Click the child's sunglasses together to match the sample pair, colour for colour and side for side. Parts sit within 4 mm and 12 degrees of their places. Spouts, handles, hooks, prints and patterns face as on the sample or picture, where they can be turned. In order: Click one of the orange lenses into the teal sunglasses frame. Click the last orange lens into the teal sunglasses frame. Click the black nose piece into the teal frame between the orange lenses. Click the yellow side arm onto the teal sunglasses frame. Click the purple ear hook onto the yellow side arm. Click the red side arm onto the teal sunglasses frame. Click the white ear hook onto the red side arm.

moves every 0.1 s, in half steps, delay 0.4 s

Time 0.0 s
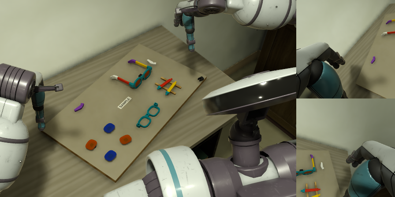C548 R539697508501600500476500597119t521486652i530630654m506630655e658669486 L424706431500600501525501403119t521514652i530370654m506370654e404726323

hold
B498502500
B493507500
B485515500
B477522500
B470529499
B466533499
B464536499
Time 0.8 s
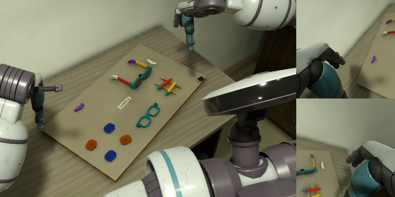C548 R538697507500600500476500597119t521486652i530630654m506630655e657669485 L423706429500600500524500403119t521513652i530370654m506370654e403726321

B463536500
B464535500
B467532499
B472528499
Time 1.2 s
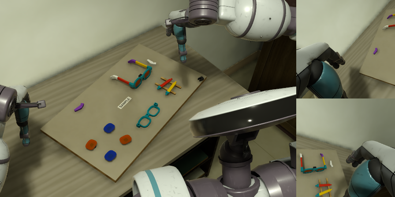C548 R530697492500600500476500597119t521486652i530630654m506630655e650669472 L415706414500600501524501403119t521514652i530370654m506370654e396726309

B477522499
B485515500
B493507500
hold
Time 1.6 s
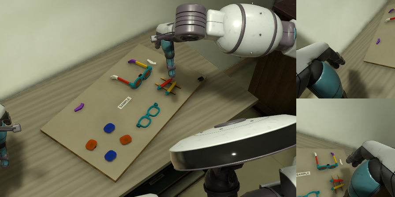C548 R519696473501600500476500597119t521486652i530630654m506630655e638669451 L404706396500600501524501403119t521514652i530370654m506370654e384726288

hold
hold
hold
hold
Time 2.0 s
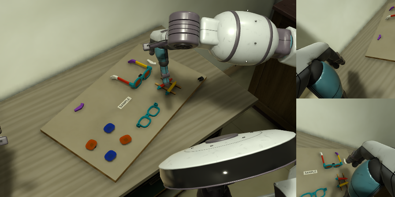C548 R516696468501600500476500597119t521486652i530630654m506630655e635669446 L401706391500600501524501403119t521514652i530370654m506370654e381726283

hold
hold
hold
hold
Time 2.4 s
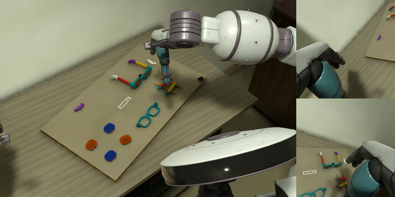C548 R516697468501600500476500597119t521486652i530630654m506630655e635669446 L401706391500600501524501403119t521514652i530370654m506370654e381726284

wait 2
Li498500500m500515500
Li495500500m500548488
Li493500499m502568459
Li494500499m503554442
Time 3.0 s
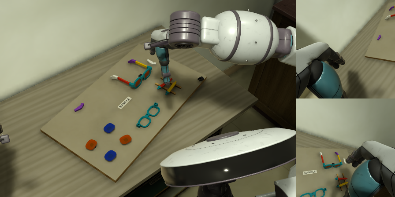C548 R516697468501600500476500597119t521486652i530630654m506630655e635669446 L401706392500600501524501403119t521514652i530370654m506370654e381726284

Lm503525455
Lm501506479
Lm500501494
hold
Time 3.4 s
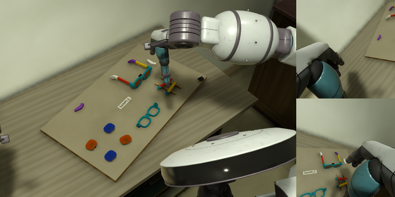C548 R516697468501600500476500597119t521486652i530630654m506630655e635669446 L401706392500600501524501403097t521514652i525371653m506421639e381726284

hold
hold
Ri498500500m500485500
Ri495500500m500452488
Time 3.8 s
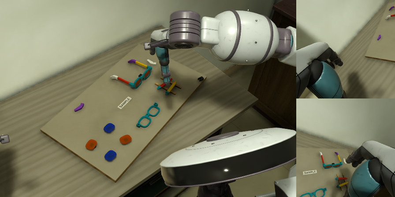C548 R516697468501600500476500597119t521486652i530630654m506630655e635669446 L401706392500600501524501403085t521514652i522371653m508446593e381726284

Ri493500499m502432459
Ri494500499m503446442
Rm503475455
Rm501494479
Rm500499494
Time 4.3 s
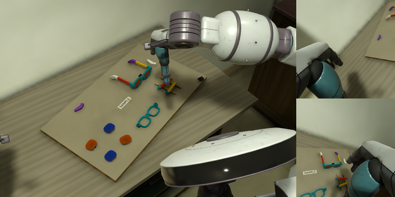C548 R516697468501600500476500597105t521486652i526629653m506594648e635669446 L401706392500600501524501403085t521514652i522371653m508446593e381726284

hold
hold
hold
hold
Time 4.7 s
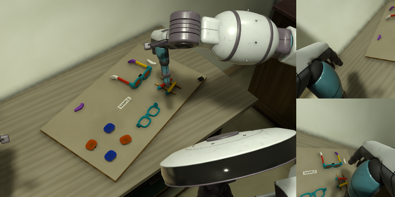C548 R516697468501600500476500597085t521486652i522629653m509554594e635669446 L401706392500600501524501403085t521514652i522371653m508446593e381726284

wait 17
R495512495500498500500t500501500i500495501 L501504515504500493500t500499500i500505501
R490524489500496500500t500504501i500489502 L500510533508500485500t500496501i500511502
R485536486500494500500t500507501i500487501 L501518556512500476500t500493502i500513502
R483538486500494500500t500509501i500488501 L501522572513500470500t500491501i500512501
R480544481500492500500t500510500i500489500 L503524583516500467500t500489500i500511500
R478550478500492500500t500510500i500489500 L506524588518500467500t500489500i500511500
R477554476500492500500t500510500i500489494e488522507 L509528593518500467500t500490500i500511494
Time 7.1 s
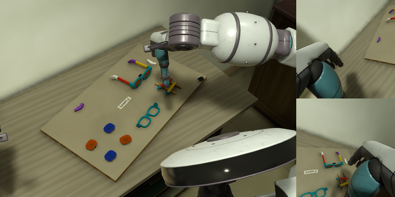C548 R515700467501600500474500597078t522489652i522621654m508555593e635672447 L402707396506600504524502403079t522511652i522379654m508446593e381727284

R475554476500492500500t500511500i501490489e490522508 L510528597518498467500t500490500i501511488
R475556476500490500500t500510498i502491484e490526508 L514528598518498469500t500491498i502509484
R477556476500490500500t500510492i502491487e488526507 L519524595515498473500t500490493i502508487
R482544481500492502500t502511484i501496492 L519518576510500482500t501490486i501503493
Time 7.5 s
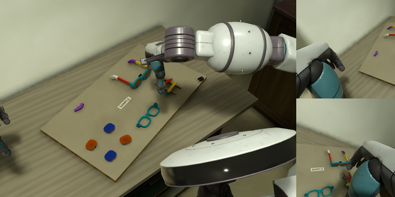C548 R512708464501600500470500595060t522500653i522608654m508555593e633675448 L403711410525596512524505403060t522499653i522392655m508446593e380726286

R487530487t502510482i501497497 L516510555509500490500t502490482i501503497
R490522489500496500500t501505490 L515506541508498494500t501494489
R490520489500496500500t500504495i500499500 L514508538506498493500t501496493
R490522489500496500500t500500502i500498500m500500499 L514508538t500500502i500501500e495494528
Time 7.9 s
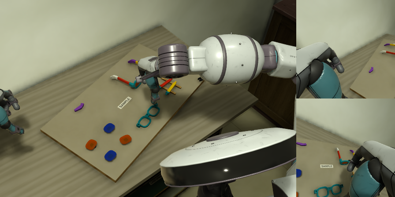C548 R506720458501600501463500593037t522516648i524592637m508555593e630681450 L407716432546586521526509404037t522484649i524408637m508446593e377717291

R490524491t500503501i500495499m500500497 L515506541t500498501i500504499m500500498e500532543
R490526491500496500500t500501499i500501500m500499500 L521506542t500499499i499500500m500500499e506564561
R490524491500496500500t500501498i500500499 L523504542500500502500t500499499i500501500e509570566
R490524489500496500500t500500498i499503500m500500501 L523504540t500496498i500503499m500500498e511562566
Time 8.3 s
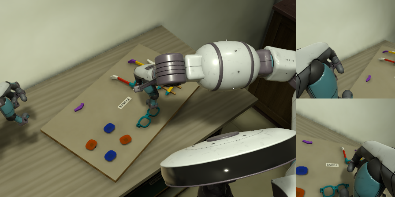C548 R505724456501600500461500592028t524524634i525590635m508555593e628683450 L410717440550583524527511404028t524476635i525410635m508446593e376711293

R489528487500496502500 L527502541498500508500t500499499i500499500m500500501e513552573
R485536484500494500500i500501501 L539500544494500515500e516544590
R482544481500492500500 L550496549490500524500
R478550478500490500500 L553494544487500530500
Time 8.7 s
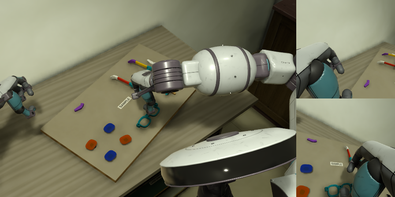C548 R502730454501600500459500591025t524526634i525589634m508554593e626686451 L414719449550583524527511404026t524475635i525411635m508446592e377724308

R477554476500490502500 L552490533484498533500
R479552476500492502500e483528504 L548488522484498533500
R478548478500492500500e483522504 L544486515483500535500
R480544481500492500500e481522504 L541488508483500535500
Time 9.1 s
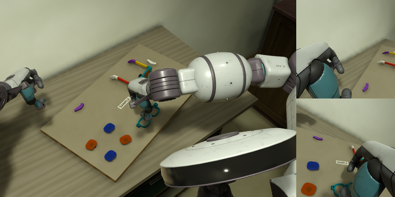C548 R499736451501600500455500589026t524526633i525590635m508554592e624689452 L420719456543588521526510404025t524474634i525410635m508446593e379730322

R482540481500494500500e487524503 L538486505486500534500
R487534485500496502500e489522502 L533492502487500528500
R489526487500496502500 L522490501489500522500
R492520492 L513496499493500513500
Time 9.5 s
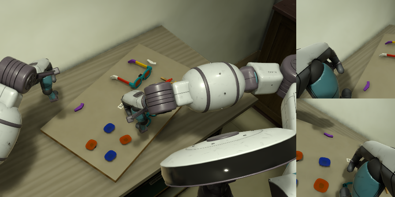C548 R495746447501600500450500587026t524526633i525590635m508554592e621695453 L429718461522597510525505403025t524474634i525410635m508446593e383728341

R495506497500498500500
hold
R500498500
hold
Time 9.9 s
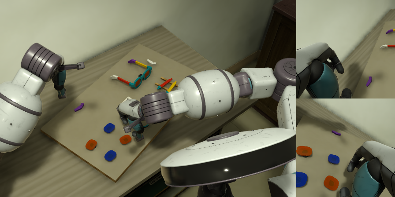C548 R492753444500600500447500585026t524526633i525590635m508554592e618699453 L435716461502600501525501403025t524474634i525410635m508446593e386723354

hold
hold
Le490478489
Le482458479
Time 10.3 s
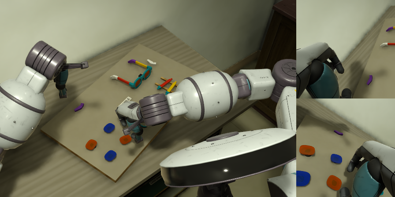C548 R491754443501600500446500584026t524526633i525590635m508554592e617700453 L435715461500600500525500403025t524474634i525410635m508446593e386723356

Le477446474
Le479448475
Le483450477
Le485450478
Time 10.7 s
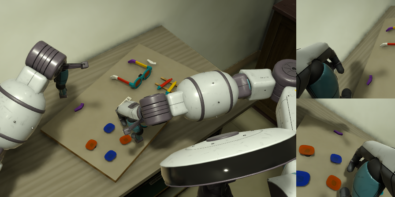C548 R492754443500600500446500584026t524526633i525590635m508554592e618699453 L435715462500600500525500403025t524474634i525410635m508446593e385719354

Le487452478
Le488452481
Le490452481
Le490458481
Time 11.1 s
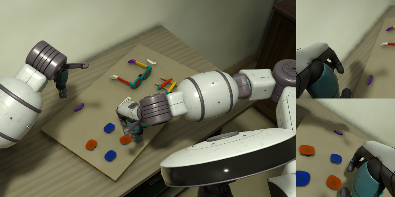C548 R492754443500600500446500584026t524526633i525590635m508554592e618699453 L435715462500600500525500403025t524474634i525410635m508446593e381708350

Le494454484
Le494460484
Le495454485
Le497458487
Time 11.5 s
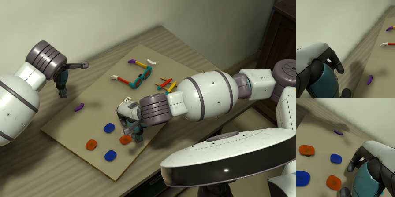C548 R492754443501600500446500584026t524526633i525590635m508554592e618700453 L435715461499600500525500403025t524474634i525410635m508446593e379701347

Le497462487
Le498464489
Le497460485
Le499460487
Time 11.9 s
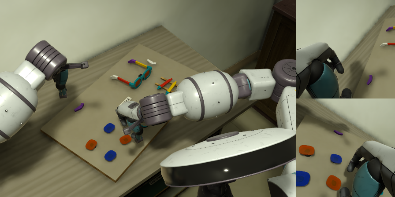C548 R492754443500600500446500584026t524526633i525590635m508554592e618699453 L435715462500600500525500403025t524474634i525410635m508446593e378690344

Re500494500 Le501460488
L500502498e502462490
Le501466488
hold
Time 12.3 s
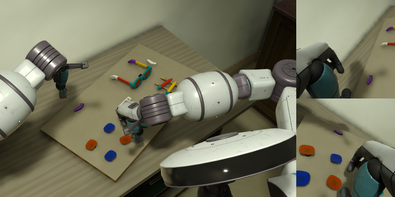C548 R492754443500600500446500584026t524526633i525590635m508554592e618700453 L435715462500600500525500403025t524474634i525410635m508446593e378685342

hold
hold
hold
R494516492
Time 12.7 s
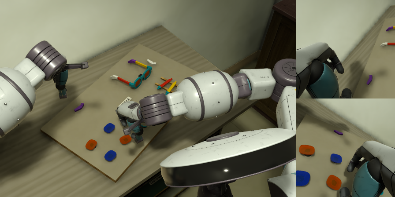C548 R492754443500600500446500584026t524526633i525590635m508554592e618699453 L435715461500600500525500403025t524474634i525410635m508446593e378676339

R487530485502500500500
R486538482
R492534490
R497526495
R498518500 L500500500
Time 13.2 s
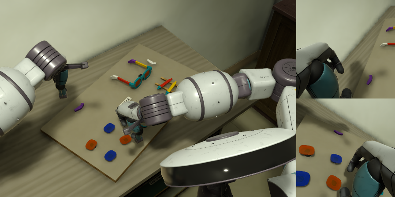C548 R491756442500600500446500584026t524526633i525590635m508554592e616701453 L435715461500600500525500403025t524474634i525410635m508446593e378676340

R500510500
hold
hold
Rt500502500i500498500
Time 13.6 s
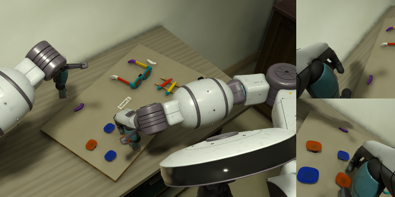C548 R489762441500600501446499584026t524526633i525590635m508554592e614705453 L435715461500600500525500403025t524474634i525410635m508446593e378676340

Rt500505500i500495500
hold
Rt500504500i500495500
Ri500495500
Rt500502500i500495500
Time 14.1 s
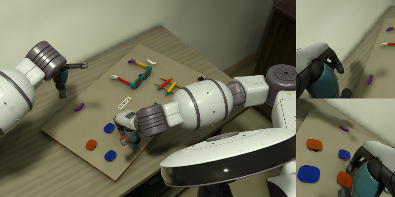C548 R489763440500600501446499584024t524527633i525589635m508554592e614705453 L435715461500600500525500403025t524474634i525410635m508446593e378676340

Rt500502500i500495500
Rt500503500i500495500
Rt500502500i500498500
Rt500501499i500498499
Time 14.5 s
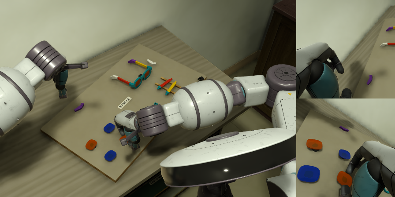C548 R489763441500600501446499584017t524531633i526583635m508554592e614705453 L435715461500600500525500403025t524474634i525410635m508446593e378676340

Rt501502498i501497498m500500496
hold
Rt500504499i501495498m500500496
Rm500500496
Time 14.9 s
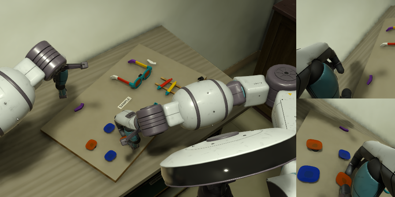C548 R489763441500600501446499584014t524533634i526580636m508554592e614705453 L435715461500600500525500403025t524474634i525410635m508446593e378676340

Rm500500496
hold
R501492502m500500496 L508506494500506500500
R506474508500498500500 L523514481500516500500
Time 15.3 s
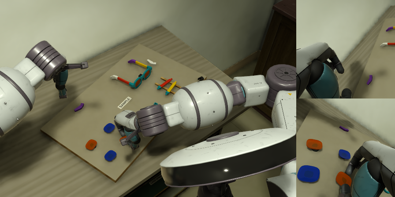C548 R489763440500600501446499584013t524533634i526580636m508554587e614705453 L435715461500600500525500403025t524474634i525410635m508446593e378676340

R517464523500490500500e534472496 L539524466500526500500
R531466542500476500500m500501498e564466489 L548530454500534500500
R541478559500466500500 L555534449500538500500
R548488567500464500500 L557536450498540500500
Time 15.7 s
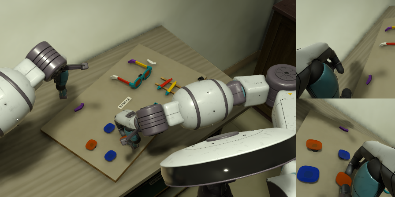C548 R490761441500600501446499584013t524533634i526580636m509555582e615704453 L437717460500600500520500402025t524474634i525410635m508446593e378677338

R548496567500464500500 L557536450499540498500e494510472
R548504567500464502500 L555536449499540498500
R540514555500468502500 L550532452500536498500
R530526540500478500500e537506484 L543530459499530498500
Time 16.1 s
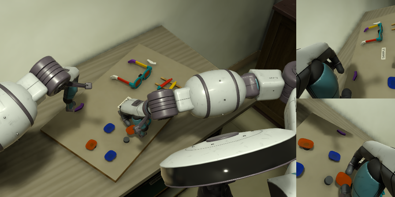C548 R497756451501600501430500572014t524533634i526580636m509555581e630699450 L447723451499600501495501400025t524474634i525410635m508446593e376681333

R513528522500490500500e518506492 L531522472499522498500
R504518509 L513512487
hold
R500500500500500500500
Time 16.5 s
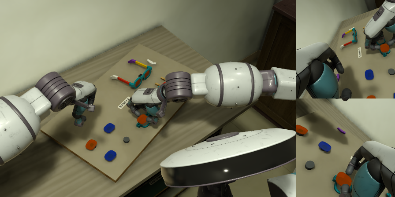C548 R505758462500600501416500555014t524533634i526580636m509556580e642700446 L458729441499600501471501404025t524474634i525410635m508446593e375683329

hold
hold
R500508502500496500500
R499514504500492500500
R501516504498492500500
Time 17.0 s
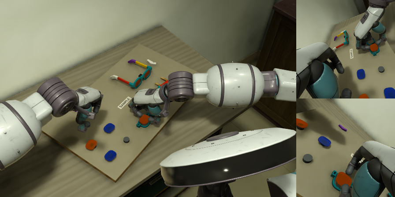C548 R505761463500600501416500554014t524533634i526580636m509556580e643700445 L459731439500600500466500406025t524474634i525410635m508446593e375683328

R501512504498494500500t500503499i500496499
R501508502t500501500i500499500
Rt500499500i500501500
hold
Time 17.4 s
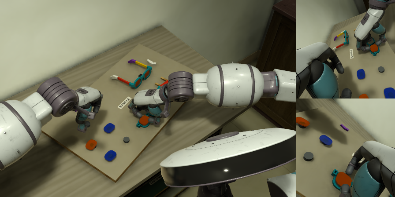C548 R505763464500600501414500551014t524533634i526580636m509556580e643701445 L459731439500600500466500406025t524474634i525410635m508446593e375683328

Rt500498500i500502500
Rt500496500i499505500m500499505
Rt500496499i499506499m500499508
Rt500498499m500499509
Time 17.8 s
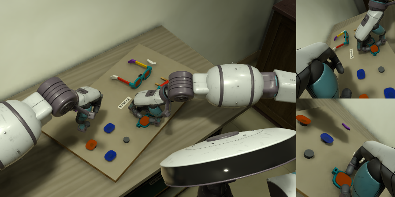C548 R506764464501600500413500549014t524533634i526580636m509556580e643702445 L459731439500600500466500406025t524474634i525410635m508446593e375683328

Rm500500507
Rt500501500i500501500
Rm500500502
Rm500500501
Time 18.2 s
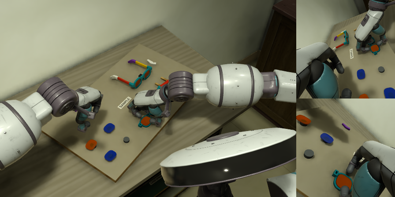C548 R506764464501600500413500549021t524529634i525586635m509554587e643702445 L459731440500600500466500406025t524474634i525410635m508446593e375683328

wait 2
R498496500503500505500
R494492501504500507500
R486490505
R479492511
R479500511
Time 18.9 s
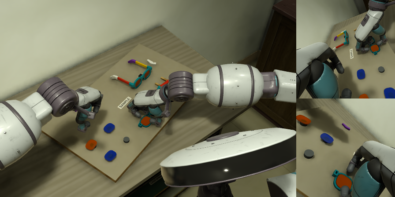C548 R506764464501600500413500549021t524529633i525587635m508554592e643702445 L459731439500600500466500406025t524474634i525410635m508446593e375683328

R486508509
R495514505
R498516500
R500524498
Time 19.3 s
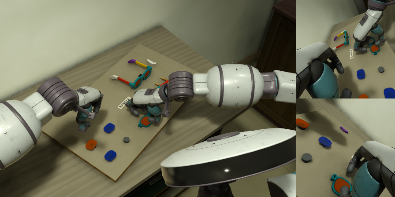C548 R502762465497600502413497549021t524529633i525587635m508554592e641702446 L460731439500600500466500406025t524474634i525410635m508446593e375683328

R500530500e502512499
R500536500e502514499
R500544502e500518498
R500542502
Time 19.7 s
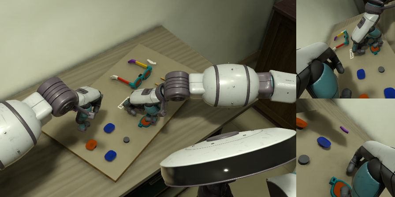C548 R501764466498600502413497549021t524529633i525587635m508554592e640704446 L459731440500600500466500406025t524474634i525410635m508446593e375683328

Rt501496504
R501526502t502495506
R501512502t502494507
R501500502501500504500t502493507
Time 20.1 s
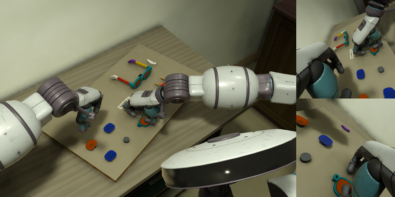C548 R501766466498600502413497549017t523533628i525587635m508554592e639704446 L460730439500600501466501406025t524474634i525410635m508446593e375683328

R502492500t502492507
R502484499t502493506
R502476500t501495504
R504470507t500499501
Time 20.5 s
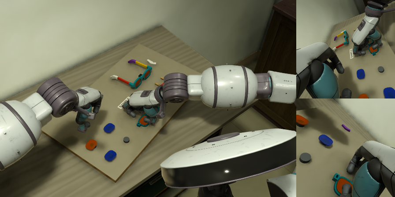C548 R501766466499600502413498549018t524532631i525587635m508554592e639704447 L459731439500600500466500406025t524474634i525410635m508446593e375683328

R509468514t499503497e509478498
R507480512t499504496
Rt499504497
hold
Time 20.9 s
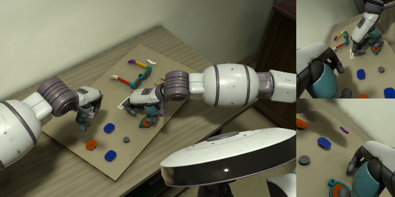C548 R501763466497600502413497549025t526525637i525587635m508554592e640703446 L459731440500600500466500406025t524474634i525410635m508446593e375683328

R500500500
hold
R509496506 L500504500500508500500t501501499i500499500
R523490518500504500500 L500512500500522500500
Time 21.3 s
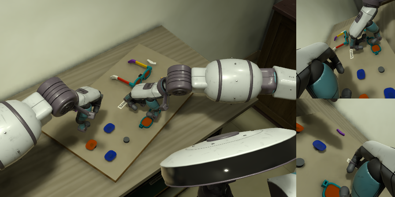C548 R502759468497600502413496549021t525529634i525587635m508554592e642700446 L459731439500600500466500406025t524474634i525410635m508446593e375683328

R543486535500508500500 L500520502500534500500t500501500
R562490552500512500500e544490480 L500524502500540500500
R577498564498516500500t499502500i500497500e551490475 L501524502500540500500
R584502569498518500500t500504500i501495500e554494472 L502522500500540500500
R586504570499518498500e550498473 L500522500498538500500
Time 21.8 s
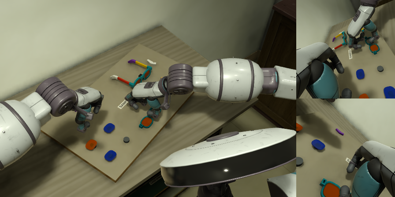C548 R504758470497600502413496550021t524529633i525587635m508554592e643700445 L459732440500600501460500408026t524474633i525410635m508446593e375684328

R586502572500518498500t500499500i500499500e548498472 L500522500498538500500
R586502572500518498500t500502499i500497499m500500499e543500473 L500524500498540500500
R584502571500518500500t500499500i500500501m500500501e539496474 L500522502500540500500
R586504570500518500500t500501500i500500501m500500501e539496474 L500522502500538500500
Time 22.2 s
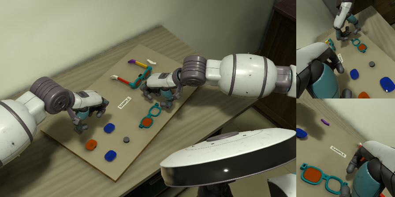C548 R518757481497600501419497559017t524531634i525584635m508554592e653698441 L460736440500600501437500423027t524475633i525409635m508446593e375686329

R586504570500518498500t500503499i500497499m500500499e532500477 L500522500500538500500
R586502570499518498500t500501500i500501500m500501500e527500480 L500522500500540500500
R584500571500518498500i500501500m500500501e525496481 L501520502500540500500
R582504569500518498500m500500501e520498486 L500526500498538500500
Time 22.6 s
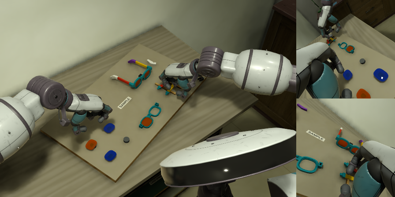C548 R535757495498600501427498568014t524533633i526581635m508554592e662698435 L459741440500600501418500443027t524475633i525409635m508446593e376688333

R581504566500518498500e520500484 L500524502498538500500
R569502557500516500500e515500487 L500522500498538500500
R555502546500512500500e508498494 L500520500500540500500
R534502529 L500522500500540500500
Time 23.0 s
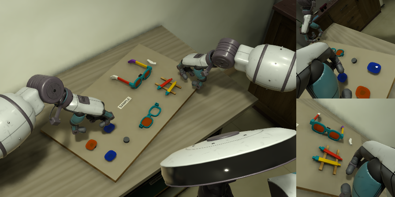C548 R554758511499600501437499578014t524534633i526582635m508554593e670697430 L460746440500600501405500470027t524475633i525409635m508446593e377691340

R517500514500504498500 L500524502500538502500
L500522502498538501500
L500522500498538501500e515506541
L500518500500532500500e511502529
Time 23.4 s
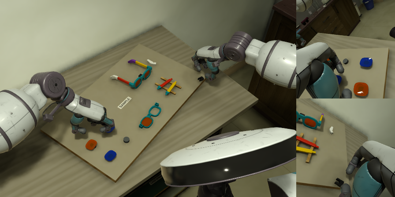C548 R566758521499600500444499583014t524534633i526582635m508554593e672697428 L460750440501600501400501493027t524475633i525409635m508446593e379692345

hold
hold
hold
hold
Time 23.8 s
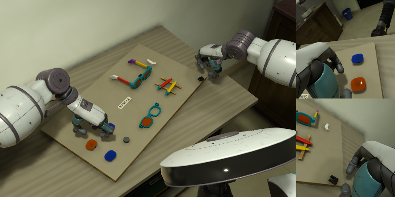C548 R569758523500600500446500584014t524534633i526582635m508554593e672697428 L459754440500600500402500520027t524475633i525409635m508446593e381695353

L497512487
L493524476
L492530473498498501500
L494528482
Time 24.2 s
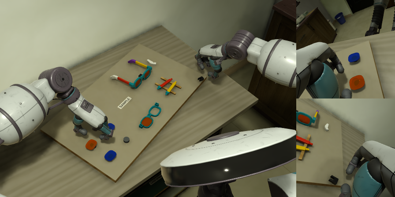C548 R569758523500600501446500584014t524534633i526582635m508554593e672697428 L459755440500600501404500527027t524475633i525409635m508446593e382695355

L497524493
L499520498
L500510500
hold
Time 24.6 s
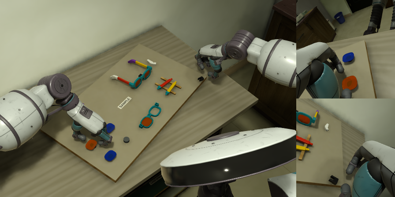C548 R568758523500600501446500584014t524534633i526582635m508554593e672697428 L458760436500600500404500527027t524475633i525409635m508446593e381696352

hold
Lt500496500i500503500
Lt500495500i500505500
hold
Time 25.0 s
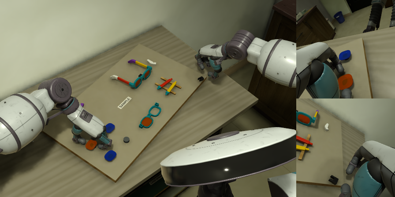C548 R569758523500600501446500584014t524534633i526582635m508554593e672697428 L458763436500600500404500526027t524475633i525409635m508446593e381698351

Lt500497500i501505500
Li501505500
Lt500498500i501505500
Lt500498500i500505500
Lt500501500i500501500
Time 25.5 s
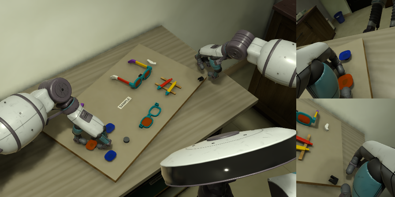C548 R569758523500600501446500584014t524534633i526582635m508554593e672697428 L458763436500600500404500526020t524470633i525414635m508446593e381698351

Lt500499499i500502499m500500497
Lt500498499m500501496
Lt500496499i500503499
Lm500500496
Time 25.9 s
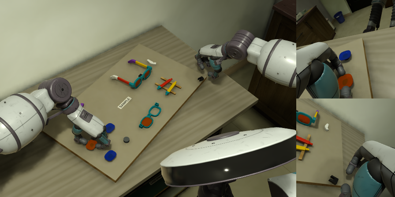C548 R569758523500600501446500584014t524534633i526582635m508554593e672697428 L458763436500600500404500526016t524469634i526419635m508446593e381698351

Lt500497499i501504499m500500496
Lm500500496
L500502500m500500496
L502498500m500500496
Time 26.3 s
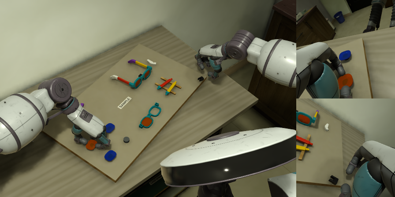C548 R569758523500600501446500584014t524534633i526582635m508554593e672697428 L458763436500600500404500526014t524468633i526419635m508446589e381698351

L505482503
L516464512i500504499m500499498e505484515
L540458530500502500500e515480541
L568468549e530484573
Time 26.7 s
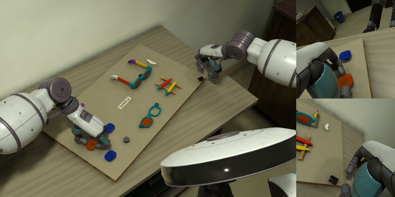C548 R569758523500600501446500584014t524534633i526582635m508554593e672697428 L458763436500600500404500526014t524467633i526419635m509446584e381698351

L586482564500504500500e542492590
L591494567e549498596
L591498567502504500500e555500595
L591502565e558502592
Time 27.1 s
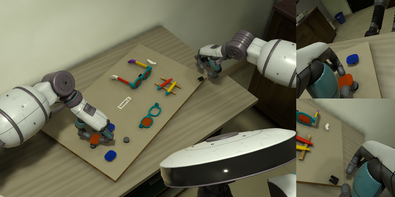C548 R568758523500600501446500584014t524534633i526582635m508554593e672697428 L465756441500600500404500527014t524467633i526419635m509445581e384695359

L591498567502502500500e563500589
L591502565502502500500e566500586
L591500565502504500500e572500585
L590502564e574502579
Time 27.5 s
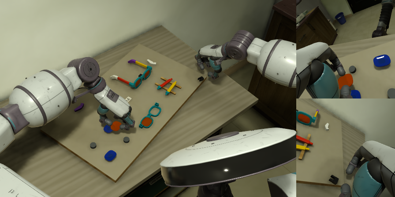C548 R568758523500600501446500584014t524534633i526582635m508554593e672697428 L484755454499600500405499530014t524467633i526419635m509445581e394694378

L588506564502502500500e575504573
L579516558502502500500e571508564
L558526543e556512548
L535532527
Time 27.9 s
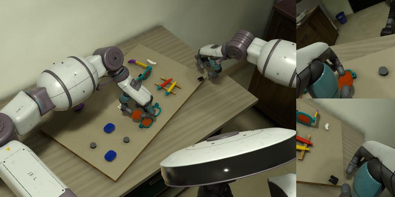C548 R569758523500600501446500584014t524534633i526582635m508554593e672697428 L500755466499600499405499532014t524467633i526419635m509445581e405694391

L514524511
hold
hold
hold
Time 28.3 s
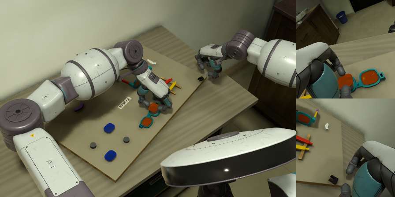C548 R569758523500600500446500584014t524534633i526582635m508554593e672697428 L515759477498600499406498533014t524467633i526419635m509445581e421697405

hold
L498508500500504498500
L498516500501508496500i501503499
Lt500499500i500501500
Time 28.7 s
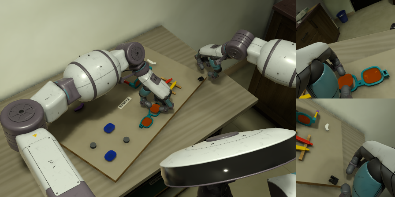C548 R568758523500600501446500584014t524534633i526582635m508554593e672697428 L515761477498600500405498533014t524467633i526419635m509445581e421697406

L500504500t500501500i500499500
hold
Lt500501500i500499500
Lt500502500i500499500
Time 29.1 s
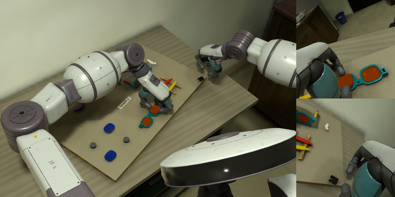C548 R569758523500600501446500584014t524534633i526582635m508554593e672697428 L515763477500600500407500536014t524467633i526419636m509445581e421699406

Lt500504500i499497500
Lt500504500i499495500m500500501
Lt500502500m500501506
Li500498499m500501509
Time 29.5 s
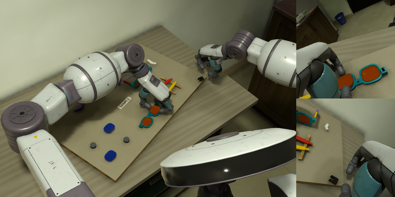C548 R569758523500600501446500584014t524534633i526582635m508554593e672697428 L515763477500600501407500536016t524468633i526417636m509445581e421700406

Lm500500508
Lm500500505
Lm500500503
Lm500500502
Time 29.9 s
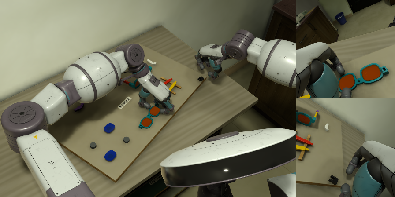C548 R569758523500600501446500584014t524534633i526582635m508554593e672697428 L515763477500600501407500536022t524472633i525412636m509446587e421700406

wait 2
L502496499499500498500
L507492496497500495500
L518492492
L528494488
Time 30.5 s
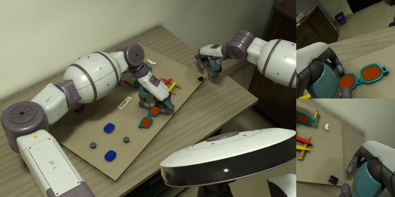C548 R569758523500600501446500584014t524534633i526582635m508554593e672697428 L515763477500600501407500536022t524472633i525413635m508446592e421700405

L528500486500500498500
L519506488e503498503
L508514494
L502516499
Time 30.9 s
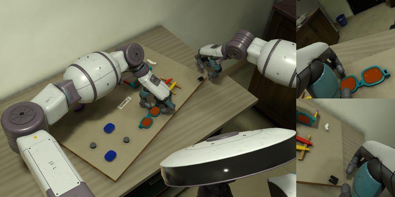C548 R568758523500600501446500584014t524534633i526582635m508554593e672697428 L517761476502600499407502536022t524472633i525413635m508446593e421700406

L500524500
L500530500
L500540500
L500546500
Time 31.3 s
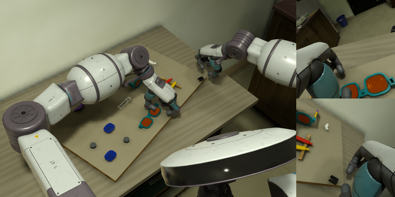C548 R569758523500600501446500584014t524534633i526582635m508554593e672697428 L521762474503600500407503536022t524472633i525413635m508446593e422700406

L500546500t500503504
L500542500t500505506
L498530501t501506507i500499501e500510500
L498516501t501507508
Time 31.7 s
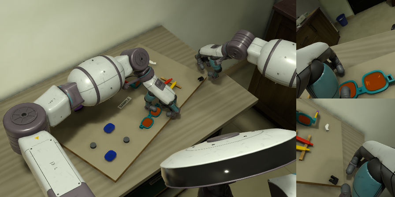C548 R569758522500600501446499584014t524534633i526582635m508554593e672697428 L520765474502600501407502536019t524468629i525413635m508446593e422702406

L498504501t501508509i499498502
L498494501t501509508i500499501
L496488501
L498480501t500506503i500501499
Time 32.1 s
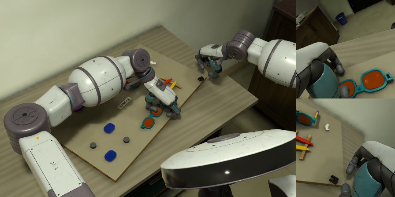C548 R569758522500600501446500584014t524534633i526582635m508554593e672697428 L521765474501600501407501536017t524467629i525413634m508446593e422700406

L502474509
L507470514t500498498e514482511
L505480512t500496496
Lt500495496
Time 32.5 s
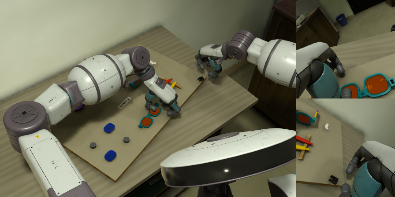C548 R569758523500600501446500584014t524534633i526582635m508554593e672697428 L521762474502600500407502536024t525473636i525412636m508446593e422700406

hold
hold
L500500500
L503490505
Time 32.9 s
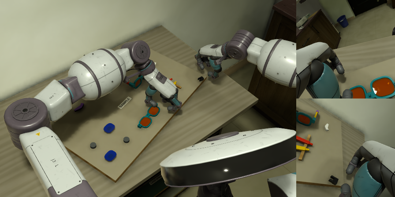C548 R569758523500600501446500584014t524534633i526582635m508554593e672697428 L522757476503600500407503536024t524473634i525413635m508446593e423698407

R498500500 L503470513
L505446530
L509428547e539464528
R500502500 L515418557t500498500i501503500e550456532
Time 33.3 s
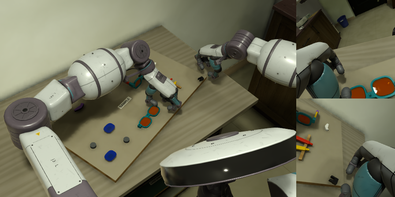C548 R568758523500600501446500584014t524534633i526582635m508554593e672697428 L521757476503600500407503536022t524471633i525413635m508446593e423698407

L514416561t500497500i501505500e552456531
L512428554t500497500e551462529
L508442543t500497500i500504500
L506462528t500497500
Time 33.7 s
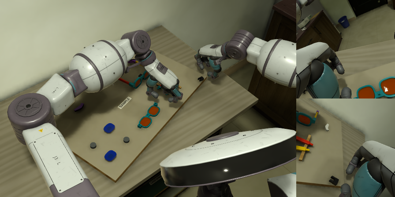C548 R568758523500600501446500584014t524534633i526582635m508554593e671697428 L523746483503600499407503536021t524471633i525413635m508446593e430691412

L503482513t500497500
Lt499497500
Lt500499499i501503499
Lt500501500i500501500
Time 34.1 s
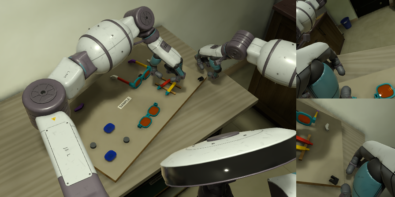C548 R568758523500600501446500584014t524534633i526582635m508554593e672697428 L525732493503600499407503536015t525467633i526418635m508446593e438686416

R498502500 Lt500501500
R491512494 Lt500497499i500503499m500500498
R482524488 Lt500499501i500499501m500500501
R484530488498502500500 Lt500499501i500499501m500500501
R489528493
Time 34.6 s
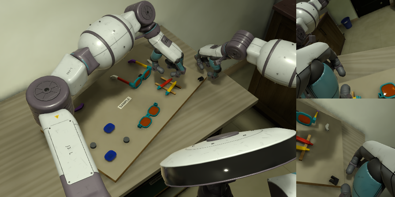C548 R568758523500600501446500584014t524534633i526582635m508554593e672697428 L525731494503600499407503536011t524465633i526421634m508446593e439685417

R497524497
R499518498
R500510500
hold
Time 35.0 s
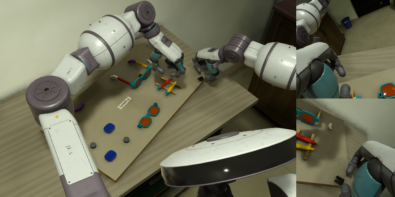C548 R566762521500600500446500584014t524534633i526582635m508554593e671699429 L525731494503600500407503536010t524464633i526420635m509446593e439685416

hold
Rt500502500i500498500
Rt500505500i500495500
hold
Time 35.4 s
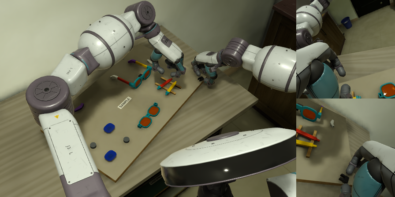C548 R565766521500600500447500585014t524534633i526582635m508554593e670701429 L525731494503600500407503536010t524464634i526420635m509446593e439685417

Ri501495500
Ri501495500
Rt500501500i501495500
Rt500502500i500495500
Rt500504500i500495500
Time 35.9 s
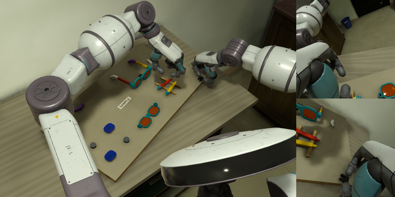C548 R565766521500600500447500585008t524538633i526578635m509554593e670701429 L525731494503600500407503536010t524464634i526420635m509446593e439685417

Rt500499500i500499500
Rt500501499i500499499m500500499
Rt501504498i501497498m500500496
Rt501506497i501495497
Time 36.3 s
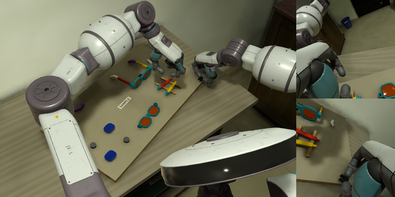C548 R565766521500600500447500585003t524539633i527573635m509554593e670701429 L525731494503600500407503536010t524464634i526420635m509446593e439685417

Ri501496498m500500496
Rt500506498i501494498m500500496
Rt500505499m500500496
Rm500500496
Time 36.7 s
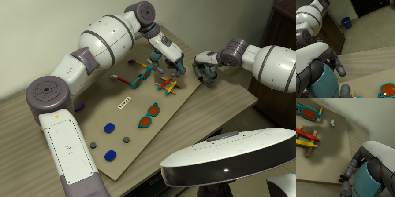C548 R565766521500600500447500585002t524540633i527571635m509554592e670701429 L525731494503600500407503536010t524464634i526420635m509446593e439685417

Rm500500496
hold
R499490498500498500500m500500496 L494498492500496500500
R497470497500496500500 L482496479500486500500
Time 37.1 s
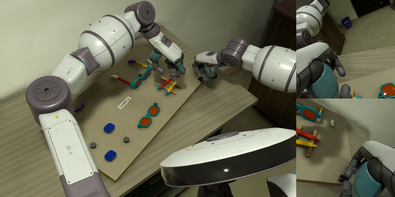C548 R565766521500600500447500585001t524541633i527571636m509555586e670701429 L525731494503600500407503536010t524464634i526420635m509446593e439685417

R488456491500486500500e500480502 L471492466500478502500
R476456480500474500500i501495497m500501498e497480503 L465488459500474500500
R468468472500464500500 L463488456500472500500
R464480469500460500500 L461488456500470500500e423484443
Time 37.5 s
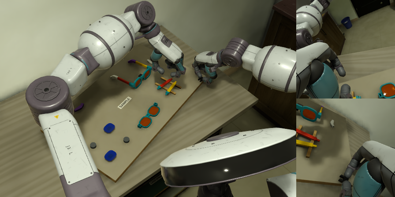C548 R565765521500600500446501584001t524541633i527571636m509555582e670700429 L525731493503600500406503535010t524464634i526420635m509446593e438685416

R460488468500458502500 L461490456500470500500e428480442
R459492466500460502500 L460488453500468500500e432480441
R459496464500460502500 L460488451498468500500e431482434
R459498464498460500500 L460488451499470498500e437484436
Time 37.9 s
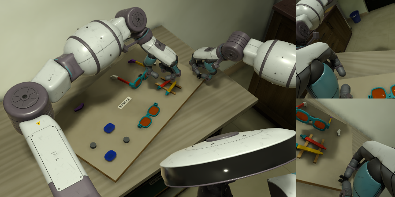C548 R561757517501600500434500575001t524541633i527571636m509555579e670697429 L518729486502600500402502519010t524464634i526420635m509446593e425683408

R461502464498460500500 L460490453500470498500e442482435
R458498467500460500500 L461486456500470500500e446478434
R459500466500460500500 L462488454500468500500e448480432
R459498466498460500500 L462488454500470500500e454480434
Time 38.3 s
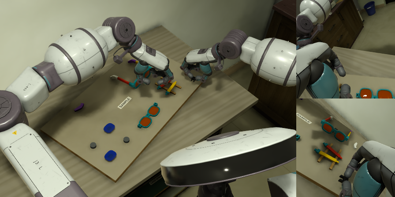C548 R553755510500600501415499553002t524541633i527571636m509556578e668698431 L511727477501600501400501497010t524464634i526420635m509446593e411679396

R459498466498460501500 L460490453500470500500
R459500466498460501500 L462488454498470500500
R459500464498460500500 L462488454498468500500
R459500464500460500500e460502523 L462488454500470502500
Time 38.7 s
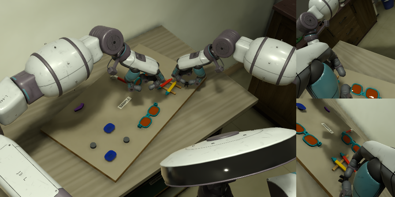C548 R545756503500600501404500528002t524541633i527571636m509556578e663700434 L503725467502600501403502475010t524464634i526420635m509446593e399675382

R459498466500460500500 L460488453500470502500
R459498466500460500500 L460488453500470500500e468484427
R459500464498460500500 L462488454500468500500
R459500466498460500500 L462488454500468502500
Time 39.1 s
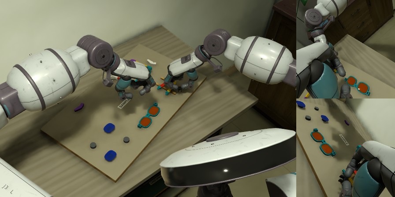C548 R537755496500600500400500500002t524541633i527571636m509556578e657703438 L495722458502600501411502455010t524464634i526420635m509446593e391672368

R459500466498460500500 L462488454500470502500
R459500466500460500500 L462488454498470500500
R459500466500460500500 L460488453500470500500e480516438
R459500464500460500500 L462488454500470502500e479520440
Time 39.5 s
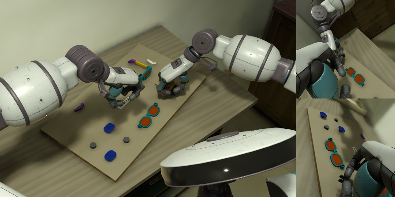C548 R528755488499600500405499469002t524541633i527571636m509556578e646704444 L486720448501600502424502435010t524464634i526420635m509446593e383669351

R459500466499460498500e440498521 L462488454500470502500
R459502466499460498500e440498519 L462488454498468501500
R459504466500460500500e436500518 L462488454500470502500e486526445
R459510464500460500500e437506516 L463490456500472500500e487532450
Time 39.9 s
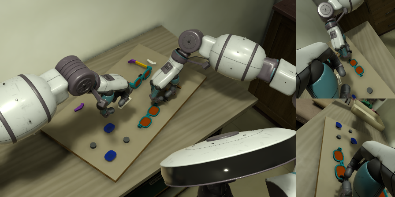C548 R521755482499600500415499447002t524541633i527571636m509556578e638706447 L479718439501600501438501422010t524464634i526420635m509446593e380670340

R464516471500464500500 L466492461500474500500
R471526477500472500500 L470492464498476501500
R483528486500484500500t502505498 L479492475500482502500
R494516492 L491496487
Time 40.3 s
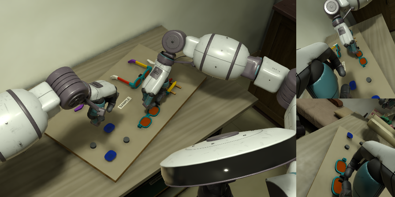C548 R512755474499600499436499423002t524541633i527571636m509556578e624707451 L471715429499600501458501409010t524464634i526420635m509446593e376676326

hold
hold
L500500500498500500500
hold
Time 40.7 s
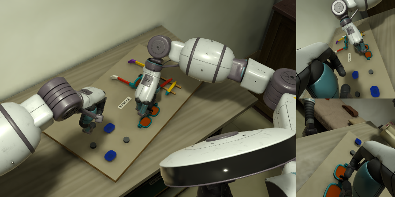C548 R506760470499600499451499413002t525541633i527570636m509556578e617709452 L465714423499600501472501404010t524464634i526420635m509446593e375678319

hold
R500506502500502502500
R498512501499504504500
R500512502
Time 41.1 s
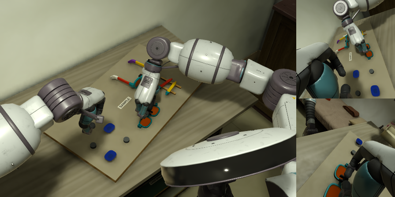C548 R506760470499600499450499413002t525541633i527570636m509556578e617709452 L465714422499600501472501404010t524464634i526420635m509446593e375678319

hold
hold
hold
R498500500
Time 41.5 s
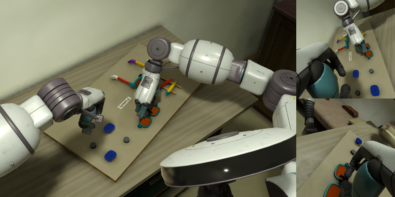C548 R506761470498600499449498414002t525541633i527570636m509556578e618711452 L465714422499600501472500404010t524464634i526420635m509446593e375678319

R498502500500498498500
R498506500
R500510500
hold
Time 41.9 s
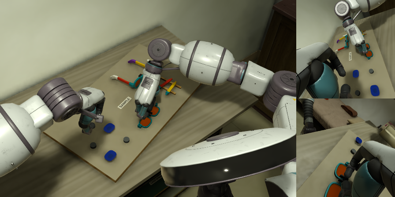C548 R506762470498600499449498414002t525541633i527570636m509556578e618711452 L465714422499600501472500404010t524464634i526420635m509446593e375678319

hold
hold
hold
R500502500
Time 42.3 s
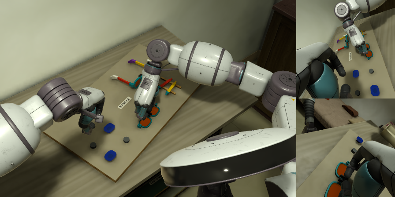C548 R506763470499600499450498414002t525541633i527570636m509556578e617711452 L465714422499600501472500404010t524464634i526420635m509446593e375678319

R500504500t500504499i500496498
Rt500501499i500499499
Rt500499500i500501500
hold
Rt500499500i500501500
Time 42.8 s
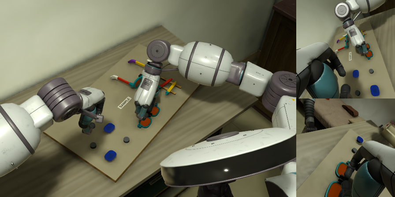C548 R506763470499600499450498414002t525541633i527570636m509556578e617712452 L465714422499600501472500404010t524464634i526420635m509446593e375678319

Rt500499500i500501500
Rt500497500i500503500
Rt500494500i499508500m500499504
Rt500496500m500500507
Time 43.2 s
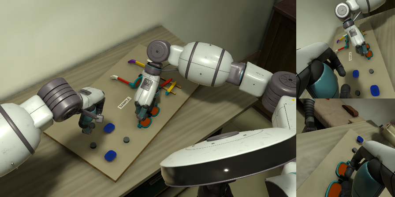C548 R506764470499600499450498414004t525539633i527572636m509556578e617712452 L465714422499600501472500404010t524464634i526420635m509446593e375678319

Rt499499500m500501508
Rt500502500m500500508
Rt500502500m500499506
Rm500499505
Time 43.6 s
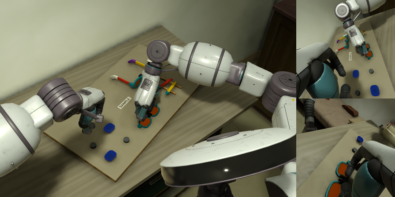C548 R506764470499600499450498414012t525534633i526579636m509555582e617712452 L465714422499600501472500404010t524464634i526420635m509446593e375678319

hold
Rm500500502
hold
hold
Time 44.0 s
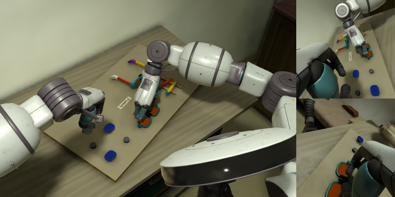C548 R506764470499600499450498414011t524536633i526580636m509555590e617712452 L465714422499600501472500404010t524464634i526420635m509446593e375678319

R500486500498500501500
R500476500e501486502
R497472495498500501500e501484502
R495482486
R492496482
R494508484
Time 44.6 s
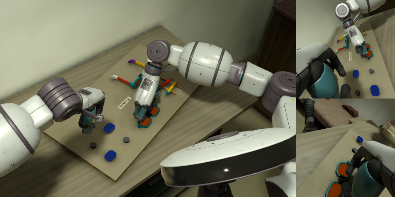C548 R506762470498600498450497414010t525537633i526580636m509554593e617711452 L465714422499600501472500404010t524464634i526420635m509446593e375678319

R496516491
R499518496
R500524498
R500528500
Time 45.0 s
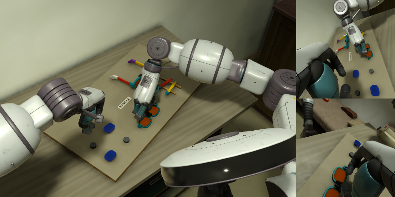C548 R505759467498600498450497414010t525537633i526580636m509554593e617710452 L465714422499600501472500404010t524464634i526420635m509446593e375678319

R500534500
R500540500e500510498
R500538500t500497504e500512498
Rt500494506
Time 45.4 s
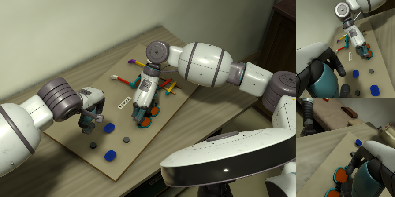C548 R505762466498600497450497414009t525537633i526580636m509554593e618712452 L465714422499600501472500404010t524464634i526420635m509446593e375678319

R500520500t500492508
R500506502t500490509
R501496502t500489510
R501486502t500488509
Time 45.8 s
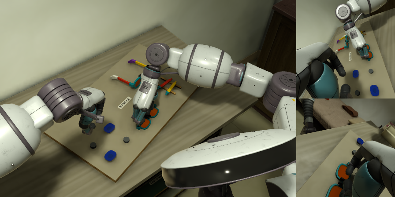C548 R504764466498600499450498414004t524543627i526580636m509554593e617712452 L465713422499600501472501404010t524464634i526420635m509446593e375678319

R502480500t500490507
R500476502e500484502
R493470504t500501500
R486468507t500505496
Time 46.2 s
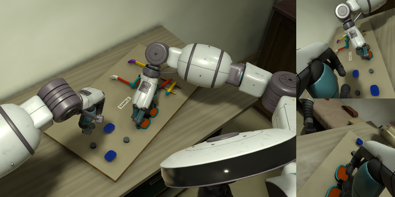C548 R504762466498600498450498414009t524538633i526580636m509554593e617711452 L465714422499600501472500404010t524464634i526420635m509446593e375678319

R488480505t500506496
Rt500504497
hold
Rt500501499
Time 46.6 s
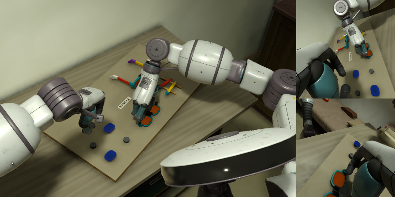C548 R504757467498600498450497414015t524531637i526580636m509554593e616708453 L465713422499600501472500404010t524464634i526420635m509446593e375678319

hold
R508492502498504501500
R523476507493510503500
R544464515488518505500
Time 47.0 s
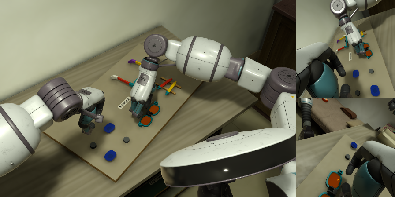C548 R503756468498600497450496414010t524536634i526580636m509554593e615708453 L465714422499600501472500404010t524464634i526420635m509446593e375678319

R561458519484526508500e574498485
R571460521479530509500t500502500i500498500e586502477 L508506508500494500500
R575460522477532511500t500501499i500497498m500500499e587508473 L521514524500486500500
R575464522477532511500t500499500i500498500m499500500e586512469 L535524541500476500500
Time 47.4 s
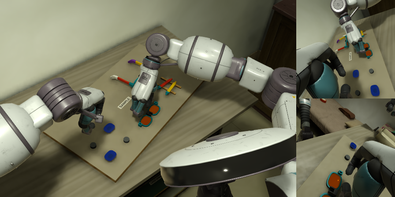C548 R504754468497600496447495415010t524537633i526580636m509554593e618708452 L465714422499600501472500404010t524464634i526420635m509446593e375678319

R575468522477532511500t500499500i500499500m500500501e586506467 L546534556500468502500
R577466522479532511500t501503499i501496499m500500498 L553536562501462502500
R577464520479532511500t500501500i500499500m501500500 L555538562501460502500e536470624
R575464520479532509500t500501500i500499500 L555536562502460500500e547468624
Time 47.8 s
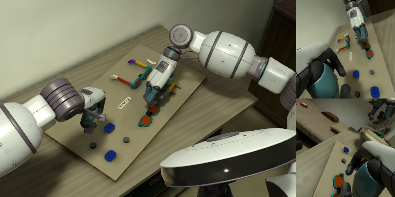C548 R517745471489598485433481429008t524538633i526579635m509554593e633708448 L467715424500600501477501403010t524464634i526420635m509446593e375677322

R575464520477532509500i500502501m500500501 L555536564502460500500e554472626
R575464520477532511500 L555538564502462500500e561478623
R575466520479532511500i500501500 L555538564501462502500
R575466520479532511500 L555538564501460502500
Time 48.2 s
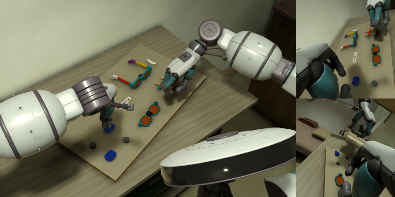C548 R532738475477594474421466449006t525539632i527576635m509554592e651709441 L476722436499600500501500400010t524464634i526420635m509446593e380671344

R576464518479530511500 L555536564502460500500
R576466518479530511500e566492446 L555536564502460500500e583498610
R576464518479532509500 L555538562501462502500e589502603
R576464518477532509500e562498439 L555536562501462502500e590506597
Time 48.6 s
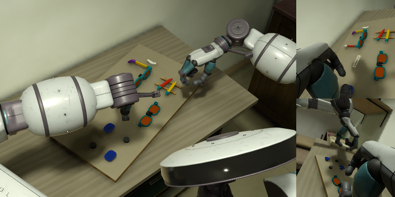C548 R546730479464587467415455474007t524538633i527577635m509554593e666710431 L487729449500600500527500404010t524464634i526420635m509446593e392667368

R576464518479532511500e553516441 L555538562502462500500e590516589
R574470518479532511500e549526440 L553538564502460500500e594520582
R576466518479532511500e547518439 L553538564500460500500e595522576
R571468515479530509500e540516446 L553536564500462500500e596526572
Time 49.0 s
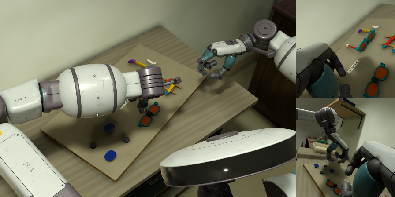C548 R560723483451579464415447500007t524538633i527577635m509554593e679708421 L498736461499600500552500415010t524464634i526420635m509446593e408667390

R561472512484526508500e534510453 L555536562501462502500e600522563
R539480507488518505500e522506466 L555536562501462502500e608500556
R519490505 L553536562502462500500e607498550
L546532558502466500500e593512541
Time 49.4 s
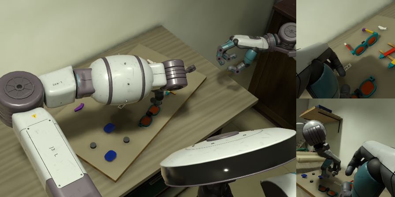C548 R577714487436569466423443530007t524538633i527577635m509554593e691712406 L510745476500600500576500435010t524464634i526420635m509446593e431672410

L538530546502472500500e575526532
L526520531502482500500
L513508515502492500500
hold
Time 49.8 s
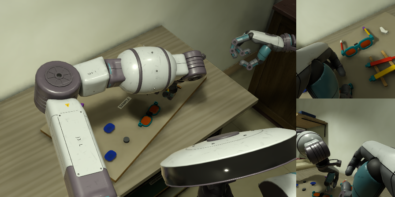C548 R584710488430565469429443541007t524538633i527577635m509554593e694713402 L521752488500600500590500457010t524464634i526420635m509446593e452674421

R499500498
hold
hold
hold
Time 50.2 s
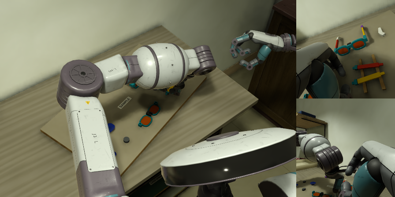C548 R584711488430565469429443541007t524538633i527577635m509554593e694713402 L525755494499600500595501468010t524464634i526420635m509446593e459677424

L504514511
L507526522500498498500
L507534522
L503530515
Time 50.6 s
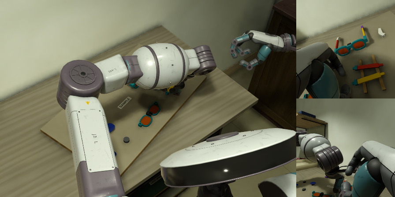C548 R584711488430565469429443541007t524538633i527577635m509554593e694713402 L525755494499600500595501467010t524464634i526420635m509446593e459677424

L501524506
L500518500
L500510500
hold
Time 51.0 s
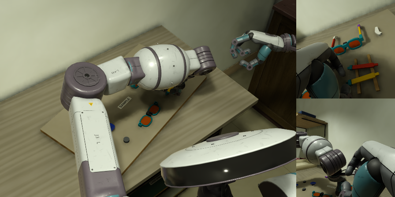C548 R584711488430565469429443541007t524538633i527577635m509554593e694713402 L526760497500600500595500468010t524464634i526420635m509446593e461680425

hold
Lt500499500i500502500
Lt500495500i501505500
hold
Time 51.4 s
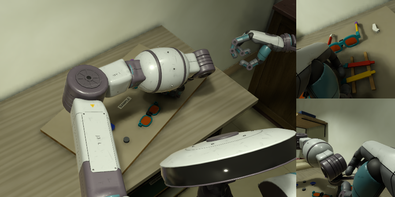C548 R584711488430565469429443541007t524538633i527577635m509554593e694713402 L526763498500600500595500468010t524464634i526420635m509446593e462683425

Li501505500
Lt500498500i500505500
Lt500498500i500505500
Lt500501499i500501499
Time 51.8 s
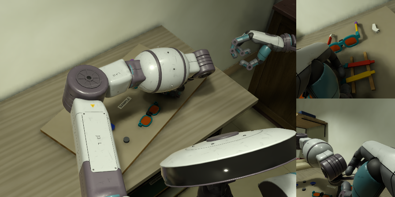C548 R584711488430565469429443541007t524538633i527577635m509554593e694713402 L526763498500600500595500468008t524462634i526422636m509446593e462683425

Lt500499498i500502498m500500498
Lt500498498m500501496
Lt500496499i500503499
Lm500500496
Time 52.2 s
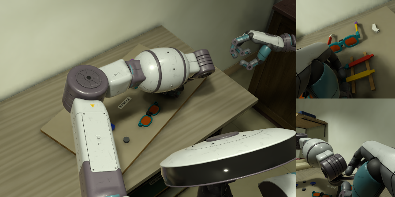C548 R584711488430565469429443541007t524538633i527577635m509554593e694713402 L526763498500600500595500468002t525459634i527428636m509446593e461683425

Lm500500496
Li501504499m500500496
Lm500500496
L499490498500500498500t500497499m500500496
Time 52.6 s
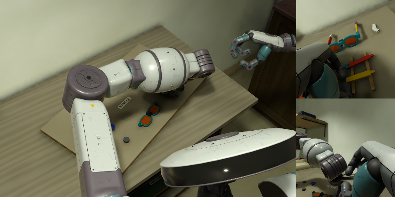C548 R584711488430565469429443541007t524538633i527577635m509554593e694713402 L526763498500600500595500468001t524459633i527428635m509447590e461683425

L497470493503502497500e483474492
L491454487509504490500m500499498
L486450482515508481500
L479458476521510472500
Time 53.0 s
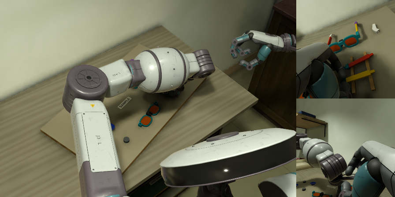C548 R584711488430565469429443541007t524538633i527577635m509554593e694713402 L526763498500600500595500468000t524458633i527429636m509446585e461683425

L478460472524510469500
R488496499502498500500 L476462470522510468500
R468492496505492497500 L478462470522512468500e395498442
R440486494510484494500 L476464470524512469500
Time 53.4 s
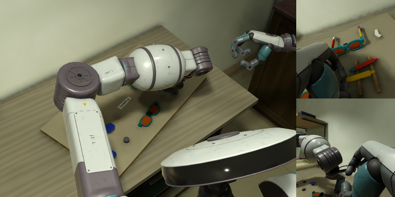C548 R584711488430564469429443541007t524538633i527577635m509554593e694713402 L525755495509599508593494464001t524458633i527429636m509445581e448677420

R413478494512478493500 L476466470524510469500
R395474492514474491500e432508580 L474468469522510468500
R389472492517472490500e422498584 L476466470522512468500
R389472490517472490500e416492585 L476466470524512469500
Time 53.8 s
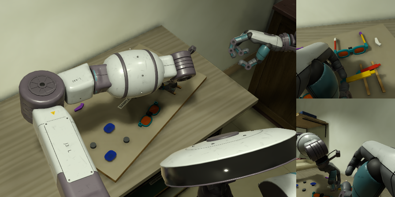C548 R581710488431565468428443539007t524538633i527577635m509554593e693713403 L522748491528594521589483457001t524458633i527429636m509445581e433677412

R390472488517472490500e411490582 L476466470524510469500
R390474488516472492500e405486578 L476470470524510469500
R389472490518472492500e400480575 L476466472524512469500
R389474490518474492500e397474570 L478470470524512469500
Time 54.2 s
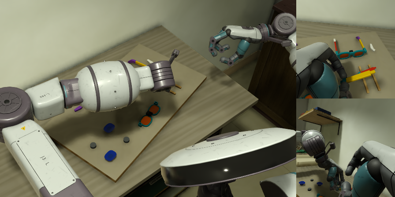C548 R563706486441572464419444520007t524538633i527577635m509554593e680715418 L518740485548581532580473447001t524458633i527429636m509445581e414681399

R388476488517474490500e392470567 L478468470524512467500
R391486484517474490500e394472557 L478470470524512469500
R398502480516474492500e400476548 L477470474524510469500
R418520481514480493500 L484478480518508476500
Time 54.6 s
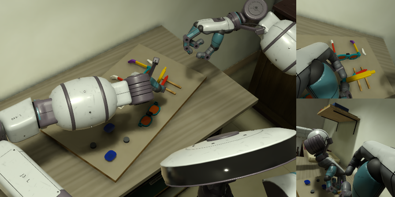C548 R541700484453580462414448498007t524538633i527577635m509554593e661712434 L514733480566563540570468436001t524458633i527429636m509445581e399688384

R451534482 L492490490510504486500
R478532489
R497520495 L503500503
hold
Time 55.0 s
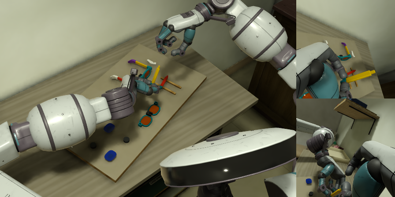C548 R517699480467588465414457473007t524538633i527577635m509554593e636706448 L510724473582538543556466425001t524458633i527429636m509445581e387698365

hold
hold
hold
R497524495499506498500
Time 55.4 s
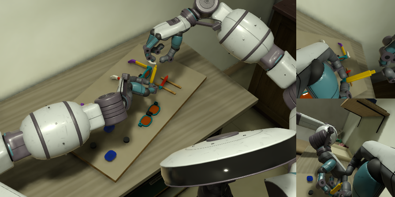C548 R513704478468589466414458471007t524538633i527577635m509554593e635709448 L510723473583535543554466423001t524458633i527429636m509445581e386699363

R493546488497510497500
R491552486497510497500
R492536490e514512493
R495520495
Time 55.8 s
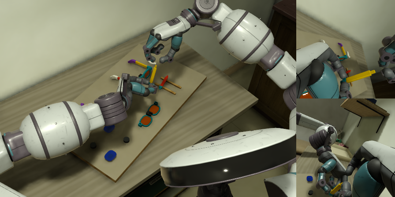C548 R513704478468589466414458471007t524538633i527577635m509554593e635709448 L510723472583534543554466423001t524458633i527429636m509445581e386699363

hold
hold
Rt500502500i500498500
Rt500505500i500495500
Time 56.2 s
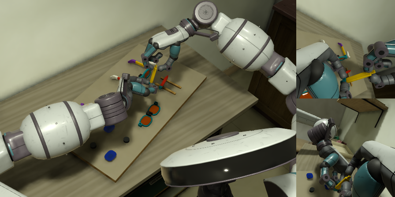C548 R512712476468589466412459477007t524538633i527577635m509554593e638713446 L510723473583535543554466423001t524458633i527429636m509445581e386699363

hold
Ri501495500
Rt500503500i501495500
Ri501495500
Rt500503500i500495500
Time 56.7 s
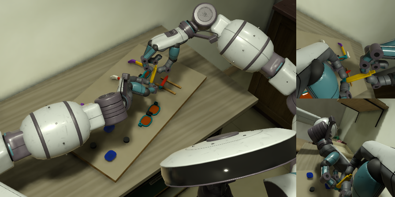C548 R511713476468589466412459476002t524542633i527574635m509554593e638713446 L510723473583535543554466423001t524458633i527429636m509445581e386699363

Rt500499500i499500500
Rt500501499i500498499m500500499
Rt501504498i501496497m500500496
Rt501506497i501494496
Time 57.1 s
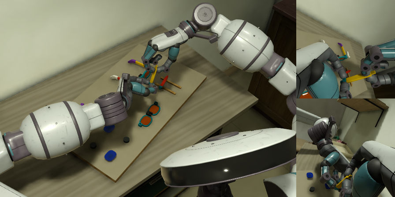C548 R511713476468589466412459476000t524544633i528569635m509554593e638713446 L510723472583535543554466423001t524458633i527429636m509445581e386699363

Ri501495497m500500496
Rt500506498i501494498m500500496
Rm500500496
Ri501494497m500500496
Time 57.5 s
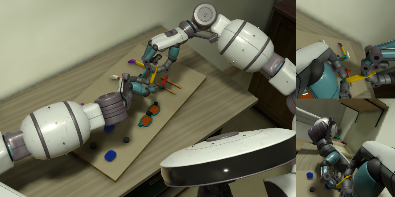C548 R511713476468589466412459476000t524545633i528567635m509554590e638713446 L510723473583535543554466423001t524458633i527429636m509445581e386699363

Rm500500496
Lt501499500i500502499
Rt501506497m500500496 Lt499500500i500501500
Lt500501500i500499500
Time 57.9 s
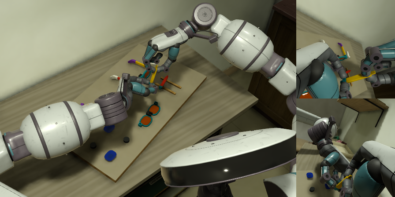C548 R511713476468589466412459476000t524546633i528567635m509555586e638713446 L510723473583535543554466423001t524458633i527429636m509445581e386699363

hold
Rm500501499 Lt500501500i500499500
Lt500501500i500498500
Lt500505500i499494499m500500501
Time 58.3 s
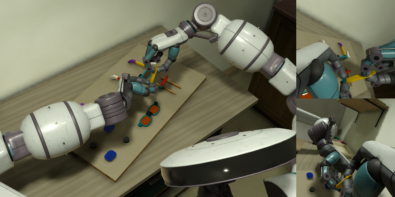C548 R511713476468589466412459476000t524546633i528567635m509555580e638713446 L510723473583535543554466423002t524459634i527428636m509445581e386699363

Lt500506499i499493499m500501506
Lt500503500m500500507
Lm500500508
Lt500499500m500500506
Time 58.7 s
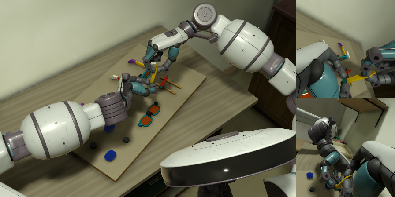C548 R511713476468589466412459476000t524546633i528567635m509555579e638713446 L510723473583535543554466423004t524460634i527427636m509445581e386699363

Lm500500504
hold
hold
R499484496502496499500 L482512488
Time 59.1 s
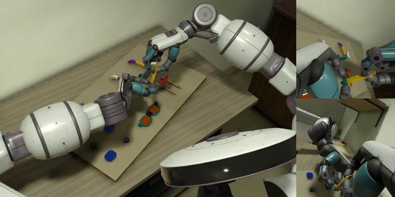C548 R511713476468589466412459476000t524546633i528567635m509555579e638713446 L510723473583535543554466423011t524465633i526420635m509446589e386699363

R494474490507492497500 L465518475
R479486475511484496500 L441492463e466482426
R467518457516474494500 L429452461
R467546455518470492500 L426422466
R472560461518470492500 L429418469
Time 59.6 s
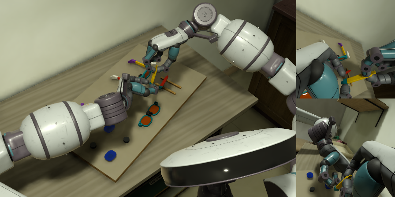C548 R511713476469589466412460476000t524546633i528567635m509555579e638712446 L509724472583535543554466423011t524464633i526420635m509446592e385699362

R476568470518470492500e463510510 L425422470e476460410
R478570472518468492500e461508509 L415432468e478468400
R478568470518468492500e461508507 L404450463e480482393
R478570470518470492500e461512507 L399466459
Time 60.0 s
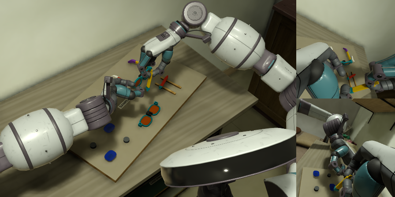C548 R506716468478594472416467456000t524546633i528567635m509556579e629712449 L494715464583534544554466423011t524464633i526420635m509446593e378692342

R480572473518470492500e464512506 L395488457
R483570477518470494500e464512506 L397508457
R487560485514478495500 L406536461
R492550490509488496500 L422564467
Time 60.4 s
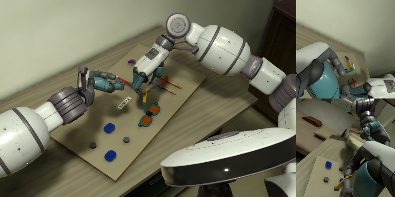C548 R503728463487597480425476438000t524546633i528567635m509556579e624713450 L480704458583535543554466423011t524464633i526420635m509446593e375688327

R499530496 L449588480
R500512500500498500500 L474596490
L493586496
R500500502500500500500 L498566500
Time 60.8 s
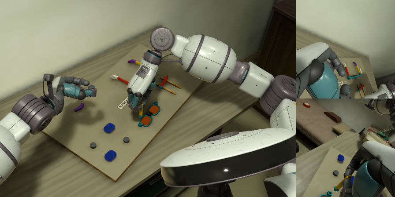C548 R499742459494599489438487422000t524546633i528567635m509556579e617716451 L459705449583535543554466423011t524464633i526420635m509446593e373691305

L500534500
hold
L500500498
hold
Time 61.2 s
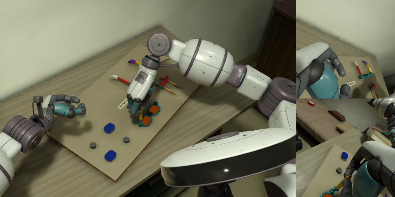C548 R499746459495599490440489421000t524546633i528567635m509556579e616718451 L452722446583534543554466423011t524464633i526420635m509446593e374694298

hold
R500506498498500500500
R501510496498502500500
R501510496
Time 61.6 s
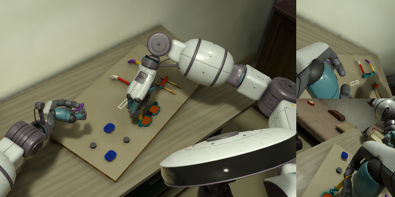C548 R499746459495599491440489421000t524546633i528567635m509556579e616718451 L452727446583535543554466423011t524464633i526420635m509446593e374695298

R500504498
hold
hold
R498502500498500501500
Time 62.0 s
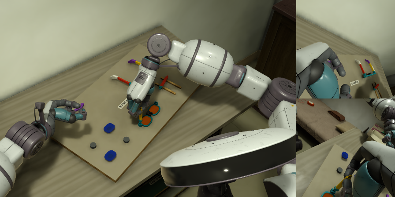C548 R499747458495599490439489421000t524546633i528567635m509556579e617719451 L452727446583535543554466423011t524464633i526420635m509446593e374695298

R498504500
R500508500500500502500
R500510500
R500508500
hold
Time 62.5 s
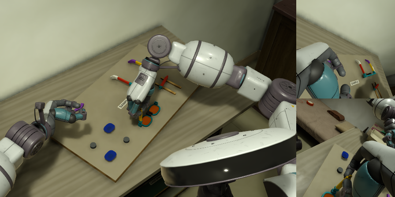C548 R499748458495599490439488421000t524546633i528567635m509556579e617719451 L452727446583535543554466423011t524464633i526420635m509446593e374695298

L500502502
hold
hold
R500500500
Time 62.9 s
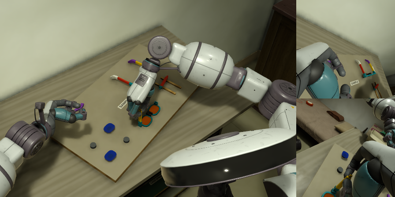C548 R499749458494599489439488421000t524546632i528567635m509556579e617720450 L452726446583535543554466423011t524464633i526420635m509446593e374695298

R500496500
R500496500
R502496500500498502500
hold
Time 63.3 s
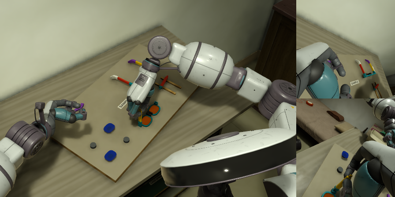C548 R499749458494599489439488421000t524546632i528567635m509556579e617720450 L452727446583535543554466423011t524464633i526420635m509446593e374695298

R500500500
hold
hold
hold
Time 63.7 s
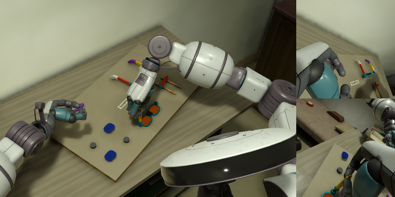C548 R499748458493599489440487421000t524546632i528567635m509556579e617720450 L452727446583535543554466423011t524464633i526420635m509446593e374695298

R500500500500500498500
R500498500501500496500
hold
hold
hold
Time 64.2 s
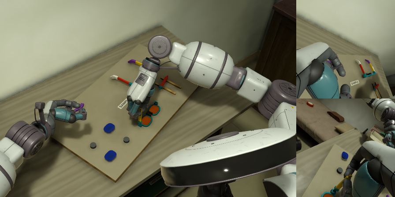C548 R499748458493599489440487421000t524546632i528567635m509556579e617720450 L452727446583535543554466423011t524464633i526420635m509446593e374695298

R501502502
R501504502
R502508500
R500510500e504498499
hold
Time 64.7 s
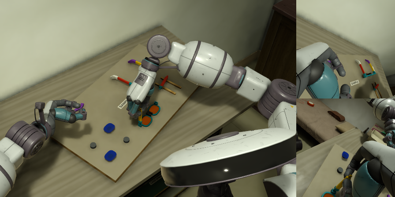C548 R499748458495599490440488421000t524546632i528567635m509556579e616719451 L452727446583535543554466423011t524464633i526420635m509446593e374695298

hold
hold
R500504500
R500506500t501504499i501495498
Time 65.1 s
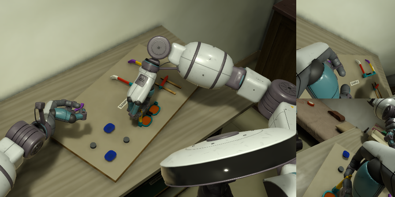C548 R499749458495599489440488421000t524546632i528567635m509556579e617719451 L452727447583535543554466423011t524464633i526420635m509446593e374695298

Rt500501499i500498499
Rt500499500i500501500
hold
Rt500499500i500501500
Rt500499500i500501500
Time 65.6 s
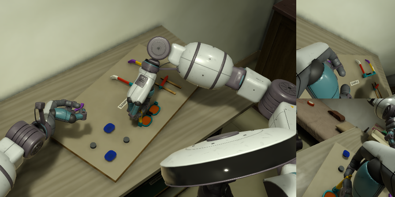C548 R499750458495599489440488421000t524546632i528567635m509556579e617720450 L452727446583535543554466423011t524464633i526420635m509446593e374695298

Rt500497500i499503500
Rt501492501i499510499m500499504
Rt500494501i499508500m500498508
Rt500497500m500498509
Rt500501500m500500508
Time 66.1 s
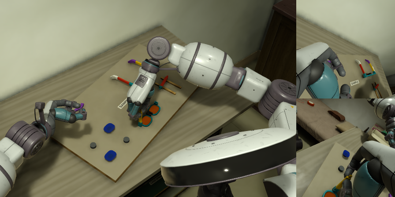C548 R499750458495599489440488421000t524544632i527569635m509556579e617720450 L452727446583535543554466423011t524464633i526420635m509446593e374695298

Rt500501500m500501506
hold
hold
R500484498504502499500m500500501
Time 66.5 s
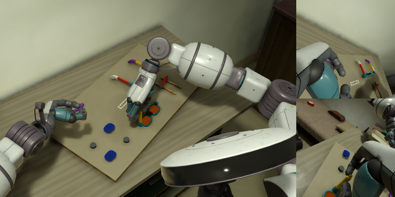C548 R499750458495599489440488421007t524538633i526578635m509553587e617720450 L452727446583535543554466423011t524464633i526420635m509446593e374695298

R499468498509502496500
R499456498512500495500
R499462496512500495500
R496470493
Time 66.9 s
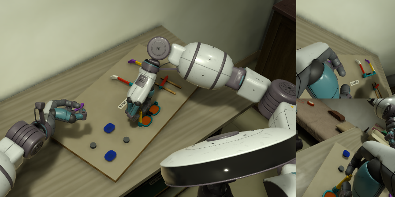C548 R499750458495599490440488421007t524539633i526578635m509554592e617719451 L452727446583535543554466423011t524464633i526420635m509446593e374695298

R491478487
R487490485
R486500482e493494503
R491508487
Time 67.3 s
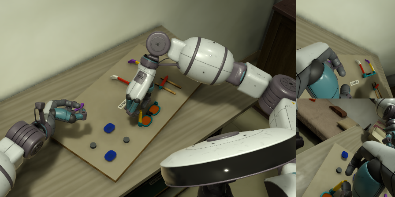C548 R499742458498600497439497421007t524539633i526578635m509554592e616713452 L452727446583535543554466423011t524464633i526420635m509446593e374695298

R497512495
R500516500
R501518502
R500522502
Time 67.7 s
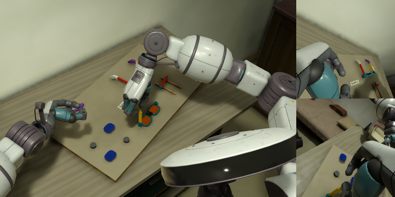C548 R497741455498600498439497421007t524539633i526578635m509554592e615712452 L452727447583535543554466423011t524464633i526420635m509446593e374695298

R500530500
R500540500t500498502
R500544502t500496504
R500542502t500493506
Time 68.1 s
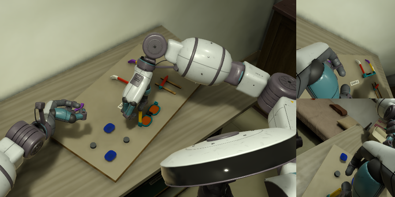C548 R497743455498600497439497421006t524539633i526578635m509554592e615714452 L452727447583535543554466423011t524464633i526420635m509446593e374695298

R501536504t500489509
R503520505t499485511
R503506505t499482512
R501496504t499480513e502494500
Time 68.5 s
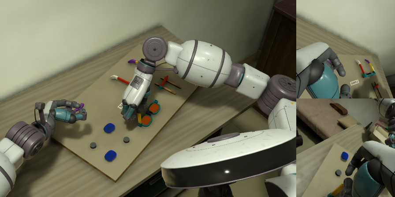C548 R497746454498600498439497421000t524547626i526578635m509554592e615715452 L452726446583535543554466423011t524464633i526420635m509446593e374695298

R501492502t499482511e501490502
R500488502t500487508e500490502
R500484502t500491506
R500486502t500496503
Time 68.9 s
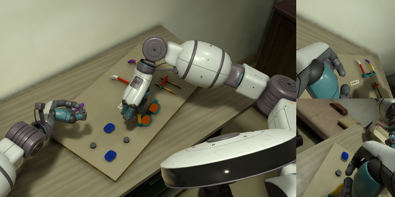C548 R497744454498600498439497421004t524542630i526578635m509554592e615714452 L452727446583535543554466423011t524464633i526420635m509446593e374695298

Rt500507497
Rt500511494
Rt501510494
hold
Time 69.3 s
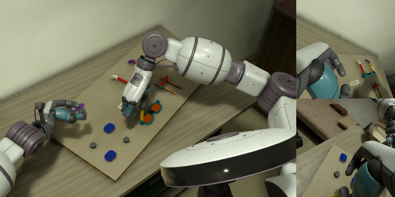C548 R497741455498600498439497421018t524527640i526578635m509554592e614712452 L452727447583535543554466423011t524464633i526420635m509446593e374695298

R492500506500504500500t500500499i499503500 L498500501495500495500i500501500
R478498515500510500500i500503500 L495500503487498487500t500498499i500503499m500500498
R459500525500520500500 L493500504480494481500t501500500i500501500m500500501
R445510534500530500500 L491500504476492478500t500498499i500502499m500500499
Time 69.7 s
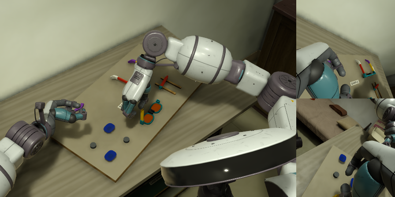C548 R497741455498600497439497421008t524537634i526578635m509554592e615712452 L452727446583535543554466423011t524464633i526420635m509446593e374695298

R438520537500538498500 L491500504476494478500t500499501i500499501m500500501
R437524539502540499500e472496504 L493500504476494478500
R437524539502540500500e472494504 L493500504476494480500t500500501
R437524541502538500500e470494503 L493500504476494480500
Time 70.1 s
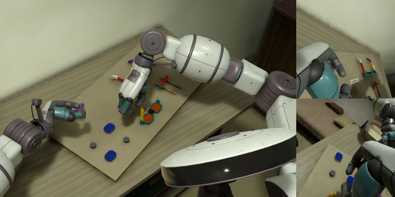C548 R493740457498600497434497425010t524537633i526580635m509554593e612712453 L452726447585531542552456427009t524463633i526422635m509446592e374695299

R437524539502538500500 L493500504476494478500
R435522538502540500500 L493502504476494478500
R437524539502540500500 L491500504476494478500
R437524541501540502500 L491500504476494480500e497492512
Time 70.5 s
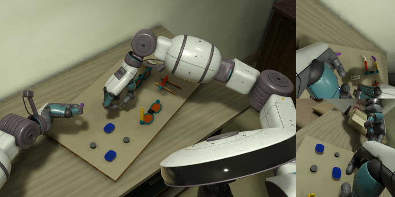C548 R479745466499600498415498448010t524536633i526581635m509554593e604711454 L450726448588524541546435440009t524462633i526421636m509446593e374694302

R437524541504540501500 L493500503476494478500
R435524538504538501500 L493500504476494478500
R435522538504538501500 L493502503476494478500
R435526538502540500500e451488499 L491502504476494480500
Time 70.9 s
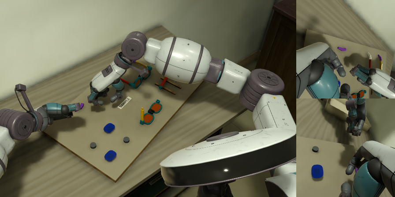C548 R466750474500600498404499472010t524536633i526581635m509554593e596711454 L448726449589517542537420454009t524463633i526421636m509446593e373694304

R440522537502538500500 L493502503476494480500
R449520531502532500500 L493500503476494478500
R464514522504522501500 L495500503481494483500
hold
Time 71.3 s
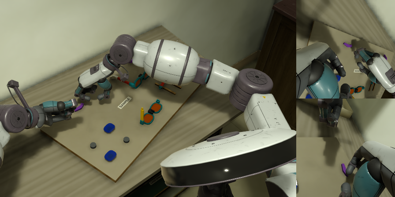C548 R455754480500600499400500495010t524536633i526581635m509554593e589711454 L447726449589511543527409467009t524463633i526421636m509446593e373693306

L500498500499500498500
R502498500
L500500500500500500500
hold
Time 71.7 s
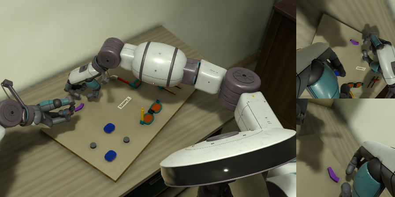C548 R445758487500600499401500517010t524536633i526581635m509554593e579709453 L446726450589505546515403483009t524463633i526421636m509446593e373693308

hold
R498514489498502500500
R497526479
R495534478
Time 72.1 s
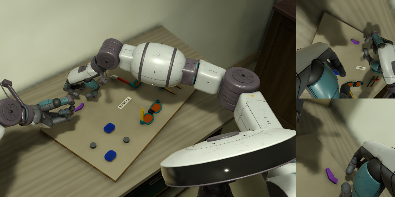C548 R445758487500600501402500518010t524536633i526581635m509554593e579709453 L446726450589505546514402484009t524463633i526421636m509446593e373693308

R497528487500502500500
R499524494
R500520498
hold
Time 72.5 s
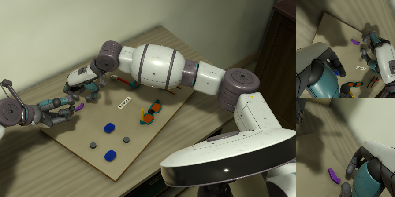C548 R444761485500600500402500519010t524536633i526581635m509554593e579710453 L446726450589505546514402484009t524463633i526421636m509446593e373693309

hold
R500500500
Rt500504500i500497500
Rt500506500i500495500
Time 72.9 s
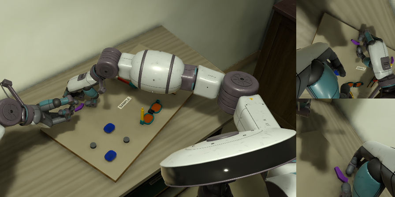C548 R444766483500600500402500520010t524536633i526581635m509554593e580713452 L446726450589505546514402484009t524463633i526421636m509446593e373693309

hold
Ri500495500
Rt500502500i500495500
Rt500502500i500495500
Rt500503500i500495500
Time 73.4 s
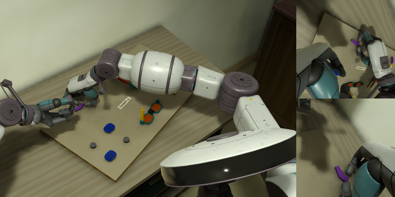C548 R444766483500600500402500520006t524539634i526578635m509554593e579713452 L446726450589505546514402484009t524463633i526421636m509446593e373693309

Rt500500499i500499499
Rt501502498i501498498m500500497
Rm500499496
Rt501504498i501497499m500500496
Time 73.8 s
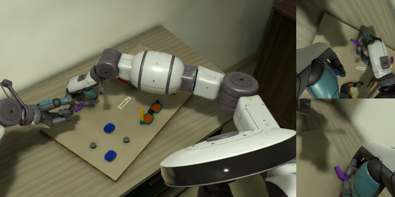C548 R444766483500600500402500520000t524543634i527572635m509554593e579713452 L446726450589505546514402484009t524463633i526421636m509446593e373693309

Rt500503499m500500496
Ri500497499m500500496
Rm500500496
Rm500500496
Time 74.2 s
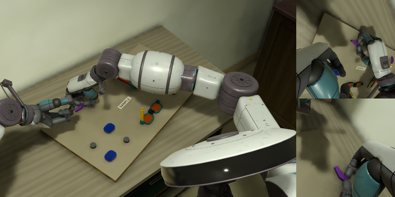C548 R444766483500600500402500520000t524543633i528571635m509554589e579713452 L446726450589505546514402484009t524463633i526421636m509446593e373693309

R500496500
R504480499500502500500m500501497e507482504
R511462496500506500500e517472506
R522454493500518502500e533468508
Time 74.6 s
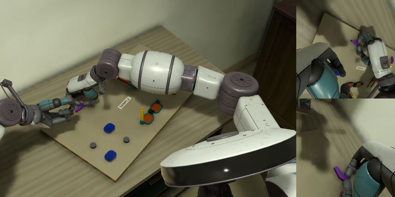C548 R444766483500600500402500520000t524544633i527571635m509554585e579713452 L446726450589505546514402484009t524463633i526421636m509446593e373693309

R530456487497530503500
R536460486497538505500
R538464486495540505500
R539468485495540503500
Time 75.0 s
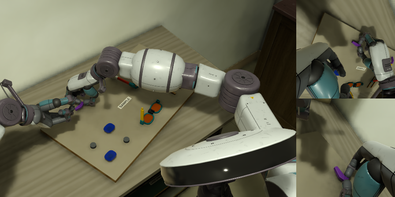C548 R445763483500600500402500521000t524544633i527571635m509555581e581710453 L445726450589505546514402484009t524463633i526421636m509446593e373694309

R539468485497538503500e540476503
R541470483497538503500e538476503
R543470485497540503500
R543470483495540503500
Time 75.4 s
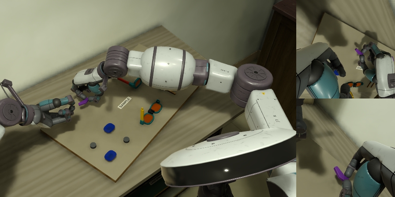C548 R451755481497600498410498544000t524543633i527571635m509555581e590706454 L446726450589505546514402484009t524463633i526421636m509446593e373693309

R543470485495538503500 L503498503498502500500
R541470483495538503500 L511498513493508503500
R541470483497538503500 L521496525488514505500
R541472485497538503500e516478500 L529494534484518506500e506482579
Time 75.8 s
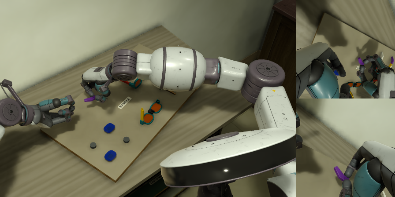C548 R459748477493600498426497567000t524544633i527571635m509555581e598702455 L446726450589505546514402484009t524463633i526421636m509446593e373694308

R543474485496538501500 L532494536482520506500
R543470483496540501500 L534492537482522508500
R542470481496540501500 L534496537480522508500
R541470483495538503500 L536494537480522508500
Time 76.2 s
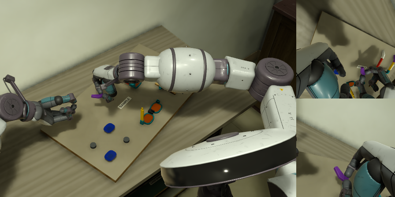C548 R468742474489599498446496584000t524544633i527571635m509555581e604700455 L448725452591508542515402487009t524463633i526421636m509446593e373693314

R541472485495538503500 L539496536480522508500
R539472485496538501500e502480500 L542498533482522508500
R535476484498534501500e500476500 L543500529482522508500
R521482489498522500500e500484500 L542500524484518506500
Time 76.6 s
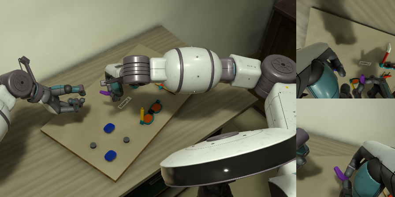C548 R477735470485599499475497597000t524544633i527571635m509555581e607696455 L455724459595518524519402499009t524463633i526421636m509446593e377689337

L542500520486516505500
L542504514
L539506509496506501500
R500500500 L524504502
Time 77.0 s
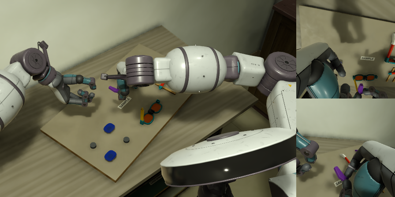C548 R485730468482598501499499600000t524544633i527571635m509555581e608692454 L463724465597525507524403509009t524463633i526421636m509446593e383686355

hold
hold
hold
hold
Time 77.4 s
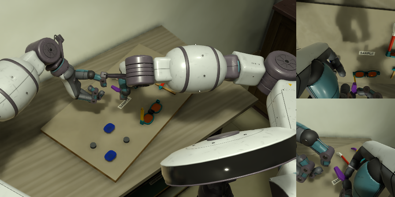C548 R485730468483599501501500600000t524544633i527571635m509555581e608692455 L472725467596527499526404512009t524463633i526421636m509446593e386685363

L519502498498492501500
L536506494496486501500e500492500
L545506494496486499500e501492502
L540506497496490499500
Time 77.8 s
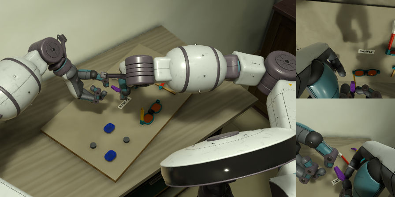C548 R485730467483599501501500600000t524544633i527571635m509555581e608692454 L472725467596527499526404512009t524463633i526421636m509446593e386685363

L531502501498494500500
L522506501
hold
L504502501
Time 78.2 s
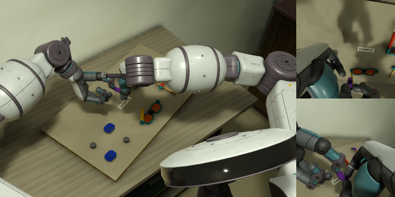C548 R485730468483599500501500600000t524544633i527571635m509555581e608693455 L479726467596527506525405517009t524463633i526421636m509446593e386684363

hold
Lt500497500i500504500
Lt500495500i500505500
Li501506500
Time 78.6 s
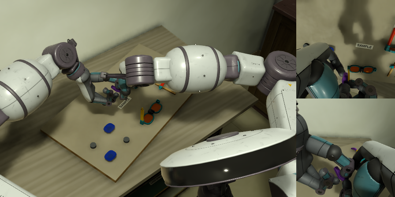C548 R485730468483599500501500600000t524544633i527571635m509555581e608693455 L482727467596527508525405518009t524462633i526421636m509446593e387684364

Li501506500
Lt500497500i500505500
Lt500497500i500506500
Lt501496500i501506500
Lt500500499i500501499
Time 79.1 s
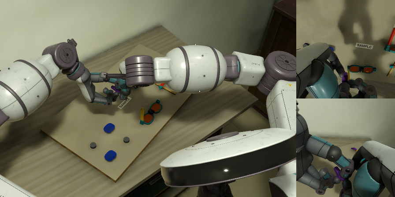C548 R485730468483599500501500600000t524544633i527571635m509555581e608693455 L482727467596527508525405518002t524459634i527426636m509446593e387684364

Lt501498498i501502498m500500499
Lt501495497i501504497m500500496
Lt501493497i501506497
Lt501496498i500504498m500500496
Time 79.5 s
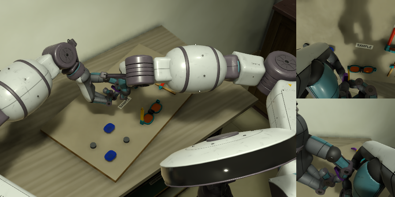C548 R485730468483599500501500600000t524544633i527571635m509555581e608693455 L482727467596527508525405518000t524457634i527432637m509446593e387684364

Lt500497500i500503499m500500496
Lm500500496
Lt501497499m500500496
Lm500500496
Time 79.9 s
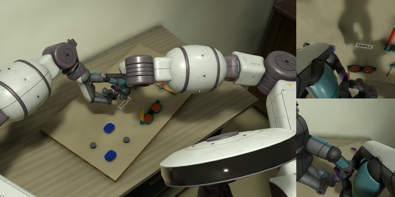C548 R485730468483599500501500600000t524544633i527571635m509555581e608693455 L483727467596527508525405518000t524456633i527432635m509446588e387684364

hold
Rt501502500
Rt500501500i500499500
Rt500499500i500501500
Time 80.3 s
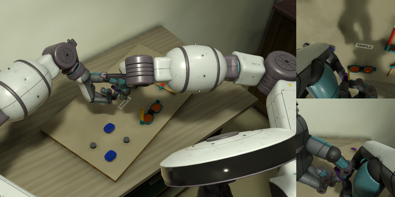C548 R485730468483599500501500600000t524544633i527571635m509555581e608693455 L482727467596527508525405518000t524456633i527432636m509446584e387684364

hold
Rt500499500i500501500
Rt500499500i500501500
Rt500496500i499503500
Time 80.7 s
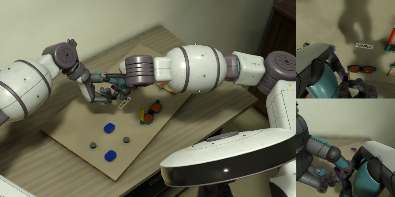C548 R485730468483599500501500600000t524543633i527571635m509555581e608693455 L482727467596527508525405518000t524456633i527432636m509446582e387684364

Rt500493500i499508500m500499504
Rt500495500i499507500m500500507
Rm500500508
Ri500501500m500500507
Rm500500505
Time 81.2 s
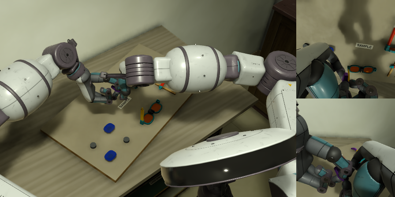C548 R485730468483599500501500600004t524540633i527574635m509555581e608693455 L482727467596527508525405518000t524456633i527432636m509446582e387684364

hold
hold
R522488501 L490492500503504503500
R542476504500498500500 L480486497509510506500
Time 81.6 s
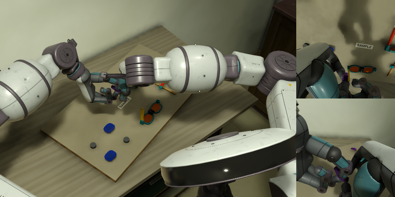C548 R485730468483599500501500600010t524536633i526580635m509554590e608693455 L482727467596527508525405518000t524456633i527432636m509446582e387684364

R555464511502484500500m500500501e568484490 L488480497516518510500
R552460514502470499500e577482486 L504482499521526513500
R549456520503462497500e582482483 L516482502523530514500i501504498m500499500
R546454523503460497500e576486481 L518484502523530514500
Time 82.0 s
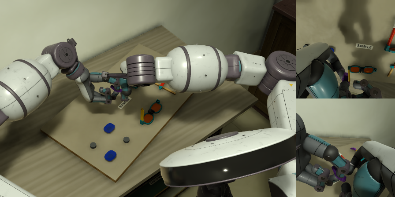C548 R489727468483599501500499600011t524536633i526580635m509554592e612692454 L480726467596528506527405515000t524456633i527432636m509446582e386684364

R542456524502458499500e571490480 L518486500523530516500m500499499
R542456524502458499500 L519486498525530516500
R542454524502460499500 L521484499525530516500
R545458527502460499500 L521488499523530514500m500500501
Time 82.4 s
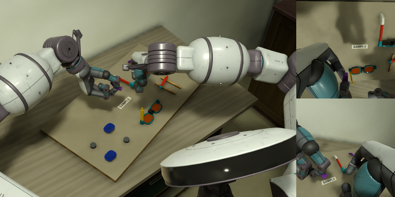C548 R498720471485599499480498598011t524536633i526580635m509554593e623689452 L482723466593536494536407497000t524456633i527432636m509445582e387682365

R546462530504460499500 L522490501523530514500
R548468532502460499500 L523492499523530514500e509484513
R550472530503460497500 L523492497525530514500e512478511
R552476531503460497500 L523492497525530514500e508480508
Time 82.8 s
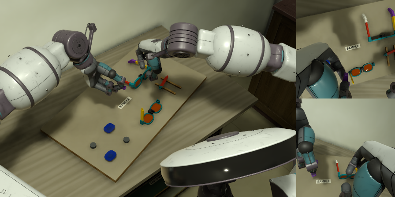C548 R507710476488599497450496587011t524536633i526580635m509554593e639687447 L486720465585549481543415470000t524456633i528432636m509445581e390678369

R554484531503458497500 L523496497525528516500e508490510
R553486535502458499500 L523494497523528516500e509492513
R555492536502460499500 L523496497523530514500e506492508
R556496534504460499500e521510489 L523496497523530514500
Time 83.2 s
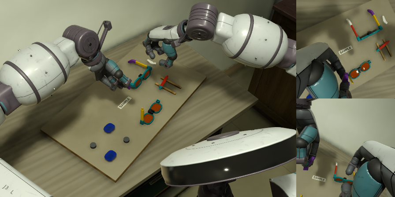C548 R517704482491600496428496569011t524536633i526580635m509554593e648688443 L490719465574561474542426447000t524456633i528432636m509445582e392675371

R556500534505460497500 L524500495523530514500
R556498534503460497500 L524502495525530514500
R554504533503460497500 L522510495525530514500
R554506533503458497500 L519510496523530514500
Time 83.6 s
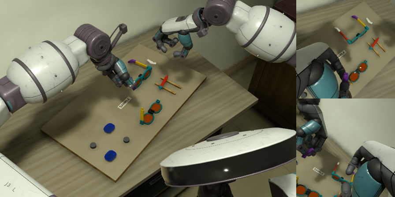C548 R528703489493600496411496546011t524536633i526580635m509554593e654691440 L494719464561573471536441428000t524456633i528432636m509445582e394673374

R554512533503458495500 L517512496523530514500
R552516531503460495500e493506504 L515514495523530514500
R547530528503460495500e488510507 L513516497525528514500
R538540523503460497500e488516505 L511516496525528514500
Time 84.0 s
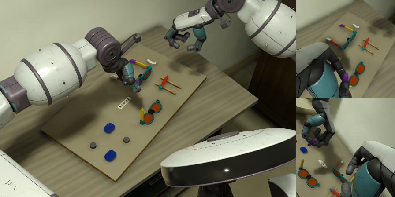C548 R538703495495600497403496523011t524536633i526580635m509554593e655693440 L497720463549583472527456414000t524456633i528432636m509445582e394672374

R523550516503462497500e481518510 L509516496523530516500
R512550509503466497500 L507520496523530516500
R503534503503478497500 L507520496523530514500
R500514500 L507520496523530514500e494506492
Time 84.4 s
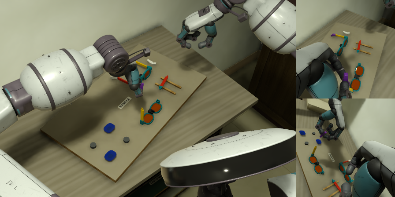C548 R548707501498600499400498494011t524536633i526580635m509554593e654695440 L500723463535591478512473404000t524456633i528432636m509445582e395673375

L507518496523530514500e494506492
L506520493525530514500e492508490
L503522495525530514500t500498499m500500499
L503522497523528514500
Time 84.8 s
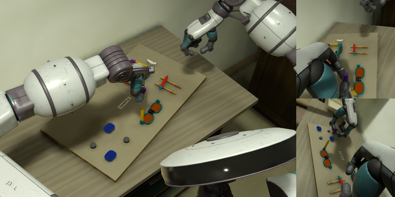C548 R551715503500600500403500475011t524536633i526580635m509554593e651699442 L501728463519598489490491401000t524456633i528432636m509445582e394675374

L502528499518522510500
L503530497513516507500t501497499
L500522498
L500508498502504500500
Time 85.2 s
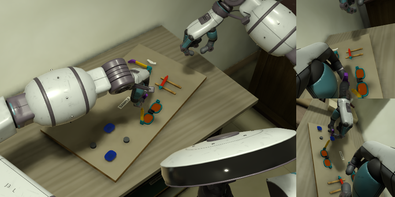C548 R551715503500600500403500475011t524536633i526580635m509554593e651699442 L501731462509600502473504404000t524457633i528432636m509445581e392676372

L500500500
hold
hold
L500508500
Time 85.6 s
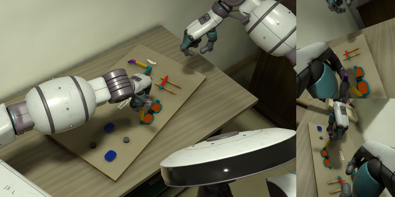C548 R551715503500600500403500475011t524536633i526580635m509554593e651699442 L501736462505599509463510408000t524457633i528432636m509445581e391680371

L500514500498498501500
L500512500
hold
hold
L500500500
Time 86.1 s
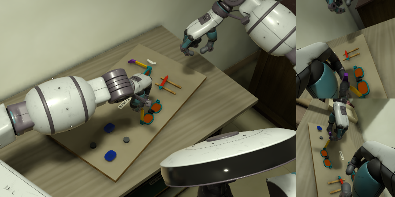C548 R551715503500600500403500475011t524536633i526580635m509554593e651699442 L502737462505599509463510408000t524457633i528432636m509445581e391680371

hold
L502502500
hold
L502506500
L500510500
L500510500
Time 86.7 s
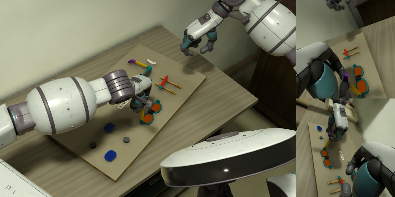C548 R551715503500600500403500475011t524536633i526580635m509554593e651699442 L501738462504600508463509407000t524457633i528432636m509445581e391680372

hold
hold
hold
L500504500t501495498i501505497m500500501e497498497
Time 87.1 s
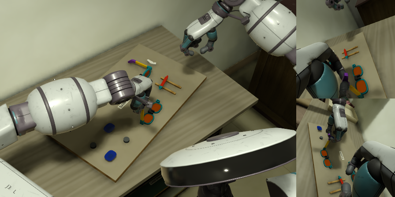C548 R551715503500600500403500475011t524536633i526580635m509554593e651699442 L502740462504600508463509407000t524457633i528432636m509445581e391681372

L500508500t501492497i501508495e497496497
L500512500m500500499
L500510500t501492497m500500498
L500510500
L500512500t502490497i502510495m500500498
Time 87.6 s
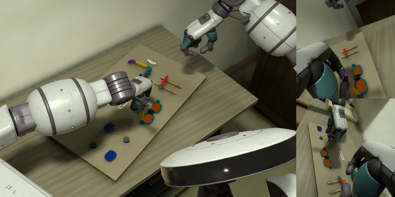C548 R551715503500600500403500475011t524536633i526580635m509554593e651699442 L502740462505600508463509407000t524457633i528432635m509445581e392681372

L500512500t502489496i503511494
L500512500500502500500t502487495i503513493
Lt502486494i502515491
L500510500500500500500t502484493i498515491
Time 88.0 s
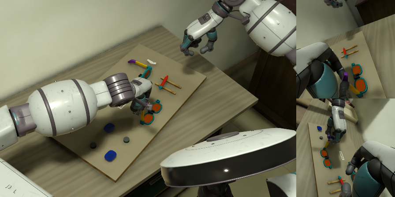C548 R551715502500600500403500475011t524536633i526580635m509554593e651699442 L502741462504600508463509407000t524456633i527432635m509445580e392681372

Lt502483492i497516490
hold
hold
L498512501
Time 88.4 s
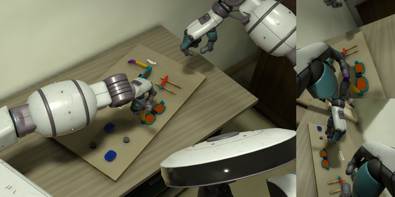C548 R551715502500600500403500475011t524536633i526580635m509554593e651699442 L502741462505600509463510408000t525456633i534434635m509445579e391682372

L498516501
hold
L498516500
hold
hold
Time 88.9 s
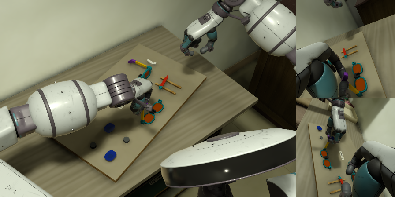C548 R551715502500600500403500475011t524536633i526580635m509554593e651699442 L502742462505599509463510408000t523455632i529432635m509445579e391682372

L500520502
L500522502
hold
L498522501
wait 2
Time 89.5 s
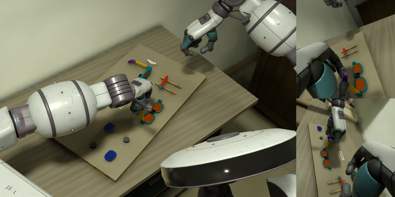C548 R551715502500600500403500475011t524536633i526580635m509554593e651699442 L502742462505599509463510408000t523455632i529432635m509445579e391682372

L498514500
L498506500
L498498501
L498492501
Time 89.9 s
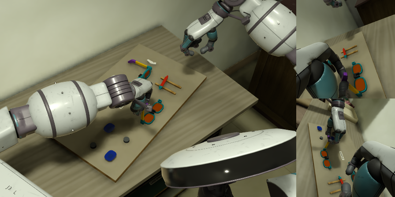C548 R551715502500600500403500475011t524536633i526580635m509554593e651699442 L502742462505599509463510408000t523456632i529432635m509445579e391682372

hold
Lt503486493i502513492
Lt502490495i501510494m500499499
Lt502492496i501508495
L500500500
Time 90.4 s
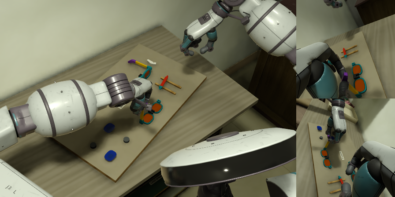C548 R551715503500600500403500475011t524536633i526580635m509554593e651699442 L502741462505600508463509408000t523455633i529433636m509445579e391682372

hold
L500504500
Lt501496499i501504498
L500504500t500500501i500501500
Lt500501500i500499500
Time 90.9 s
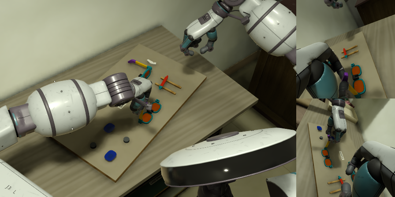C548 R551715503500600500403500475011t524536633i526580635m509554593e651699442 L502741462505600508463510408000t523456633i527432636m509444578e391682372

hold
Lt500501499i500499499
Li500499500
Lt500505500i499495500m500500501
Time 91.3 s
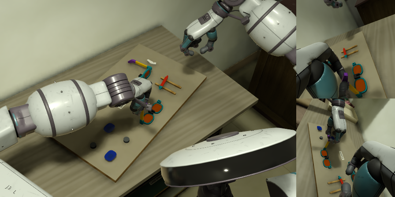C548 R551715503500600500403500475011t524536633i526580635m509554593e651699442 L502741462505600508463510408000t523457634i527431636m509444578e391682372

Lt501508500i499489499m500501506
Lt501506500i499491499m500503509
Lt501502500i499495500m500502509
Lt501499500m500500508
Lm500499506
hold
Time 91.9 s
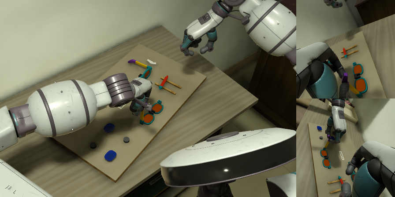C548 R551715503500600500403500475011t524536633i526580635m509554593e651699442 L502741462504600508463509408009t523463633i526423635m509445581e391682372

Li500501500
Lm500500501
hold
hold
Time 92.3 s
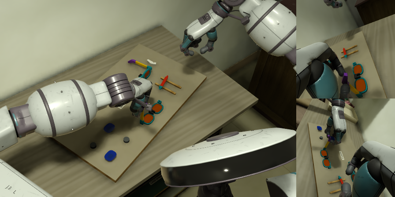C548 R551715503500600500403500475011t524536633i526580635m509554593e651699442 L502741462504600508463509408010t524464633i526420635m509446591e391682372

R516498504490512500500t500503500i500497500 L500476500t500501500i500499500e500484498
R529494507482524500500t500502499i500498499m500500499 L501454502500498500500e502470499
R541494510478532499500t501500500i500499500m499500500 L508444516500486500500e515464516
R541494508478532499500t500499500i500499500 L517456533498474500500
R543496508476532498500t500501499i500497499m500500498 L522476546496464499500
R541496510476530498500t500501500i500499500m501500500 L522490557496460499500
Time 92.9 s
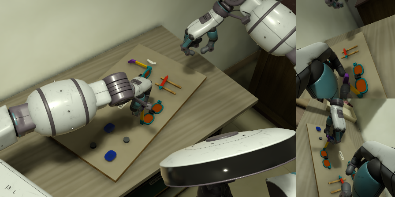C548 R552715503500600496402499480008t524538633i526579635m509554593e651699442 L501739462505600509463510408010t524464633i526420635m509446593e391681372

R541496510478532499500t500501500i500498500m500500499 L523498559498460500500
R541496510478532499500t500500501i500501501m500500501 L525500557498460501500e561484570
R541494508478532499500i500501500 L528500556498460501500e568478568
R541494508478530499500 L527500558500458502500
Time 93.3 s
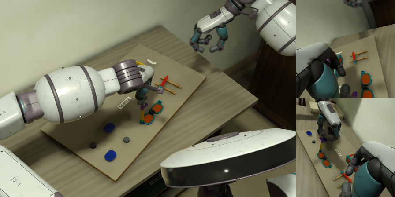C548 R562713504498598478400499505007t524538632i526577635m509554592e657699439 L505731470504600507485508401011t524464633i526420635m509445593e399675381

R541496508478530499500 L525504557500458502500
R541496508478530499500 L525506559498458500500
R542496506478532499500e529490482 L523506559498460500500
R542496506478532499500 L523506557498460501500e575490557
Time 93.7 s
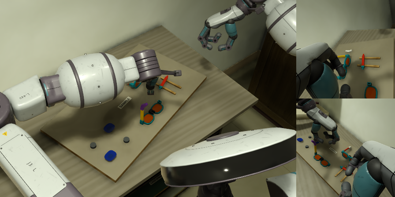C548 R568712505493594466403502524007t524538633i526577635m509554592e660698436 L509731480503600506509505401011t524464633i526420635m509445593e408672391

R542494506478532499500 L524508555500460502500
R544496506477530501500 L526514554500458502500
R544498506478530499500 L523530551498458501500
R543498508478532499500 L520538546498460501500
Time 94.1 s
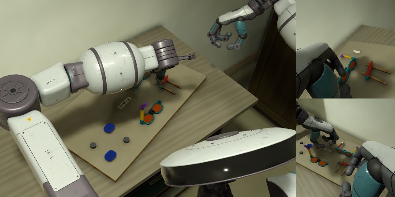C548 R577711506484587452412509546007t524538633i526578635m509554593e667697432 L515732493502600504540503408011t524464633i526420635m509445593e425671406

R542496506476532498500 L514548536498460500500e567522537
R542494504476532498500 L510554527500460500500
R540494503478530499500 L506558516500460502500
R542496504478530499500 L504562509498460501500
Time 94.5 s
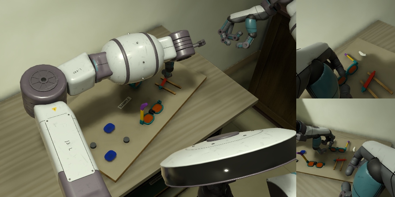C548 R586710507473578444424518562007t524538633i526578635m509554593e672697428 L519737504501600502564501423011t524464633i526420635m509445593e441674416

R544498506478530499500 L503558505498462500500
R540496503480530499500 L501552502498466500500e541532518
R526496502488520499500 L500532500500478502500
L500512498500492502500
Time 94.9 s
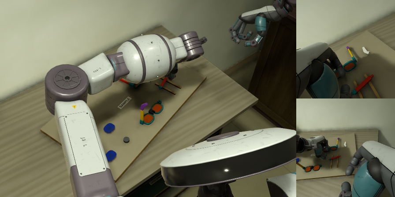C548 R593708507461569439439530573007t524538633i526578635m509554593e677696424 L521748507501600501583500444011t524464633i526420635m509445593e452681422

hold
hold
hold
L505514512
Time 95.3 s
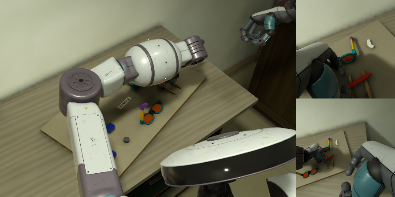C548 R599707508452563439450538578007t524538633i526578635m509554593e680696421 L521755508500600500591500459011t524464633i526420635m509445593e458685424

L509528523
L509536521
L505530514
L501524506
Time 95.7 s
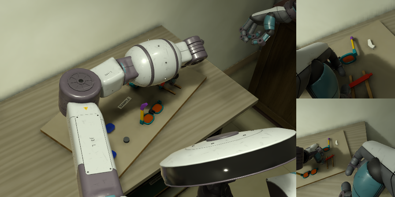C548 R598707508453563439450538578007t524538633i526578635m509554593e680696421 L521756508500600500591500458011t524464633i526420635m509445593e458686424

L500518502
hold
hold
hold
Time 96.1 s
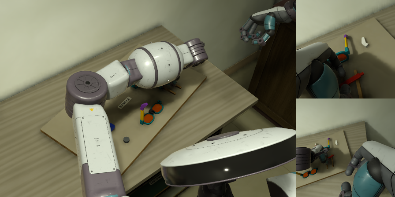C548 R599708508453563439450538578007t524538633i526578635m509554593e680696421 L522762512500600500591500458011t524464633i526420635m509445593e462690426

Lt500497500i500504500
Lt500495500i501505500
Li501505500
Li501505500
Lt500498500i500505500
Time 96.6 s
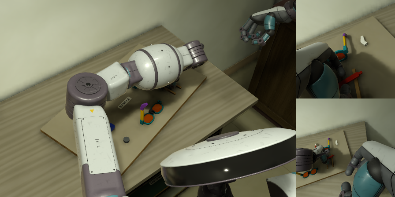C548 R599707508453563439450538578007t524538633i526578635m509554593e680696421 L522763512500600500591500458010t524464633i526421635m509445593e461691426

Lt500498500i500505500
Lt500497500i501505500
Lt500501500i500501500
Lt500499499i500502498m500500498
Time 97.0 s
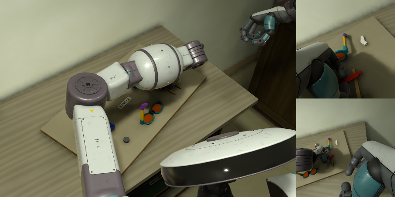C548 R599707508453563439450538578007t524538633i526578635m509554593e680696421 L522763512500600500591500458002t524459633i527428636m509445593e461691426

L500502500t500497498i500502498m500501496
Lt501495498i501503498
Lm500500496
Lm500500496
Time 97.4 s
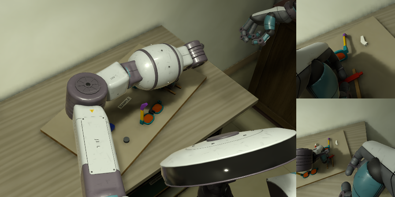C548 R599707508453563439450538578007t524538633i526578635m509554593e680696421 L522763512500600500591500458001t524459633i527430636m509445592e461690426

Lt500497499i500503499m500500496
Lm500500496
R498500500498502500500 L500496500
R480500497493510496500 L499478496502502499500m500499497e492480498
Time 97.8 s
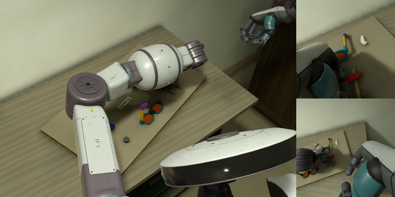C548 R599707508453563439450538578007t524538633i526578635m509554593e680696421 L522763511500600500591500458000t524458632i528430635m509446587e461691426

R458498494490518491500e500486500 L498454491507506497500
R438494491487526487500 L496434483517512496500
R431492490485530484500 L494428474525520491500
R429494489483532484500 L493428468529524490500
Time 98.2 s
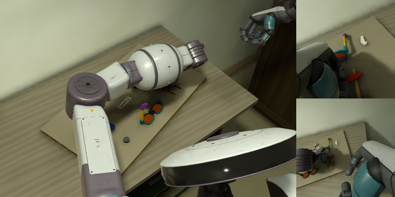C548 R597708508452563439452540578007t524538633i526578635m509554593e680696421 L522762511501600500591500458000t524458633i527431635m509446583e461689425

R429494489485532486500 L492430465531524489500e409466458
R430496492485532486500 L494432464531524489500e414464455
R431496490483532484500 L494432464531524491500
R429494489483532484500 L492432463531524491500
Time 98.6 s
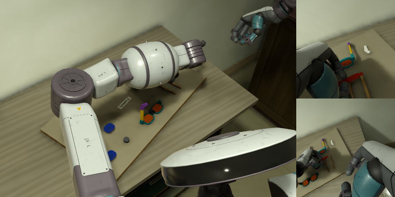C548 R584706506446562442472552581007t524538633i526578635m509554593e679693422 L522748507506599515585503448000t524458633i527431635m509445582e448682420

R429496489483532484500e467472527 L492434465531524489500
R428494491485532484500e465470527 L490436465531524489500e424488447
R428494491485532484500e460470530 L492436465529524490500e430492446
R429496489483532486500e455476533 L493438470527522492500e436496448
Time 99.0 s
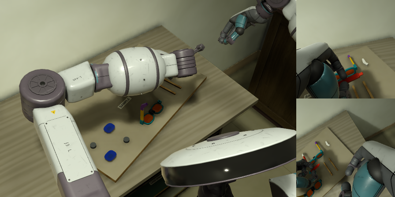C548 R570706504441561448496563578007t524538633i526578635m509554593e674689426 L521734501516592535576512436000t524458633i527431635m509445582e432676411

R429496487483532486500e448472535 L494450474523520491500e447504455
R429500487483532484500e447470533 L497472487514512495500e466500471
R429500487483532484500 L499490496507506497500
R432510484483530484500
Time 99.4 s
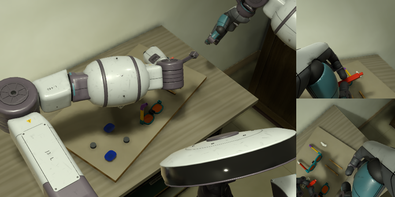C548 R555704503436562455520570569007t524538633i526578635m509554593e666684432 L520720494528582550565522428000t524458633i527431635m509445582e418674401

R436514483485528486500
R443522480490520491500
R453524481
R474516488
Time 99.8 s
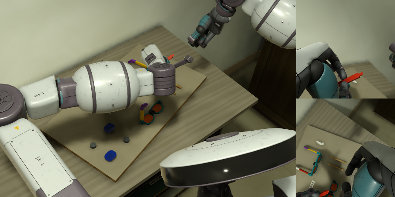C548 R543705501434564461539573555007t524538633i526578635m509554593e658679437 L520716493533578553562525425000t524458633i527431635m509445582e414674398

R491506496500500500500
R502500500
hold
hold
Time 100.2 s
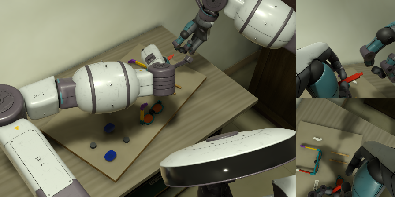C548 R532709497433566465549574546007t524538633i526578635m509554593e650678441 L520717493533578553562525425000t524458633i527431635m509445582e414674398

R490512489507502506500
R480524481514504511500e528514488
R475528477515504514500e528518488
R475520484512504511500e518514492
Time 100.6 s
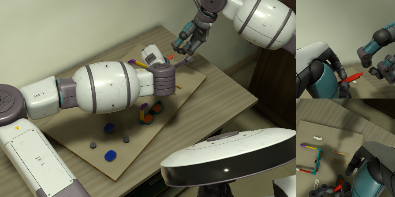C548 R532709497433566465549574546007t524538633i526578635m509554593e649679442 L520717493533578553562525425000t524458633i527431635m509445582e414674398

R478514489e507510497
R483514492e498504501 Lt502497499m500500499
R491508496
R496502499
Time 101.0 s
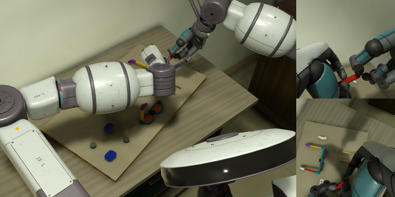C548 R527713494428563473545573551007t524538633i526578635m509554593e653681440 L520716493533578554562525425000t524458633i527431635m509445582e414675398

R500502500
Rt500502500i500499500
Rt500505500i500495500
Rt500505500
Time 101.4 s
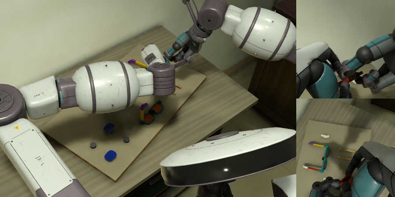C548 R525715492427563473544573552007t524538633i526578635m509554593e653682440 L520717493533578553562525425000t525458633i527431635m509445581e414674398

Rt500504500i501495500
Rt500503500i501495500
Rt500503500i501495500
Rt500503500i500495500
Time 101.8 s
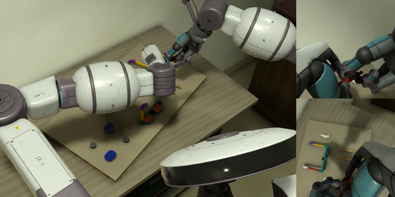C548 R525715493427563473544573552001t524542633i527574635m509554593e653682440 L520717493533578553562525425000t525458633i527431635m509445581e414674398

Rt500499500i500498500
Rt500501499i500498499
Rt501504497i501496497m500500496
Rt501507496i501495496
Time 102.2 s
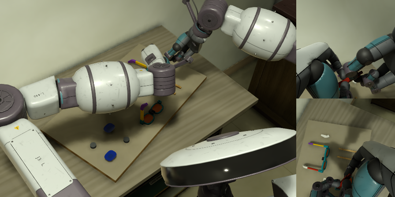C548 R525715493427563473544573552000t524545634i527569636m509554593e653682440 L520717493533578553562525425000t525458633i527431635m509445581e414674398

Rt501506497i501495497m500500496
Rt501506498i501494498m500500496
Rm500500496
Rm500500496
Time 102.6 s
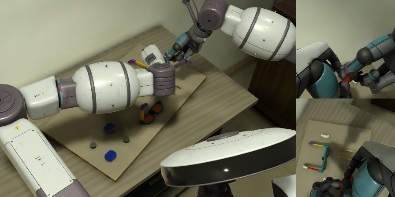C548 R525715493427563473544573552000t524545633i528568635m509555590e653682440 L520717493533578553562525425000t525458633i527431635m509445581e414674398

Rm500500496
Lt500498499i500501500
Rm500500496 L500502500t499500500i500501500
Lt500501500i500499500
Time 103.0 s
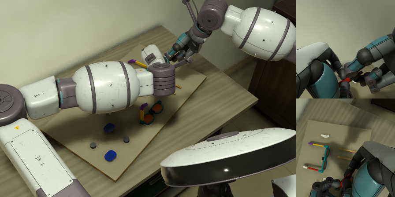C548 R525715493427563473544573552000t525546633i528567635m509555585e653682440 L520717493533578553562525425000t525458633i527431635m509445581e414674398

hold
Rm500501499 Lt501501500i500499500
Lt500502500i500498500
Lt500506500i499494499m500500501
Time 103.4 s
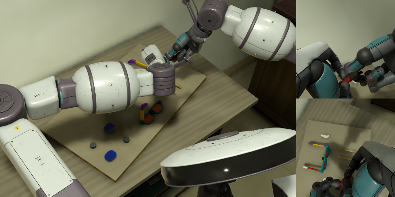C548 R525715493427563473544573552000t525546633i527567635m509555580e653682440 L520717493533578553562525425001t525459633i527430635m509445581e414674398

Lt499507500i498490499m500501506
Lt499504500i499492500m500501508
Lt499500501i499496501m500500508
Lt500498500m500500506
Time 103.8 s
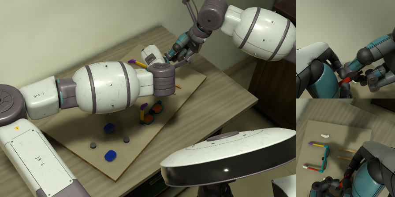C548 R525715493427563473544573552000t525546633i528567635m509556579e653682440 L520717493533578553562525425003t525460633i527428635m509445581e414675398

Lt500499500
Lm500500502
hold
hold
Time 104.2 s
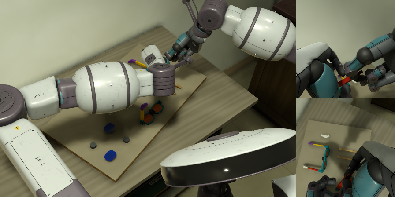C548 R525715493427563473544573552000t525546633i528567635m509556579e653682440 L520717493533578553562525425011t524464633i526419635m509446590e414675398

R508502502503500495500 L482500488
R514508501507498487500 L461498474
R507518497514496477500e498490500 L431498461e442500443
R492530490516496467500e466474514 L414498455e430498424
R483536486517496461500 L402498454e423504410
R479538485519496461500 L398502455m500500501e426510404
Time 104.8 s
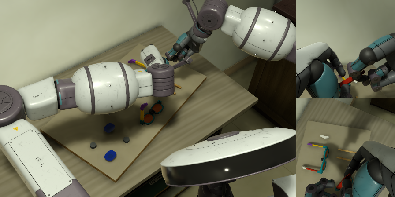C548 R526716493428565474546572553000t525546633i528567635m509556579e653682440 L518717491533578553562525425011t524464633i526419635m509446592e413675397

R480538487519496461500 L397498459e426514396
R483540486519496461500 L399500458e433514394
R483540486519494461500 L397500457e440514391
R481540485519494461500 L397500457e444514388
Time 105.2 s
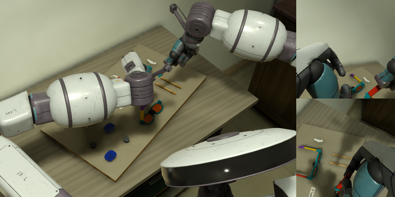C548 R525723491447583482559551562000t525546633i528567635m509556579e645676443 L498717482533578554562525426011t524464633i526419635m509446592e396676378

R481540485517496461500 L401500458e453516388
R481542485517496461500 L408500462e461518396
R482542488519496461500e414476515 L425500470e469514414
R484546488519496463500e412458508 L446502477
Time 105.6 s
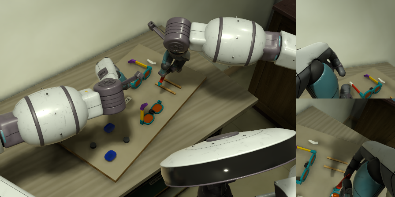C548 R523732489471595492567526570000t525546633i528567635m509556579e632671447 L478716473533578554562526426011t524464633i526419635m509446593e383679356

R488546491515496471500e421462504 L470500489
R491542494511498478500e436470501
R497530495e463490501
R500510500e486490499
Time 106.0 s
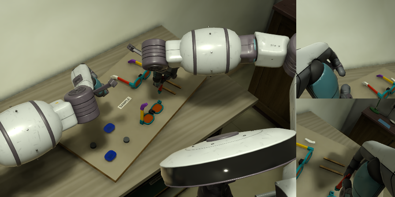C548 R521741487497600504568499573000t525546633i528567635m509556579e616666450 L462717466533578554562525425011t524464633i526419635m509446593e377682338

Re500500500
R500498500500498500500
R500500500
hold
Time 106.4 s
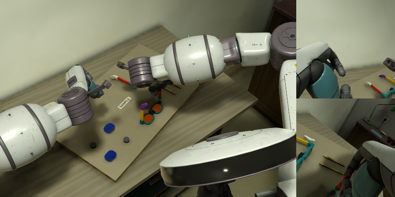C548 R520746486507599509567488574000t525546633i528567635m509556579e607662450 L461717466533578553562525425011t524464633i526419635m509446593e377682336

hold
R502508499505504505500
R503514495508506510500
R503512495506506508500
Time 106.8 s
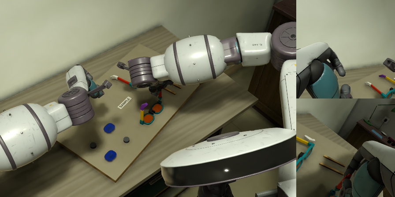C548 R520746486507599509566488574000t525546633i528567635m509556579e607662450 L461717466533578554562525425011t524464633i526419635m509446593e377682336

R500504498
Rt500506498i502494496
hold
hold
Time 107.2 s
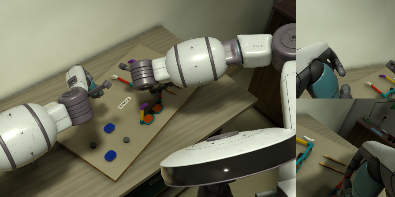C548 R521748486503599513568489572000t525546633i528567635m509556579e609663451 L461717466533578554562525425011t524464633i526419635m509446593e377682336

R500502500
R500504500501500502500
R500508500
R500510500
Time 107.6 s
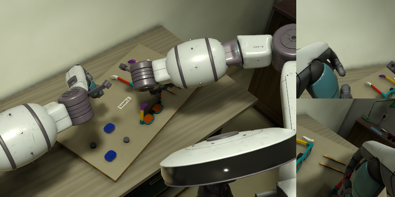C548 R521748486503599513569489571000t524546633i529567635m509556579e609664451 L461717466533578554562525425011t524464633i526419635m509446593e377682336

hold
hold
hold
R502500500
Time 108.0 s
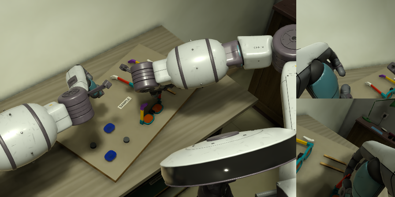C548 R521749486502599514569489571000t524546633i529567635m509556579e609665451 L461717466533578554562525425011t524464633i526419635m509446593e377682336

R502496500
R500496500497500497500
R500496498493502496500
hold
hold
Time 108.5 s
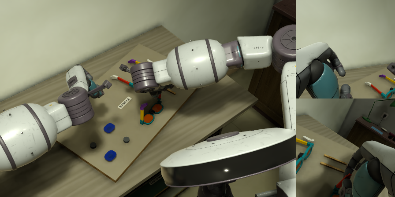C548 R521749486502599514569489571000t524546633i529567635m509556579e609665451 L461717466533578554562525425011t524464633i526419635m509446593e377682336

hold
hold
R500502500
R500504500498502500500
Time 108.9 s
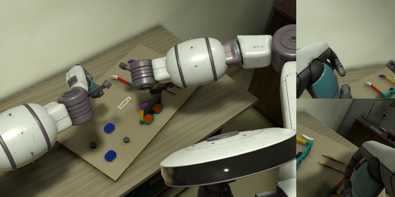C548 R521748485503599511570490571000t524546633i529567635m509556579e609665451 L461717466533578554562525425011t524464633i526419635m509446593e377682336

R500508500
R500510500e494500501
hold
hold
R500500500
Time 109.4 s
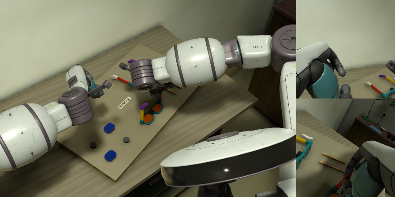C548 R521749485504599510570491571000t524546633i529567635m509556579e608665451 L461717466533578554562525425011t524464633i526419635m509446593e377682336

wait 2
R500502500
R500506500t501504498i500496498
Rt500501499i500498499
Rt500499500i500501500
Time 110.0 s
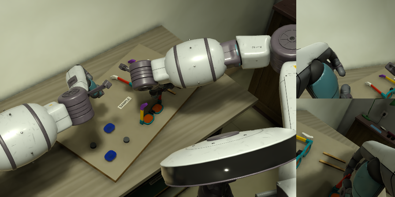C548 R521750485504599510570491571000t524546633i529567635m509556579e608665451 L461717466533578554562525425011t524464633i526419635m509446593e377682336

hold
Rt500499500i500501500
Rt500499500i500501500
Rt500496500i500503500
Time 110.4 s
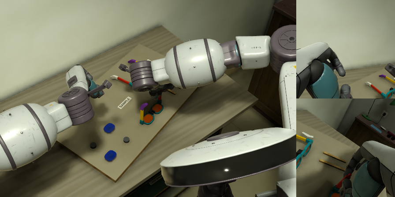C548 R521751485504599510570490571000t524546633i529568635m509556579e608665451 L461717466533578554562525425011t524464633i526419635m509446593e377682336

Rt500492501i499509500m500499504
Rt500494500i498508500m500499508
Rt500497500m500498509
Rt500501500m500500508
Rt500501500m500500506
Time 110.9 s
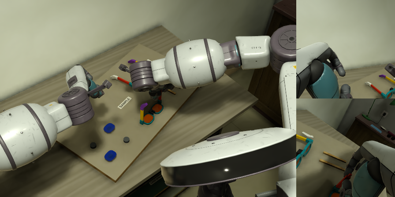C548 R521751485504599510570491571002t524541633i528573635m509555580e608665451 L461717466533578554562525425011t524464633i526419635m509446593e377682336

hold
hold
hold
hold
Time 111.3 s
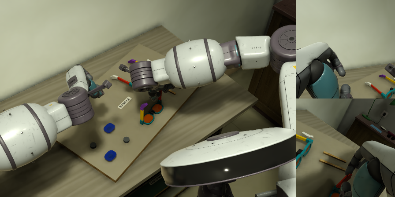C548 R521751485504599510570491571007t524539633i527578635m509554590e608665451 L461717466533578554562525425011t524464633i526419635m509446593e377682336

R500482502496500501500
R500464502492500500500
R501452502489500502500
R502456500489500502500e506478493
R504464507
R507476512
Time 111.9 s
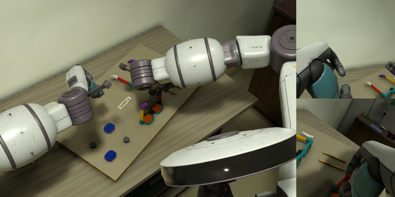C548 R521747486503600507570492571006t524539633i527578635m509554592e609664451 L461717466533578554562525425011t524464633i526419635m509446593e377682336

R510492517498500500500
R512502517
R507508512
R503514505
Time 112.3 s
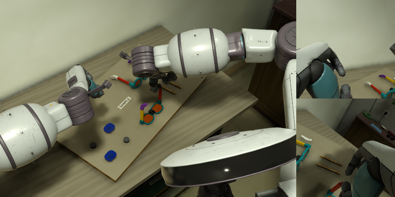C548 R521741486503600503570496571006t524539633i527578635m509554592e610661450 L461717466533578554562525425011t524464633i526419635m509446593e377682336

R498514500
R498518500
R500522500
R500530500
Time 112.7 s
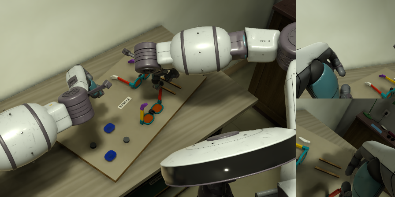C548 R523741489503600502570497571006t524539633i527578635m509554592e612661450 L461717466533578554562525425011t524464633i526419635m509446593e377682336

R502536500t500498502e495510503
R502540500e491512504
R502538500t500493505
Rt499490508
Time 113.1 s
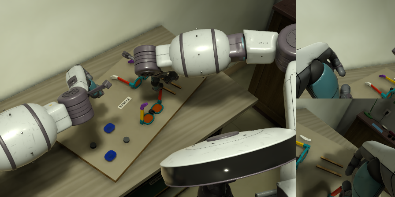C548 R523744489503600502570497571004t524541631i527578635m509554592e612663450 L461716466533578554562525425011t524464633i526419635m509446593e377682336

R502520500t499486510
R500502500t499484511
R499490498t499482512
R500486498t499484510
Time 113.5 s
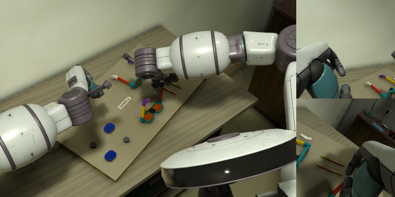C548 R523746489502600503570497571000t525548625i527578635m509554592e612664450 L461716466533578554562526426011t524464633i526419635m509446593e377682336

R500482500t499488508 L500500502
R501482502t499492506
R500486502t500497503
R500492500t501507497
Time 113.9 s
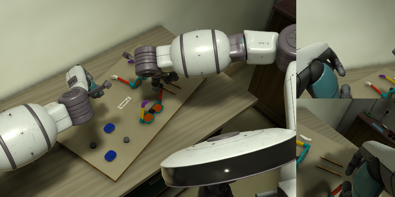C548 R523743489502600502570497571010t524535634i527578635m509554592e612663450 L461716466533578554562525425011t524464633i526419635m509446593e377682336

Rt501510494
Rt501509495
hold
R500500510500498500500t500499499i499502500 L507498506494500492500i500501500
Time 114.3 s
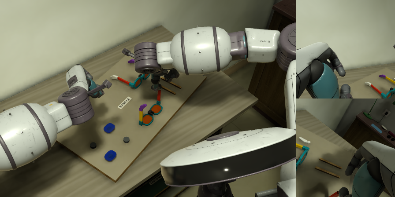C548 R523741489503600502570497571017t523528639i527578635m509554592e612662450 L461717466533578554562525425011t524464633i526419635m509446593e377682336

R498498526500492500500e500494498 L519492517484500482500t500498499i501503499m500500498
R498504551500482500500e509498498 L531486526475500474500t500499500i500501500m499500500
R497516571500472500500i500501500e512510501 L536484529472502471500t500499500i500501500
R498528586500466502500e518518502 L538486530472502471500m500500501
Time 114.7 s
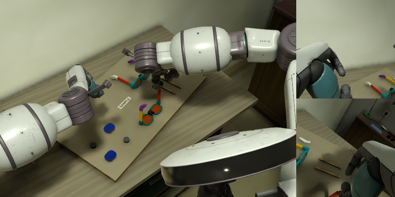C548 R523740489503600502570497571007t524538634i526578635m509554592e612662450 L461716466534578553562523425011t524464633i526420635m509446593e377682337

R497532590500462502500 L536484529472502469500
R497532590500462502500 L536486529472500469500
R497532590500462502500e516528504 L534488529472500469500
R497532592501462504500e518532504 L534488529472502469500i500499500
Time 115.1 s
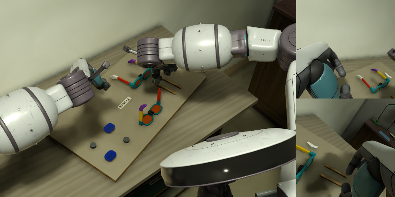C548 R522742500503600502560497580010t524536633i526580635m509554592e613662450 L467714470548578540564501423009t525463633i526421635m508446593e379678343

R497534590501460504500e515532506 L535488527472502469500
R497532590501462504500e507534506 L537486527474502469500
R498534586501462502500e501534506 L537492527474502471500
R498528580501466502500 L536488529474502471500
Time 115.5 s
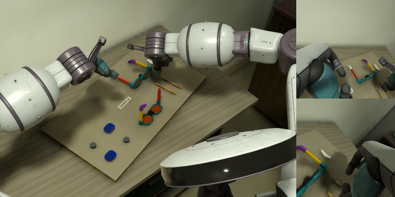C548 R522749517503600500537499593011t524536633i526580635m509554592e615667451 L476711475564572525560473425009t525463633i526421635m509446593e382675352

R497526565501472502500 L535492527472500471500
R498516545501482502500 L528490521479500476500
L514496510489500487500
hold
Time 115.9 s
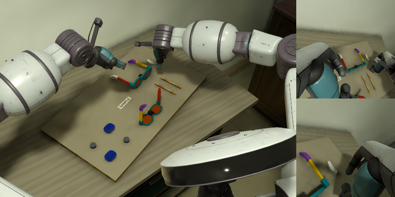C548 R521755535502600500511500599011t524536633i526580635m509554592e616673452 L484708480579561512551448431009t525463633i526420635m509446593e386674361

R500498498
hold
hold
hold
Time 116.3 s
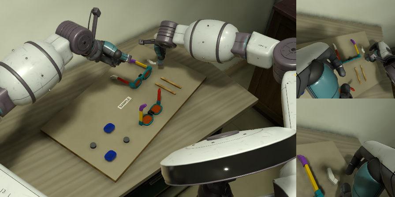C548 R521758542501600499501501600011t524536633i526580635m509554592e614678453 L489707484586551504542433439009t525463633i526420635m509446593e390676368

R500502500 L500500502
L500500502
hold
hold
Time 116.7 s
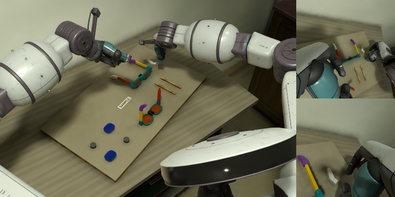C548 R521758542501600500501500600011t524536633i526580635m509554592e615678453 L488706483586551505543433439009t525463633i526420635m509446593e390677368

R487516501500498502500
R477528501
R476536498
R485530501e483510504
R494524501
R498516500
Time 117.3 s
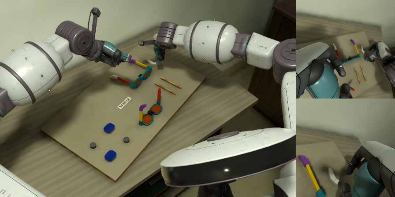C548 R519760542500600500500500600011t524536633i526580635m509554592e614679453 L489706484586551505543433439009t525463633i526420635m509446593e390677368

R500508498
R500504500
hold
Rt500502500i500499500
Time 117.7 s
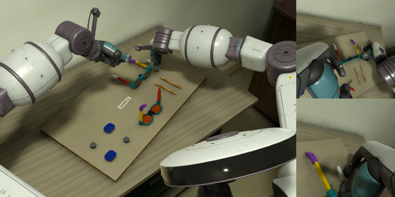C548 R517766542500600500500500600011t524536633i526580635m509554592e611682454 L488706484586551505543433439009t525463633i526420635m509446593e390677369

Rt500506500i500495500
Rt500505500
Ri500495501
Rt500502500i500496501
Rt500502500i501495500
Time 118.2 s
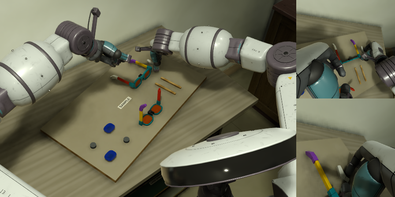C548 R517766542500600500500500600010t524536633i526580635m509554592e611683454 L488706484586551505543433439009t525463633i526420635m509446593e390677368

Rt500503500i501495500
Rt500504500i501495500
Rt500501499i500499499
Rt501502498i500498498m500500497
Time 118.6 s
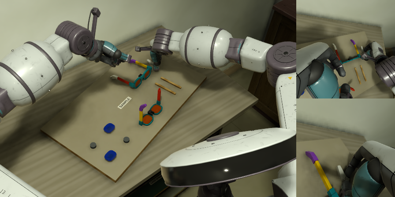C548 R516766542500600500500500600001t524542633i527573636m509554592e611683454 L488706484586551505543433439009t525463633i526420635m509446593e390677368

Rm500499496
Rt501504499i501496499m500500496
Rm500500496
Rm500500496
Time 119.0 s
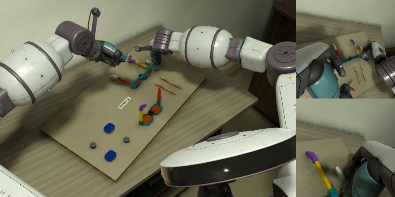C548 R516766542500600500500500600000t524543634i527570636m509554592e611683454 L488706484586551505543433439009t525463633i526420635m509446593e390677368

Rm500500496
hold
R500490498m500501497
R500468498502500500500
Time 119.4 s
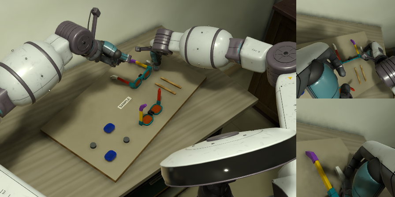C548 R517766542500600500500500600000t524543633i528570635m509554587e611683454 L488706484586551505543433439009t525463633i526420635m509446593e390677368

R503440488509500504500e529468492
R507420471522502509500e553452486
R512416449532502514500
R516422432533502516500
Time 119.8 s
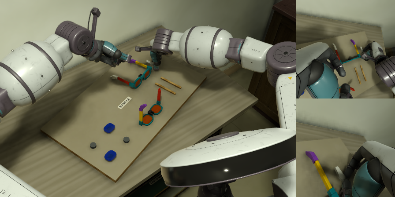C548 R517766542500600500500500600000t524543633i528570636m509554583e611682454 L488706484586551505543433439009t525463633i526420635m509446593e390677368

R517434422533504518500 L509500504e503494507
R516444415533504518500 L522504511e509492514
R517448412535504517500 L539508517e516492528
R519450410533504516500 L550512522e524494539
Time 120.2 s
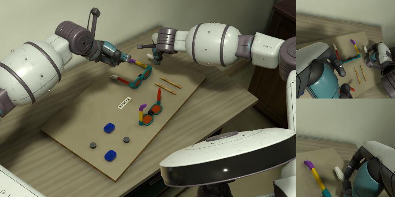C548 R518750536493598516501484599000t524543633i528570636m509555582e625673450 L488706484586550505542433439009t525463633i526420635m509446593e390677368

R517450410533504516500 L562514525e528494546
R517450412533502516500 L566516524e530494546
R517452412534502514500 L567518520
R516454415534504514500e525512491 L562518517e521500525
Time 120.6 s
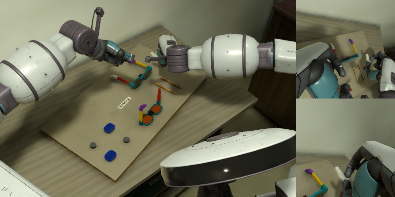C548 R520739522484592537506464593000t524543633i528570636m509555582e636672446 L492707485586550505542433439009t525463633i526420635m509446593e392676371

R514460423530504513500e511508496 L555518511e524500530
R510468439524504512500e504506499 L544516506e519498523
R507480461517502508500e500504500 L531514501
R502492484e496504501
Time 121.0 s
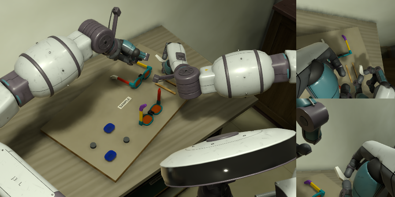C548 R524726503474576560514442580000t524543633i528570636m509555582e647674442 L507711491586551504542433439009t525463633i526420635m509446593e400675383

hold
R500502502
L500502500
L502502500500500498500
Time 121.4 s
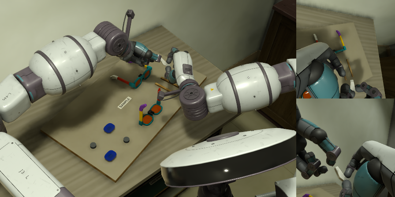C548 R526720492469563571520432570000t524543633i528570636m509555582e648675442 L515713492586551505543433439009t525463633i526420635m509446593e403675386

L514510495504492493500
L525518491506484485500
L531522489506482483500
L530518495504486484500
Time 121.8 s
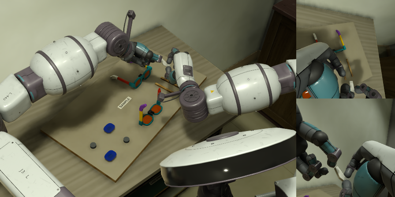C548 R526720492469564571520432570000t524543633i528570636m509555582e648675442 L514713492586551505543433439009t525463633i526420635m509446593e403675386

L527512498502492490500
L522508501
L514504501
hold
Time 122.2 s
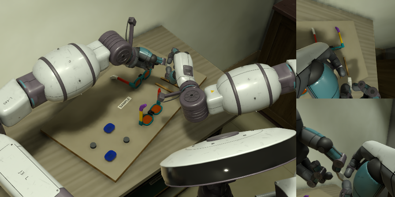C548 R526720492469564571520432570000t524543633i528570636m509555582e648675442 L520716491590542514542431440009t525463633i526420635m509446593e401678385

hold
Lt500499500i500502500
Lt500495500i501505500
hold
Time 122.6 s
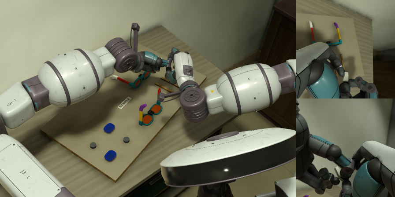C548 R526720492470564571520432570000t524543633i528570636m509555582e648675442 L523718491590539517541431441009t525463633i526420635m509446593e402679387

Lt500501500i501505500
Lt500503500i500505500
Li500505500
Li500505500
Li501505500
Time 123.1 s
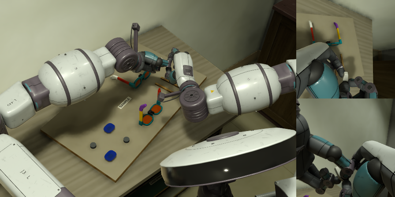C548 R526720492470564571520432570000t524543633i528570636m509555582e648675442 L523718491590539517541431441004t524459633i527425635m509446593e402679387

Lt500498500i500501500
Lt500496499i500501499m500500499
Lt501493498i501503497m500500496
Lt501492497i501505496
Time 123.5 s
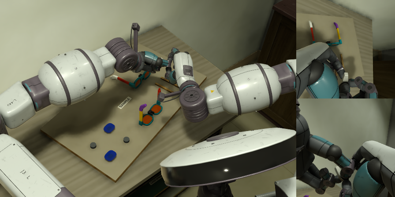C548 R526720492470564571520432570000t524543633i528570636m509555582e648675442 L523718491590539517541431441004t524462633i527430636m509446593e402679387

Li501505497m500500496
L500500500t501496499i501505498m500500496
Lt500498500i500503499m500500496
Lt500499500m500500496
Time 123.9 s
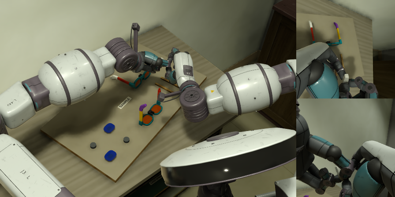C548 R526720492469564571520432570000t524543633i528570636m509555582e648675442 L523718491590539517541431441000t524459632i528432635m509446590e402679387

Lt500499500m500500496
hold
Lm500499498
hold
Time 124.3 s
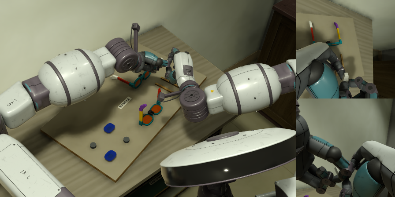C548 R526720492469564571520432570000t524543633i528570636m509555582e648675442 L523718491590539517541431441000t524457632i528432635m509446586e402679387

hold
hold
hold
L500498498
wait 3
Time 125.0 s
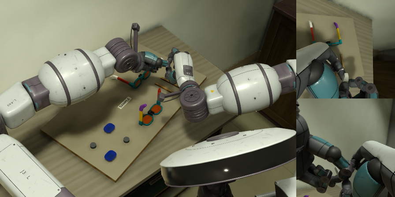C548 R526720492469564571520432570000t524543633i528570636m509555582e648675442 L523718491590539517541431441000t524458632i527432635m509445582e402679387

Rt501502499i500497498m500500499
Rt500501500i500499500
Rt500499500i500501500m500500501
Rm500500501
Rt500499500i500501500
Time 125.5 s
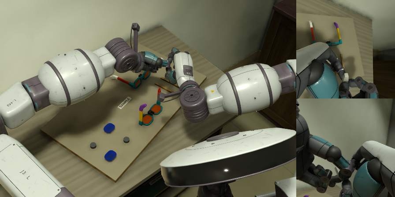C548 R526720492469564571520432570000t524543633i528570636m509555582e648675442 L523718491590539517541431441000t524458632i527432635m509445582e402679386

Rt500499500i500501500
Rt500496500i500503500
Rt500492501i499509500m500500503
Rt500493500m500499507
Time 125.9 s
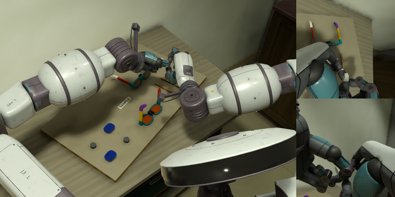C548 R526720492469564571520432570001t524542633i527571636m509555582e648675442 L523718491590539517541431441000t524458633i527432635m509445582e402679386

Rt500497500m500500507
Rt500501500m500500506
Rm500500504
hold
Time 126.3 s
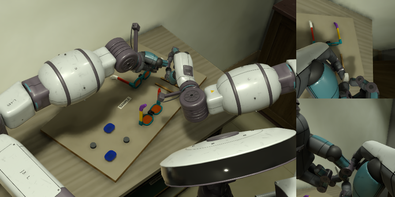C548 R526720492470564571520432570009t524537634i527578636m509555584e648675442 L523718491590539517541431441000t524458633i528432635m509445582e402679386

hold
Rm500500501
Ri499499499
hold
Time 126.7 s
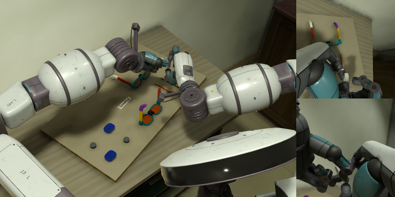C548 R526720492470564571520432570010t524536634i526581636m509554592e648675442 L523718491590539517541431441000t524458633i528432635m509445582e402679386

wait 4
R500498500
hold
hold
hold
R520498492 L488498499503504505500
R541496485499500498500 L476496498506510510500e491492487
R548494487489496493500e557482466 L476498498511518515500e492492490
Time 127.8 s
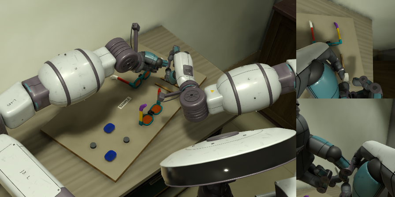C548 R526720492470564571520432570010t524536634i526580635m509554593e648675442 L523718491590539517541431441000t524458633i528432635m509445582e402679386

R540492495479492487500 L488504497514524520500e502492500
R533490502472490481500 L496508499515528524500
R528496503468488480500 L498510500514530526500t500497500i500504499
R528494505468486480500e544464461 L498508500517530525500
R527494506468486480500e533460465 L498510500517528525500
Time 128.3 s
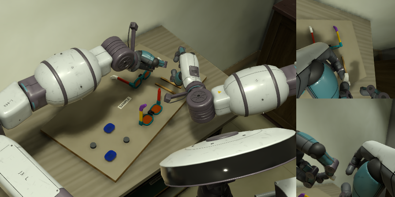C548 R532719490470566569518433572010t524536634i526580635m509554593e654674438 L520717490589544513541435436000t524458633i528432635m509445582e401678385

R527492506468488480500e530466470 L499510498517528525500i501503498
R527496506468488480500e522486478 L500510498515528524500t501497499i501504498
R527496508470488480500e520504486 L502510499515528524500i501503498
R527496508470488480500e510510494 L502510499515530524500
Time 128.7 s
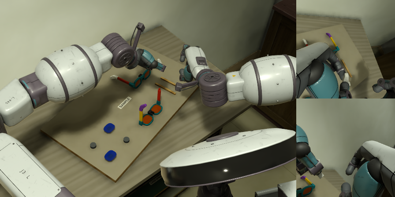C548 R539719490476584549502450587010t524536634i526580635m509554593e666665429 L519720490580559500536452420000t524458633i527433636m509445582e402676386

R525498508468488480500e506510499 L502508499517530525500
R525496508468488480500 L500510498517528525500
R525498508468488480500 L500510498517528525500
R523498507472488481500 L501510496515528524500
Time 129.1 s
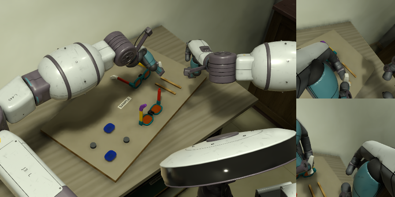C548 R544719490484594531491467594010t524536634i526580635m509554593e669664426 L518722489570571493527465411000t524458633i528433636m509445582e404675388

R515500506480492487500 L503510497515528524500
L505512497517530525500
R502500500 L503512497517530525500e511484507
L503512497515528524500
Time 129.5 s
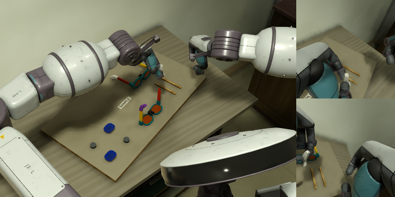C548 R550718491498600506478494597010t524536634i526580635m509554593e668663426 L518725488553584489511481403000t524458633i528433636m509445582e406673390

L503510497515528524500
L505512495517528525500
L503512495517530525500
L503512495517530525500
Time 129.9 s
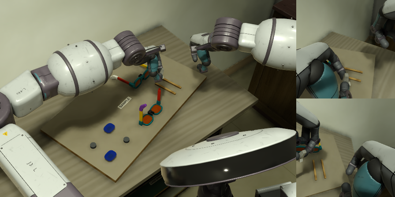C548 R552718491502600500476501597010t524536634i526580635m509554593e667663427 L518728488537592490496491401000t524458633i528433636m509445582e408672391

L503512497515528524500
L505514497515528522500e511488507
L503522497512522517500
L501526496509516513500
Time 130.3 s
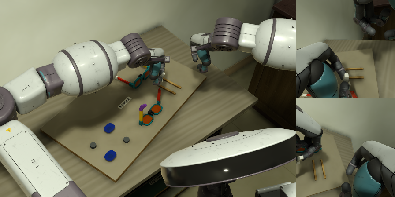C548 R552718491502600500476500597010t524536634i526580635m509554593e667663427 L518730487517598496474500403000t524458633i528433636m509445582e410670393

L500520498504508507500
L500508500
hold
hold
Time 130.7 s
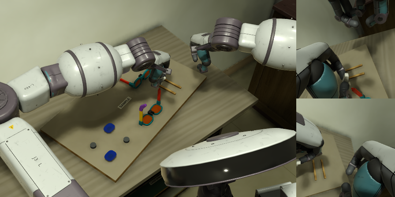C548 R552718491502600500476500597010t524536634i526580635m509554593e667663427 L518734487503600504458505409000t524458633i528433636m509445582e411669394

L500508500
L500514502500498498500
L500514502
hold
hold
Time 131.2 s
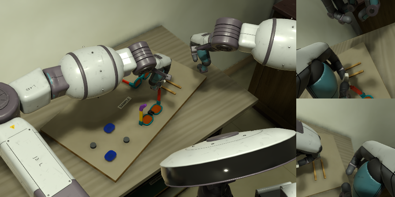C548 R552718491502600500476500597010t524536634i526580635m509554593e667663427 L518736486501600505455505411000t524458633i528433636m509445582e412669394

hold
L498500500502500500500
L498502501
L498508500501500502500
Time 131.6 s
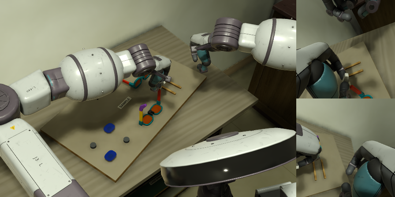C548 R552718491502600500476500597010t524536634i526580635m509554593e667663427 L518738487501600505456505410000t524458633i528433636m509445582e411671395

L500510500
hold
hold
L500500500
hold
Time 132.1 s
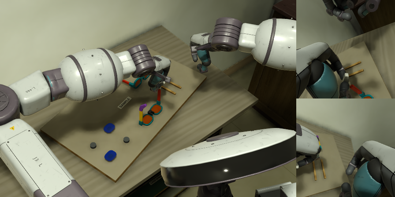C548 R552718491502600500476500597010t524536634i526580635m509554593e667663427 L517738487501600506456506410000t524458633i528433636m509445582e411671394

hold
L500506500t501495498i501505497
L500510500t501493497i501508496
L500514500m500500498
L500512500t501492497i501508496
L500512500t501491497i502509495e500500500
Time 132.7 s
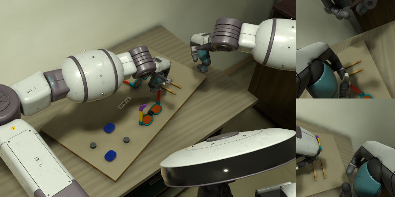C548 R552718491502600500476500597010t524536634i526580635m509554593e667663427 L517739487500600506456506410000t524457633i528433635m509445582e411671395

L500514500t501489496i502511494
Lt502488495i503513493m500499499
Lt502486494i503514492
Lt503484493i504516490
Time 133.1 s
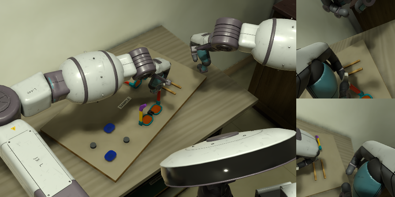C548 R552718491502600500476500597010t524536634i526580635m509554593e667663427 L517741487500600507456506410000t524457633i528433635m509445580e411672395

Lt503483492i504517489
hold
L498514500
L498518500
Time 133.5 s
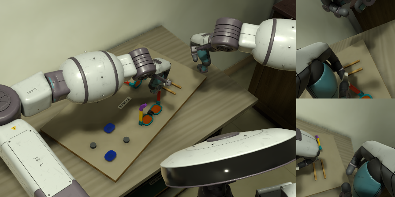C548 R552718491502600500476500597010t524536634i526580635m509554593e667663427 L517741487500600507456506410000t524457632i528433635m509444579e412672395

L498520500
hold
hold
L500522500
L500524500
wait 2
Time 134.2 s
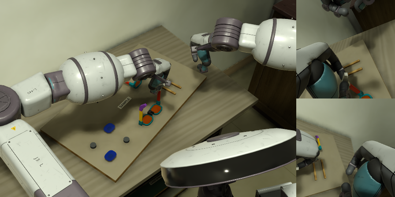C548 R552718491502600500476500597010t524536634i526580635m509554593e667663427 L517741487501600507456506410000t524457632i528433635m509444579e411672395

L498516500
L498506500
L498498500
L498490500
L499488498
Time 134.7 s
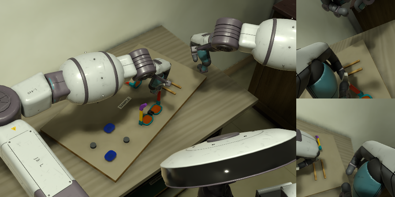C548 R552718491502600500476500597010t524536634i526580635m509554593e667663427 L518741487501600507456507410000t524457632i528433635m509444579e412672395

Lt502486494i503514492m500500499
Lt501490496i502510495m500500498
Lt501492497i501508496m500500499
Li502508495
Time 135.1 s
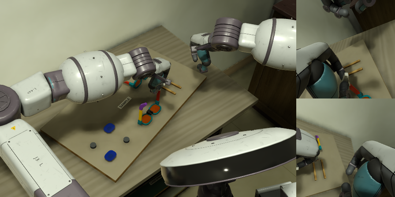C548 R552718491502600500476501597010t524536634i526580635m509554593e667663427 L517740487500600506456506410000t524457633i528433636m509444579e411672395

Lm500500501
hold
L500502500
L500508500
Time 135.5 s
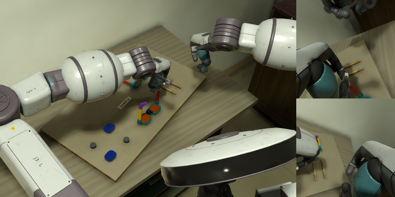C548 R552718491502600500476500597010t524536634i526580635m509554593e667663427 L517740487500600506456506410000t524457633i527433636m509444577e411672395

L500510502t500496499i500504498
Lt500501500i499500500e502496500
Li500499500
hold
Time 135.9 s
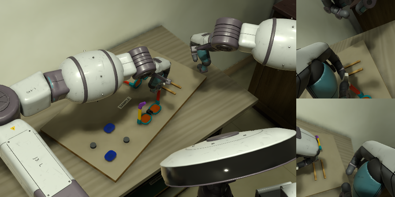C548 R552718491502600500476500597010t524536634i526580635m509554593e667663427 L517740487500600506456506410000t524457633i528433636m509444578e411672395

Lt500501500i500499500
Lt500502500i500498500
Lt501506500i500494499m500500501
Lt501509500i499488499m500501506
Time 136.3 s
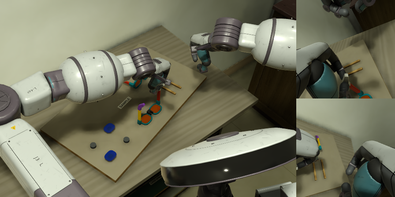C548 R552718491502600500476500597010t524536634i526580635m509554593e667663427 L517741487500600506456506410000t523458633i528432636m509444578e411671395

Lt500505500i498491500m500502509
Lt500501500m500502509
Lt500498500m500500507
Lt500497500m500500505
hold
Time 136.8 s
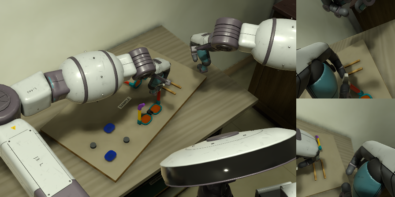C548 R552718491502600500476500597010t524536634i526580635m509554593e667663427 L517741487500600506456506410008t524464633i528425635m509444580e411671395

Lm500500502
hold
hold
Rt500497499i499503500 L500476500
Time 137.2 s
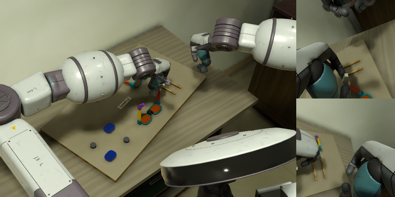C548 R552718491502600500476500597010t524536634i526580635m509554593e667663427 L517741487500600506456506410010t524464633i526420636m509446591e411671395

Rt500494500i499506500 L497452497t500502500i500498500
Rt500490501i499509500 L478426491t500506500i499495499e484466474
Rt500490501i498510501 L456422479t500510502i499492499e467464455
Rt498490506i498510506 L433420472t500510501i499490499e453466437
Rt499493505 L420430465t500511504i498489504e447478430
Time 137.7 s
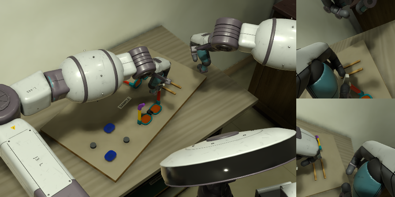C548 R552719491502600500476501597012t524535633i526582635m509554593e667663427 L517738487500600506456506410009t524463633i526420636m509446592e411671395

Rt499496504 L416434464t498508505i498492506e446484425
L422440465e451488429
R500500500t499500500 L435452472e461494441
Rt500501500 L451464480e473494457
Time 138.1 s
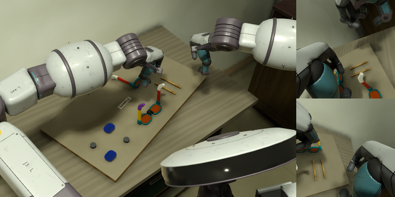C548 R552718491502600500476500597032t522522638i523595640m509554593e667663427 L505722482500600507456506410027t524475635i524408636m509446593e403663383

Rt501500500 L474480490498500500500e487498478
Lt501500500
hold
hold
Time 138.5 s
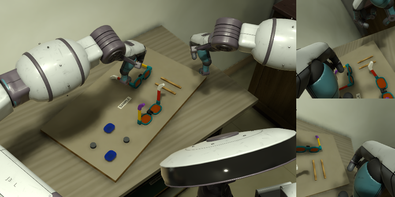C548 R552718491502600500476500597034t522521639i523596641m509554593e667663427 L493712476501600507456507410034t522480639i523404641m509446593e396662373

hold
hold
hold
hold
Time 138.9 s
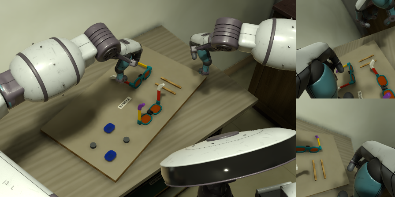C548 R552718491502600500476500597034t523520639i523596641m509554593e667663427 L491710475501600506456506410034t523480640i523404641m509446593e394662370

hold
hold
hold
hold
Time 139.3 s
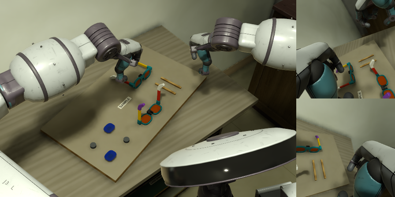C548 R552718491502600500476500597034t523520639i523596641m509554593e667663427 L491710475501600506456506410034t523480640i523404641m509446593e394662370

hold
hold
hold
hold
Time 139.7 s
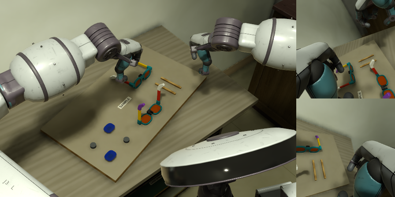C548 R552718491502600500476500597034t523520639i523596641m509554593e667663427 L491710475501600506456506410034t523480640i523404641m509446593e394662370

done
